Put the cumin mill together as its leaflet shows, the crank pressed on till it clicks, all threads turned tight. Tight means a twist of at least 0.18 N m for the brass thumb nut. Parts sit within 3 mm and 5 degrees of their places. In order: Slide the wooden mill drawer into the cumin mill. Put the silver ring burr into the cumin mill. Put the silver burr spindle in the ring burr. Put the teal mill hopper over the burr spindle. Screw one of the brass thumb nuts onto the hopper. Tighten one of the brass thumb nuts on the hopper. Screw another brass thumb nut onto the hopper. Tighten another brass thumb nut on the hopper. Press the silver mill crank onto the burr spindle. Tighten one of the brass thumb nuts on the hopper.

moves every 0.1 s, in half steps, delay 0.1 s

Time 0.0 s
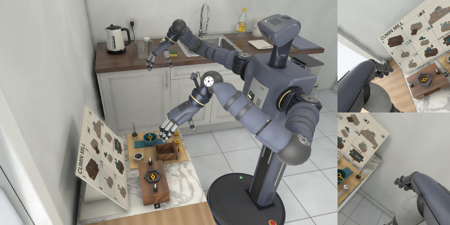C535 R488635543500600500404500471096t515488623i521606624m504606625r487607622l472604602e540631611 L508640416500600500596500530096t515512623i521394624m504394625r487393622l472396602e590622376

hold
B500500495
B500500481
R500500502 B500500462
R500500506 L498498506 B500500447
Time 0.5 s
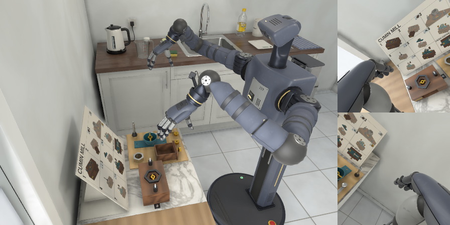C535 R491635550500600500403500476096t515488623i521606624m504606625r487607622l472604602e547631616 L503640423500600500597500524096t515512623i521394624m504394625r487393622l472396602e582622379

L498498508 B500500440
R502500506 B500500439
L502500500 B500500445
B500500458
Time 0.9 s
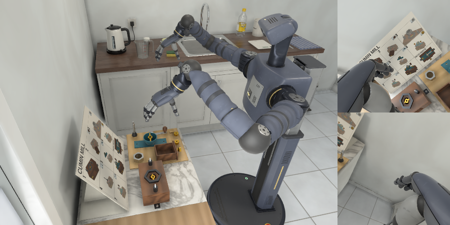C535 R502635576500600500400500494096t515488623i521606624m504606625r487607622l472604602e568631630 L490640449500600500600500506096t515512623i521394624m504394625r487393622l472396602e560622390

B500500475
R498500494 L500500496
L500500494
hold
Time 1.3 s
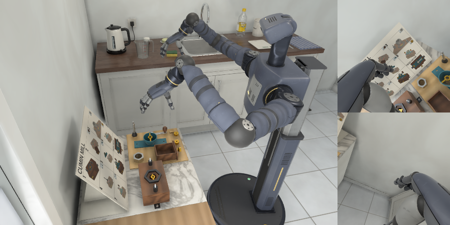C535 R505635582500600500400500499096t515488623i521606624m504606625r487607622l472604602e574631632 L488640455500600500600500502096t515512623i521394624m504394625r487393622l472396602e555622393

hold
hold
hold
hold
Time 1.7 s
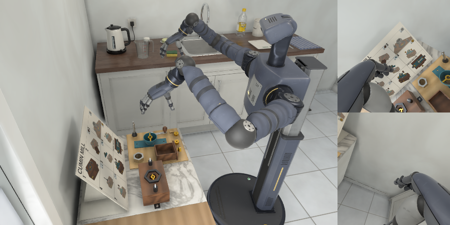C535 R505635581500600500400500498096t515488623i521606624m504606625r487607622l472604602e574631632 L488640455500600500600500502096t515512623i521394624m504394625r487393622l472396602e556622393

hold
hold
hold
Li501500500r500516501l500505502
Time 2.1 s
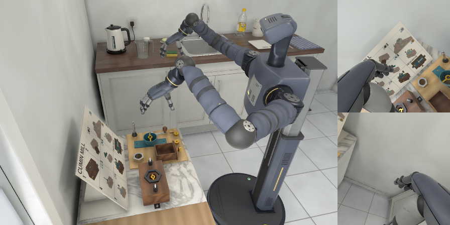C535 R505635581500600500400500498096t515488623i521606624m504606625r487607622l472604602e574631632 L488640454500600500600500502096t515512623i521394624m504394625r487393622l472396602e556622393

Li502500500m501500500r500543492l502529507
Li502500500m502500500r502562465l506558491
Lr503547448l507558463
Ll505532455
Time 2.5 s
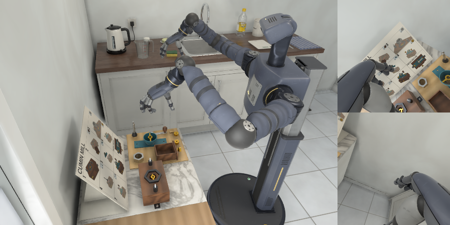C535 R505635581500600500400500498096t515488623i521606624m504606625r487607622l472604602e574631632 L488640454500600500600500502096t515512623i523395624m506394625r489457589l478455593e556622393

Ll501507468
Ll499498488
Lt500498501i500504501m500502500r500499496l500499495
L508512506500498500500t500489501i500514501m500511500r500499496
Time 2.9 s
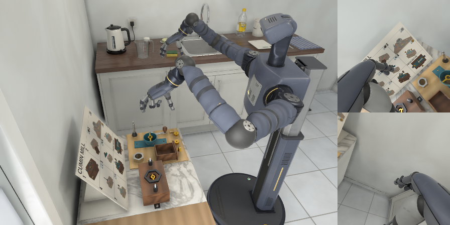C535 R505635581500600500400500498096t515488623i521606624m504606625r487607622l472604602e574631632 L488640455500600500600500502096t515512623i523396625m506394625r490460569l478461561e556622393

L520530512500496500500t500489501i501514501m500512500
L532550520500492500500t500487500i501511500m500512500
L540566528500490500500t500488500i500509500m500512500
L544576532500488500500t500494500i500504500m500510500
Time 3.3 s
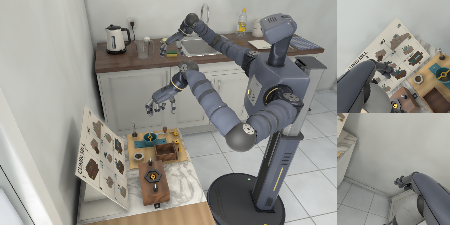C535 R505635581500600500400500498096t515488623i521606624m504606625r487607622l472604602e574631632 L495650459500600500600500507070t515496624i524412626m506410625r490460566l478461560e556627392

L546578532500488500500t500494500i500504500m500505500
L544578532500490500500t500496500i500501500m501500500e492526506
L540580528500492498500t500487500i500505500m500504500r500500498l501500499e492528506
L534580522500492498500t500497500i500501500m500502500r499500500l501500500e492532506
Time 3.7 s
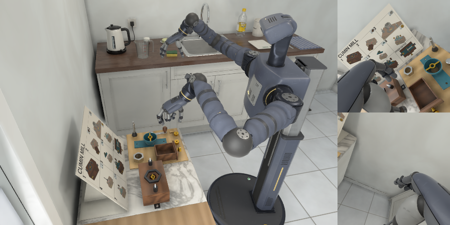C535 R505635581500600500400500498096t515488623i521606624m504606625r487607622l472604602e574631632 L504668466500600500599500515057t515488624i524416626m506415625r490460566l479461559e554633393

L530582520500492500500t500502500r500500501e492536510
L524582516500494500500r500500501l500500501e494540508
L518582512t500503500e496542510
L512582508500498500500e500540504
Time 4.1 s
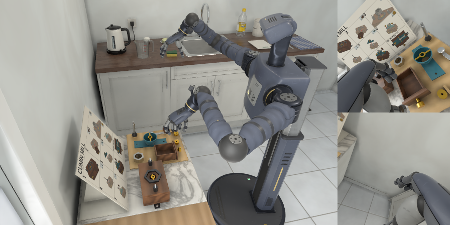C535 R505635581500600500400500498096t515488623i521606624m504606625r487607622l472604602e574631632 L509686469500600500598500519058t515489624i524417626m506417625r490460566l479461560e553641395

L508580504500498500500e502538502
L504562502
L502544502
L500524500
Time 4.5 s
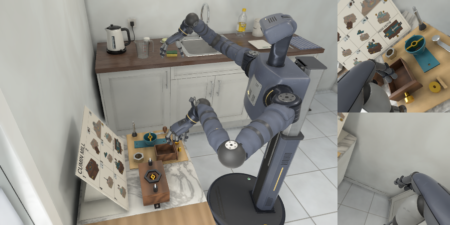C535 R505635581500600500400500498096t515488623i521606624m504606625r487607622l472604602e574631632 L510700470500600500598500520058t515490624i524416626m506417625r490460566l479461560e553648396

hold
hold
hold
L500522500t500495500i500505500m500505500
L500544500
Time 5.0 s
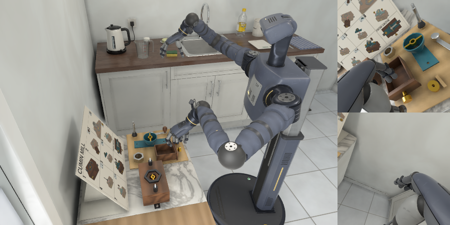C535 R505635581500600500400500498096t515488623i521606624m504606625r487607622l472604602e574631632 L510701470500600500598500520058t515489624i524417626m506417625r490460566l479461560e554650396

L500548500t500495500i500505500m500505500
L500540500t500496500i500505500m500505500
L502524500t500496500i500506500m500505500
L502508500t500496500i500506500m500505500
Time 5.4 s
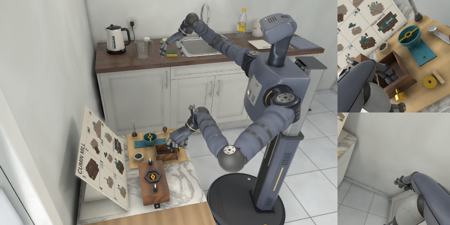C535 R505635581500600500400500498096t515488623i521606624m504606625r487607622l472604602e574631632 L510711470500600500598500520045t515483624i524424626m506424625r490460566l479461560e554655396

Lt500496500i500506500m500505500
Lt500496500i500506500m500505500
Lt500496500i500506500m500505500
Lt500501500i500502500m500505500
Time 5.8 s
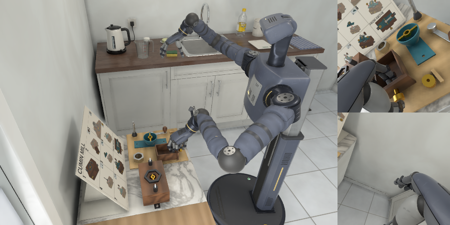C535 R505635581500600500400500498096t515488623i521606624m504606625r487607622l472604602e574631632 L510711470500600500598500520034t515479625i524430626m506430626r490460566l479461560e554655396

Lt500495499i499504499m500502499
Lt501484497i499508498m500506498r500500497l500500498
Lt502474493i499512497m500509496
Lt502473492i499513496m500511495r500500497l501500497
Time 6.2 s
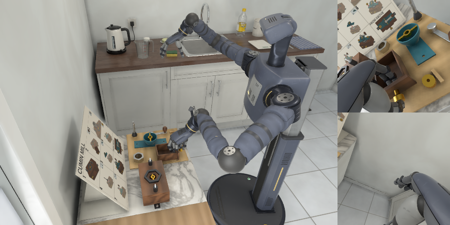C535 R505635581500600500400500498096t515488623i521606624m504606625r487607622l472604602e574631632 L510711470500600500598500520032t515479624i524432626m506432625r490460565l479461559e554655396

Lt502473492i498515496m499513495r500500497l501499497
Lr500500497
Lr500500497l500500498
Lr500500497l500500498
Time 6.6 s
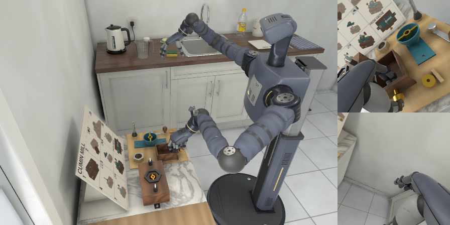C535 R505635581500600500400500498096t515488623i521606624m504606625r487607622l472604602e574631632 L510711470500600500598500520030t515478624i524433626m506432625r490460561l479460555e554655396

L500496500
L500478498r500499497l500499498e496482500
L502456496
L506434488502498498500
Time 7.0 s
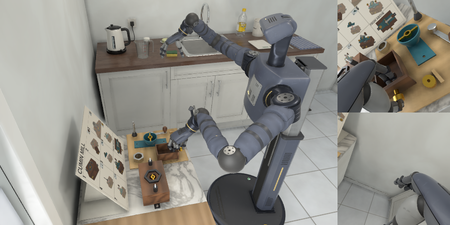C535 R505635581500600500400500498096t515488623i521606624m504606625r487607622l472604602e574631632 L510708470500600500598500520030t515478624i524432626m506432625r490459558l479459553e554651396

L510420476502496496500r499499499l500499498
L516422456500494494500
L523434438502492492500
L529450424502492492500m500512496r500498499e559464443
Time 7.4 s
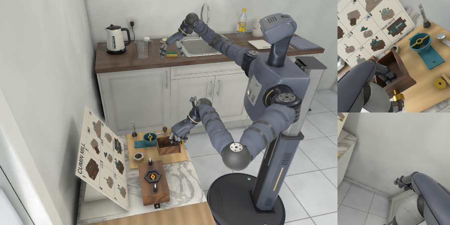C535 R505635581500600500400500498096t515488623i521606624m504606625r487607622l472604602e574631632 L513692463503600501597497524030t515478624i524433626m506432625r490458557l478458551e560644388

L531466414502490490500
L533486412502490490500
L533506414502490490500
L527532426502490490500
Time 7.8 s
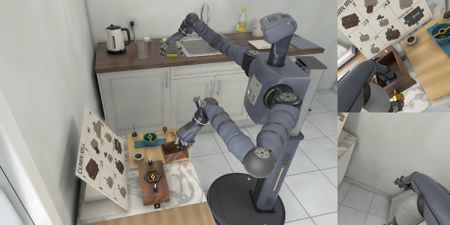C535 R505635581500600500400500498096t515488623i521606624m504606625r487607622l472604602e574631633 L521687442511599504594489532030t515477624i524432626m506432625r490457556l478458551e577640375

L521554442500492492500
L514570462500496496500
L508576480500498498500
L502562492
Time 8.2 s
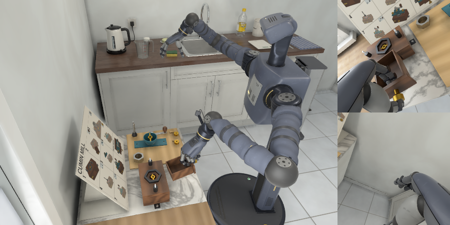C535 R505635581500600500400500498096t515488623i521606624m504606625r487607622l472604602e574631633 L525699433515599505592484535030t515477624i524432626m506432625r490457556l478458551e586643371

L500542500
L500522500
hold
hold
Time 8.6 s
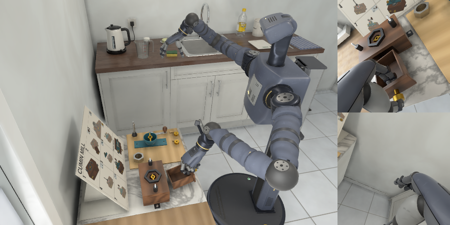C535 R505635581500600500400500498096t515488623i521606624m504606625r487607622l472604602e574631632 L525707432515599505592484535030t515477624i524432626m506432625r490457556l478458551e586645372

hold
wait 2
L498498502500500502500t504474492
L496498502
L494498500
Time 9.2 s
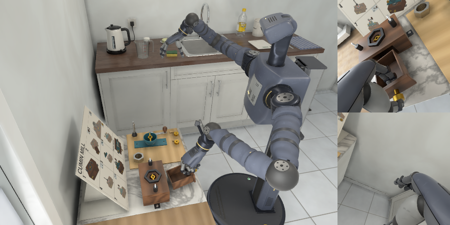C535 R505635581500600500400500498096t515488623i521606624m504606625r487607622l472604602e574631632 L525707433514599505592485536030t515477624i524432626m506432625r490457556l478458551e586645372

L490498498
L488498498
L490500498
L494498502
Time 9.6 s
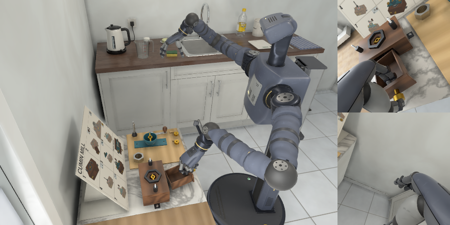C535 R505635581500600500400500498096t515488623i521606624m504606625r487607622l472604602e574631632 L522707432514599505592485535030t516477624i524432626m506432625r490457556l478458551e585645372

L496494506e490494504
L494492506500500502500
L494496504
L494502500498500504500
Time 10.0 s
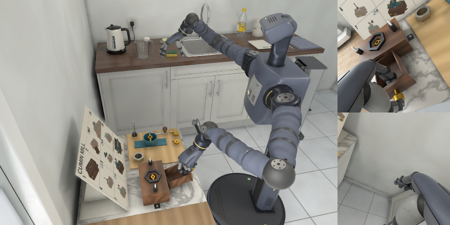C535 R505635581500600500400500498096t515488623i521606624m504606625r487607622l472604602e574631632 L521706433513599505592486536030t516477624i524432626m506432625r490457556l478458551e583645373

L494508498496500508500
L498510498496500510500t501474492i498516495
L500510500498500510500
L498508500498500510500
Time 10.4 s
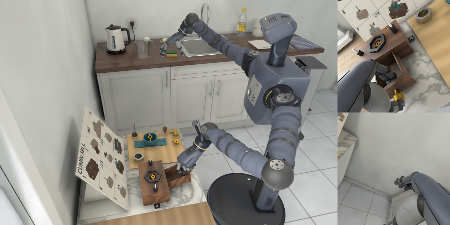C535 R505635581500600500400500498096t515488623i521606624m504606625r487607622l472604602e574631632 L520708433508600503593491536030t516477624i524432626m506432625r490457556l478458551e584646373

L498508498496502510500
L498508498496502510500
L498508498496502510500
L496506496498504506500
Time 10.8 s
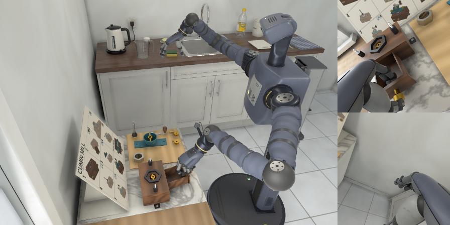C535 R505635581500600500400500498096t515488623i521606624m504606625r487607622l472604602e574631632 L519710432501600500594499535030t516477624i524432626m506432625r490457556l478458551e584647373

L494502494500506502500
L492500492500506502500
L490500492500506502500
L490500492500506500500
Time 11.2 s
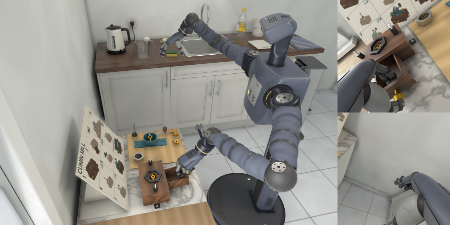C535 R505635581500600500400500498096t515488623i521606624m504606625r487607622l472604602e574631632 L518711431499600500595501531030t516478624i524433626m506433625r490457556l478458551e586647372

L490498490500504500500
L488498492500504500500
L488500492500506500500
L490500492500506502500
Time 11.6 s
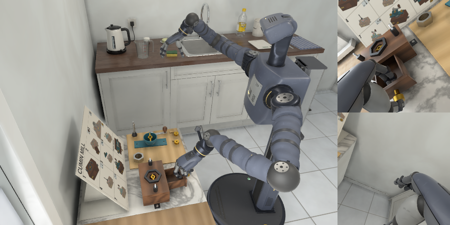C535 R505635581500600500400500498096t515488623i521606624m504606625r487607622l472604602e574631632 L516711429499600500596501528030t515478624i524433626m506433625r490457556l478458551e587646371

L490500492500504502500
L492500494500504500500
L492500494
L490500494500502500500
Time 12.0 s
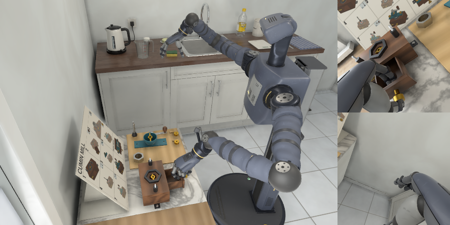C535 R505635581500600500400500498096t515488623i521606624m504606625r487607622l472604602e574631632 L514711428499600500597501524030t515478624i524433626m506433625r490457556l478458551e588646371

L490500496500502500500
L490500496500502500500
L490500496
L490500496
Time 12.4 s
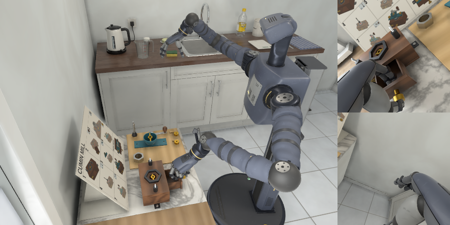C535 R505635581500600500400500498096t515488623i521606624m504606625r487607622l472604602e574631632 L512711427499600500597501523030t515478624i524433626m506433625r490457556l478458551e587646371

L490500498
L492498500
L496498500
hold
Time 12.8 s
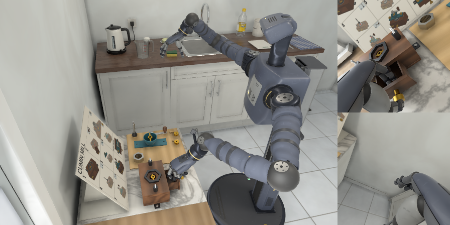C535 R505635581500600500400500498096t515488623i521606624m504606625r487607622l472604602e574631632 L510711426499600500597501523030t515478624i524433626m506433625r490457556l478458551e586646372

hold
Lt501481495i499510497m500508497
Lt500494499i500503499m500502499
Lt500501500i500499500m500499500
Lt500502500i500498500m500498500
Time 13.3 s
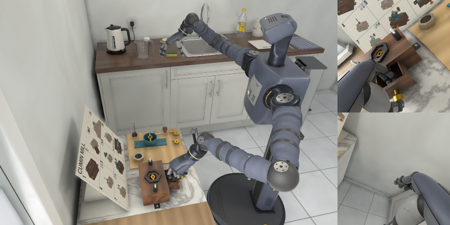C535 R505635581500600500400500498096t515488623i521606624m504606625r487607622l472604602e574631632 L510711426499600500597501523033t515479624i524432626m506431626r490457556l478458551e587646372

Lt500503500i500497500m500497500
Lt500504500i500495500m500495500
Lt500504500i500493500m500494500r500500503l500501501
Lt500502500i500495500r500501504l501502506
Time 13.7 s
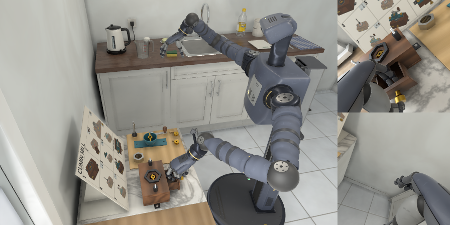C535 R505635581500600500400500498096t515488623i521606624m504606625r487607622l472604602e574631632 L510711426499600500597501523043t515484624i524426626m506426626r490457556l478459551e587646372

Lt500499500r500503507l500502504
Lr500502504l501502504
Ll501501503
Lt500499500r500500502
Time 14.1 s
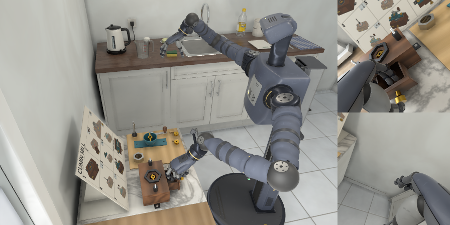C535 R505635581500600500400500498096t515488623i521606624m504606625r487607622l472604602e574631632 L510711426499600500597501523044t515483624i524424626m506424626r490459563l479461557e587646372

L500494500
L502476500r500500502l500500502
L510460500500502502500r500500502
L538464502498502508500
L566480505496502514500r500501501l500499501
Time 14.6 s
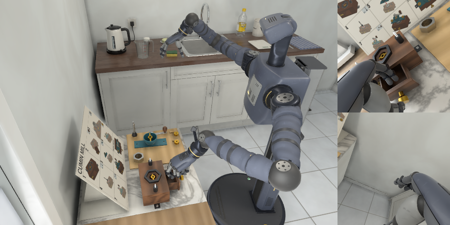C535 R505635581500600500400500498096t515488623i521606624m504606625r487607622l472604602e574631632 L511705426497600500597503522044t515483624i524424626m506424626r490459565l479462559e590644370

L580502507496502520500
L574524505494502524500
L544544502494502526500
L510550502496502526500
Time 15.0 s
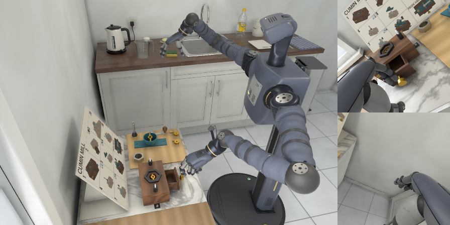C535 R505635581500600500400500498096t515488623i521606624m504606625r487607622l472604602e574631632 L527709427478598495595522520044t515483624i524424626m506424626r490460566l478461560e601645367

L474534496498502516500
L452514492e474506506
L448502490
L454500490
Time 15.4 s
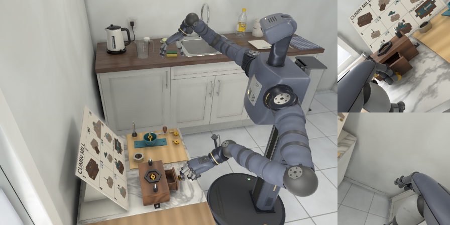C535 R505635581500600500400500498096t515488623i521606624m504606625r487607622l472604602e574631632 L520713426472596494594529519044t515483624i524424626m506424626r490460566l478461560e597647368

L464500492
L476498494
L498494500
L516494504
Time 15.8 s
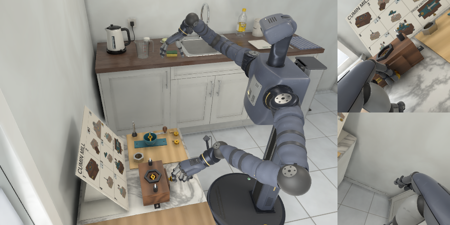C535 R505635581500600500400500498096t515488623i521606624m504606625r487607622l472604602e573631632 L513713424472596494594529519043t515483624i524424626m506424626r490460566l478461560e595647369

L516496504
hold
hold
L498498498t500501500
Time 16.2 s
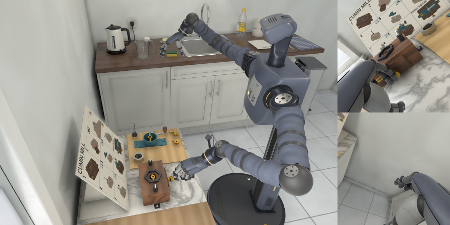C535 R505635581500600500400500498096t515488623i521606624m504606625r487607622l472604602e573631632 L516712425472596494594529519044t515483624i524424626m506424626r490460566l478461560e596647369

L498478500t500509500i500491500m500491500
L496452504t500512500i499488500m500488500
L484430512500500498500
L466420522500500494500
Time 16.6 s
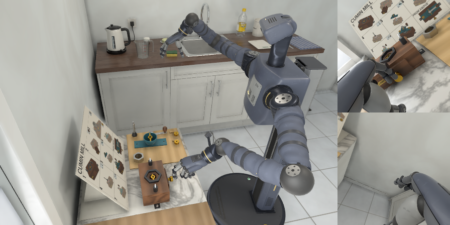C535 R505635581500600500400500498096t515488623i521606624m504606625r487607622l472604602e573631632 L515705425472596494594529519062t515492624i524414626m506414626r490460566l478461560e596645368

L444430535502500492500e438486517
L428448545502500490500
L417468553502500488500
L411482557502500486500
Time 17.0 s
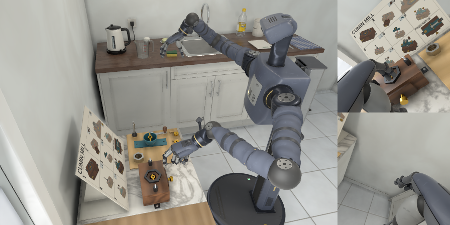C535 R505635581500600500400500498096t515488623i521606624m504606625r487607622l472604602e574631632 L502692434478598496596522520067t515494624i523412626m506412626r490460566l478461560e578643375

L409488557502500486500
L409490557502502488500e409494567
L411494557502502488500e417490569
L411498557502500488500
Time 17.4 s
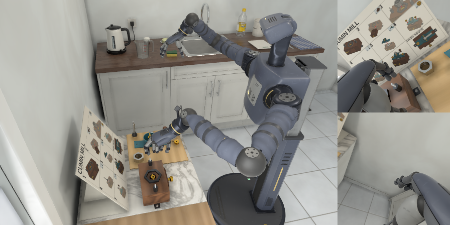C535 R505635581500600500400500498096t515488623i521606624m504606625r487607622l472604602e574631632 L482689447489599497598511519067t515494624i523412626m506412626r490460566l478461560e558642389

L415516553502500488500
L426534545502500490500
L446560533502500494500
L466574520502500498500
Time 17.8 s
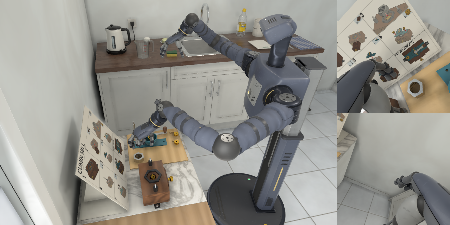C535 R505635581500600500400500498096t515488623i521606624m504606625r487607622l472604602e573631632 L465694458499600499598501519067t515494624i523412626m506412626r490460566l478461560e546646406

L484568508e492526522
L494550502500500500500
L500526500
hold
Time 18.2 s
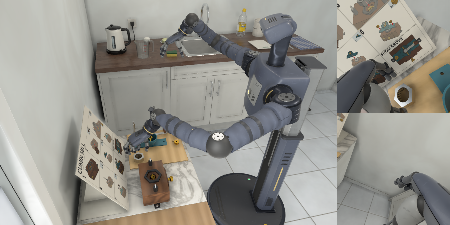C535 R505635581500600500400500498096t515488623i521606624m504606625r487607622l472604602e574631632 L462707460501600500598499519067t515494624i523412626m506412626r490460566l478461560e544650409

L500500498
hold
hold
hold
L500514500t500494500i500504500m500505500
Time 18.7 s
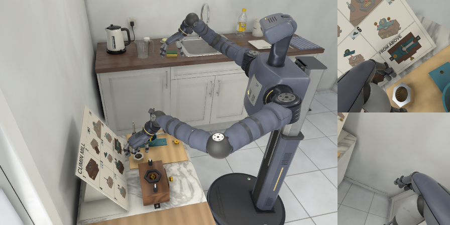C535 R505635581500600500400500498096t515488623i521606624m504606625r487607622l472604602e574631632 L462707460500600500598500519067t515494624i523412626m506412626r490460566l478461560e545650409

L500528500
L502530500t500494500m500505500
L502524498t500495500i500504500m500505500
L500514498t500496500i500504500m500505500
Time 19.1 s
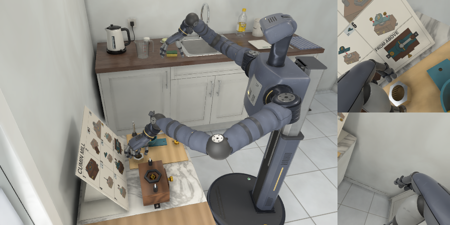C535 R505635581500600500400500498096t515488623i521606624m504606625r487607622l472604602e574631632 L462713460500600500598500519057t515488624i523416626m506417626r490460566l478461560e545653410

Lt500496500i500504500m500505500
Lt500496500i501505500m500506500
Lt500496500i501505500m500506500
Lt500501500i500505500m500502500
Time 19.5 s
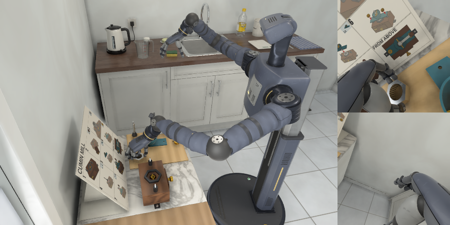C535 R505635581500600500400500498096t515488623i521606624m504606625r487607622l472604602e574631632 L462714460500600500598500519047t515484624i524422626m506423626r490460566l478461560e545653410

Li500506500m500500499
Lt500496500i500502500m500503499
Lt501486498i499504499m500507498r500499498l500500498
Lt502478496i499508498m500510497r500500497l501500497
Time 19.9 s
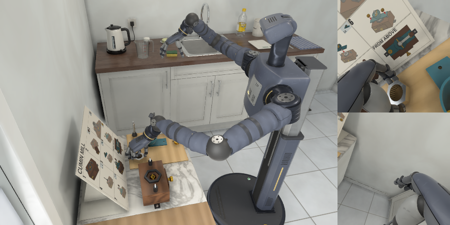C535 R505635581500600500400500498096t515488623i521606624m504606625r487607622l472604602e574631632 L462714460500600500598500519045t515485625i524425626m506425625r490460566l478461560e545653410

Lt502477495i499510498m500511497r500500497
Lt501477495i499511498m499512497r500500497l501499497
Lr500500497
L500496500r500500497l500500498
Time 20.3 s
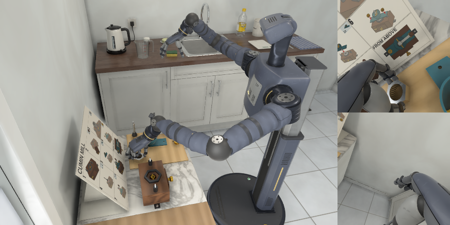C535 R505635581500600500400500498096t515488623i521606624m504606625r487607622l472604602e574631632 L462714460500600500598500519043t515483624i524425625m506426625r490460561l479460556e545653410

L500478500m500512497r500500497l500500498
L500454498
L504430494500502502500r500499497l500499498
L508414486500506500500e508460474
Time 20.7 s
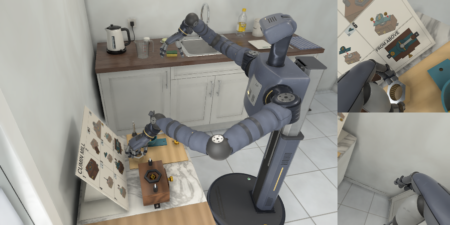C535 R505635581500600500400500498096t515488623i521606624m504606625r487607622l472604602e574631632 L462708460500600500598500519043t515483624i524425625m506425625r490460559l479460554e545650408

L516412470500512500500e516452460
L522420454500516500500r500499499l500499498
L531438438500522500500
L537450426500528498500
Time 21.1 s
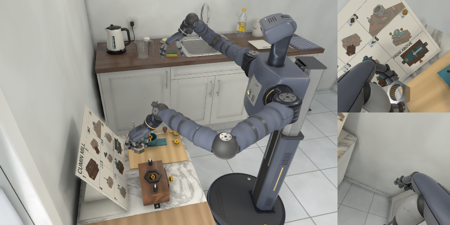C535 R505635581500600500400500498096t515488623i521606624m504606625r487607622l472604602e574631632 L466690452499600499600501509043t515483624i524425625m506425625r490459557l478459552e552641397

L541464416500530498500r499499499
L543476412502532500500
L545490412500532500500
L543504418500530500500
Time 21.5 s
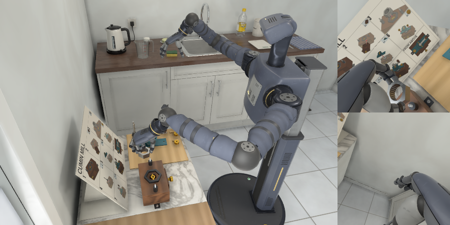C535 R505635581500600500400500498096t515488623i521606624m504606625r487607622l472604602e574631632 L475683433499600500599501485043t515483624i524425625m506425625r490458556l478458551e567640382

L533530434500526498500
L522552452500518498500e536508478
L512554474500510500500
L504542492
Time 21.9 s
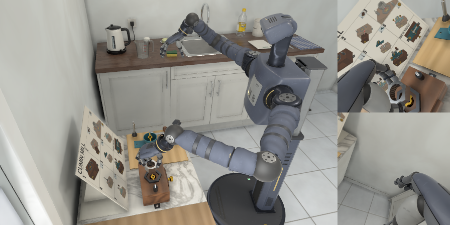C535 R505635581500600500400500498096t515488623i521606624m504606625r487607622l472604602e574631632 L481691420500600500595500469043t515483624i524425625m506425625r490458556l478458551e576642376

L502522500
hold
hold
hold
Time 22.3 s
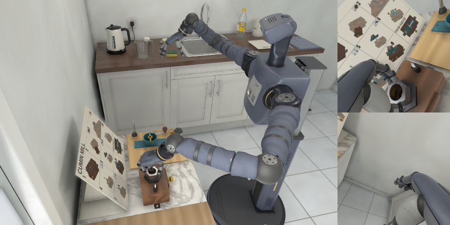C535 R505635581500600500400500498096t515488623i521606624m504606625r487607622l472604602e574631632 L482695420500600500595500468043t515483624i524425625m506425625r490458556l478458551e576643376

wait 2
L502502500
L504506500498500502500
L502508500
L500508500
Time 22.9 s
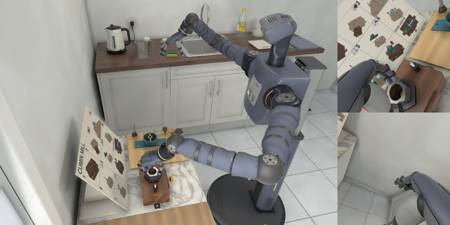C535 R505635581500600500400500498096t515488623i521606624m504606625r487607622l472604602e574631632 L482696420499600499595501468043t515483624i524425625m506425625r490458556l478458551e576643376

L500508500
L500510500
L500512500
L500514498
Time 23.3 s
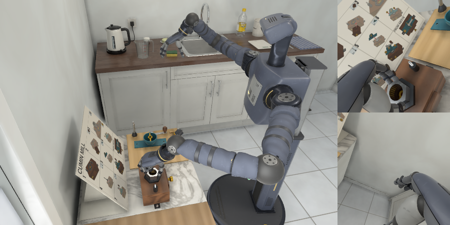C535 R505635581500600500400500498096t515488623i521606624m504606625r487607622l472604602e574631632 L482698420499600499595501468043t515483624i524426625m506426625r490458556l478458551e576644376

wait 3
L500502500t500489498i500505499m500506498
Lt500501500i500501500m500501500
Lt500501500i500498500m500499500
Lt500502500i500497500m500497500
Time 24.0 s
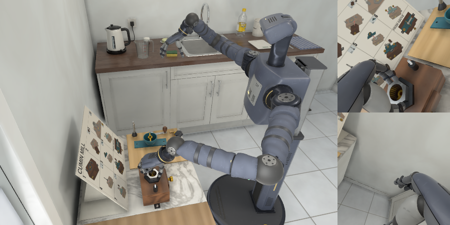C535 R505635581500600500400500498096t515488623i521606624m504606625r487607622l472604602e574631632 L482699420499600499595501468046t515485624i524425625m506425625r490458556l478458551e576644376

Lt500503500i500496500m500496500
Lt500505500i500495500m500494500r500501502l500501501
Lt500502500i500496500r501503503l501503503
Lr500501506l500501504
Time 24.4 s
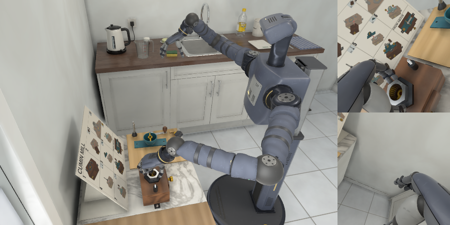C535 R505635581500600500400500498096t515488623i521606624m504606625r487607622l472604602e574631632 L482699420499600499595501468055t515489624i524419625m506419625r490459558l478460552e576644376

Lr500501504l500501503
Lr500500503l500499504
Lr500500502l501501504
Lr500500502l501501504
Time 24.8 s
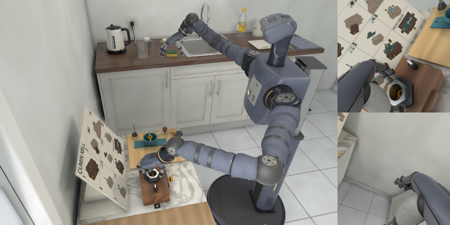C535 R505635581500600500400500498096t515488623i521606624m504606625r487607622l472604602e574631632 L482699420499600499595501468055t515489624i524419625m506418625r490460562l478460557e576644376

L500486502r500500502
L498464508r500500502
L490456532500498500500r500500502
L477466568500494500500
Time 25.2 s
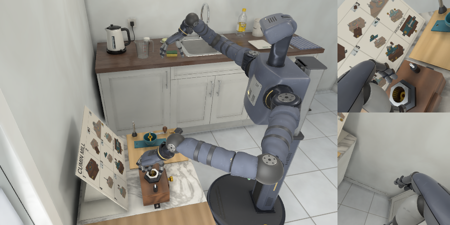C535 R505635581500600500400500498096t515488623i521606624m504606625r487607622l472604602e574631632 L481693423499600499595501469055t515489624i524419625m506418625r490460565l479461559e574643377

L465476592500490500500e436490541
L461486602500490500500
L463488604500490500500
L465490602500490500500
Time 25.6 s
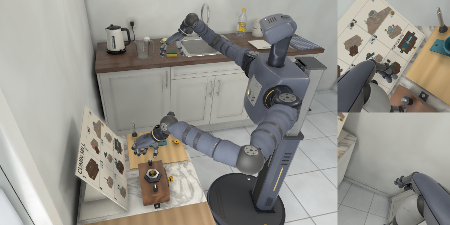C535 R505635581500600500400500498096t515488623i521606624m504606625r487607622l472604602e573631632 L473689445499600499597500476055t515489624i524419625m506418625r490460566l479461560e560642388

L465488602500490500500
L465488602500490500500
L465490602500492500500e443490579
L463490602502492500500
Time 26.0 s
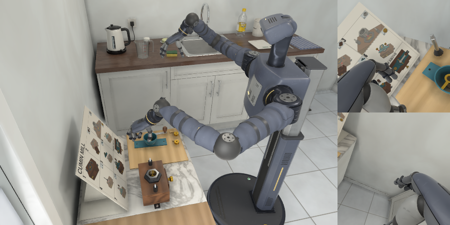C535 R505635581500600500400500498096t515488623i521606624m504606625r487607622l472604602e573632632 L465687467500600499599500483055t515489624i524419625m506418625r490460566l479461560e546641405

L463488602502490500500
L465488602500490502500
L465490600500490502500
L465490598500490500500
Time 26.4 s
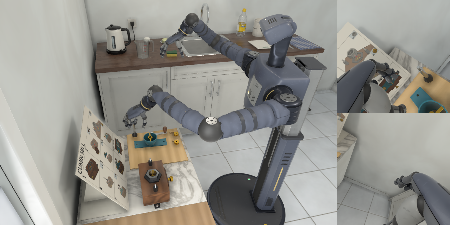C535 R505635581500600500400500498096t515488623i521606624m504606625r487607622l472604602e573632632 L457685489500600500600500490055t515489624i524419625m506418625r490460566l479461560e536640427

L473498580500492500500e483490592
L484512552500496502500
L492516522
L498510506
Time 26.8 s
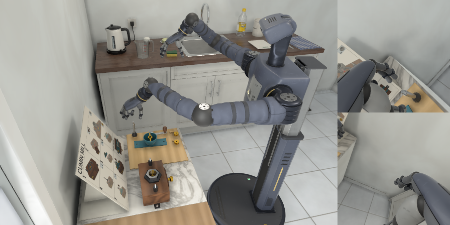C535 R505635582500600500400500498096t515488623i521606624m504606625r487607622l472604602e574631632 L453687502500600500600500494055t515489624i524419625m506418625r490460566l479461560e534640442

hold
hold
hold
L500520500t500495500i500505500m500505500
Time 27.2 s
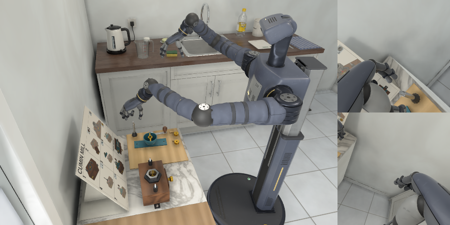C535 R505635581500600500400500498096t515488623i521606624m504606625r487607622l472604602e573631632 L453687502500600500600500494055t515489624i524419625m506418625r490460566l479461560e534640442

L498542498
L498558498500498500500t500495500i500505500m500505500
L498562500t500496500i500505500m500505500
L500554500t500496500i500505500m500505500
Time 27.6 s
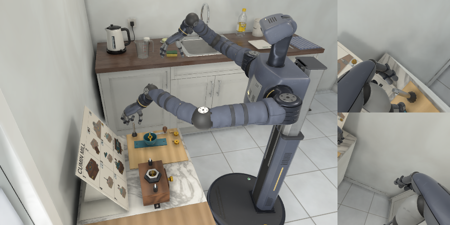C535 R505635581500600500400500498096t515488623i521606624m504606625r487607622l472604602e573631632 L452698502500600500600500495043t515483624i524425625m506424625r490460566l479461560e534646443

L502540500t500496500i500505500m500505500
L500520500t500496500i500505500m500505500
L500508500t500496500i500505500m500505500
Lt500496500i500505500m500505500
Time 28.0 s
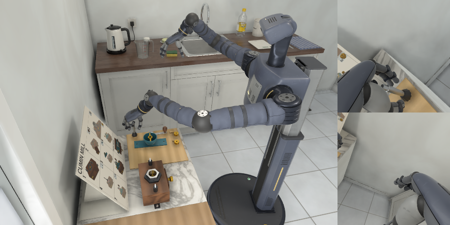C535 R505635581500600500400500498096t515488623i521606624m504606625r487607622l472604602e573631632 L452704502500600500600500495031t515478624i524432625m506432625r490460566l479461560e535649444

Lt500496500i500505500m500505500
Lt500496500i500505500m500505500
Lt500496500i500506500m500505500
Lt500496500i500506500m500505500
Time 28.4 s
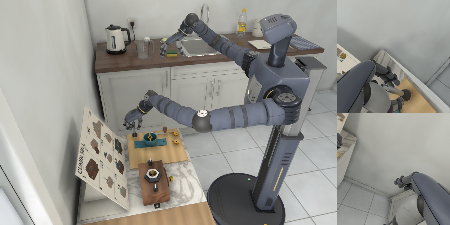C535 R505635581500600500400500498096t515488623i521606624m504606625r487607622l472604602e573631632 L452704502500600500600500495021t515474624i524438626m506437626r490460566l479461560e535649444

Lt500496500i500506500m500505500
Lt500495500i500506500m500506500
Lt500495500i500506500m500506500
Lt499495500i500506500m500506500
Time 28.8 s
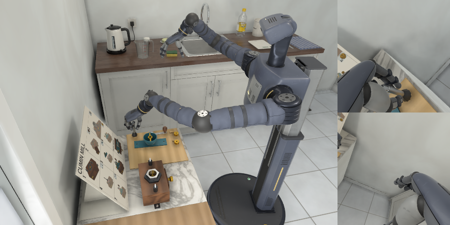C535 R505635581500600500400500498096t515488623i521606624m504606625r487607622l472604602e573631632 L452704502500600500600500495009t516468624i524445626m506444626r490460566l479461560e535649444

Lt499495500m500506499
Lt500496499i499503499m500503499
Lt501489496i498505497m499505496r500499498l500499498
Lt502483494i498507497m499508495r500500497l501500497
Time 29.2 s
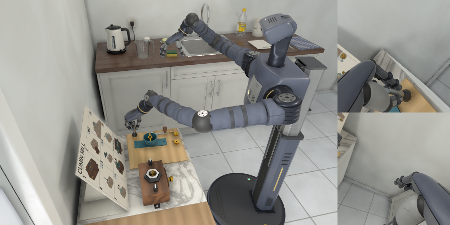C535 R505635581500600500400500498096t515488623i521606624m504606625r487607622l472604602e573631632 L452704502500600500600500495004t515466624i524448625m506446625r490460564l479461558e535649444

Lt502485495i498506497m499507496r500500497l501500497
Lt501489497i499505498m500506497r500500497l501499497
Lr500500497l501500498
Lr500500497l500500498
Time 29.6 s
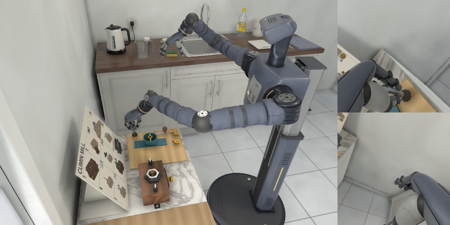C535 R505635581500600500400500498096t515488623i521606624m504606625r487607622l472604602e573631632 L452704502500600500600500495004t515466624i524448625m506445625r490460561l479460555e535649444

Li498504498r500500497l500500498
L500494500
L502476500r500499498l500499498e498482496
L502454496e498470488
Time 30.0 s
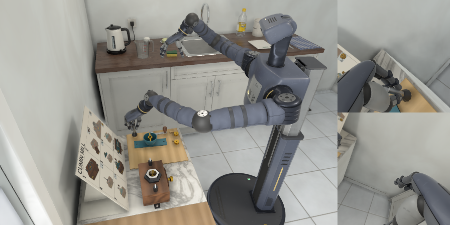C535 R504635581500600500400500498096t515488623i521606624m504606625r487607622l472604602e574631632 L452702502500600500600500495004t515466624i524448625m507445625r490460558l479460553e534648443

L508436478
L516430456t501489496i499505498r499499499l500499499
L525442432t501487496i499506498m499508496
L531462414t502485495i498507498m499509496l500499499
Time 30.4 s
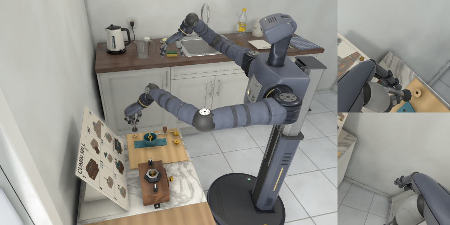C535 R505635582500600500400500498096t515488623i521606624m504606625r487607622l472604602e574631632 L456689494499600500600501495004t515465624i524448625m506445625r490459557l478459552e535641432

L533474404502502498500i498507497m499509495r500499499e525486404
L535476404t501484494i498508497m499510495
L535476404r500499499
L535478406
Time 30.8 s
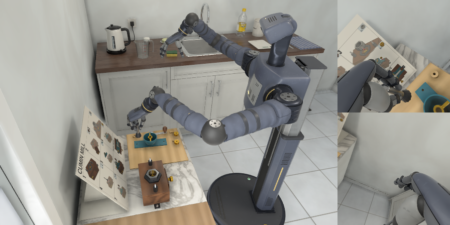C535 R505635581500600500400500498096t515488623i521606624m504606625r487607622l472604602e574631633 L463683473500600500600500494002t516464624i524449625m506445625r490458556l478458551e542639411

L533478406
L533478404498502498500e549486426
L535478404
L535476406500500498500
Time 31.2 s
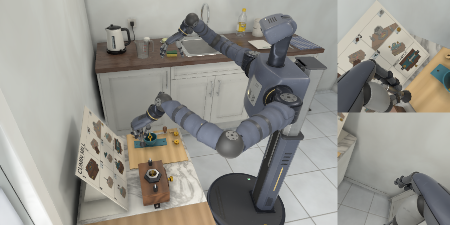C535 R505635581500600500400500498096t515488623i521606624m504606625r487607622l472604602e573632632 L470679452500600500600500493002t516464623i524449625m505445625r490457556l478458551e553638394

L535476406
L535478406500500498500
L533482406500502498500e560490451
L531492412
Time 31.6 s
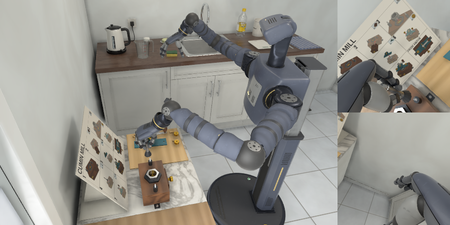C535 R505635581500600500400500498096t515488623i521606624m504606625r487607622l472604602e573631632 L478674431501600500600499493002t516464623i524449625m505445625r490457556l478458551e567636382

L525524432
L516554456
L506554480
L502542494
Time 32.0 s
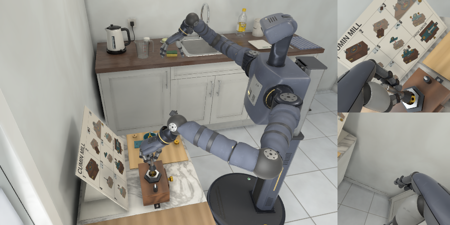C535 R505635581500600500400500498096t515488623i521606624m504606625r487607622l472604602e574631632 L482682420501600500600499493002t516464623i524449625m505445625r490457556l478458551e574639377

L500522500
hold
Lt500486495m500511494r500499500
hold
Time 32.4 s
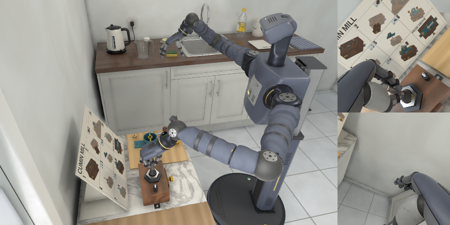C535 R505635581500600500400500498096t515488623i521606624m504606625r487607622l472604602e574631632 L482685420501600500600499493002t516464624i524449625m506445625r490457556l478458551e575640377

hold
L502500500500506502500
L504502500502514506500
L504502498502516508500
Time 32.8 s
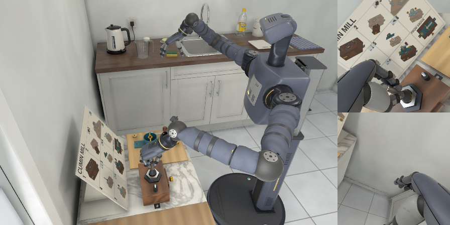C535 R505635581500600500400500498096t515488623i521606624m504606625r487607622l472604602e574631632 L482686420499600501599501488002t516464624i524449625m506445625r490457556l478458551e576640376

L504502498502514508500
L502506500502508506500
L500508500
L500508502
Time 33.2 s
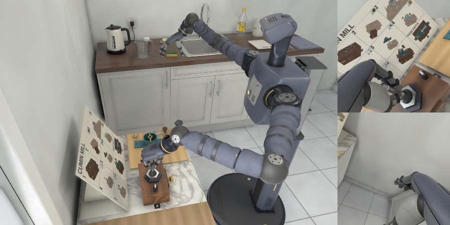C535 R505635581500600500400500498096t515488623i521606624m504606625r487607622l472604602e574631632 L482687420495600502598505481002t516464624i524449625m506445625r490457556l478458551e578641375

L500508502
L502508500
L502508500
L500510500
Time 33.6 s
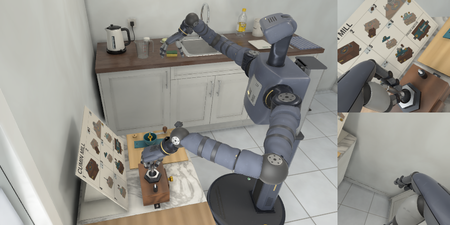C535 R505635581500600500400500498096t515488623i521606624m504606625r487607622l472604602e574631632 L482689420495600502598505481002t516464624i524449625m506445625r490457556l478458551e578642375

L500510500
L500508500
L500506500
L500508500
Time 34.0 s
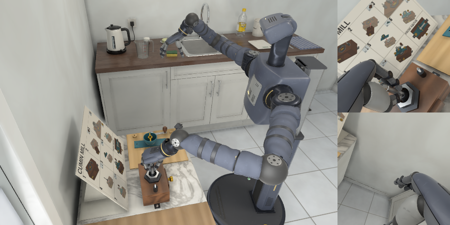C535 R505635581500600500400500498096t515488623i521606624m504606625r487607622l472604602e574631632 L482691420495600502598505481002t516464624i524449625m506445625r490457556l478458551e578643375

L500508500
hold
L502504500
hold
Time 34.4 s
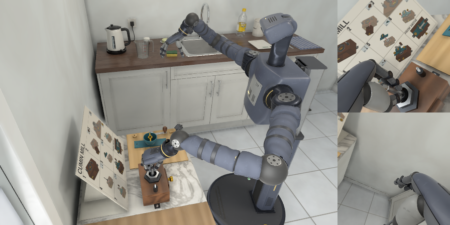C535 R505635581500600500400500498096t515488623i521606624m504606625r487607622l472604602e574631632 L482692420495600502598505481002t516464624i524449625m506445625r490457556l478458551e578643375

hold
Lt499489496i498505498m500509496
Lt500496499i499502500m500503499
Lt500501500i500499500m500499500
Lt500502500i500498500m499498500
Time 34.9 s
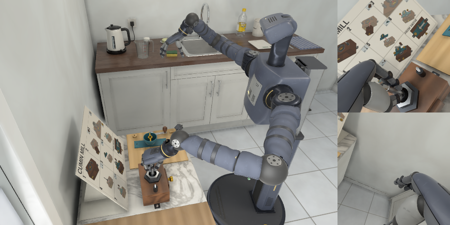C535 R505635581500600500400500498096t515488623i521606624m504606625r487607622l472604602e574631632 L482692420495600502598505481005t516466624i525448626m506444626r490457556l478458551e578643375

Lt500503500i500497500m500497500
Lt500504500i500496500m500496500
Lt500512500i501483499m500486499r500502503l501502502
Lt500519500i499472498m500480499r500501503l501503503
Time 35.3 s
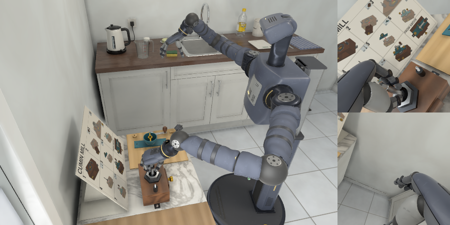C535 R505635581500600500400500498096t515488623i521606624m504606625r487607622l472604602e574631632 L482692420495600502598505481017t516471624i525442625m506438625r490457557l478459551e578643375

L500498500t499524501i500470500m500477500r500502506l500501504
Lt499526500i499474500m500475500l500501503
Lt500519501i499481501m500478500
Lt500512500r500500502l500500502
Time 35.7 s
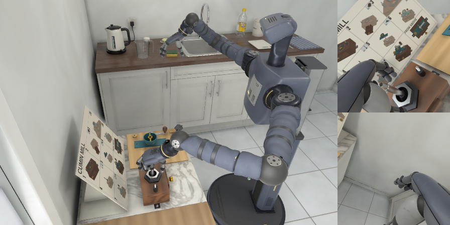C535 R505635581500600500400500498096t515488623i521606624m504606625r487607622l472604602e574631632 L482692420495600502598505481085t515504625i524403626m506404625r490459562l478461556e578643375

Lr500500502l500500502
Lr500500502
Lr500500502l501500502
hold
L500496500r500500501l501500502
L500476502500502500500l500500501
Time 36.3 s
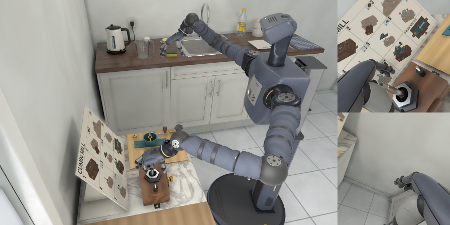C535 R505635581500600500400500498096t515488623i521606624m504606625r487607622l472604602e574631632 L482692420495600502598505481090t515506625i523401626m506401625r490459565l479461559e578643375

L500458510500506500500
L496458538498516498500e482482508
L493472566498526498500
L489494580498532498500
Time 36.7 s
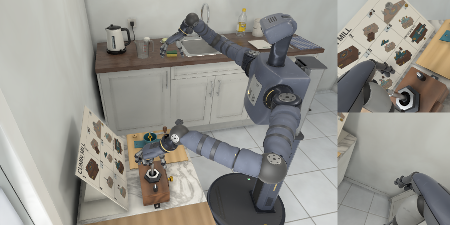C535 R505635581500600500400500498096t515488623i521606624m504606625r487607622l472604602e574631632 L482685426496600502596504473090t515506625i523401626m506401625r490459566l479461560e574640377

L489514586498534498500
L491524588498534500500
L491524586498536500500
L491522586500536498500
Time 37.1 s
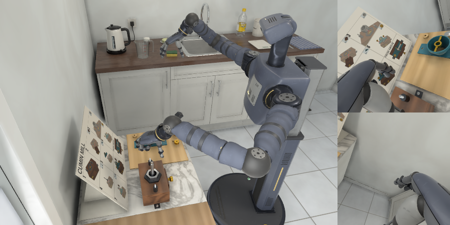C535 R505635581500600500400500498096t515488623i521606624m504606625r487607622l472604602e574631632 L479688447497600500584502446090t515506625i523401626m506401625r490459566l479461560e564643384

L491522588500536498500e452512546
L491522588500536500500e452510550
L491522588500534500500e453514554
L491522588500534498500e453516560
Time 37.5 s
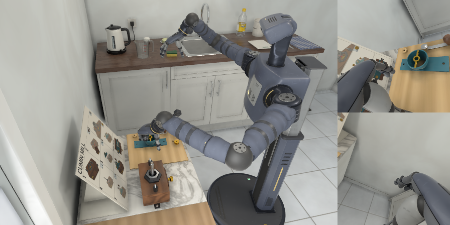C535 R505635581500600500400500498096t515488623i521606624m504606625r487607622l472604602e574631632 L478693464499600501568501427090t515506625i523401626m506401625r490459566l479461560e553646396

L491522588500536498500e453514566
L491522584498534500500
L491522576498530500500
L495524554500522500500
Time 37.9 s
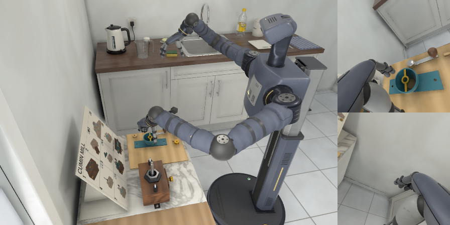C535 R505635581500600500400500498096t515488623i521606624m504606625r487607622l472604602e573631632 L476698483500600500547500412090t515506625i523401626m506401625r490459566l479461560e544649411

L498526530502512500500
L498518510
hold
hold
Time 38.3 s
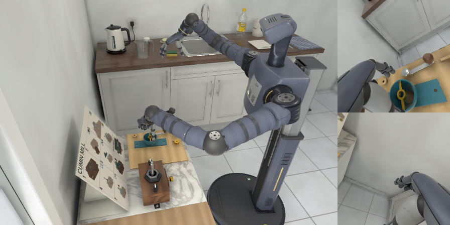C535 R505635581500600500400500498096t515488623i521606624m504606625r487607622l472604602e573631632 L475702489500600500540500408090t515506625i523401626m506401625r490459566l479461560e542652415

hold
L502514498t500498500i500503500m500504500
L500530496t500497500i500504500m500505500
L500534496498500500500m500505500
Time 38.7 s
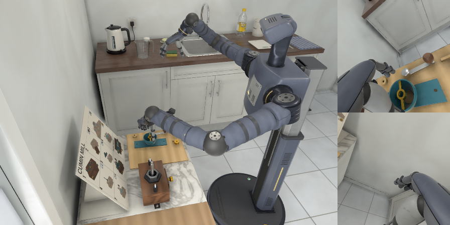C535 R505635581500600500400500498096t515488623i521606624m504606625r487607622l472604602e574631632 L475704489500600500540500408087t515505625i523403626m506403625r490459566l479461560e543654414

L500526498t500497499i500503499m500505500
L500514498i500504499m500505500
Lt500497500i500504500m500505500
L502500500t500495500i500506500m500505500
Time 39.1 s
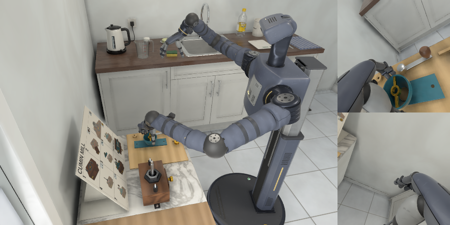C535 R505635581500600500400500498096t515488623i521606624m504606625r487607622l472604602e574631632 L475709488500600499540499408077t515501624i523408625m506409625r490459566l479461560e543655415

Lt500494500i500506500m500505500
Li500505500m501500500
Lt500495500i500506500m500498500
Li500503500m500503500
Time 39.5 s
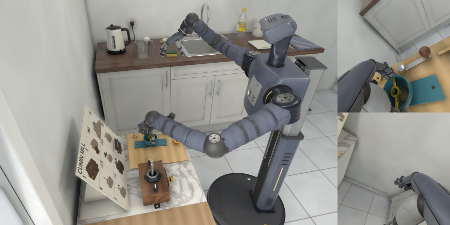C535 R505635581500600500400500498096t515488623i521606624m504606625r487607622l472604602e574631632 L475709488500600499540499408068t515495624i523414625m507411625r490459566l479461560e543655415

Lt501488500i500507500m500508499r500500498l500500498
Lt501479499i499511500m500511499r500500497l501500497
Lt501477499i499512500m500510499
Lt501476498i499513499m500512498r500500497l501499497
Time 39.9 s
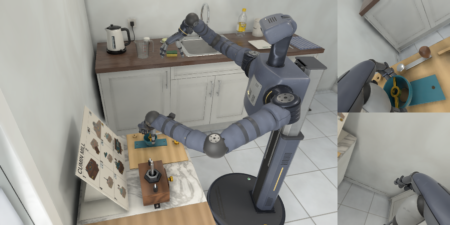C535 R505635581500600500400500498096t515488623i521606624m504606625r487607622l472604602e574631632 L475709488500600499540499408064t515494625i523415625m506414625r490459563l479461557e543655415

Lr500500497
Ll500500498
Lr500500497l500500498
L500496498
L500480494500498500500r500499497l500499498
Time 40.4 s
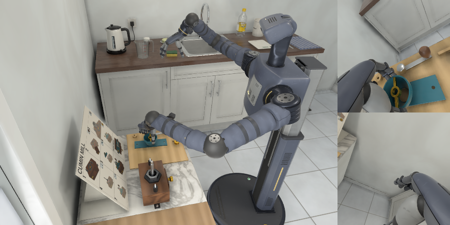C535 R505635581500600500400500498096t515488623i521606624m504606625r487607622l472604602e574631632 L475709488500600499540499408064t515494625i523415625m507414625r490459559l479460554e543655415

L502460486502492500500
L504450470500480502500e510464462
L506450456500468500500r499499499l500499499e518460450
L506452448500464500500e522466450
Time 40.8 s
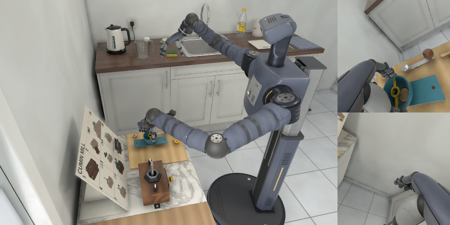C535 R505635581500600500400500498096t515488623i521606624m504606625r487607622l472604602e574631632 L476701483500600499550499413064t515494625i524415625m507415625r490459557l478459552e545649407

L507454446500464500500
L504454448500464500500t502477498r500499499
L504452448500464500500
L506452448500464500500
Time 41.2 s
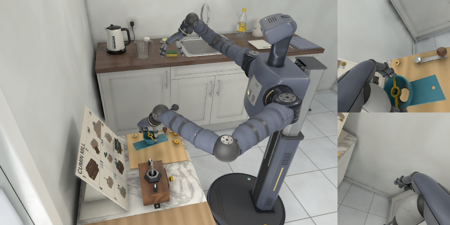C535 R505635581500600500400500498096t515488623i521606624m504606625r487607622l472604602e574631632 L477691472500600500572500430064t515494625i524415625m507415625r490458556l478459551e551643397

L506454448500464498500
L506454448500464498500
L506454448498464500500
L506452448498464500500
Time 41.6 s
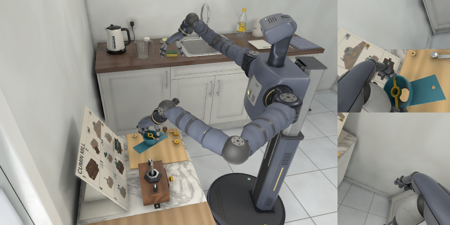C535 R505635581500600500400500498096t515488623i521606624m504606625r487607622l472604602e574631632 L478680458500600500590500456064t515494625i523415625m507415625r490457556l478459551e556638391

L506454448500464500500
L506454448500464500500
L507454446500464498500e518472484
L505452446498464498500
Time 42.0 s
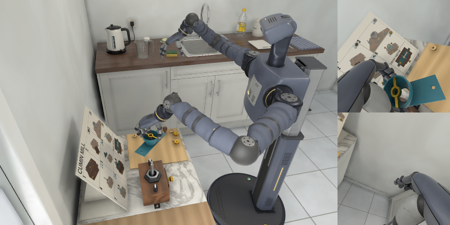C535 R505635581500600500400500498096t515488623i521606624m504606625r487607622l472604602e574631632 L479670447501600500598499483064t515494625i523415625m507415625r490457556l478459551e561633387

L506454448498464500500
L506454450500464500500
L506454448500464500500
L506454448498464500500
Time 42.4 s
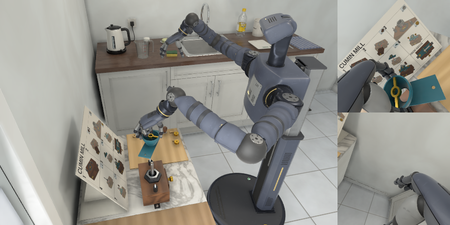C535 R505635581500600500400500498096t515488623i521606624m504606625r487607622l472604602e574631632 L480661437501600500600499507064t515494625i523415625m507415625r490457556l478459551e564629384

L506456448498464500500
L504468448498464500500
L504490450500464498500
L504530458500472498500e512504490
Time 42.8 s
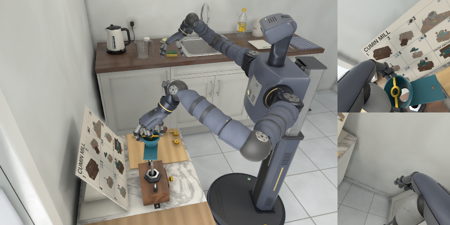C535 R505635581500600500400500498096t515488623i521606624m504606625r487607622l472604602e574631632 L482654425501600500594500534064t515494625i523415625m507415625r490457556l478459551e565626383

L504566472498482500500e512520488
L502584486498490500500e506528492
L502582494e508526492
L502564500
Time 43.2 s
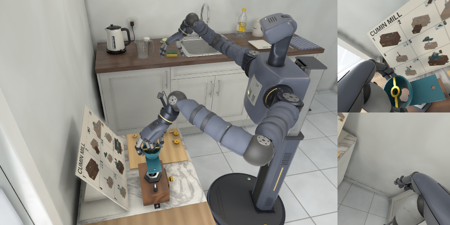C535 R505635581500600500400500498096t515488623i521606624m504606625r487607622l472604602e574631632 L482670419501600499589499546064t515494625i523415625m507415625r490457556l478459551e568631381

L500544502
L500522502
hold
hold
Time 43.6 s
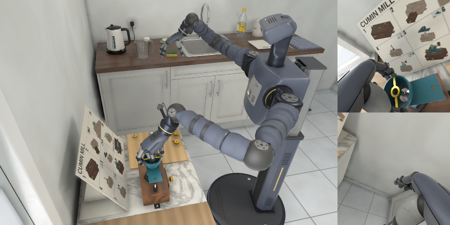C535 R505635581500600500400500498096t515488623i521606624m504606625r487607622l472604602e573631632 L482677420501600499589499546064t515494625i523415625m507415625r490457556l478459551e568634381

hold
hold
hold
L500502500502500502500
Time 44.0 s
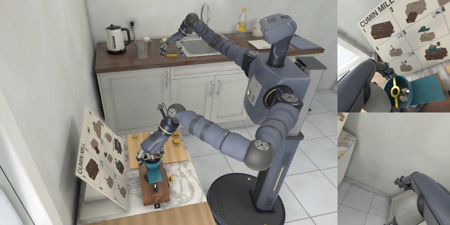C535 R505635581500600500400500498096t515488623i521606624m504606625r487607622l472604602e573631632 L482677420501600499589499546064t515494625i523415625m507415625r490457556l478459551e568634381

L498506500
L500508500
L500510502
L500510502
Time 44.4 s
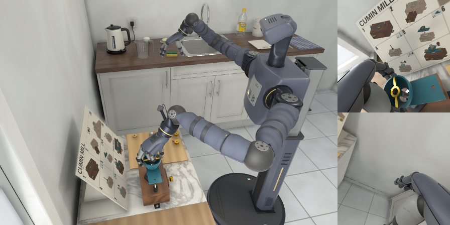C535 R505635581500600500400500498096t515488623i521606624m504606625r487607622l472604602e573631632 L482679420500600500589499546064t515494625i523415625m507415625r490457556l478459551e568634381

L500508500
L502508500
L502508500t501476498m499511499
L500508500
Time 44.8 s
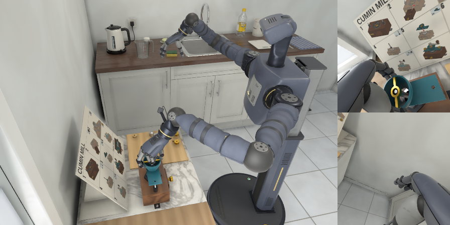C535 R505635581500600500400500498096t515488623i521606624m504606625r487607622l472604602e573631632 L482681420500600500589500546064t515494625i523415625m507415625r490457556l478459551e568635381

L500510500
L502510500
L502508500
L500508500
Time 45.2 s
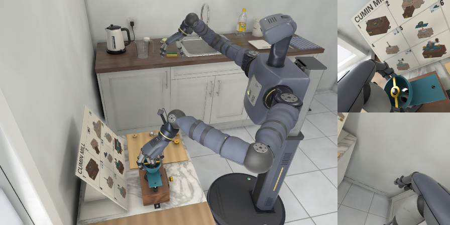C535 R505635581500600500400500498096t515488623i521606624m504606625r487607622l472604602e573631632 L482683420500600500589499546064t515494625i523415625m506415626r490457556l478459551e568636381

L500510500
L500508500
L502508500
L502508500
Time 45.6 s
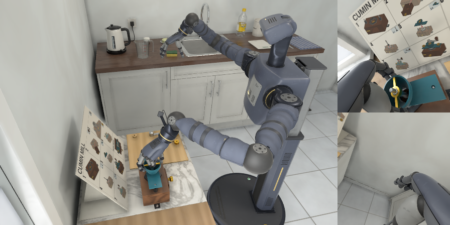C535 R505635581500600500400500498096t515488623i521606624m504606625r487607622l472604602e573631632 L482686420500600500589500546064t515494625i523415625m506415626r490457556l478459551e568637381

L500510500
L500510500
L500508502
L502502500
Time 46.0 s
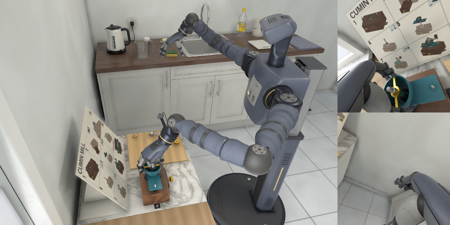C535 R505635581500600500400500498096t515488623i521606624m504606625r487607622l472604602e573631632 L482688420500600500589500546064t515494625i523415625m506415626r490457556l478459551e568638381

L502500498
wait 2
Lt500488500i500506500m500505499
L500500498t500499500i500500501m500501500
Lt500501500i500498500m500499500
Lt500502500i500497500m500497500
Lt500503500i500496499m500496500
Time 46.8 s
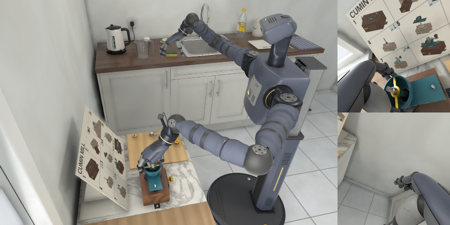C535 R505635581500600500400500498096t515488623i521606624m504606625r487607622l472604602e573631632 L482688419500600500589500546069t516497625i523413625m506413626r490457556l478459551e568638381

Lt500503500m500496500
Li500497500m500497500r500500501
Lt499500500m500498500r500502504l500501504
Lt500499500r500501503l500501503
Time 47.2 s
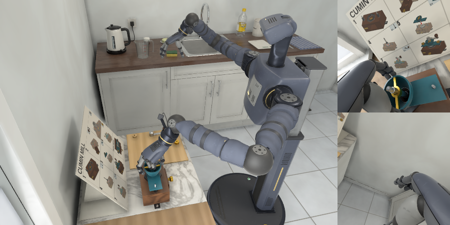C535 R505635581500600500400500498096t515488623i521606624m504606625r487607622l472604602e573631632 L482688419500600500589500546075t515499625i524408625m506409626r490459559l478459553e568638381

Lr500503504l501503504
L502486502r500501505l501502503
L502466502l501501503
L506448516r500499503
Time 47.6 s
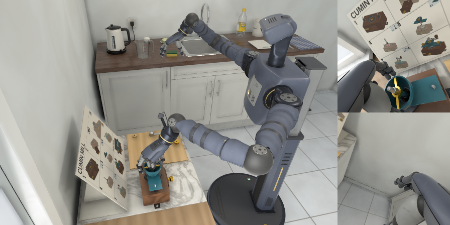C535 R505635581500600500400500498096t515488623i521606624m504606625r487607622l472604602e573631632 L482685420500600500589500546075t515498624i524408625m506408626r490460563l479461557e568637381

L516440538r500500502l500500502e490472508
L523456562r500500502
L531488580
L535514588
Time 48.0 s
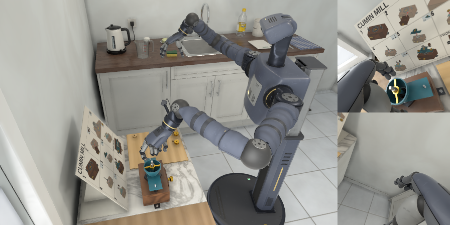C535 R505635581500600500400500498096t515488623i521606624m504606625r487607622l472604602e574631632 L487677432500600500589500546075t515498624i524408625m506408626r490460566l478462559e564633384

L537526590
L537530590e460504538
L537528590
L537528590
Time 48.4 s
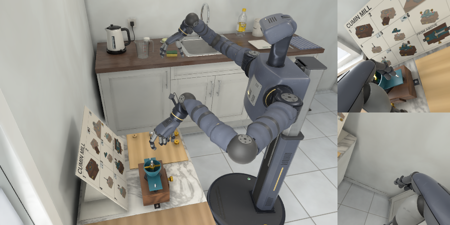C535 R505635581500600500400500498096t515488623i521606624m504606625r487607622l472604602e574631632 L495682452500600500589500546075t515498624i524408625m506408626r490460566l478461559e556635392

L535528590
L535528590
L537528590e455516566
L535534586500502500500e459514568
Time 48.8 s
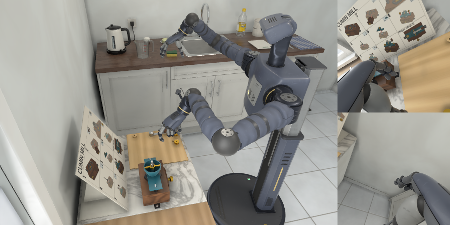C535 R505635581500600500400500498096t515488623i521606624m504606625r487607622l472604602e574631632 L503689472500600500589500546075t515498624i524408625m506408626r490460566l478461559e546639405

L533544580
L527558566
L518570546
L510566526
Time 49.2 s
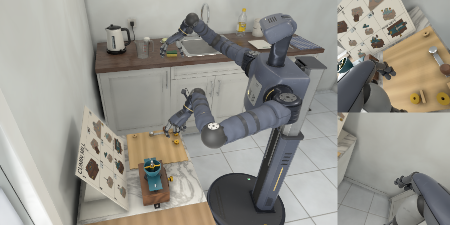C535 R505635582500600500400500498096t515488623i521606624m504606625r487607622l472604602e574631632 L509701487500600500589500545075t515498624i524408625m506408626r490460566l478461559e540646418

L506552510
L502532502e500510506
hold
L500502500
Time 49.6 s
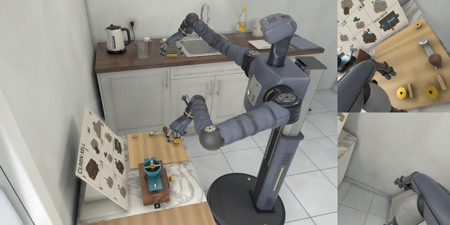C535 R505635581500600500400500498096t515488623i521606624m504606625r487607622l472604602e574631632 L510709488500600500589500545075t515498624i524408625m506408626r490460566l478461559e540650420

hold
hold
L500514500t500495500i500505500m500505500
L500528500
L500530500i500505500m500505500
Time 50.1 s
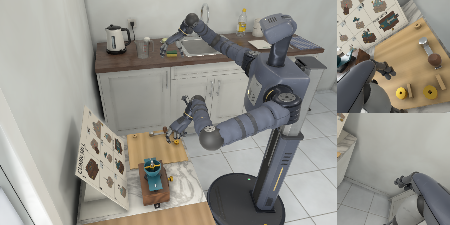C535 R505635581500600500400500498096t515488623i521606624m504606625r487607622l472604602e574631632 L510711488500600500589500545070t515496625i524411625m506411626r490460566l478461559e540652420

L500524502t500496500i500505500m500505500
L500514502t500496500i500505500m500505500
Lt500496500i500505500m500505500
Lt500496500i500505500m500505500
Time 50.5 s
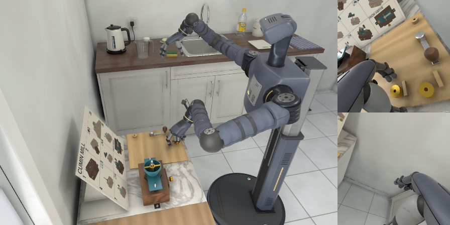C535 R505635581500600500400500498096t515488623i521606624m504606625r487607622l472604602e574631632 L510715488500600500589500545059t516491625i524417625m506417626r490460566l478461559e540654420

Lt499496500i500505500m500505500
Lt499496500i500505500m500506500
Lt500496500i500505500m500506500
Lt500496500i500505500m500506500
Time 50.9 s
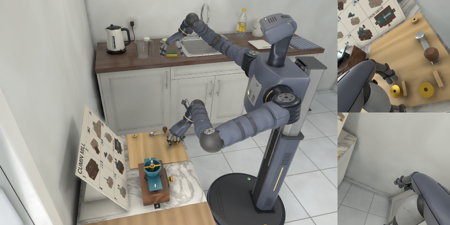C535 R505635581500600500400500498096t515488623i521606624m504606625r487607622l472604602e574631632 L510715488500600500589500545048t515486625i524424625m506424626r490460566l478461559e540654420

Lt500496500i500505500m500506500
Lt500496500i500505500m500506500
Lt500495500i500505500m500506500
Lt500495500i500505500m500506500
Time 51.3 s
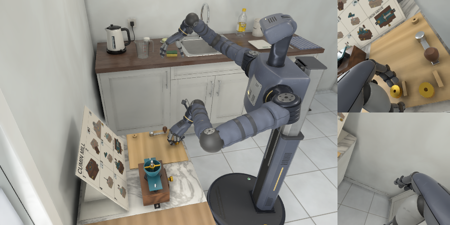C535 R505635581500600500400500498096t515488623i521606624m504606625r487607622l472604602e574631632 L510715488500600500589500545036t515482625i524430625m506432626r490460566l478461559e540654420

Lt500495500i500505500m500506500
Lt500495500i500505500m500506500
Lt500495500i500505500m500506500
Lt500495500i500505500m500506499
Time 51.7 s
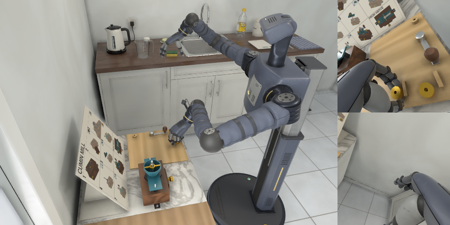C535 R505635581500600500400500498096t515488623i521606624m504606625r487607622l472604602e574631632 L510715488500600500589500545024t515476625i524436625m506438626r490460566l478461559e540654420

Lt500499500i500505500m500501499
Li500505500
Li500505500
Lt500491498i500502499m500504498
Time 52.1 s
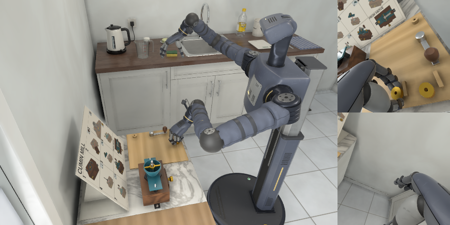C535 R505635581500600500400500498096t515488623i521606624m504606625r487607622l472604602e574631632 L510715488500600500589500545021t515476625i524442626m506439626r490460566l478461559e540654420

Lt501486497i499503498m500506498r500500497l501499498
Lt501485497m500506498
Lt501487497i499505498m500507498r500500497l501499497
Lt501488497r500500497
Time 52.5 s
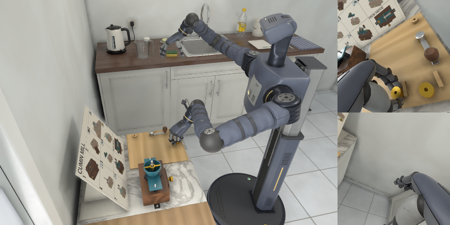C535 R505635581500600500400500498096t515488623i521606624m504606625r487607622l472604602e574631632 L510715488500600500589500545018t515473625i524441625m507439626r490460563l479460557e540654420

Ll500500498
L500496498m499507497r500500497l500500498
L500478498
L500456496r500499497l500499498
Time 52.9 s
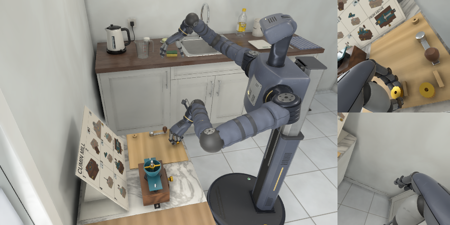C535 R505635581500600500400500498096t515488623i521606624m504606625r487607622l472604602e574631632 L510713488500600500589500545018t515473624i524441625m506440626r490460560l479460554e540653420

L496434486500498500500e498460486
L492418474
L488418456500498500500r500499498l500499498
L485430438500496500500
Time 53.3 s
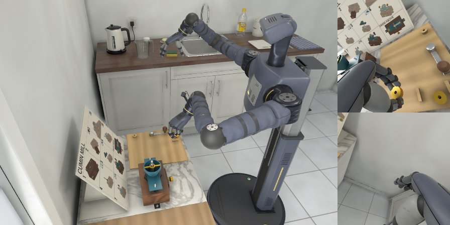C535 R505635582500600500400500498096t515488623i521606624m504606625r487607622l472604602e574631632 L508697482500600500589500546018t515473624i524441625m506440626r490459558l478459552e541644414

L479446424500494500500
L475458414500494500500r499499499e537472436
L475466408500494500500e545474430
L475470406500494500500e547478436
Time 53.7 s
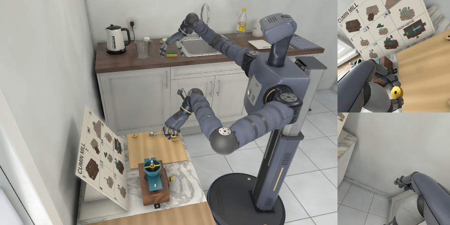C535 R505635581500600500400500498096t515488623i521606624m504606625r487607622l472604602e574631632 L502686461500600500586500551018t515473624i524441625m506440626r490458556l478458551e549638399

L475472406500492500500
L473472406500492500500
L473470406500494500500
L475472406498494500500
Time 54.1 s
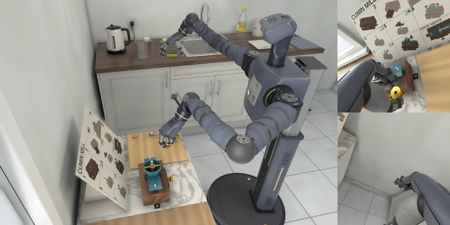C535 R505635581500600500400500498096t515488623i521606624m504606625r487607622l472604602e574631632 L497681443500600500584500555018t515473624i524441625m506440626r490458556l478458551e560635387

L475472406498492500500e544488462
L473470406500492500500t501487497i498506498m500507497e540488468
L473472406500494500500e538492472
L475480406500494500500e532494478
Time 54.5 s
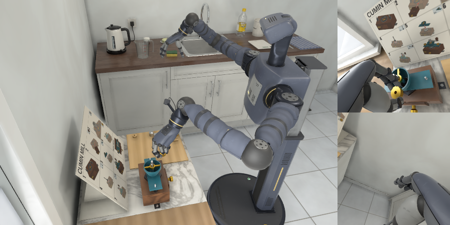C535 R505635581500600500400500498096t515488623i521606624m504606625r487607622l472604602e574631633 L491675422500600500581500559018t515473625i523441625m506440626r490458556l478458551e569633380

L475498410500494500500i499507498m500508497e528500482
L477518418500494502500e522506486
L483546438498496502500t501485496
L490564460t501484496i499507497m499509496
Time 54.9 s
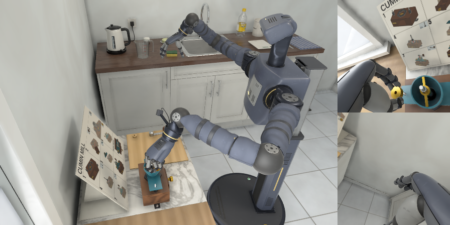C535 R505635581500600500400500498096t515488623i521606624m504606625r487607622l472604602e574631632 L486679405500600500578500562018t515473625i524441625m507440626r490458556l478458551e574634377

L496562480500498500500
L498544494
L500522500t501488498i499505499m500506498
hold
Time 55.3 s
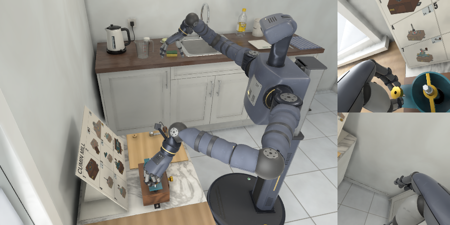C535 R505635581500600500400500498096t515488623i521606624m504606625r487607622l472604602e574631632 L485689402500600500578500563018t515474625i524441625m506440626r490458556l478458551e575638376

Lt501488497
hold
L500500502
L500502502498500498500
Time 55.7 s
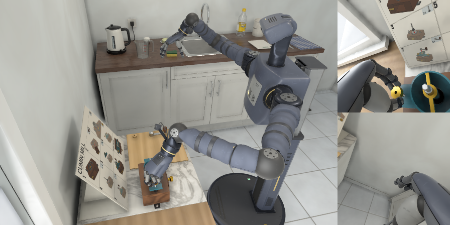C535 R505635581500600500400500498096t515488623i521606624m504606625r487607622l472604602e574631632 L485689402500600500578500563018t516473625i524441626m507440626r490458556l478458551e575638376

L500506502496500498500
L500508502
L500508500
L500508500
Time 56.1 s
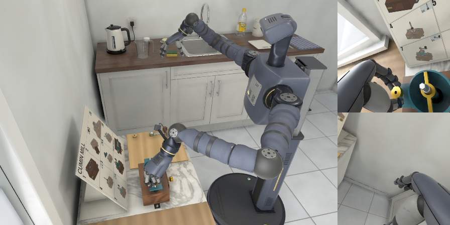C535 R505635581500600500400500498096t515488623i521606624m504606625r487607622l472604602e574631632 L485690402501600498578500563018t516473625i524441626m507440626r490458556l478458551e574638377

L500510500
L500510500
L500508500500502498500
L500504500500516500500
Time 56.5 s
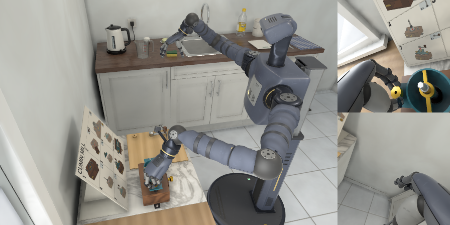C535 R505635581500600500400500498096t515488623i521606624m504606625r487607622l472604602e574631632 L485692402502600498578500562018t516473625i524441626m507440626r490458556l478458551e574639377

L500500502500530500500
L502500502500536500500
L500500502500536500500
L500500502500536500500t500487497i498507498m499508497
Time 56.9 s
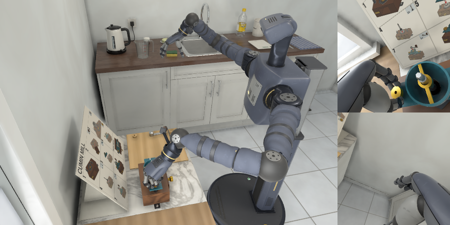C535 R505635581500600500400500498096t515488623i521606624m504606625r487607622l472604602e574631632 L485693402501600498591500541018t516473625i524441626m507440626r490458556l478458551e578639374

L500500502502534500500
L500500500502520500500e510490494
hold
hold
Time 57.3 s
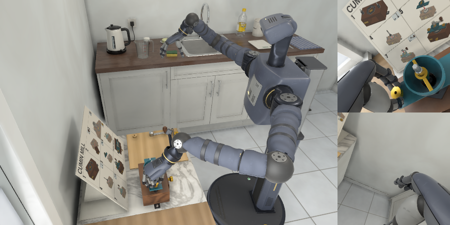C535 R505635581500600500400500498096t515488623i521606624m504606625r487607622l472604602e574631632 L485692402501600498597500526018t516474625i523441626m506441626r490458556l478458551e581638373

L502500500500500500500t499488497i499506497m500506497
Lt499491498i500504498m500504498
L500500500t500497499i500502499m500502499
L500500496502500500500t500501500i500499500m500499500
L500500474504500502500t500502500i499498500m500498500
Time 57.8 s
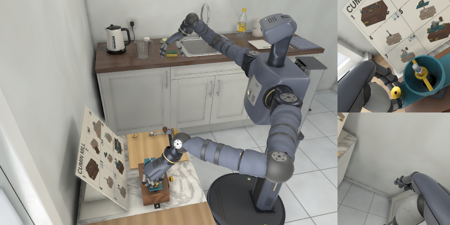C535 R505635581500600500400500498096t515488623i521606624m504606625r487607622l472604602e574631632 L485693402501600499597500526020t516475625i524440625m506440626r490458556l478458551e581638373

L504500456t500502500i499498500m500498500
L518500466
L528500500t499498500i500496500m500496500r500502502l500501502
L510498550t499495500i501497500m500497500r500502506l501503503
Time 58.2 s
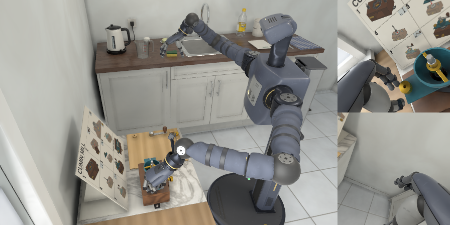C535 R505635581500600500400500498096t515488623i521606624m504606625r487607622l472604602e574631632 L489693397500600500597500526024t516476625i523437625m506437626r490458556l478459551e586638371

L483498582l501502505
L467500568
L468500520i500505499m501505498r500500502l500500503
L490498456t500499500i500501500r500500502
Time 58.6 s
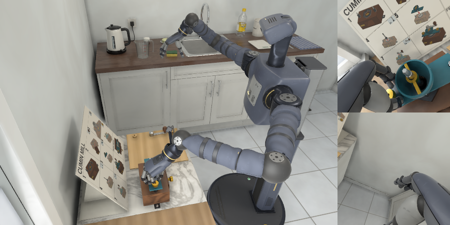C535 R504636582500600500400500498096t515488623i521606624m504606625r487607622l472604602e573631632 L483692406500600500597500526021t516472625i524436625m506435625r490460563l478461557e578639375

L519500418r500500502l500500502
L535500436t497498499r500500502
L532502480t491492498l501500502
L508502548t497497499r500500501
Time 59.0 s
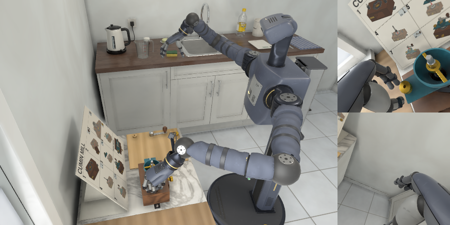C535 R505635581500600500400500498096t515488623i521606624m504606625r487607622l472604602e574631632 L489693397500600500597500526021t515471624i524435625m506436625r490460565l478461559e586639371

L483500582t500499500r500500501e458498518
L467500570t501500500e452498522
L470500522i500504499e468500516
L492498454e508500496
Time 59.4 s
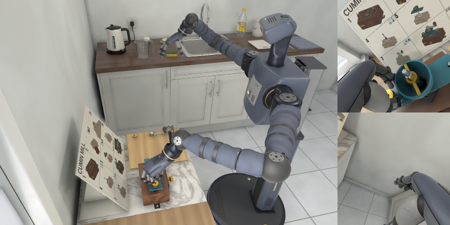C535 R504635582500600500400500498096t515488623i521606624m504606625r487607622l472604602e574631632 L483693407500600499597500526020t515470624i524436625m506435625r490460566l479461559e578639375

L519500416e540496480
L533502436
L532502478t491493499
L510502546
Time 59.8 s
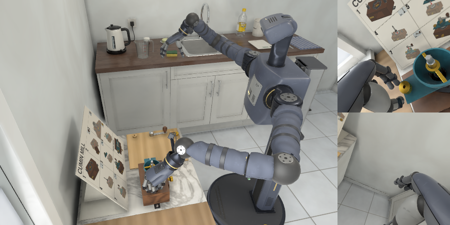C535 R505635581500600500400500498096t515488623i521606624m504606625r487607622l472604602e574631632 L489693398500600500596500526020t515471624i524435625m506436625r490460566l479461559e586638371

L483498582t499499500
L467500572
L470500522t501500500
L492498454
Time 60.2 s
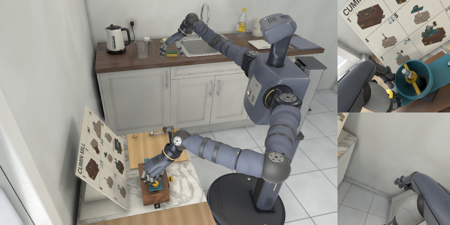C535 R504636582500600500400500498096t515488623i521606624m504606625r487607622l472604602e573631632 L483693408500600499597500526020t515470624i524436625m506435625r490460566l479461559e578639375

L519500418
L535502436
L532502478t491493499
L508502546e490496504
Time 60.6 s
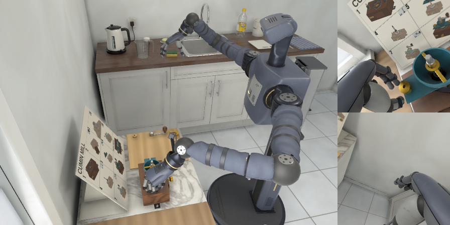C535 R505635581500600500400500498096t515488623i521606624m504606625r487607622l472604602e574631632 L489693397500600500597500526020t516471624i524436625m506436625r490460566l479461559e586639371

L483500582t499499500e458496518
L467500570
L470500522
L492498456
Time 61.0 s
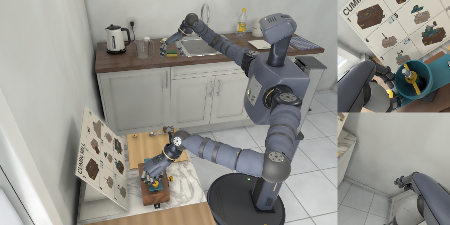C535 R504636582500600500400500498096t515488623i521606624m504606625r487607622l472604602e574631632 L483693408500600499597500526020t515470624i524436625m506435625r490460566l479461559e578639375

L519500418
L535502434
L532502476
L508502546
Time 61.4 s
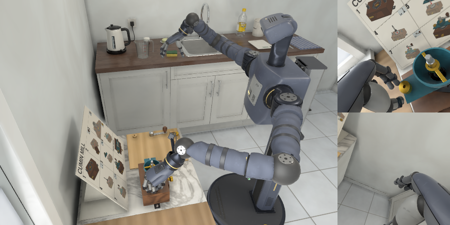C535 R505635581500600500400500498096t515488623i521606624m504606625r487607622l472604602e574631632 L489693397500600500597500526020t515471625i524436625m506436625r490460566l479461559e586639371

L483498584
L467500572e450496522
L470500522e468498516
L492496454e512498494
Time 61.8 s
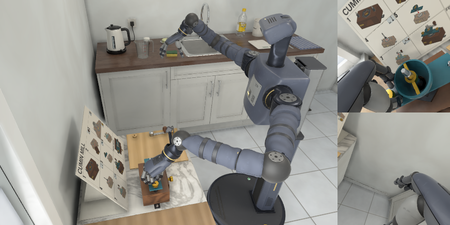C535 R504636582500600500400500498096t515488623i521606624m504606625r487607622l472604602e573631632 L483693408500600499597500526020t515470625i524436625m506435625r490460566l479461559e578639375

L519502416
L533502436
L532502478t491493498
L510502546500502500500
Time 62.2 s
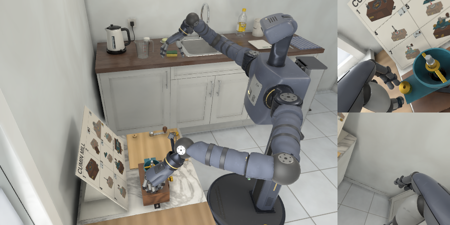C535 R505635581500600500400500498096t515488623i521606624m504606625r487607622l472604602e574631632 L489693397500600500597500526020t515471624i524436625m506436625r490460566l479461559e586638371

L483500582t500499500
L467500570t501500500
L470500522
L492498456
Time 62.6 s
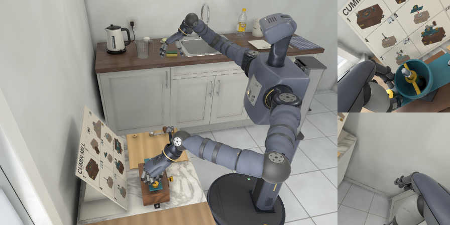C535 R504636582500600500400500498096t515488623i521606624m504606625r487607622l472604602e574631632 L483693407500600500597500526020t515470624i524436625m506435625r490460566l479461559e578639375

L519500418
L533502436
L532502478t491493499
L510502546e490496504
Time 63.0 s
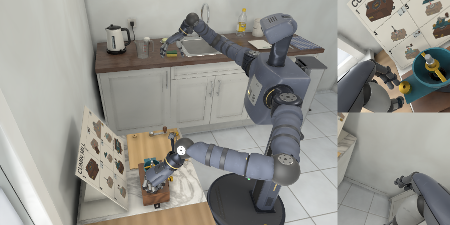C535 R505635581500600500400500498096t515488623i521606624m504606625r487607622l472604602e574631632 L489693397500600500597500526020t515471624i524436625m506436625r490460566l479461559e586639371

L483500582t499499500e454496520
L467500570
L470500522
L498498456
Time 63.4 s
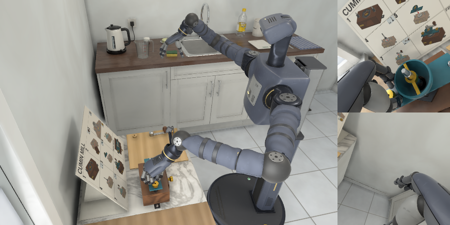C535 R504636582500600500400500498096t515488623i521606624m504606625r487607622l472604602e574631632 L483693408500600499597500526020t514470624i524436625m506435625r490460566l479461559e578639375

L525500418
L523502432t498500500
Lt494495499
Lt499499500
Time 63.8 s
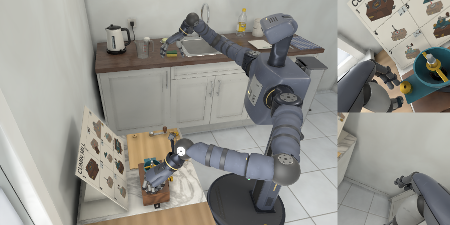C535 R505635581500600500400500498096t515488623i521606624m504606625r487607622l472604602e574631632 L487693396500600500597500526020t515471624i524436625m506436625r490460566l479461559e585639372

hold
hold
L504498498
L510500498
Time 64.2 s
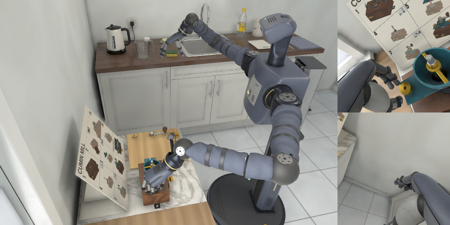C535 R505635581500600500400500498096t515488623i521606624m504606625r487607622l472604602e574631632 L486693396500600500597500525020t515471625i524436625m506436625r490460566l479461559e585639372

L520500502
L514498530
L493498570
L473500578e450500522
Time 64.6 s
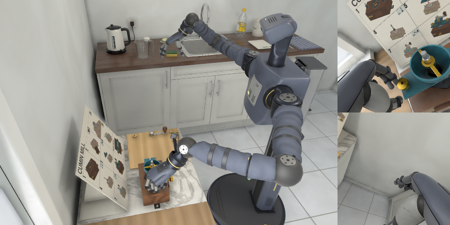C535 R505635581500600500400500498096t515488623i521606624m504606625r487607622l472604602e573631632 L488693402499600500596501526024t515471625i524429626m506435625r490460566l479461559e584639372

L466502546i500508499e456494520
L480500490i500502500m501506499e488498506
L505498430m500501500e528498486
L527500422e548498478
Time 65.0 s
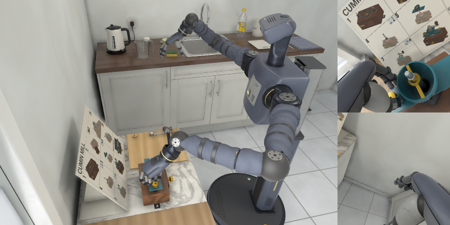C535 R505635582500600500400500499096t515488623i521606624m504606625r487607622l472604602e574631632 L484693403500600500597500525024t522475625i524436625m506436625r490460566l479461559e581638373

L538502452t493495499
L522502516
L495502572i500499500
L473500582
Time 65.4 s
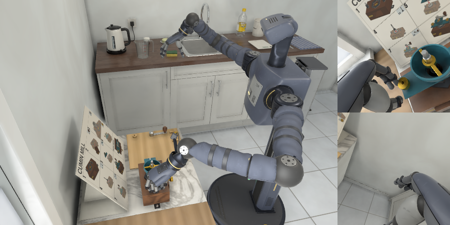C535 R505635580500600500400500498096t515488623i521606624m504606625r487607622l472604602e573631632 L488693400499600500596501527023t515471625i523429627m506436625r490460566l479461559e584639372

L463500554i501507499
L480498496
L513498434
L527500422
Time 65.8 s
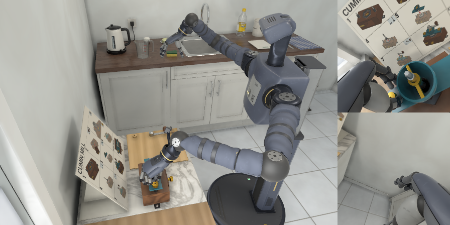C535 R505635582500600500400500499096t515488623i521606624m504606625r487607622l472604602e574631632 L485693401500600500597500525024t522475625i524436626m506435625r490460566l479461559e581639373

L519502446
L502502484t496497499
Lt499499500
hold
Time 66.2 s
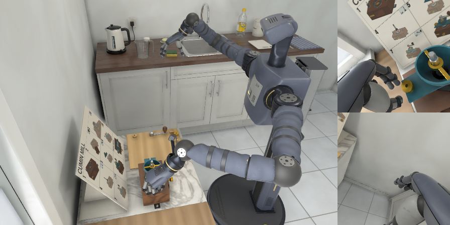C535 R505635581500600500400500498096t515488623i521606624m504606625r487607622l472604602e574631632 L487694396500600500597500526020t514470624i524436626m506435625r490460566l479461559e585639371

Lt501500500
hold
L502500498
hold
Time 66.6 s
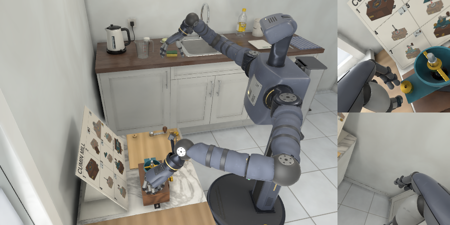C535 R505635581500600500400500498096t515488623i521606624m504606625r487607622l472604602e574631632 L487693396500600500597500525020t515470624i524436626m506435625r490460566l479461559e585639371

hold
hold
hold
L514498506500488500500t500504500i500496500m500497500
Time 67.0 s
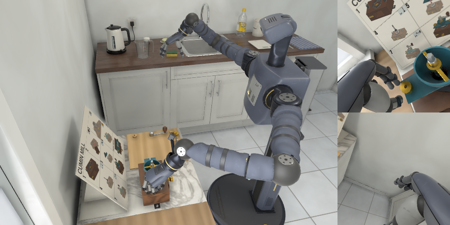C535 R505635581500600500400500498096t515488623i521606624m504606625r487607622l472604602e574631632 L487693396500600500597500525020t515470624i524436626m506435625r490460566l479461559e585639371

L522498514500474500500t500506500i500494500m500495500e502490498
L508498520500466500500e482496508
L488498526500464500500e460504518
L482502524500464500500e450502524
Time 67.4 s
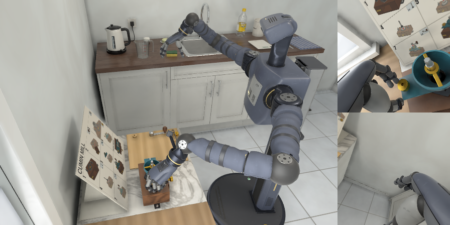C535 R505635581500600500400500498096t515488623i521606624m504606625r487607622l472604602e574631632 L488693400500600500588500547031t515476624i524430626m506431625r490460566l479461559e582639373

L484500518500466500500
L492500510500478500500
L498500504
hold
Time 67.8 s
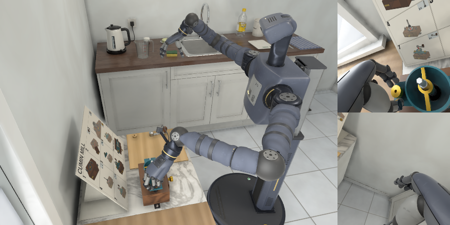C535 R505635581500600500400500498096t515488623i521606624m504606625r487607622l472604602e574631632 L486693403499600500579500561031t515476624i524430626m506430625r490460566l479461559e576639376

hold
hold
hold
hold
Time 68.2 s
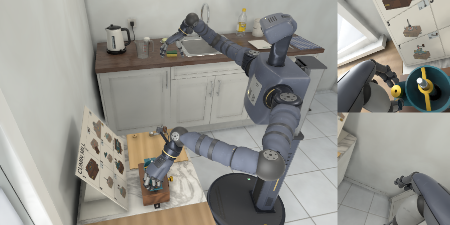C535 R505635581500600500400500498096t515488623i521606624m504606625r487607622l472604602e574631632 L486693403500600500579500561031t515476624i524430626m506430625r490460566l479461559e576639376

L500500500
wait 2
L498502502t500494500i500506500m500505500
L498502502500500498500
Li500507500m500505500
Li500506500m500505500
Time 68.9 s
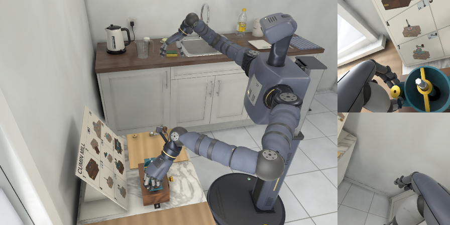C535 R505635581500600500400500498096t515488623i521606624m504606625r487607622l472604602e574631632 L486693403500600500579500561022t515472625i524435626m506434626r490460566l479461559e575639376

Lt501490497i499505498m500505498r500500499l500500499
Lt502481494i498508497m500509496r500500497l500500497
Lt502477492i498509496m500510495l501500497
L500498500500502500500r500500497
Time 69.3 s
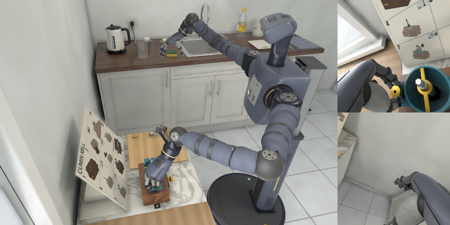C535 R505635581500600500400500498096t515488623i521606624m504606625r487607622l472604602e574631632 L486694403501600500579500561018t515470624i524438625m506436625r490460564l479461558e575639376

L500498500500514500500i498510496m499511495r500500497l501499497
L500498498500528500500i498510497
L500498498500536502500r500500497l500500498
L500498498500538502500t500478492m500510496r500499497l500500498
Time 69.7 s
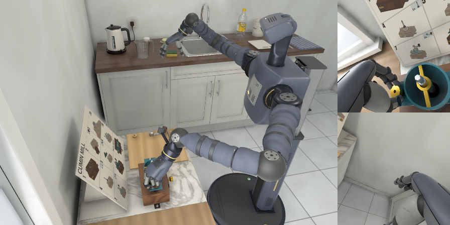C535 R505635581500600500400500498096t515488623i521606624m504606625r487607622l472604602e574631632 L486694403501600500587499549017t517470624i523438625m505437625r490460560l479460554e579639374

L500498500500536500500t499475491i499513496m501511496l500500498
L500498498502536500500t498473489i498514495m500513495r500499498l500499498
L498498498502536500500t498470488i498515495m500514494r500499498
L500498498500536500500t497470487i498513495l500499499
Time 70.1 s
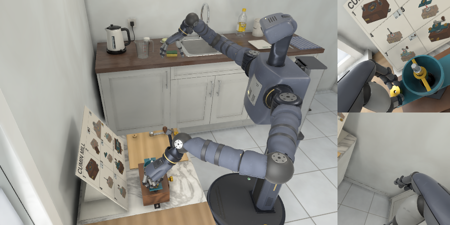C535 R505635581500600500400500498096t515488623i521606624m504606625r487607622l472604602e574631632 L486693403501600500597499523015t520469624i524439625m505438625r490459557l479460552e582639373

L500498498500538500500t495470487r500499499l500499499
L500498500500538500500t493472488m501512494r500499499
L500498500500538500500t491473489i497512495m501511495
L498498500502534500500t490475489l500499500
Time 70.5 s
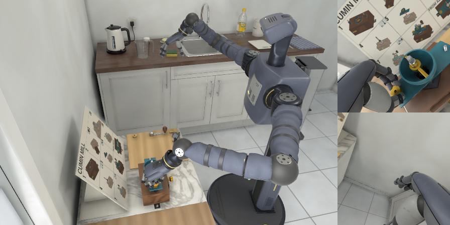C535 R505635581500600500400500498096t515488623i521606624m504606625r487607622l472604602e574631632 L486693403501600499600499496014t522468624i524439625m506438625r490458556l478459551e584639372

L498498500502522502500t489476490i498511496m500510495
Lt488476490
L500498498500502500500t487476490m500509496
hold
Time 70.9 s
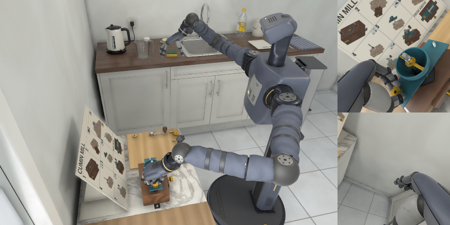C535 R505635581500600500400500498096t515488623i521606624m504606625r487607622l472604602e574631632 L486693403500600500599500483014t522468624i524440625m506438625r490457556l478458551e585640372

L498498498500502500500
L498498498500510500500t486475490m500510496
L498498498500520500500e498494500
L498498494498524500500i499507498m500512495
L496498490498522500500t488477490i499503499
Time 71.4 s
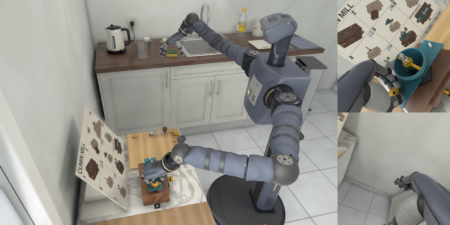C535 R505635582500600500400500498096t515488623i521606624m504606625r487607622l472604602e574631632 L486693404501600500596500473012t519467624i523443624m506437625r490457556l478458551e584639372

hold
L496500490500504502500t488480491i499502499m500511495
Lt488481492i500502499
L494498490500500500500
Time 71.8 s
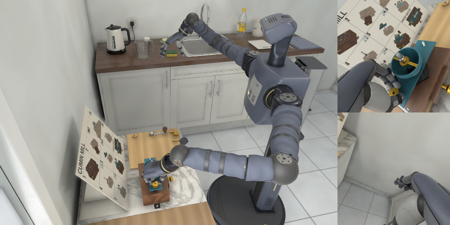C535 R505635582500600500400500498096t515488623i521606624m504606625r487607622l472604602e574631632 L486693404500600500594500466012t520467624i523443624m505437625r490457556l478458551e584639372

Lt488480492
L498502498
hold
hold
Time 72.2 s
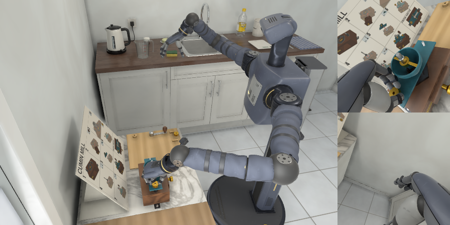C535 R505635582500600500400500498096t515488623i521606624m504606625r487607622l472604602e573631632 L486693404500600500594500466012t519467624i524443623m505437625r490457556l478458551e584639372

hold
L498502500500500500500
hold
Lt489480491i500500501m501513494
hold
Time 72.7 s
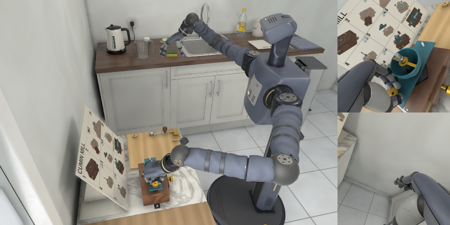C535 R505635581500600500400500498096t515488623i521606624m504606625r487607622l472604602e573631632 L486693404500600501594500466011t518467624i523444623m505436625r490457556l478458551e584639372

Lt492481492m500512494
L496500492t495491497m499506498
L494498486t501500500i500500499m499500500
L492498484t501502500i500498499m499498500
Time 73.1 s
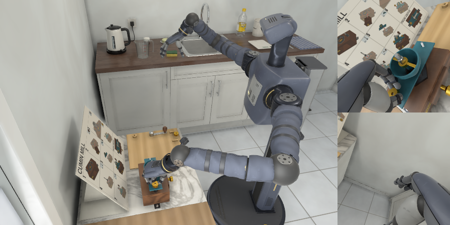C535 R505635582500600500400500498096t515488623i521606624m504606625r487607622l472604602e574631632 L486693404500600501594500466012t518467624i523444624m507436625r490457556l478458551e584639372

Lt499502500i500497500m499497500
L498500492498500498500t496502500i500496500m499496500
Lt494508500i500489501m500492500r500501502l500501502
Lt492513500i501482501m500490500r500501504l500501503
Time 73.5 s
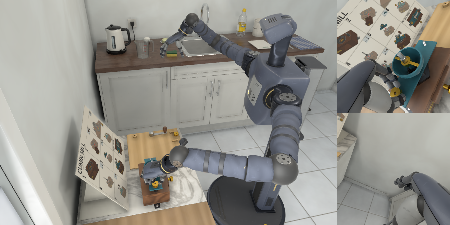C535 R505635581500600500400500498096t515488623i521606624m504606625r487607622l472604602e574631632 L486693403500600500594500465024t519474624i524437624m506431625r490458556l478458551e584639372

Lt493513499i500484501r500503505l501502505
Lt498506500i500492500r500501506l501501503
Lt500501500i500499500l501502504
Lt501498500r500499503
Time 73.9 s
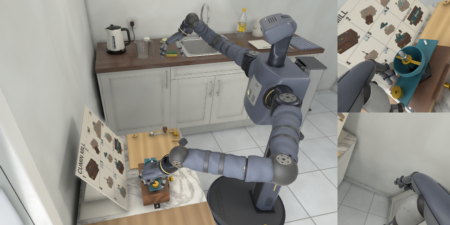C535 R505635581500600500400500498096t515488623i521606624m504606625r487607622l472604602e573631632 L486693403501600500594499465047t514485624i524423625m506423625r490460562l478460556e584639372

L500498500r500500502l500501503
L500484500r500500502
L500460500
L502434508500498502500
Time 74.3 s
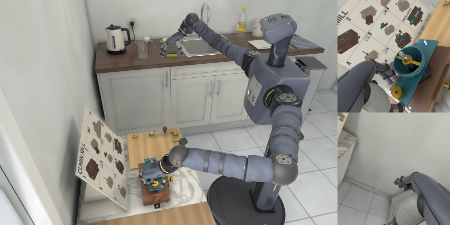C535 R505635581500600500400500498096t515488623i521606624m504606625r487607622l472604602e574631632 L486691403501600500594499465045t515483624i524424625m506423625r490460565l478461559e584638372

L506416522500494500500
L512424546500490500500
L517448574500484500500
L521480592500480500500e484486508
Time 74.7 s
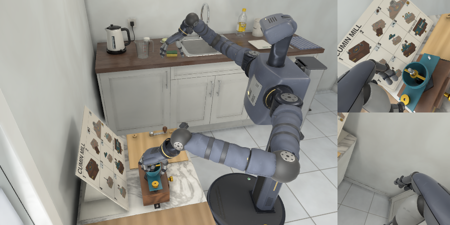C535 R505635581500600500400500498096t515488623i521606624m504606625r487607622l472604602e574631632 L487675410500600500596500471044t515483624i524424625m506423625r490460566l478461559e583635372

L521508600500478498500e474490512
L523526602500476498500
L523534600500476500500
L523536600500476500500
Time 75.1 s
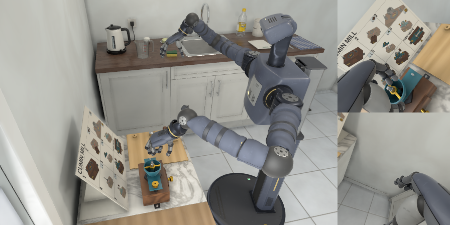C535 R505635581500600500400500498096t515488623i521606624m504606625r487607622l472604602e573631632 L492677432500600500599499488044t515483624i524424625m506423625r490460566l478461559e576634376

L523536602500476500500
L523536602502476500500e432504549
L523536602502476500500
L523534602500478500500
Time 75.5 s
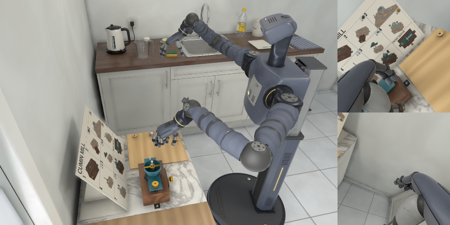C535 R505635581500600500400500498096t515488623i521606624m504606625r487607622l472604602e573631632 L497685454500600500600500506044t515483624i524424625m506423625r490460566l478461559e561636387

L525536600500478498500
L525536600500476498500
L523536602500476500500e431520603
L523534602500476500500e439520609
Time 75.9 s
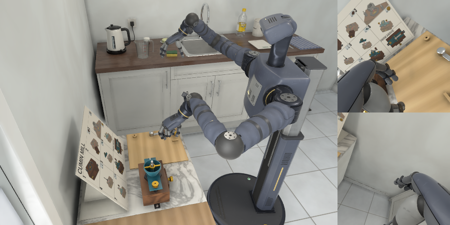C535 R505635581500600500400500498096t515488623i521606624m504606625r487607622l472604602e573631632 L503694479500600500597500526044t515483624i524424625m506423625r490460566l478461559e545641407

L523534600500476500500e451528610
L523538596500478500500e463534608
L521544590500480500500e475538606
L515546566500486500500e487536578
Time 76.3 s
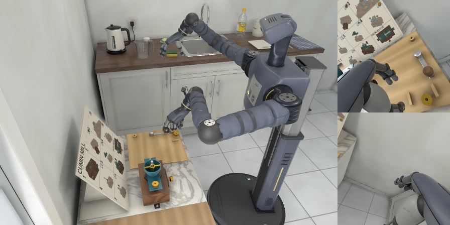C535 R505635581500600500400500498096t515488623i521606624m504606625r487607622l472604602e574631632 L508701498501600500591499540044t515483624i524424625m506423625r490460566l478461559e536648431

L508542534500492500500e496524544
L504530510
hold
L500502498
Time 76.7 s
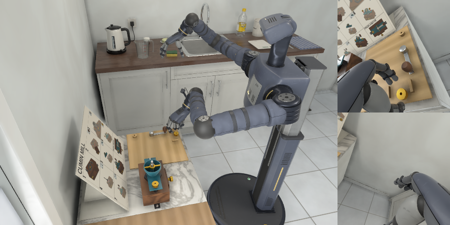C535 R505635581500600500400500498096t515488623i521606624m504606625r487607622l472604602e573631632 L509709505501600500589499546044t515483624i524424625m506423625r490460566l478461559e536652437

hold
hold
L500508500t500496500i500504500m501505500
L500522498
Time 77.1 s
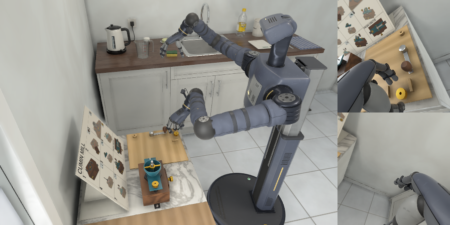C535 R505635581500600500400500498096t515488623i521606624m504606625r487607622l472604602e573631632 L509710505501600500589499545043t515482624i524425625m506424625r490460566l478461559e536652436

L500528498500500502500t500496500i500504500m500505500
L500526498t500497500i500504500m500505500
L502518500t500497500i500504500m500505500
L502508500t500497500i500504500m500505500
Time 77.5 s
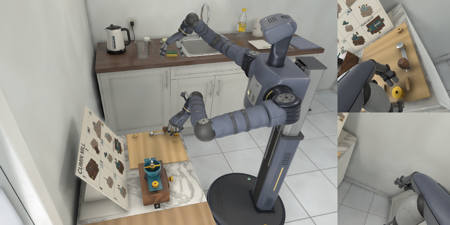C535 R505635581500600500400500498096t515488623i521606624m504606625r487607622l472604602e573631632 L509715505500600500589500545032t515478624i524430625m506431625r490460566l478461559e536655437

Lt500497500i500504500m500505500
Lt500497500i500504500m500505500
Lt500497500i500504500m500505500
Lt500496500i500504500m500505500
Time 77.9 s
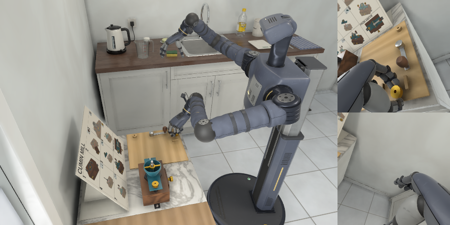C535 R505635581500600500400500498096t515488623i521606624m504606625r487607622l472604602e573631632 L509715505500600500589500545024t515475624i524435625m506437625r490460566l478461559e537655437

Lt500501500i500504500m499500500
Li500504500m500500499
Li500504500
Li500504500
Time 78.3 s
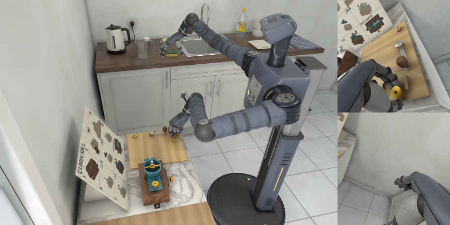C535 R505635581500600500400500498096t515488623i521606624m504606625r487607622l472604602e573631632 L509715505500600500589500545023t515476624i524439625m506437625r490460566l478461559e536655437

L500500500t500496500i499500500m500501500
Lt501491499i499502499m500503499r500500498l501499498
Lt501492499i499501499r500500497
Li499503499l501499497
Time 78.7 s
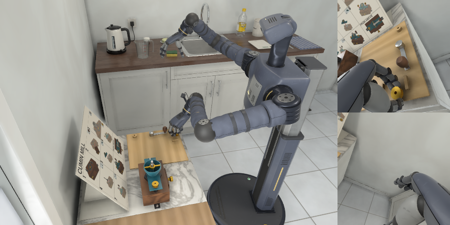C535 R505635581500600500400500498096t515488623i521606624m504606625r487607622l472604602e573631632 L509715505500600500589500545020t515474624i524440625m506438625r490459565l479461558e536655437

Lt501492498i499504498m500504498r500500497
L498488498t501491498i499505499r500500497l500500498
L498468494t500490498i500506499m499506499l500500498
L488454474r500500497l500500498
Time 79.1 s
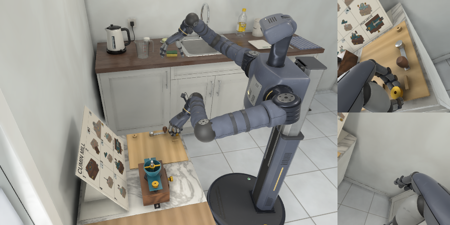C535 R505635581500600500400500498096t515488623i521606624m504606625r487607622l472604602e573631632 L509713505500600500589500545020t515474624i523440625m507438624r490460561l479460555e536654436

L476454448t500489497i499506498l500499498e502462450
L467458426r500499497l500499498
L463466416t501488497m500506497l500499498
L461470414l500499498
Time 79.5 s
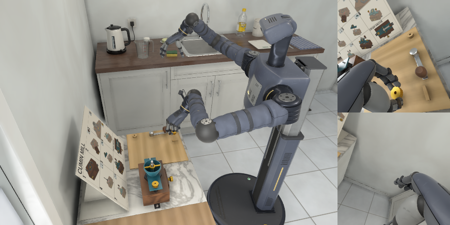C535 R505635581500600500400500498096t515488623i521606624m504606625r487607622l472604602e574631632 L503704492500600500589500545019t514474624i524441625m506439626r491459558l479459553e538647422

L461470414r499499499
L461470414500498500500r499499499e529472432
L461472414t501487497
L459472414r500499499
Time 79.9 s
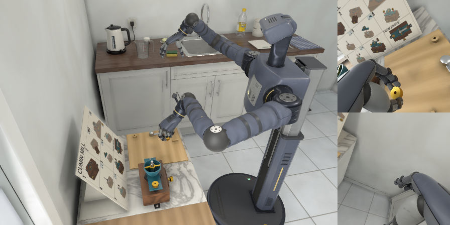C535 R505635581500600500400500498096t515488623i521606624m504606625r487607622l472604602e574631632 L495697473500600500589500546019t514474624i524441625m506439625r490458557l478458551e545642407

L461472414
L461470416
L461470414e532478456
L461472416
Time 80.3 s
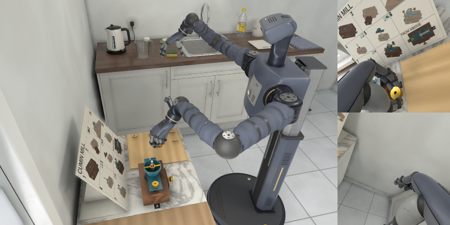C535 R505635581500600500400500498096t515488623i521606624m504606625r487607622l472604602e574631632 L486691454500600500589500546019t514473624i524441625m506439625r490457556l478458551e552638396

L463474420500498500500
L471486438i499506498m500507497
L482504462t501486497
L492512482
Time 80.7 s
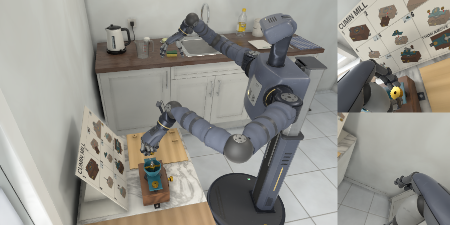C535 R505635581500600500400500498096t515488623i521606624m504606625r487607622l472604602e574631632 L478687439500600501588499547019t514473624i524441625m506439625r490457556l478458551e556637391

hold
hold
hold
hold
hold
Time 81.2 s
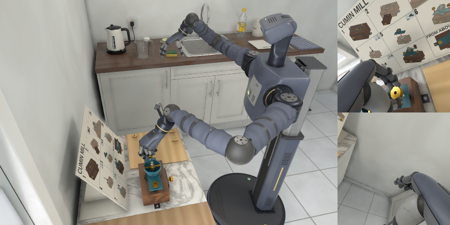C535 R505635581500600500400500498096t515488623i521606624m504606625r487607622l472604602e574631632 L478689437500600500588500547019t514473624i524441625m506439625r490457556l478458551e557637391

L500504502498500502500
L500508502498500504500
L500508500
L500508500
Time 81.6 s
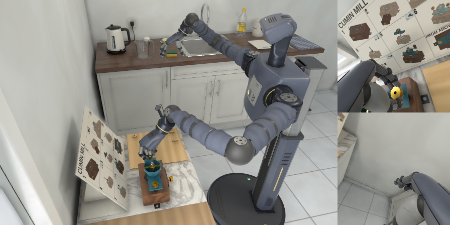C535 R505635581500600500400500498096t515488623i521606624m504606625r487607622l472604602e574631632 L478690438498600499588502547019t514473624i524441625m506439625r490457556l478458551e557638391

L500510500
L500510500
L500508500
L500508500500504500500
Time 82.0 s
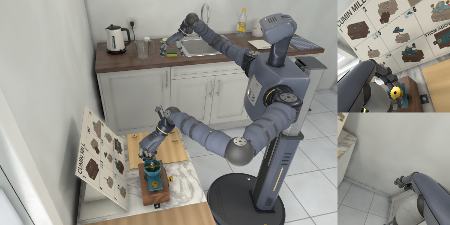C535 R505635581500600500400500498096t515488623i521606624m504606625r487607622l472604602e574631632 L478692438498600499588502547019t514473624i524441625m506439625r490457556l478458551e557639391

L500504500500518500500
L500502500500530500500
L500502500500536500500e520494480
L500502500500536500500
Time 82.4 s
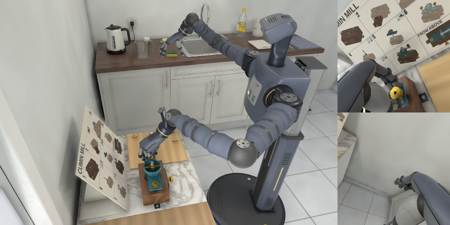C535 R505635581500600500400500498096t515488623i521606624m504606625r487607622l472604602e574631632 L478693438498600499596502529018t515473624i524441625m506439625r490457556l478458551e560639388

L500502500500536500500
L500502500502534500500
L500502500502520500500
hold
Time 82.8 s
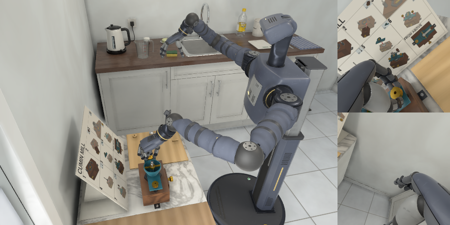C535 R505635581500600500400500498096t515488623i521606624m504606625r487607622l472604602e574631632 L478693438498600500600502507018t515473624i524441625m506439625r490457556l478458551e563639385

L498502500
hold
L498502500496500500500t500490497i499503499m500505498
L498500502486500496500t500497500i500501500m500501500
L496500498478500494500t500501500i500499500m500499500
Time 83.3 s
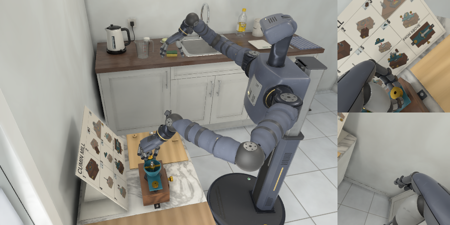C535 R505635581500600500400500498096t515488623i521606624m504606625r487607622l472604602e574631632 L478693438499600498600501506019t515474624i523441625m506439625r490457556l478458551e561638386

L492500480474500494500i500499500m500499500
L494500466476500494500
L512500474486500496500
L528500504t500498500i500497500m500498500r500501502l500501501
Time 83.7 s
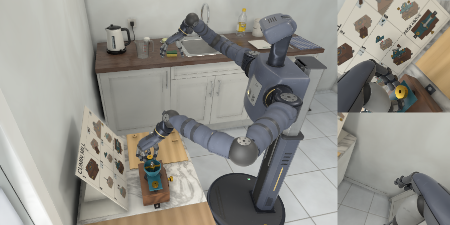C535 R505635582500600500400500498096t515488623i521606624m504606625r487607622l472604602e574631632 L477693433504598481600497507022t515476625i524440625m506438625r490457556l478458551e559637388

L518498550t500496500r500501504l500502504e480492518
L499498584500500500500i500500499
L481500570i500506498m500499500r500500503l501501503
L474502522m500505498
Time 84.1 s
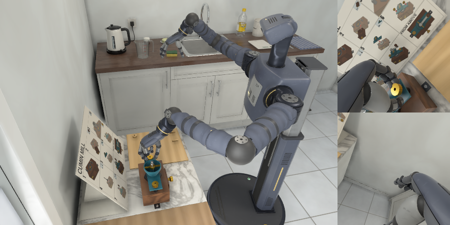C535 R504635581500600500400500498096t515488623i521606624m504606625r487607622l472604602e573631632 L479693443504598480600498507023t515472625i524435625m506433626r490458560l478460554e554636394

L484500452r500500502l501500502
L505500414i500500501r500500502l500500502
L523500436r500500502
L526502480t491493499m500500501r500500502l500500502
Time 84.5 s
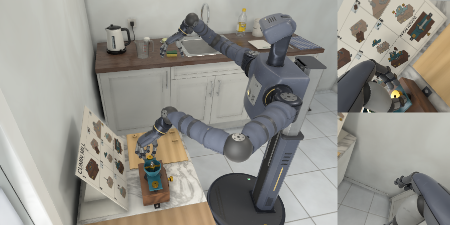C535 R505635582500600500400500499096t515488623i521606624m504606625r487607622l472604602e574631632 L478692434504598480600497507025t519476625i524436625m506436625r490458562l479460557e559637388

R496502500 L516502550t497497499e482492516
R498502506 L497500586t499499499r500501502
L481500570t501500500i500506498l500500501
L476500518m501505498
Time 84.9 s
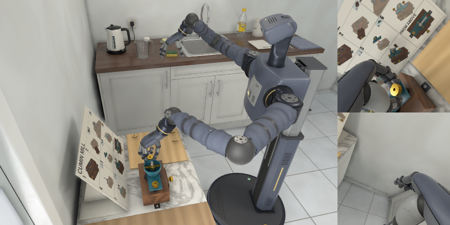C535 R504635582500600500400500498096t515488623i521606624m504606625r487607622l472604602e573631632 L478693444504598480600497507020t514471624i524436626m506435626r490459565l478461558e553636394

L484498450
L503500414r500500501
L523502436m500499500
L528502478
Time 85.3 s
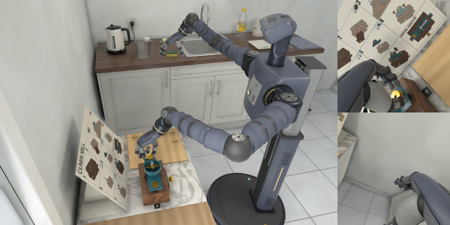C535 R505635582500600500400500499096t515488623i521606624m504606625r487607622l472604602e574631632 L478693434504598480600497507025t520476625i523436625m507436625r490459566l478461559e559637388

R496502498 L516502548t497497499e482492516
R498502504 L497500586i500501500
L481500570i500506499
L476500520m500505499
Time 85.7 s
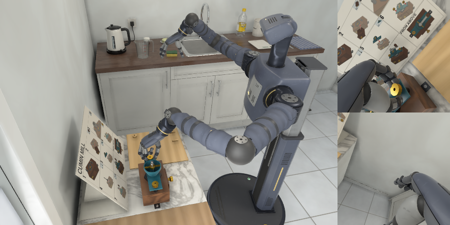C535 R504635581500600500400500498096t515488623i521606624m504606625r487607622l472604602e573631632 L479693443504598480600497507022t515470624i524435625m506433626r490459566l478461559e554636394

L484498450
L503500414l501500501
L523502436t498500500
R500500496 L528504478t491494499
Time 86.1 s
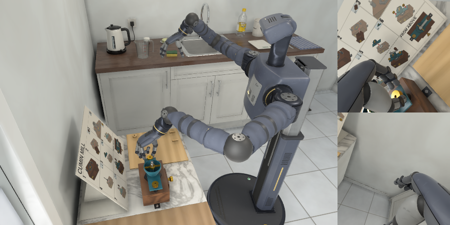C535 R505635582500600500400500499096t515488623i521606624m504606625r487607622l472604602e574631632 L478693434504598480600497507025t519476625i524436625m506436625r490459566l479461560e559637388

R498502498 L516502548e482492516
R498502506 L497500586t500499500
R500502508 L481500570
L476500520
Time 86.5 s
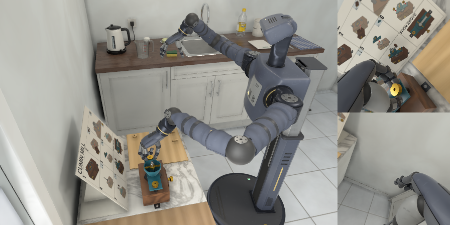C535 R504635582500600500400500498096t515488623i521606624m504606625r487607622l472604602e573631632 L478693444504598480600497507021t515471624i524436625m506435626r490459566l479461560e553636394

L484498450
L503500414
L523502436
L528504478
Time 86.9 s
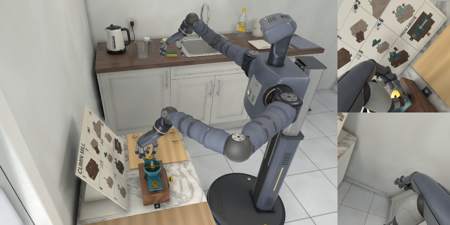C535 R505635582500600500400500499096t515488623i521606624m504606625r487607622l472604602e574631632 L478693434504598480600497507025t520476625i524436625m506436625r490459566l479461560e559637388

L516502548t497497500
L497500586t499499500e458492542
L481500570e458494546
L476498520
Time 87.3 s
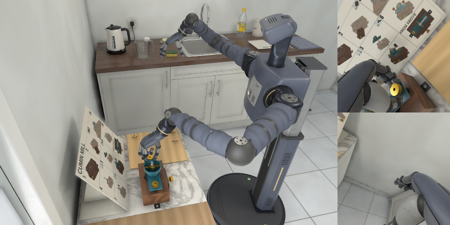C535 R504635581500600500400500498096t515488623i521606624m504606625r487607622l472604602e573631632 L479693443504598480600497507021t515471625i524435625m506433626r490459566l479461560e553636394

L484498450
L503502414
L523502436
L528502478
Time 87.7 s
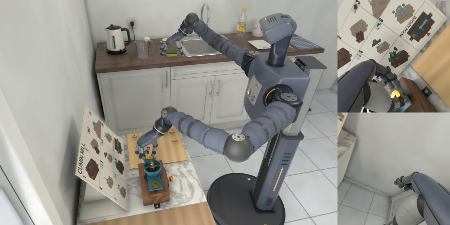C535 R505635582500600500400500499096t515488623i521606624m504606625r487607622l472604602e574631632 L478693434504598480600497507025t519476625i524436625m506436625r490459566l479461560e559637388

L516502548
L497500586e458494542
L481500570
L476500518
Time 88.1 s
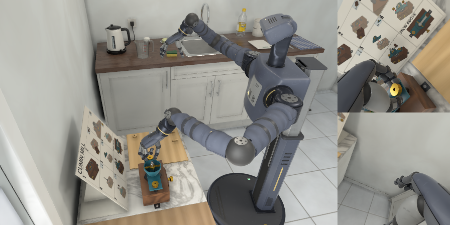C535 R504636581500600500400500498096t515488623i521606624m504606625r487607622l472604602e573632632 L478693444504598480600497507021t515471625i524436625m506435626r490459566l479461560e554636394

L484500450
L503500414
L523500436
L528502480
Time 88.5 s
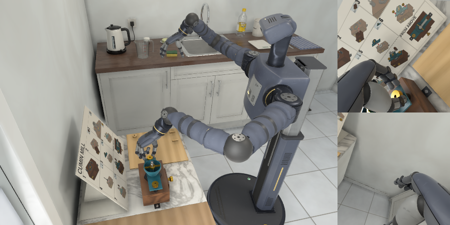C535 R505635582500600500400500499096t515488623i521606624m504606625r487607622l472604602e574631632 L478693434504598480600497507025t519476625i524436625m506436625r490459566l479461560e559637388

L516502550
L497500586i500501500e456494544
L481500570i500506499
L476498518
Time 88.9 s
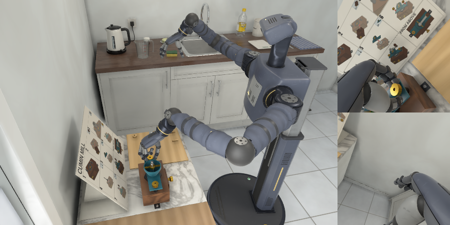C535 R504635581500600500400500498096t515488623i521606624m504606625r487607622l472604602e573632632 L479694443504598480600497507022t515471625i524435625m506433626r490459566l479461560e554637394

L490500452
L509502416
L511502436
L500502472t494495499
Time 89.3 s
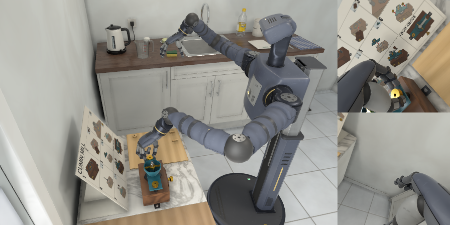C535 R505635581500600500400500498096t515488623i521606624m504606625r487607622l472604602e573632632 L478693434504598480600497507023t517474625i523436625m506436625r490459566l479461560e559637388

L498500500
Lt500499500
hold
hold
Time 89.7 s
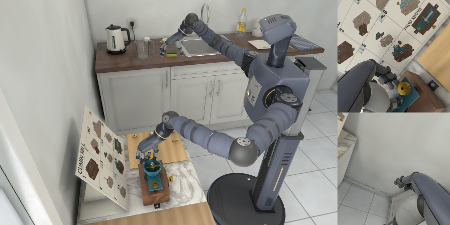C535 R504635582500600500400500498096t515488623i521606624m504606625r487607622l472604602e573632632 L478693433504598480600497507020t514471625i523436625m506436625r490459566l479461560e559637388

L502500496
hold
L500498500
hold
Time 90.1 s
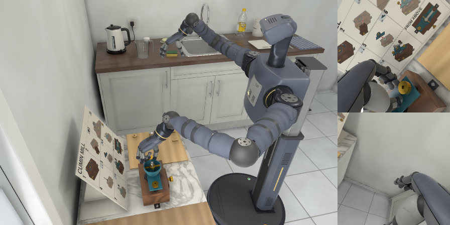C535 R505635581500600500400500498096t515488623i521606624m504606625r487607622l472604602e573632632 L478693432504598480600497507019t515470625i523436625m506436625r490459566l479461560e559637388

hold
L502500498
L512502500
L520502510
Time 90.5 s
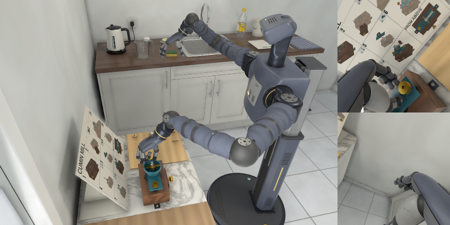C535 R505635581500600500400500498096t515488623i521606624m504606625r487607622l472604602e573632632 L478693432504598480600497507019t515470625i523436625m506436625r490459566l479461560e560637387

L514500548
L499500582e456492544
L481502570500502498500e458494546
L474500526
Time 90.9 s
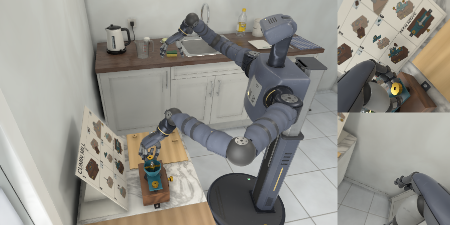C535 R504635580500600500400500498096t515488623i521606624m504606625r487607622l472604602e573631632 L479693443504598480600498507022t515470625i524435625m506432627r490459566l479461560e554636394

L484500458
L501500416
L521500432
L528502470
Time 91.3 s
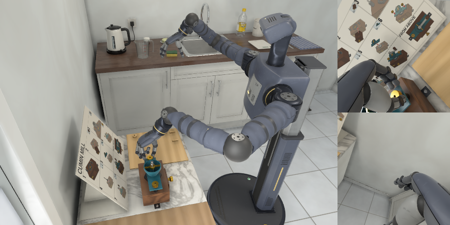C535 R505635582500600500400500499096t515488623i521606624m504606625r487607622l472604602e574631632 L478693435505598479600497507025t520476626i523436625m506436625r490459566l479461560e559637388

L518504542t497497499
L499500586t499499500e458494542
L483500576
L474500526t501500500
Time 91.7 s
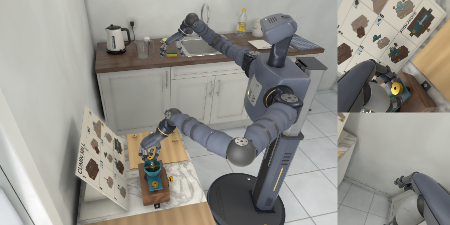C535 R504635581500600500400500498096t515488623i521606624m504606625r487607622l472604602e573632632 L479694443504598480600497507022t514470625i524435625m506432627r490459566l479461560e554637394

L482498456
L501500414
L521502432
L528502472
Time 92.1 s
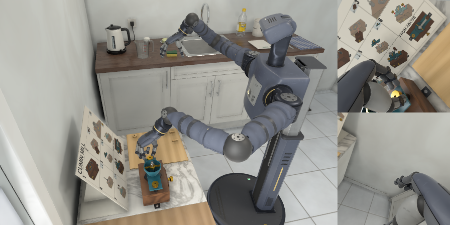C535 R505635582500600500400500499096t515488623i521606624m504606625r487607622l472604602e574631632 L477693434505598480600497507025t521476626i523436625m506436625r490459566l479461560e559637388

L518502542t496497499
L499500584t499499500e458494542
L483500576
L476498528
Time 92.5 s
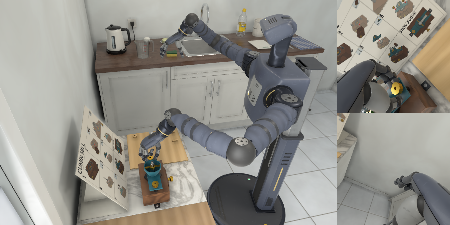C535 R504635581500600500400500498096t515488623i521606624m504606625r487607622l472604602e573632632 L479694443504598480600497507022t515470624i524435625m506432627r490459566l479461560e554637394

L488498456
L507500414
L511502432
hold
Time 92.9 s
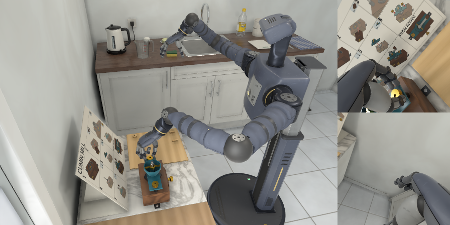C535 R505635582500600500400500499096t515488623i521606624m504606625r487607622l472604602e573632632 L478693434504598480600497507023t520474626i523436625m506436625r490459566l479461560e559637389

L498502496t497498499
Lt499500499
L502498504500498500500t500504500i500496500m500496500
L512496502504494502500t500506500i500494500m500494500
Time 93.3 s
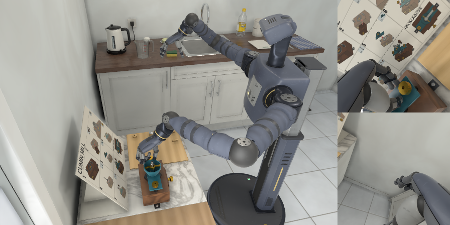C535 R504635582500600500400500498096t515488623i521606624m504606625r487607622l472604602e573632632 L478694432504598480600497507020t515471624i523436625m506436625r490459566l479461560e559637388

L518494504508488504500
L510496510514480506500
L498498520518474508500
L494500522520472506500e492504508
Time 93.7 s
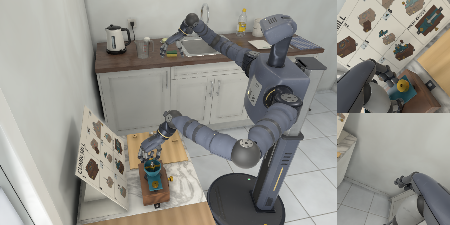C535 R505635581500600500400500498096t515488623i521606624m504606625r487607622l472604602e573632632 L480693434502599488598500518031t514476624i523430625m506430626r490459566l479461560e560638387

L494500518520472504500e492502508
L496500510512482504500e494502506
L498502504504494502500
L500500500
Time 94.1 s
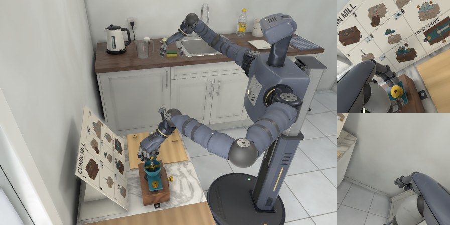C535 R505635581500600500400500498096t515488623i521606624m504606625r487607622l472604602e574631632 L479693438500600500594500534031t515476624i523430625m506430626r490459566l479461560e559639389

hold
Lt500495500i500504500m500505500
L500500498i500510500
L500502496t500495500i500507500m500506500
Lt500496500i500505500m500506500
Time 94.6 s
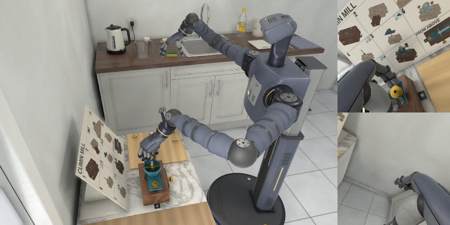C535 R505635581500600500400500498096t515488623i521606624m504606625r487607622l472604602e574631632 L478693438500600500594500534021t515472624i524437626m506435626r490459566l479461560e559639388

L502500498t500499500i500501500m500501500
Lt501487496i499506498m500505497r500500498l500500498
Lt502478492i498511496m499510495r500500497
Lt502478492i498512496m499511495l500500497
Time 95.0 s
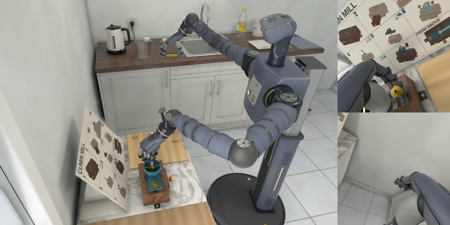C535 R505635581500600500400500498096t515488623i521606624m504606625r487607622l472604602e574631632 L479693438500600500594500534018t515470624i524438625m506436625r490459564l479461558e559639388

L500500498500504500500t502478492i498512496r500500497
L500500498500516500500t502475491i498513495m500513494r500500497l501500498
L500500498500528500500t502472489i498515495m500514494r500500497l501499498
L500500498500536500500t501471488i498515494r500500497l501499498
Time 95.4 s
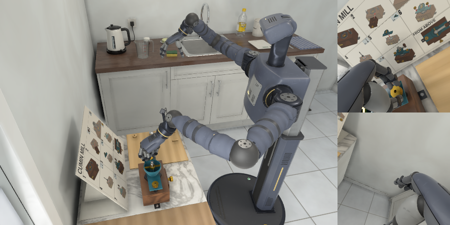C535 R505635581500600500400500498096t515488623i521606624m504606625r487607622l472604602e574631632 L479693438500600499597500523017t517470624i524439625m506437625r490459561l479460556e561639387

L500498498502538500500l500500498
L500498500502536500500t500474490i497514495m500511495r500499497l500500498
L500498500500536500500t499471488i496516494m500512494l500500498
L500498500500538500500t497471488r499499498l500499498
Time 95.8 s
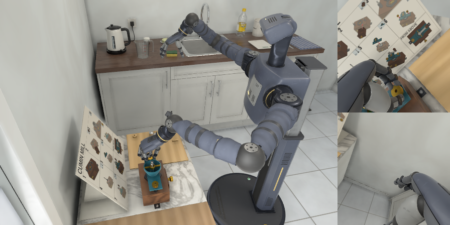C535 R505635581500600500400500498096t515488623i521606624m504606625r487607622l472604602e573631632 L479693437500600500600500495016t519469624i524438625m506438624r491459558l479460553e564639384

L500500500500538500500r499499498
L500500500500538500500l500499499e510494492
L500498500500536500500
L500500500500536500500t494472488m500511495r500499499
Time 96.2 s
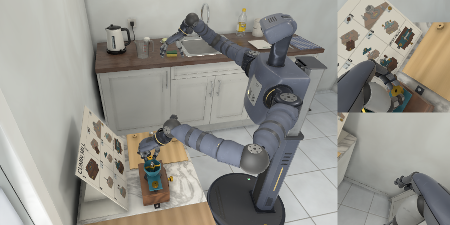C535 R505635581500600500400500498096t515488623i521606624m504606625r487607622l472604602e574631632 L479693437500600499595499468016t521469624i523437625m506439624r490458556l478459551e566639382

L500498502502536500500
L500498502502524500500
Lt491472488
hold
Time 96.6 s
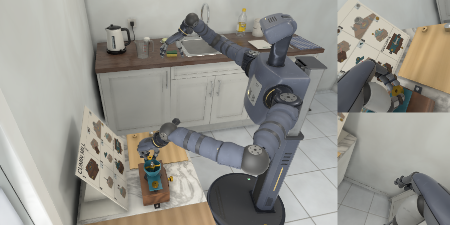C535 R505635581500600500400500498096t515488623i521606624m504606625r487607622l472604602e574631632 L478693437500600500588500453016t521469624i523437625m505439624r490457556l478458551e566640382

hold
Lt495485495i499509497m501505498
Lt501500500i500500501m500501500
Lt500501500i500499500m500498500
Lt499502500i500498500m500497500
Lt499503500i500496500m500496500
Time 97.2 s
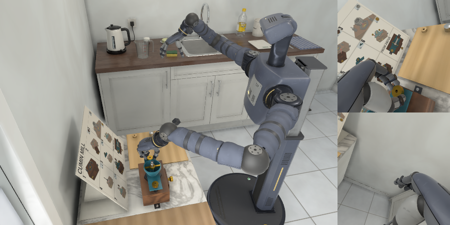C535 R505635581500600500400500498096t515488623i521606624m504606625r487607622l472604602e574631632 L478693438500600500588500453021t522472624i523436626m505437625r490457556l478458551e566640382

Lt497507500i500492500m500492500r500501502l500501502
Lt495512500i500489500m500488501r500503503l500501504
Lt495509500m501490500r500502506l500501503
Lt497504500i501496499r500501504l501501505
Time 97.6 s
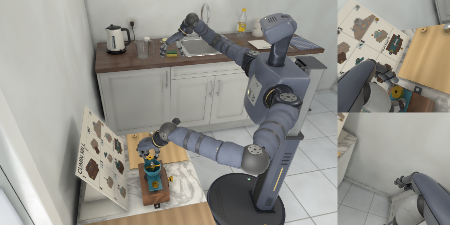C535 R505635581500600500400500498096t515488623i521606624m504606625r487607622l472604602e574631632 L478693438500600500588500452042t517482624i523425626m505426625r490460559l478460554e566640382

Lt498501500m501498500
Lr500500502l501501504
Lt499500500r500500502l500500502
Lr500500502
Lr500500502l500500501
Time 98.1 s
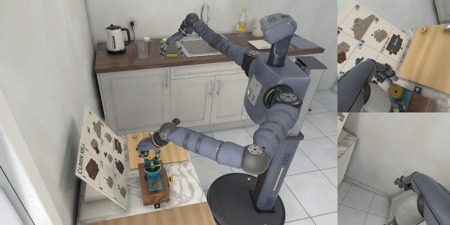C535 R505635581500600500400500498096t515488623i521606624m504606625r487607622l472604602e574631632 L478693438500600500588500452044t515483624i524424625m506423625r490460564l478461559e566640382

L500488502r500500502
L500468508498502500500r500500502
L500468532498508500500
L497490568500518500500
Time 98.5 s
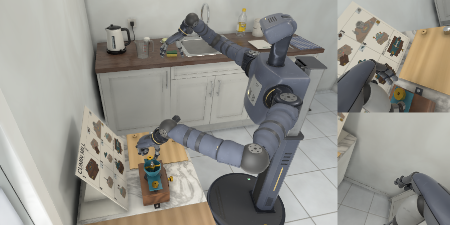C535 R505635581500600500400500498096t515488623i521606624m504606625r487607622l472604602e574631632 L478688441500600499587500450044t515483624i524424625m506424625r490460566l478461560e565638383

L495512592500524500500e454502540
L493524598500524500500e454504544
L493528598500524500500
L495530598500526500500
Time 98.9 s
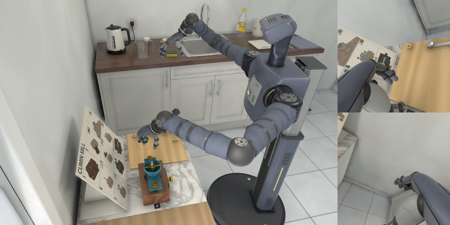C535 R504635581500600500400500498096t515488623i521606624m504606625r487607622l472604602e573631632 L477693461501600499576499435044t515483624i524424625m506424625r490460566l478461560e555640393

L497528598502526500500
L495526598502526500500
L495528598500526502500e459516566
L495528598500524502500e461512570
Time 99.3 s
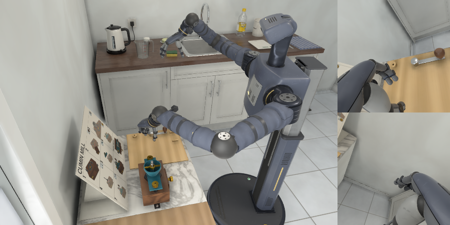C535 R505635581500600500400500498096t515488623i521606624m504606625r487607622l472604602e573631632 L476699483500600499561499421044t515483624i524424625m506424625r490460566l478461560e545644407

L495528596500524500500
L495528592500524500500
L497526572500518502500
L500528542502510502500
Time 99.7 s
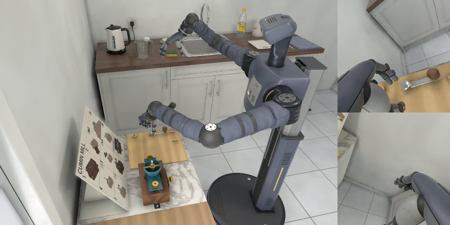C535 R505635581500600500400500498096t515488623i521606624m504606625r487607622l472604602e573632632 L475705503500600499547499412044t515483624i524424625m506424625r490460566l478461560e538649423

L500524518502506500500
hold
hold
hold
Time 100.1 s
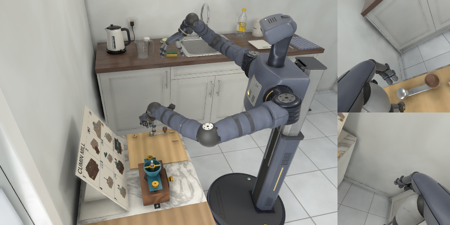C535 R505635581500600500400500498096t515488623i521606624m504606625r487607622l472604602e573632632 L475708505500600500545500411044t515483624i524424625m506424625r490460566l478461560e538651426

hold
hold
L500500500
L498500500
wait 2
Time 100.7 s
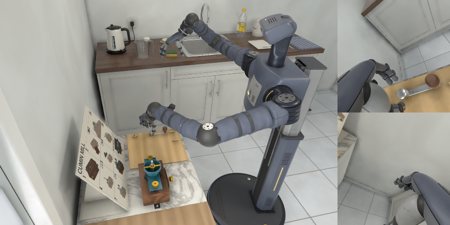C535 R505635581500600500400500498096t515488623i521606624m504606625r487607622l472604602e573632632 L475708505500600500545500411044t515483624i524424625m506424625r490460566l478461560e538651426

hold
L502516500t500495500i500504500m500505500
L502530500
L502532498i500504500m500505500
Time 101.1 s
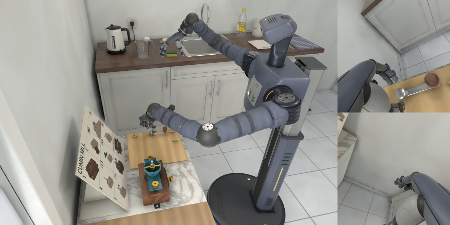C535 R505635581500600500400500498096t515488623i521606624m504606625r487607622l472604602e573632632 L475712505500600500545500411038t515480624i524427625m506427625r490460566l478461560e538653426

L502526498500498502500t500496500i500504500m500505500
L502516498m500505500
Lt500496500i500504500m500505500
Lt500496500i500503500m500505500
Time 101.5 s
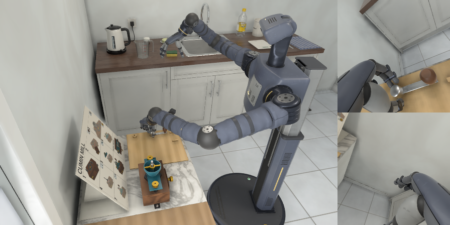C535 R505635581500600500400500498096t515488623i521606624m504606625r487607622l472604602e573632632 L475715505499600500546500411029t515476624i524431625m506433625r490460566l478461560e539655426

Lt500496500i500503500m500505500
Lt500496500i500503500m500505500
Lt500496500i500503500m500505500
Lt499501500i500504501m500499500
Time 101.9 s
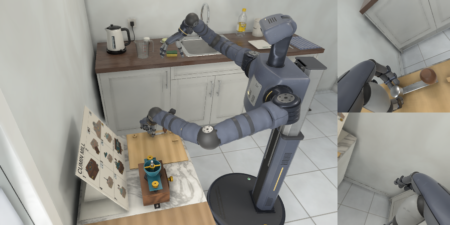C535 R505635581500600500400500498096t515488623i521606624m504606625r487607622l472604602e573632632 L475715505499600500546500411021t516472625i524435625m506437626r490460566l478461560e539655426

L500500500
Li500505500m500499499
Li500507500
Lt500498500i500502500m500501500
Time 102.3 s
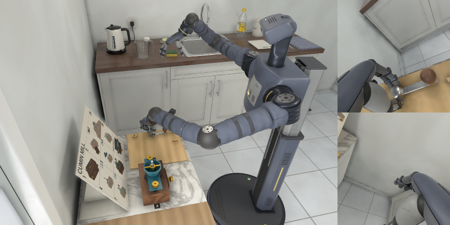C535 R505635581500600500400500498096t515488623i521606624m504606625r487607622l472604602e573632632 L475715505499600500546500411021t515474625i524440626m506436625r490460566l478461560e539655426

Lt501488497i499505498m500505498r500500498l500500499
Lt502483496i498506497m500507498r500500497l501500497
Lt502483495i498507497m500507497r500500497
L500496500t502480494i498510496m499509496r500500497l501499497
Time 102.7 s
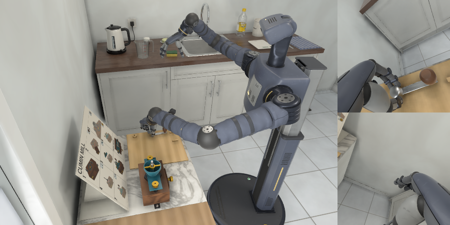C535 R505635581500600500400500498096t515488623i521606624m504606625r487607622l472604602e573632632 L475715505499600500546500411017t515471624i524440625m507438625r490460563l479461557e539655426

L500478492500496500500t502479493i498511496r500500497e500480488
L502462480500490500500r500500497l500500498
L504456458500480500500r500500497l500500498
L507460436500470498500l500500498
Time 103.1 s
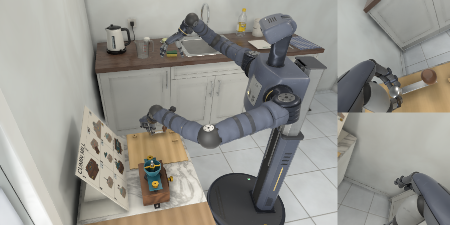C535 R505635582500600500400500498096t515488623i521606624m504606625r487607622l472604602e573631632 L476709500499600499553500415016t515470624i524440625m506439624r490460560l479460555e539650420

L505460426500464500500t503477492i498512495m500510496r500499497l500499498
L507462424500464500500t503474491i498514495m500511496l500499498
L507462426500464498500t503471489i498515494m500512495l500499498e531466438
L507460426500464498500r500499499e531466444
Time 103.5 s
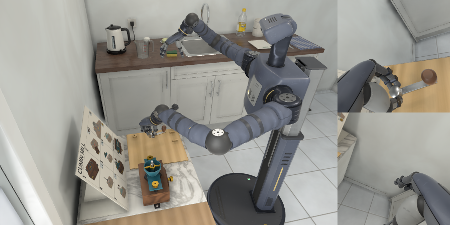C535 R505635581500600500400500498096t515488623i521606624m504606625r487607622l472604602e573631632 L477701484500600500574500433015t515470624i524441625m506438624r490459557l478459552e545643406

L507460426500464500500l500499499e530472450
L507462426500462500500m499513494r499499499e530478456
L507462426500462498500e530474458
L507464426498464498500
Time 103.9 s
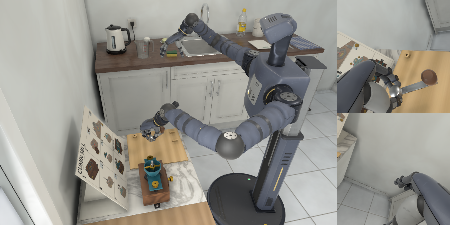C535 R505635581500600500400500498096t515488623i521606624m504606625r487607622l472604602e574631632 L478692467500600500590500456015t515470624i525441625m505438624r490458556l478458551e552637395

L505462426498464500500r500498499
L505458426500464500500
L507462426500464500500
L507462426500464500500
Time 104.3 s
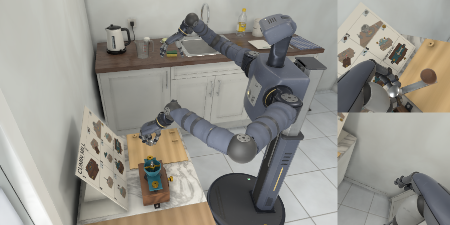C535 R505635581500600500400500498096t515488623i521606624m504606625r487607622l472604602e573632632 L480683449499600500599500486015t515470624i525441625m505439624r490457555l478458551e560634388

L505462426498464500500
L505460426498464498500e524482480
L507462426500464498500e524478482
L507462426500464500500
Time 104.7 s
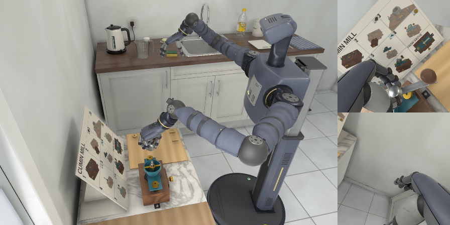C535 R505635581500600500400500498096t515488623i521606624m504606625r487607622l472604602e574631632 L480675434500600499599500511015t515470624i525441625m505438624r490457555l478458551e566630383

L507468428498464500500
L505476434498466500500
L502504456500478500500
L502524480500490500500
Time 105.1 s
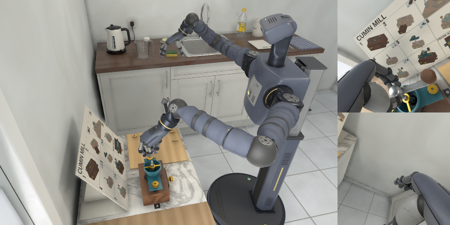C535 R505635581500600500400500498096t515488623i521606624m504606625r487607622l472604602e573631632 L482671421500600499594500533015t515470624i525441625m505438624r490457555l478458551e570629380

L502522494
hold
hold
hold
hold
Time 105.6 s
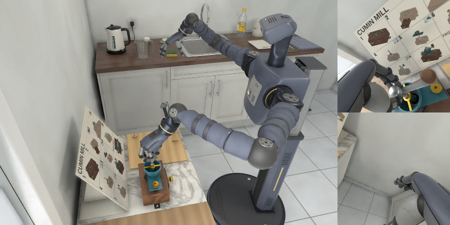C535 R505635581500600500400500498096t515488623i521606624m504606625r487607622l472604602e573631632 L482674420500600499594500535015t515470624i525441625m505438624r490457555l478458551e570630380

L500500500502500500500
L500504500508502496500
L500508500512502494500t504472488i496515494m500513495
L500510500508502496500
L500510498
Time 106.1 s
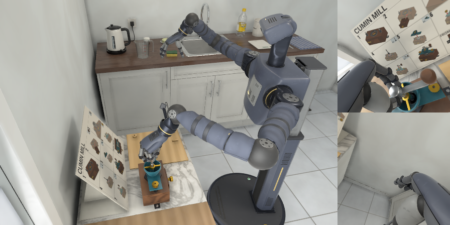C535 R505635581500600500400500498096t515488623i521606624m504606625r487607622l472604602e573631632 L482676420503600504594496534015t515469624i525441625m505438624r490457555l478458551e570631379

L502508500502500500500
L502508500
L500510500
L500512500
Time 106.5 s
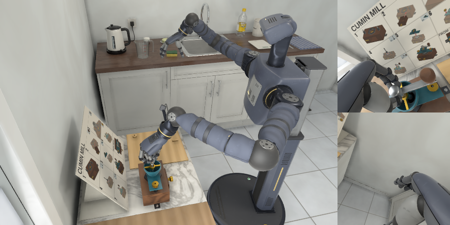C535 R505635581500600500400500498096t515488623i521606624m504606625r487607622l472604602e573631632 L482678420503600505594495533015t515469623i525441625m505438625r490457555l478458551e570632379

L500510500
L500508500
L500506500
hold
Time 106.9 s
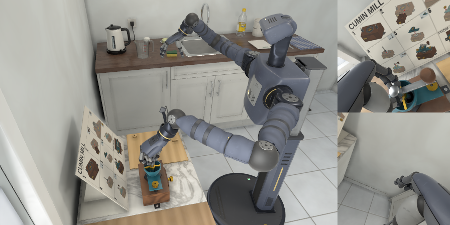C535 R505635581500600500400500498096t515488623i521606624m504606625r487607622l472604602e573631632 L482680420503600505594495533015t515469623i524441625m505438625r490457555l478458551e570633379

hold
L500506500
L500512500
L500516500
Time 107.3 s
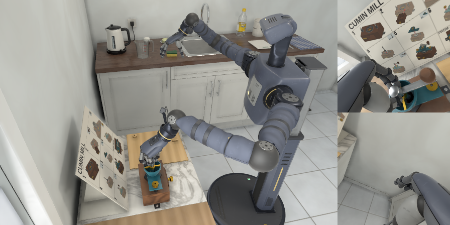C535 R505635581500600500400500498096t515488623i521606624m504606625r487607622l472604602e573631632 L482680420502600505594496533015t515470624i524442625m505439624r490457555l478458551e571633379

L502520500
L500524498
L500526498
L500528498e500500500
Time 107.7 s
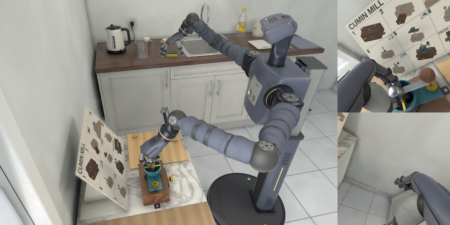C535 R505635582500600500400500498096t515488623i521606624m504606625r487607622l472604602e573631632 L482680420501600505594497533014t515470623i524442625m505439624r490457555l478458551e571633379

Li497512495
L500528498
hold
L502520498
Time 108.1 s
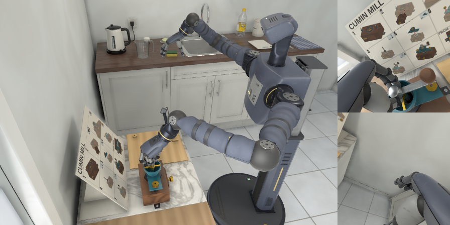C535 R505635582500600500400500498096t515488623i521606624m504606625r487607622l472604602e574631632 L482681420501600505594497533014t515470623i524442624m505439624r490457555l478458551e571633379

L502512498
L500506498
L500500498
L500500500500496498500
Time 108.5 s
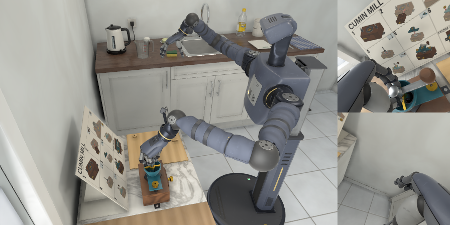C535 R505635581500600500400500498096t515488623i521606624m504606625r487607622l472604602e574631632 L482680420503600505594496533015t515470623i524442625m505439624r490457555l478458551e571632379

L502500500500494498500
hold
hold
L500508500
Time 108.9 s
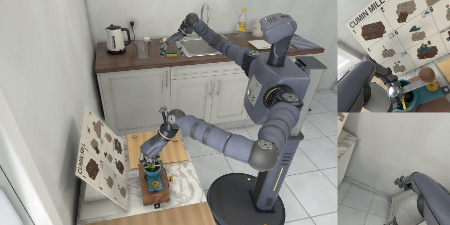C535 R505635581500600500400500498096t515488623i521606624m504606625r487607622l472604602e574631632 L482680420503600505593495536015t515470623i524441625m505439624r490457555l478458551e570632379

L500514500
L500520500
L500524498
L500528498
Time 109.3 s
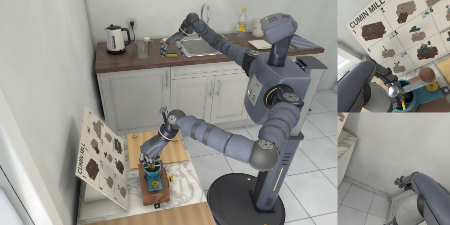C535 R505635582500600500400500498096t515488623i521606624m504606625r487607622l472604602e574631632 L482680420502600505593497536014t515470623i524442624m505439624r490457555l478458551e570633379

L500532498
L500534498
L500534498
hold
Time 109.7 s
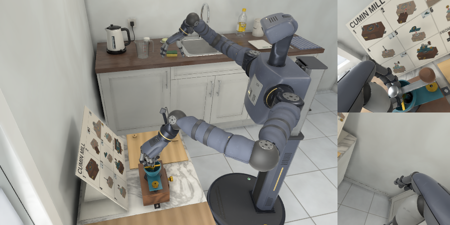C535 R505635582500600500400500498096t515488623i521606624m504606625r487607622l472604602e574631632 L482681420501600505593497536014t516470623i524442624m505439624r490457555l478458551e570633379

hold
L500524498
L502512498
L500504498
L500496498
hold
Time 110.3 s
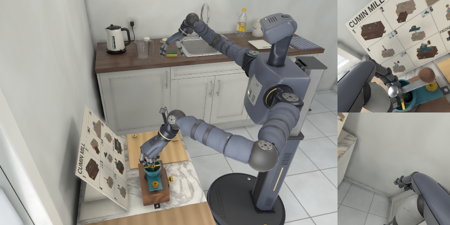C535 R505635581500600500400500498096t515488623i521606624m504606625r487607622l472604602e574631632 L482681420503600505593496536014t516470623i524442624m505439624r490457555l478458551e570633379

hold
L502496500
hold
hold
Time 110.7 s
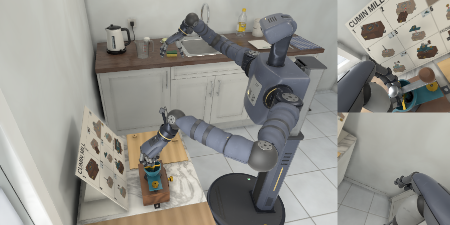C535 R504635581500600500400500498096t515488623i521606624m504606625r487607622l472604602e574631632 L482680420503600505593495536014t516469623i524442625m505439624r490457555l478458551e570633379

Lt501485496i499507498m500507497
Lt500499500i500501500m500501500
Lt500501500i500499500m500499500
Lt500502500i500497500m500497500
Lt500502500i500496500m500496500
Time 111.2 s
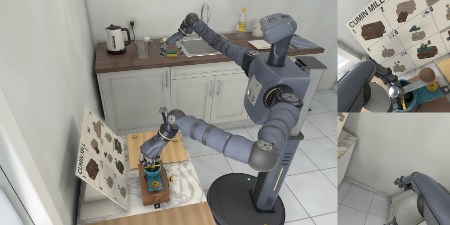C535 R505635581500600500400500498096t515488623i521606624m504606625r487607622l472604602e574631632 L482680420503600505593495536018t515472624i524440625m505437625r490457555l478458551e570633379

Lt500507500i500490500m500492500r500501502l500501501
Lt500512500i500485500m500488500r500504504l501502505
Lt500509500m501490500r500501505l500501503
Lr500501503l501501505
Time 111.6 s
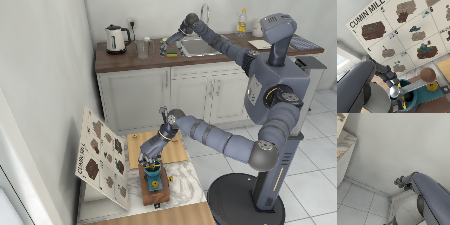C535 R505635581500600500400500498096t515488623i521606624m504606625r487607622l472604602e574631632 L482680420503600505593495536039t515481624i524427625m505427625r490459559l478460554e570633379

Li499498500r500499504l501501504
Lr500500504
Ll500501502
Lr500500502
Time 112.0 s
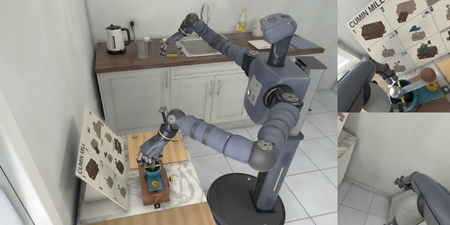C535 R505635581500600500400500498096t515488623i521606624m504606625r487607622l472604602e574631632 L482680420503600505593495536045t515484624i523423625m506423625r490459564l479461558e570633379

L500500500r500500502l500500501
L500486500
L500462500r500501501
L508436502e504470500
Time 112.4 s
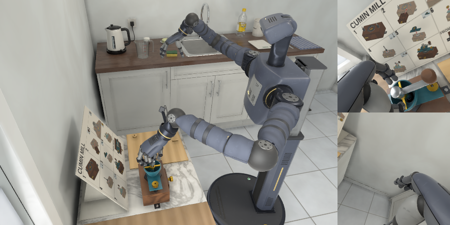C535 R505635581500600500400500498096t515488623i521606624m504606625r487607622l472604602e574631632 L482676420503600505593495536045t515484624i523423625m506423625r490459566l478461560e570631379

L522414504498500502500
L540410508496500504500
L560420515494500504500
L560444515494500502500
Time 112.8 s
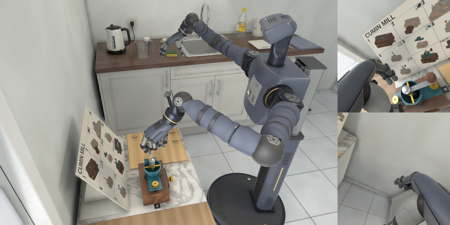C535 R505635581500600500400500498096t515488623i521606624m504606625r487607622l472604602e573631632 L490658422501600503593498536045t515484624i523423625m506423625r490460566l478461560e574625378

L544476508494500502500
L524498504
L508502502
hold
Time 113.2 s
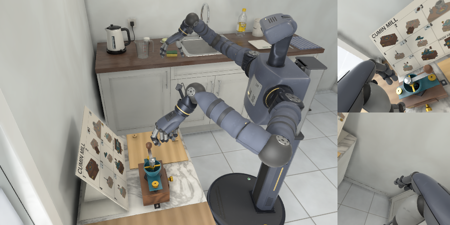C535 R505635581500600500400500498096t515488623i521606624m504606625r487607622l472604602e573631632 L497655423500600500593501536045t515484624i523423625m506423625r490460566l478461560e577624376

hold
L502500500
L498508492500496500500t500495500i500504500m500504500
L488522476500490500500
L476538458500482500500t500498500i500501500m500501500
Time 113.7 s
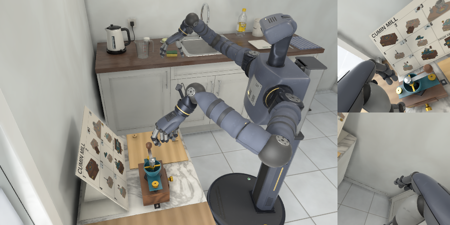C535 R505635581500600500400500498096t515488623i521606624m504606625r487607622l472604602e573631632 L496656422500600500593500538041t515481624i523425625m506425625r490460566l478461560e577625376

L469554442500476498500t500489498i500505499m500505499r500500498l500500499
L467564436500474500500t500497500i500501500m500501500r500499500l501500500
L471572440500476500500t501489498i500506499m500506499r500500498l501500498e500516498
L476578452500480500500t500505501i500499501m500499501r500500501l500500501
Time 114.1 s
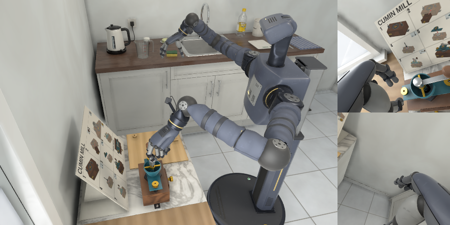C535 R505635581500600500400500498096t515488623i521606624m504606625r487607622l472604602e574631632 L489669409501600500584499554031t515474623i523429625m506429624r490460565l479461559e576629376

L484580468500486502500
L492574482500492502500m500497501l500500501
L496556492
L498534498
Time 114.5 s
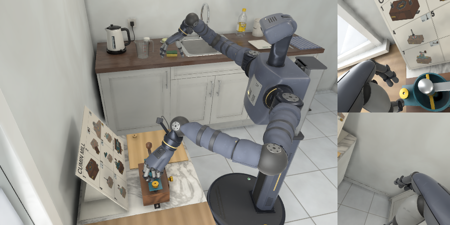C535 R505635581500600500400500498096t515488623i521606624m504606625r487607622l472604602e574631632 L486685403500600500579499561035t515478624i523428626m506428625r490460566l479461560e576634376

L500512500
hold
hold
L500500500
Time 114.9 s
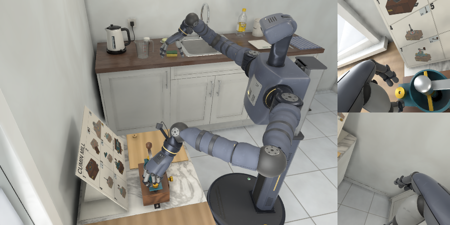C535 R505635581500600500400500498096t515488623i521606624m504606625r487607622l472604602e574631632 L486688403500600500579500561036t515479624i523428626m506428625r490460566l479461560e576635376

L500502500
L500512500
L500520500
L500522498500498500500
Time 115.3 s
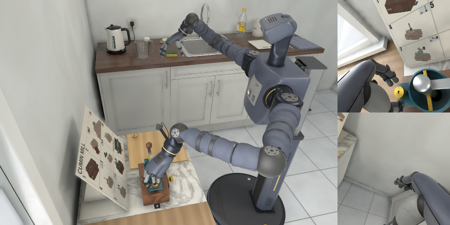C535 R505635581500600500400500498096t515488623i521606624m504606625r487607622l472604602e574631632 L486691403500600500579500561036t515479624i523428626m506428625r490460566l479461560e576636376

L500518498
L500510500
hold
hold
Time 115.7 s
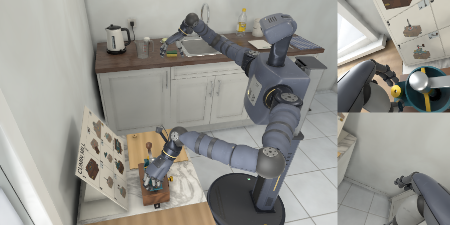C535 R505635581500600500400500498096t515488623i521606624m504606625r487607622l472604602e574631632 L486693403500600500579500562036t515479624i523428626m506428625r490460566l479461560e575636376

L500500500t500496500i500505500m500504500
Lt500488500i500512500m500512500
L500502500
Lt500496500m500505500
Lt500496498i500504498m500503498
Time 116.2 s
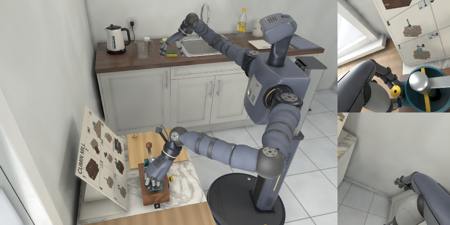C535 R505635581500600500400500498096t515488623i521606624m504606625r487607622l472604602e574631632 L486693403500600500579500562020t515472625i524437626m506436626r490460566l479461560e575636376

Lt501483494i499509496m500508495r500500498l500500498
Lt503472489i498514494m499514493r500500497
Lt502477492i498511496m499511495r500500497l501500497
L500498500498500500500t502480493i498510497m500510496r500500497
L500498500498504500500r500500497l501499497
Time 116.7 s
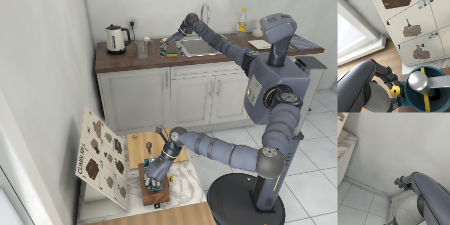C535 R505635581500600500400500498096t515488623i521606624m504606625r487607622l472604602e574631632 L486693403500600500579500562017t516470624i524439625m505437625r490460563l479461557e575637376

L500498500500516500500r500500497
L500498500500530500500
L500498500500536500500t500480493r500499497l500500498e522494486
L500498500500536500500t500477492i498512496m499511496l500500498
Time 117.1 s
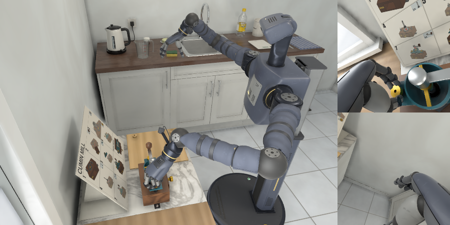C535 R505635581500600500400500498096t515488623i521606624m504606625r487607622l472604602e574631632 L486693402500600499587500549017t517470624i524438625m506437625r490460560l479460554e578636374

L500498500500536500500t500474490i497514495m499512495l500500498
L500498502502534502500t499471488i497516494m499513494r499499498l500499498
L500498502502522502500
L500498502t496471488m501511495
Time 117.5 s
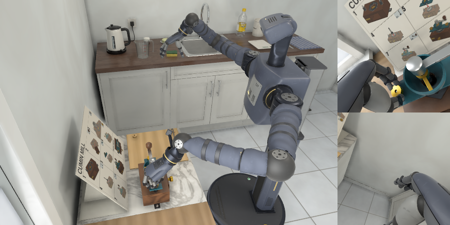C535 R505635581500600500400500498096t515488623i521606624m504606625r487607622l472604602e574631632 L486693402500600500597500526016t520469624i523438625m505439624r490459557l479459552e582636373

Lr500498499l500499499
hold
L500498504500504500500t494471488
L500498504500514500500
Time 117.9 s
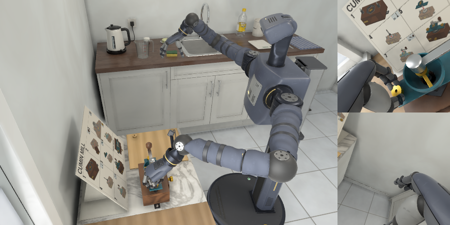C535 R505635581500600500400500498096t515488623i521606624m504606625r487607622l472604602e574631632 L486693402500600500597500524016t521469624i524438625m506439624r490457556l478458551e582636373

L500498504500524500500
L500498504500528500500t493471488
L500498504500526500500
L500498504500518500500t491472488
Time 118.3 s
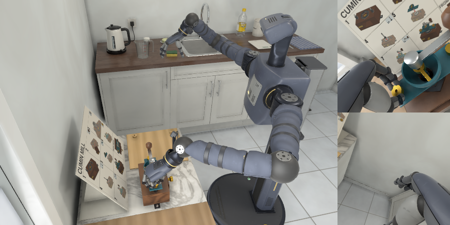C535 R505635581500600500400500498096t515488623i521606624m504606625r487607622l472604602e574631632 L486693402500600499600500507016t521469624i524437625m506439624r490457556l478458550e584636372

hold
hold
Lt496479493i498513496m500508497
Lt497493498i500504499m500503499
Lt500501500i500499500m500499500
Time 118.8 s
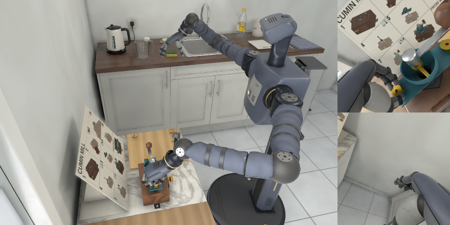C535 R505635581500600500400500498096t515488623i521606624m504606625r487607622l472604602e574631632 L486693402500600499600500504017t521470624i524437626m505439625r490457556l478458550e584636372

Lt500502500i500498500m500497500
Lt499503500i500497500m500496500
Lt499504500i500496500m500496500
Lt497509500i500491500m501489500r500502504l500502504
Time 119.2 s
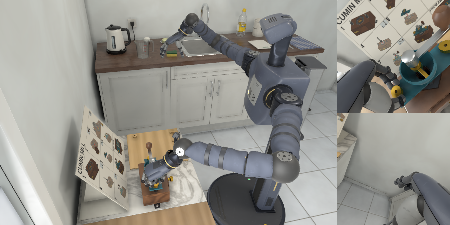C535 R505635581500600500400500498096t515488623i521606624m504606625r487607622l472604602e574631632 L486693403500600499600500503024t521473624i524433626m505435625r490457556l478458550e584636372

Lt496507500m501491500l500501503
Lt496505500r500502507l501502505
Lt497502500r500500504
Lr500500504l500500502
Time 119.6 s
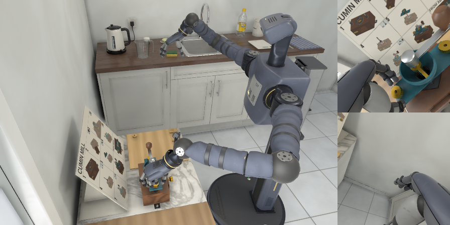C535 R505635581500600500400500498096t515488623i521606624m504606625r487607622l472604602e574631632 L486693403500600499600500503039t517480624i524426626m506426625r490459562l479461556e584636372

Lr500500502l500500502
L500494500t499500500r500500502
L500476500r500500502l500500502
L500452500l500500502
L504426500r500501501
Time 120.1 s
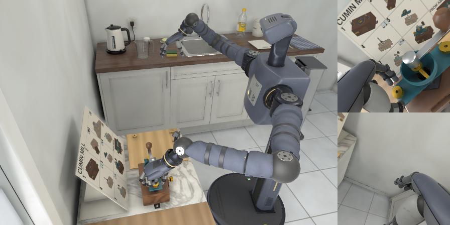C535 R505635581500600500400500498096t515488623i521606624m504606625r487607622l472604602e574631632 L486690402500600499600500503040t515481624i524426626m506426625r490459565l478460558e585635372

L508408502e504472500
L518402504
L530404506
L548416510
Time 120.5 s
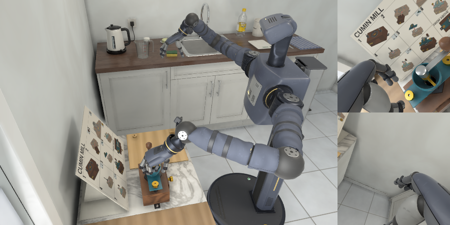C535 R505635581500600500400500498096t515488623i521606624m504606625r487607622l472604602e573631632 L489670403499600499600501503040t515481624i524426626m506426625r490460566l478460559e587630371

L558432513
L550462510
L532490506
L514502502
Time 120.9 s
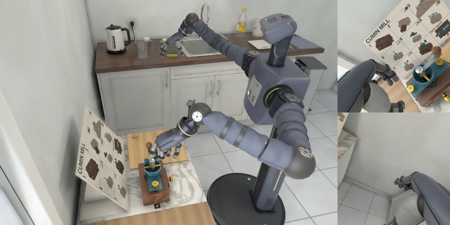C535 R505635581500600500400500498096t515488623i521606624m504606625r487607622l472604602e573631632 L500658405499600499600501503040t515481624i524426626m506426625r490460566l478460559e593629369

hold
L500502500
hold
hold
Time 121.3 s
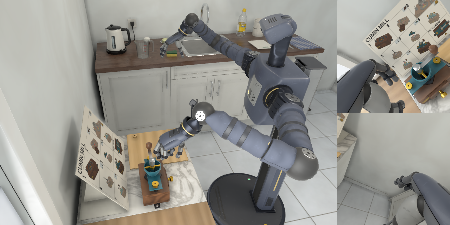C535 R505635581500600500400500498096t515488623i521606624m504606625r487607622l472604602e573631632 L500658406500600499600500503040t515481624i524426626m506426625r490460566l478460559e594630369

hold
hold
hold
hold
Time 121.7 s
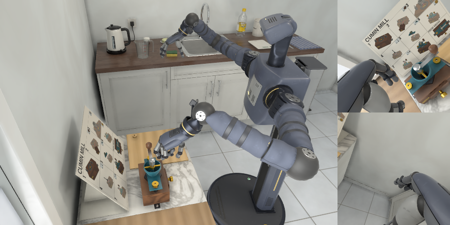C535 R505635581500600500400500498096t515488623i521606624m504606625r487607622l472604602e573631632 L501658405500600499600500503040t515481624i524426626m506426625r490460566l478460559e594630369

hold
hold
hold
hold
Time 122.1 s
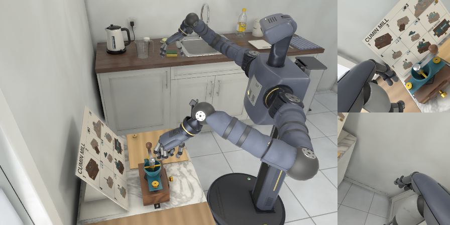C535 R505635581500600500400500498096t515488623i521606624m504606625r487607622l472604602e573631632 L501658405500600499600500503040t515481624i524426626m506426625r490460566l478460559e594630369

done
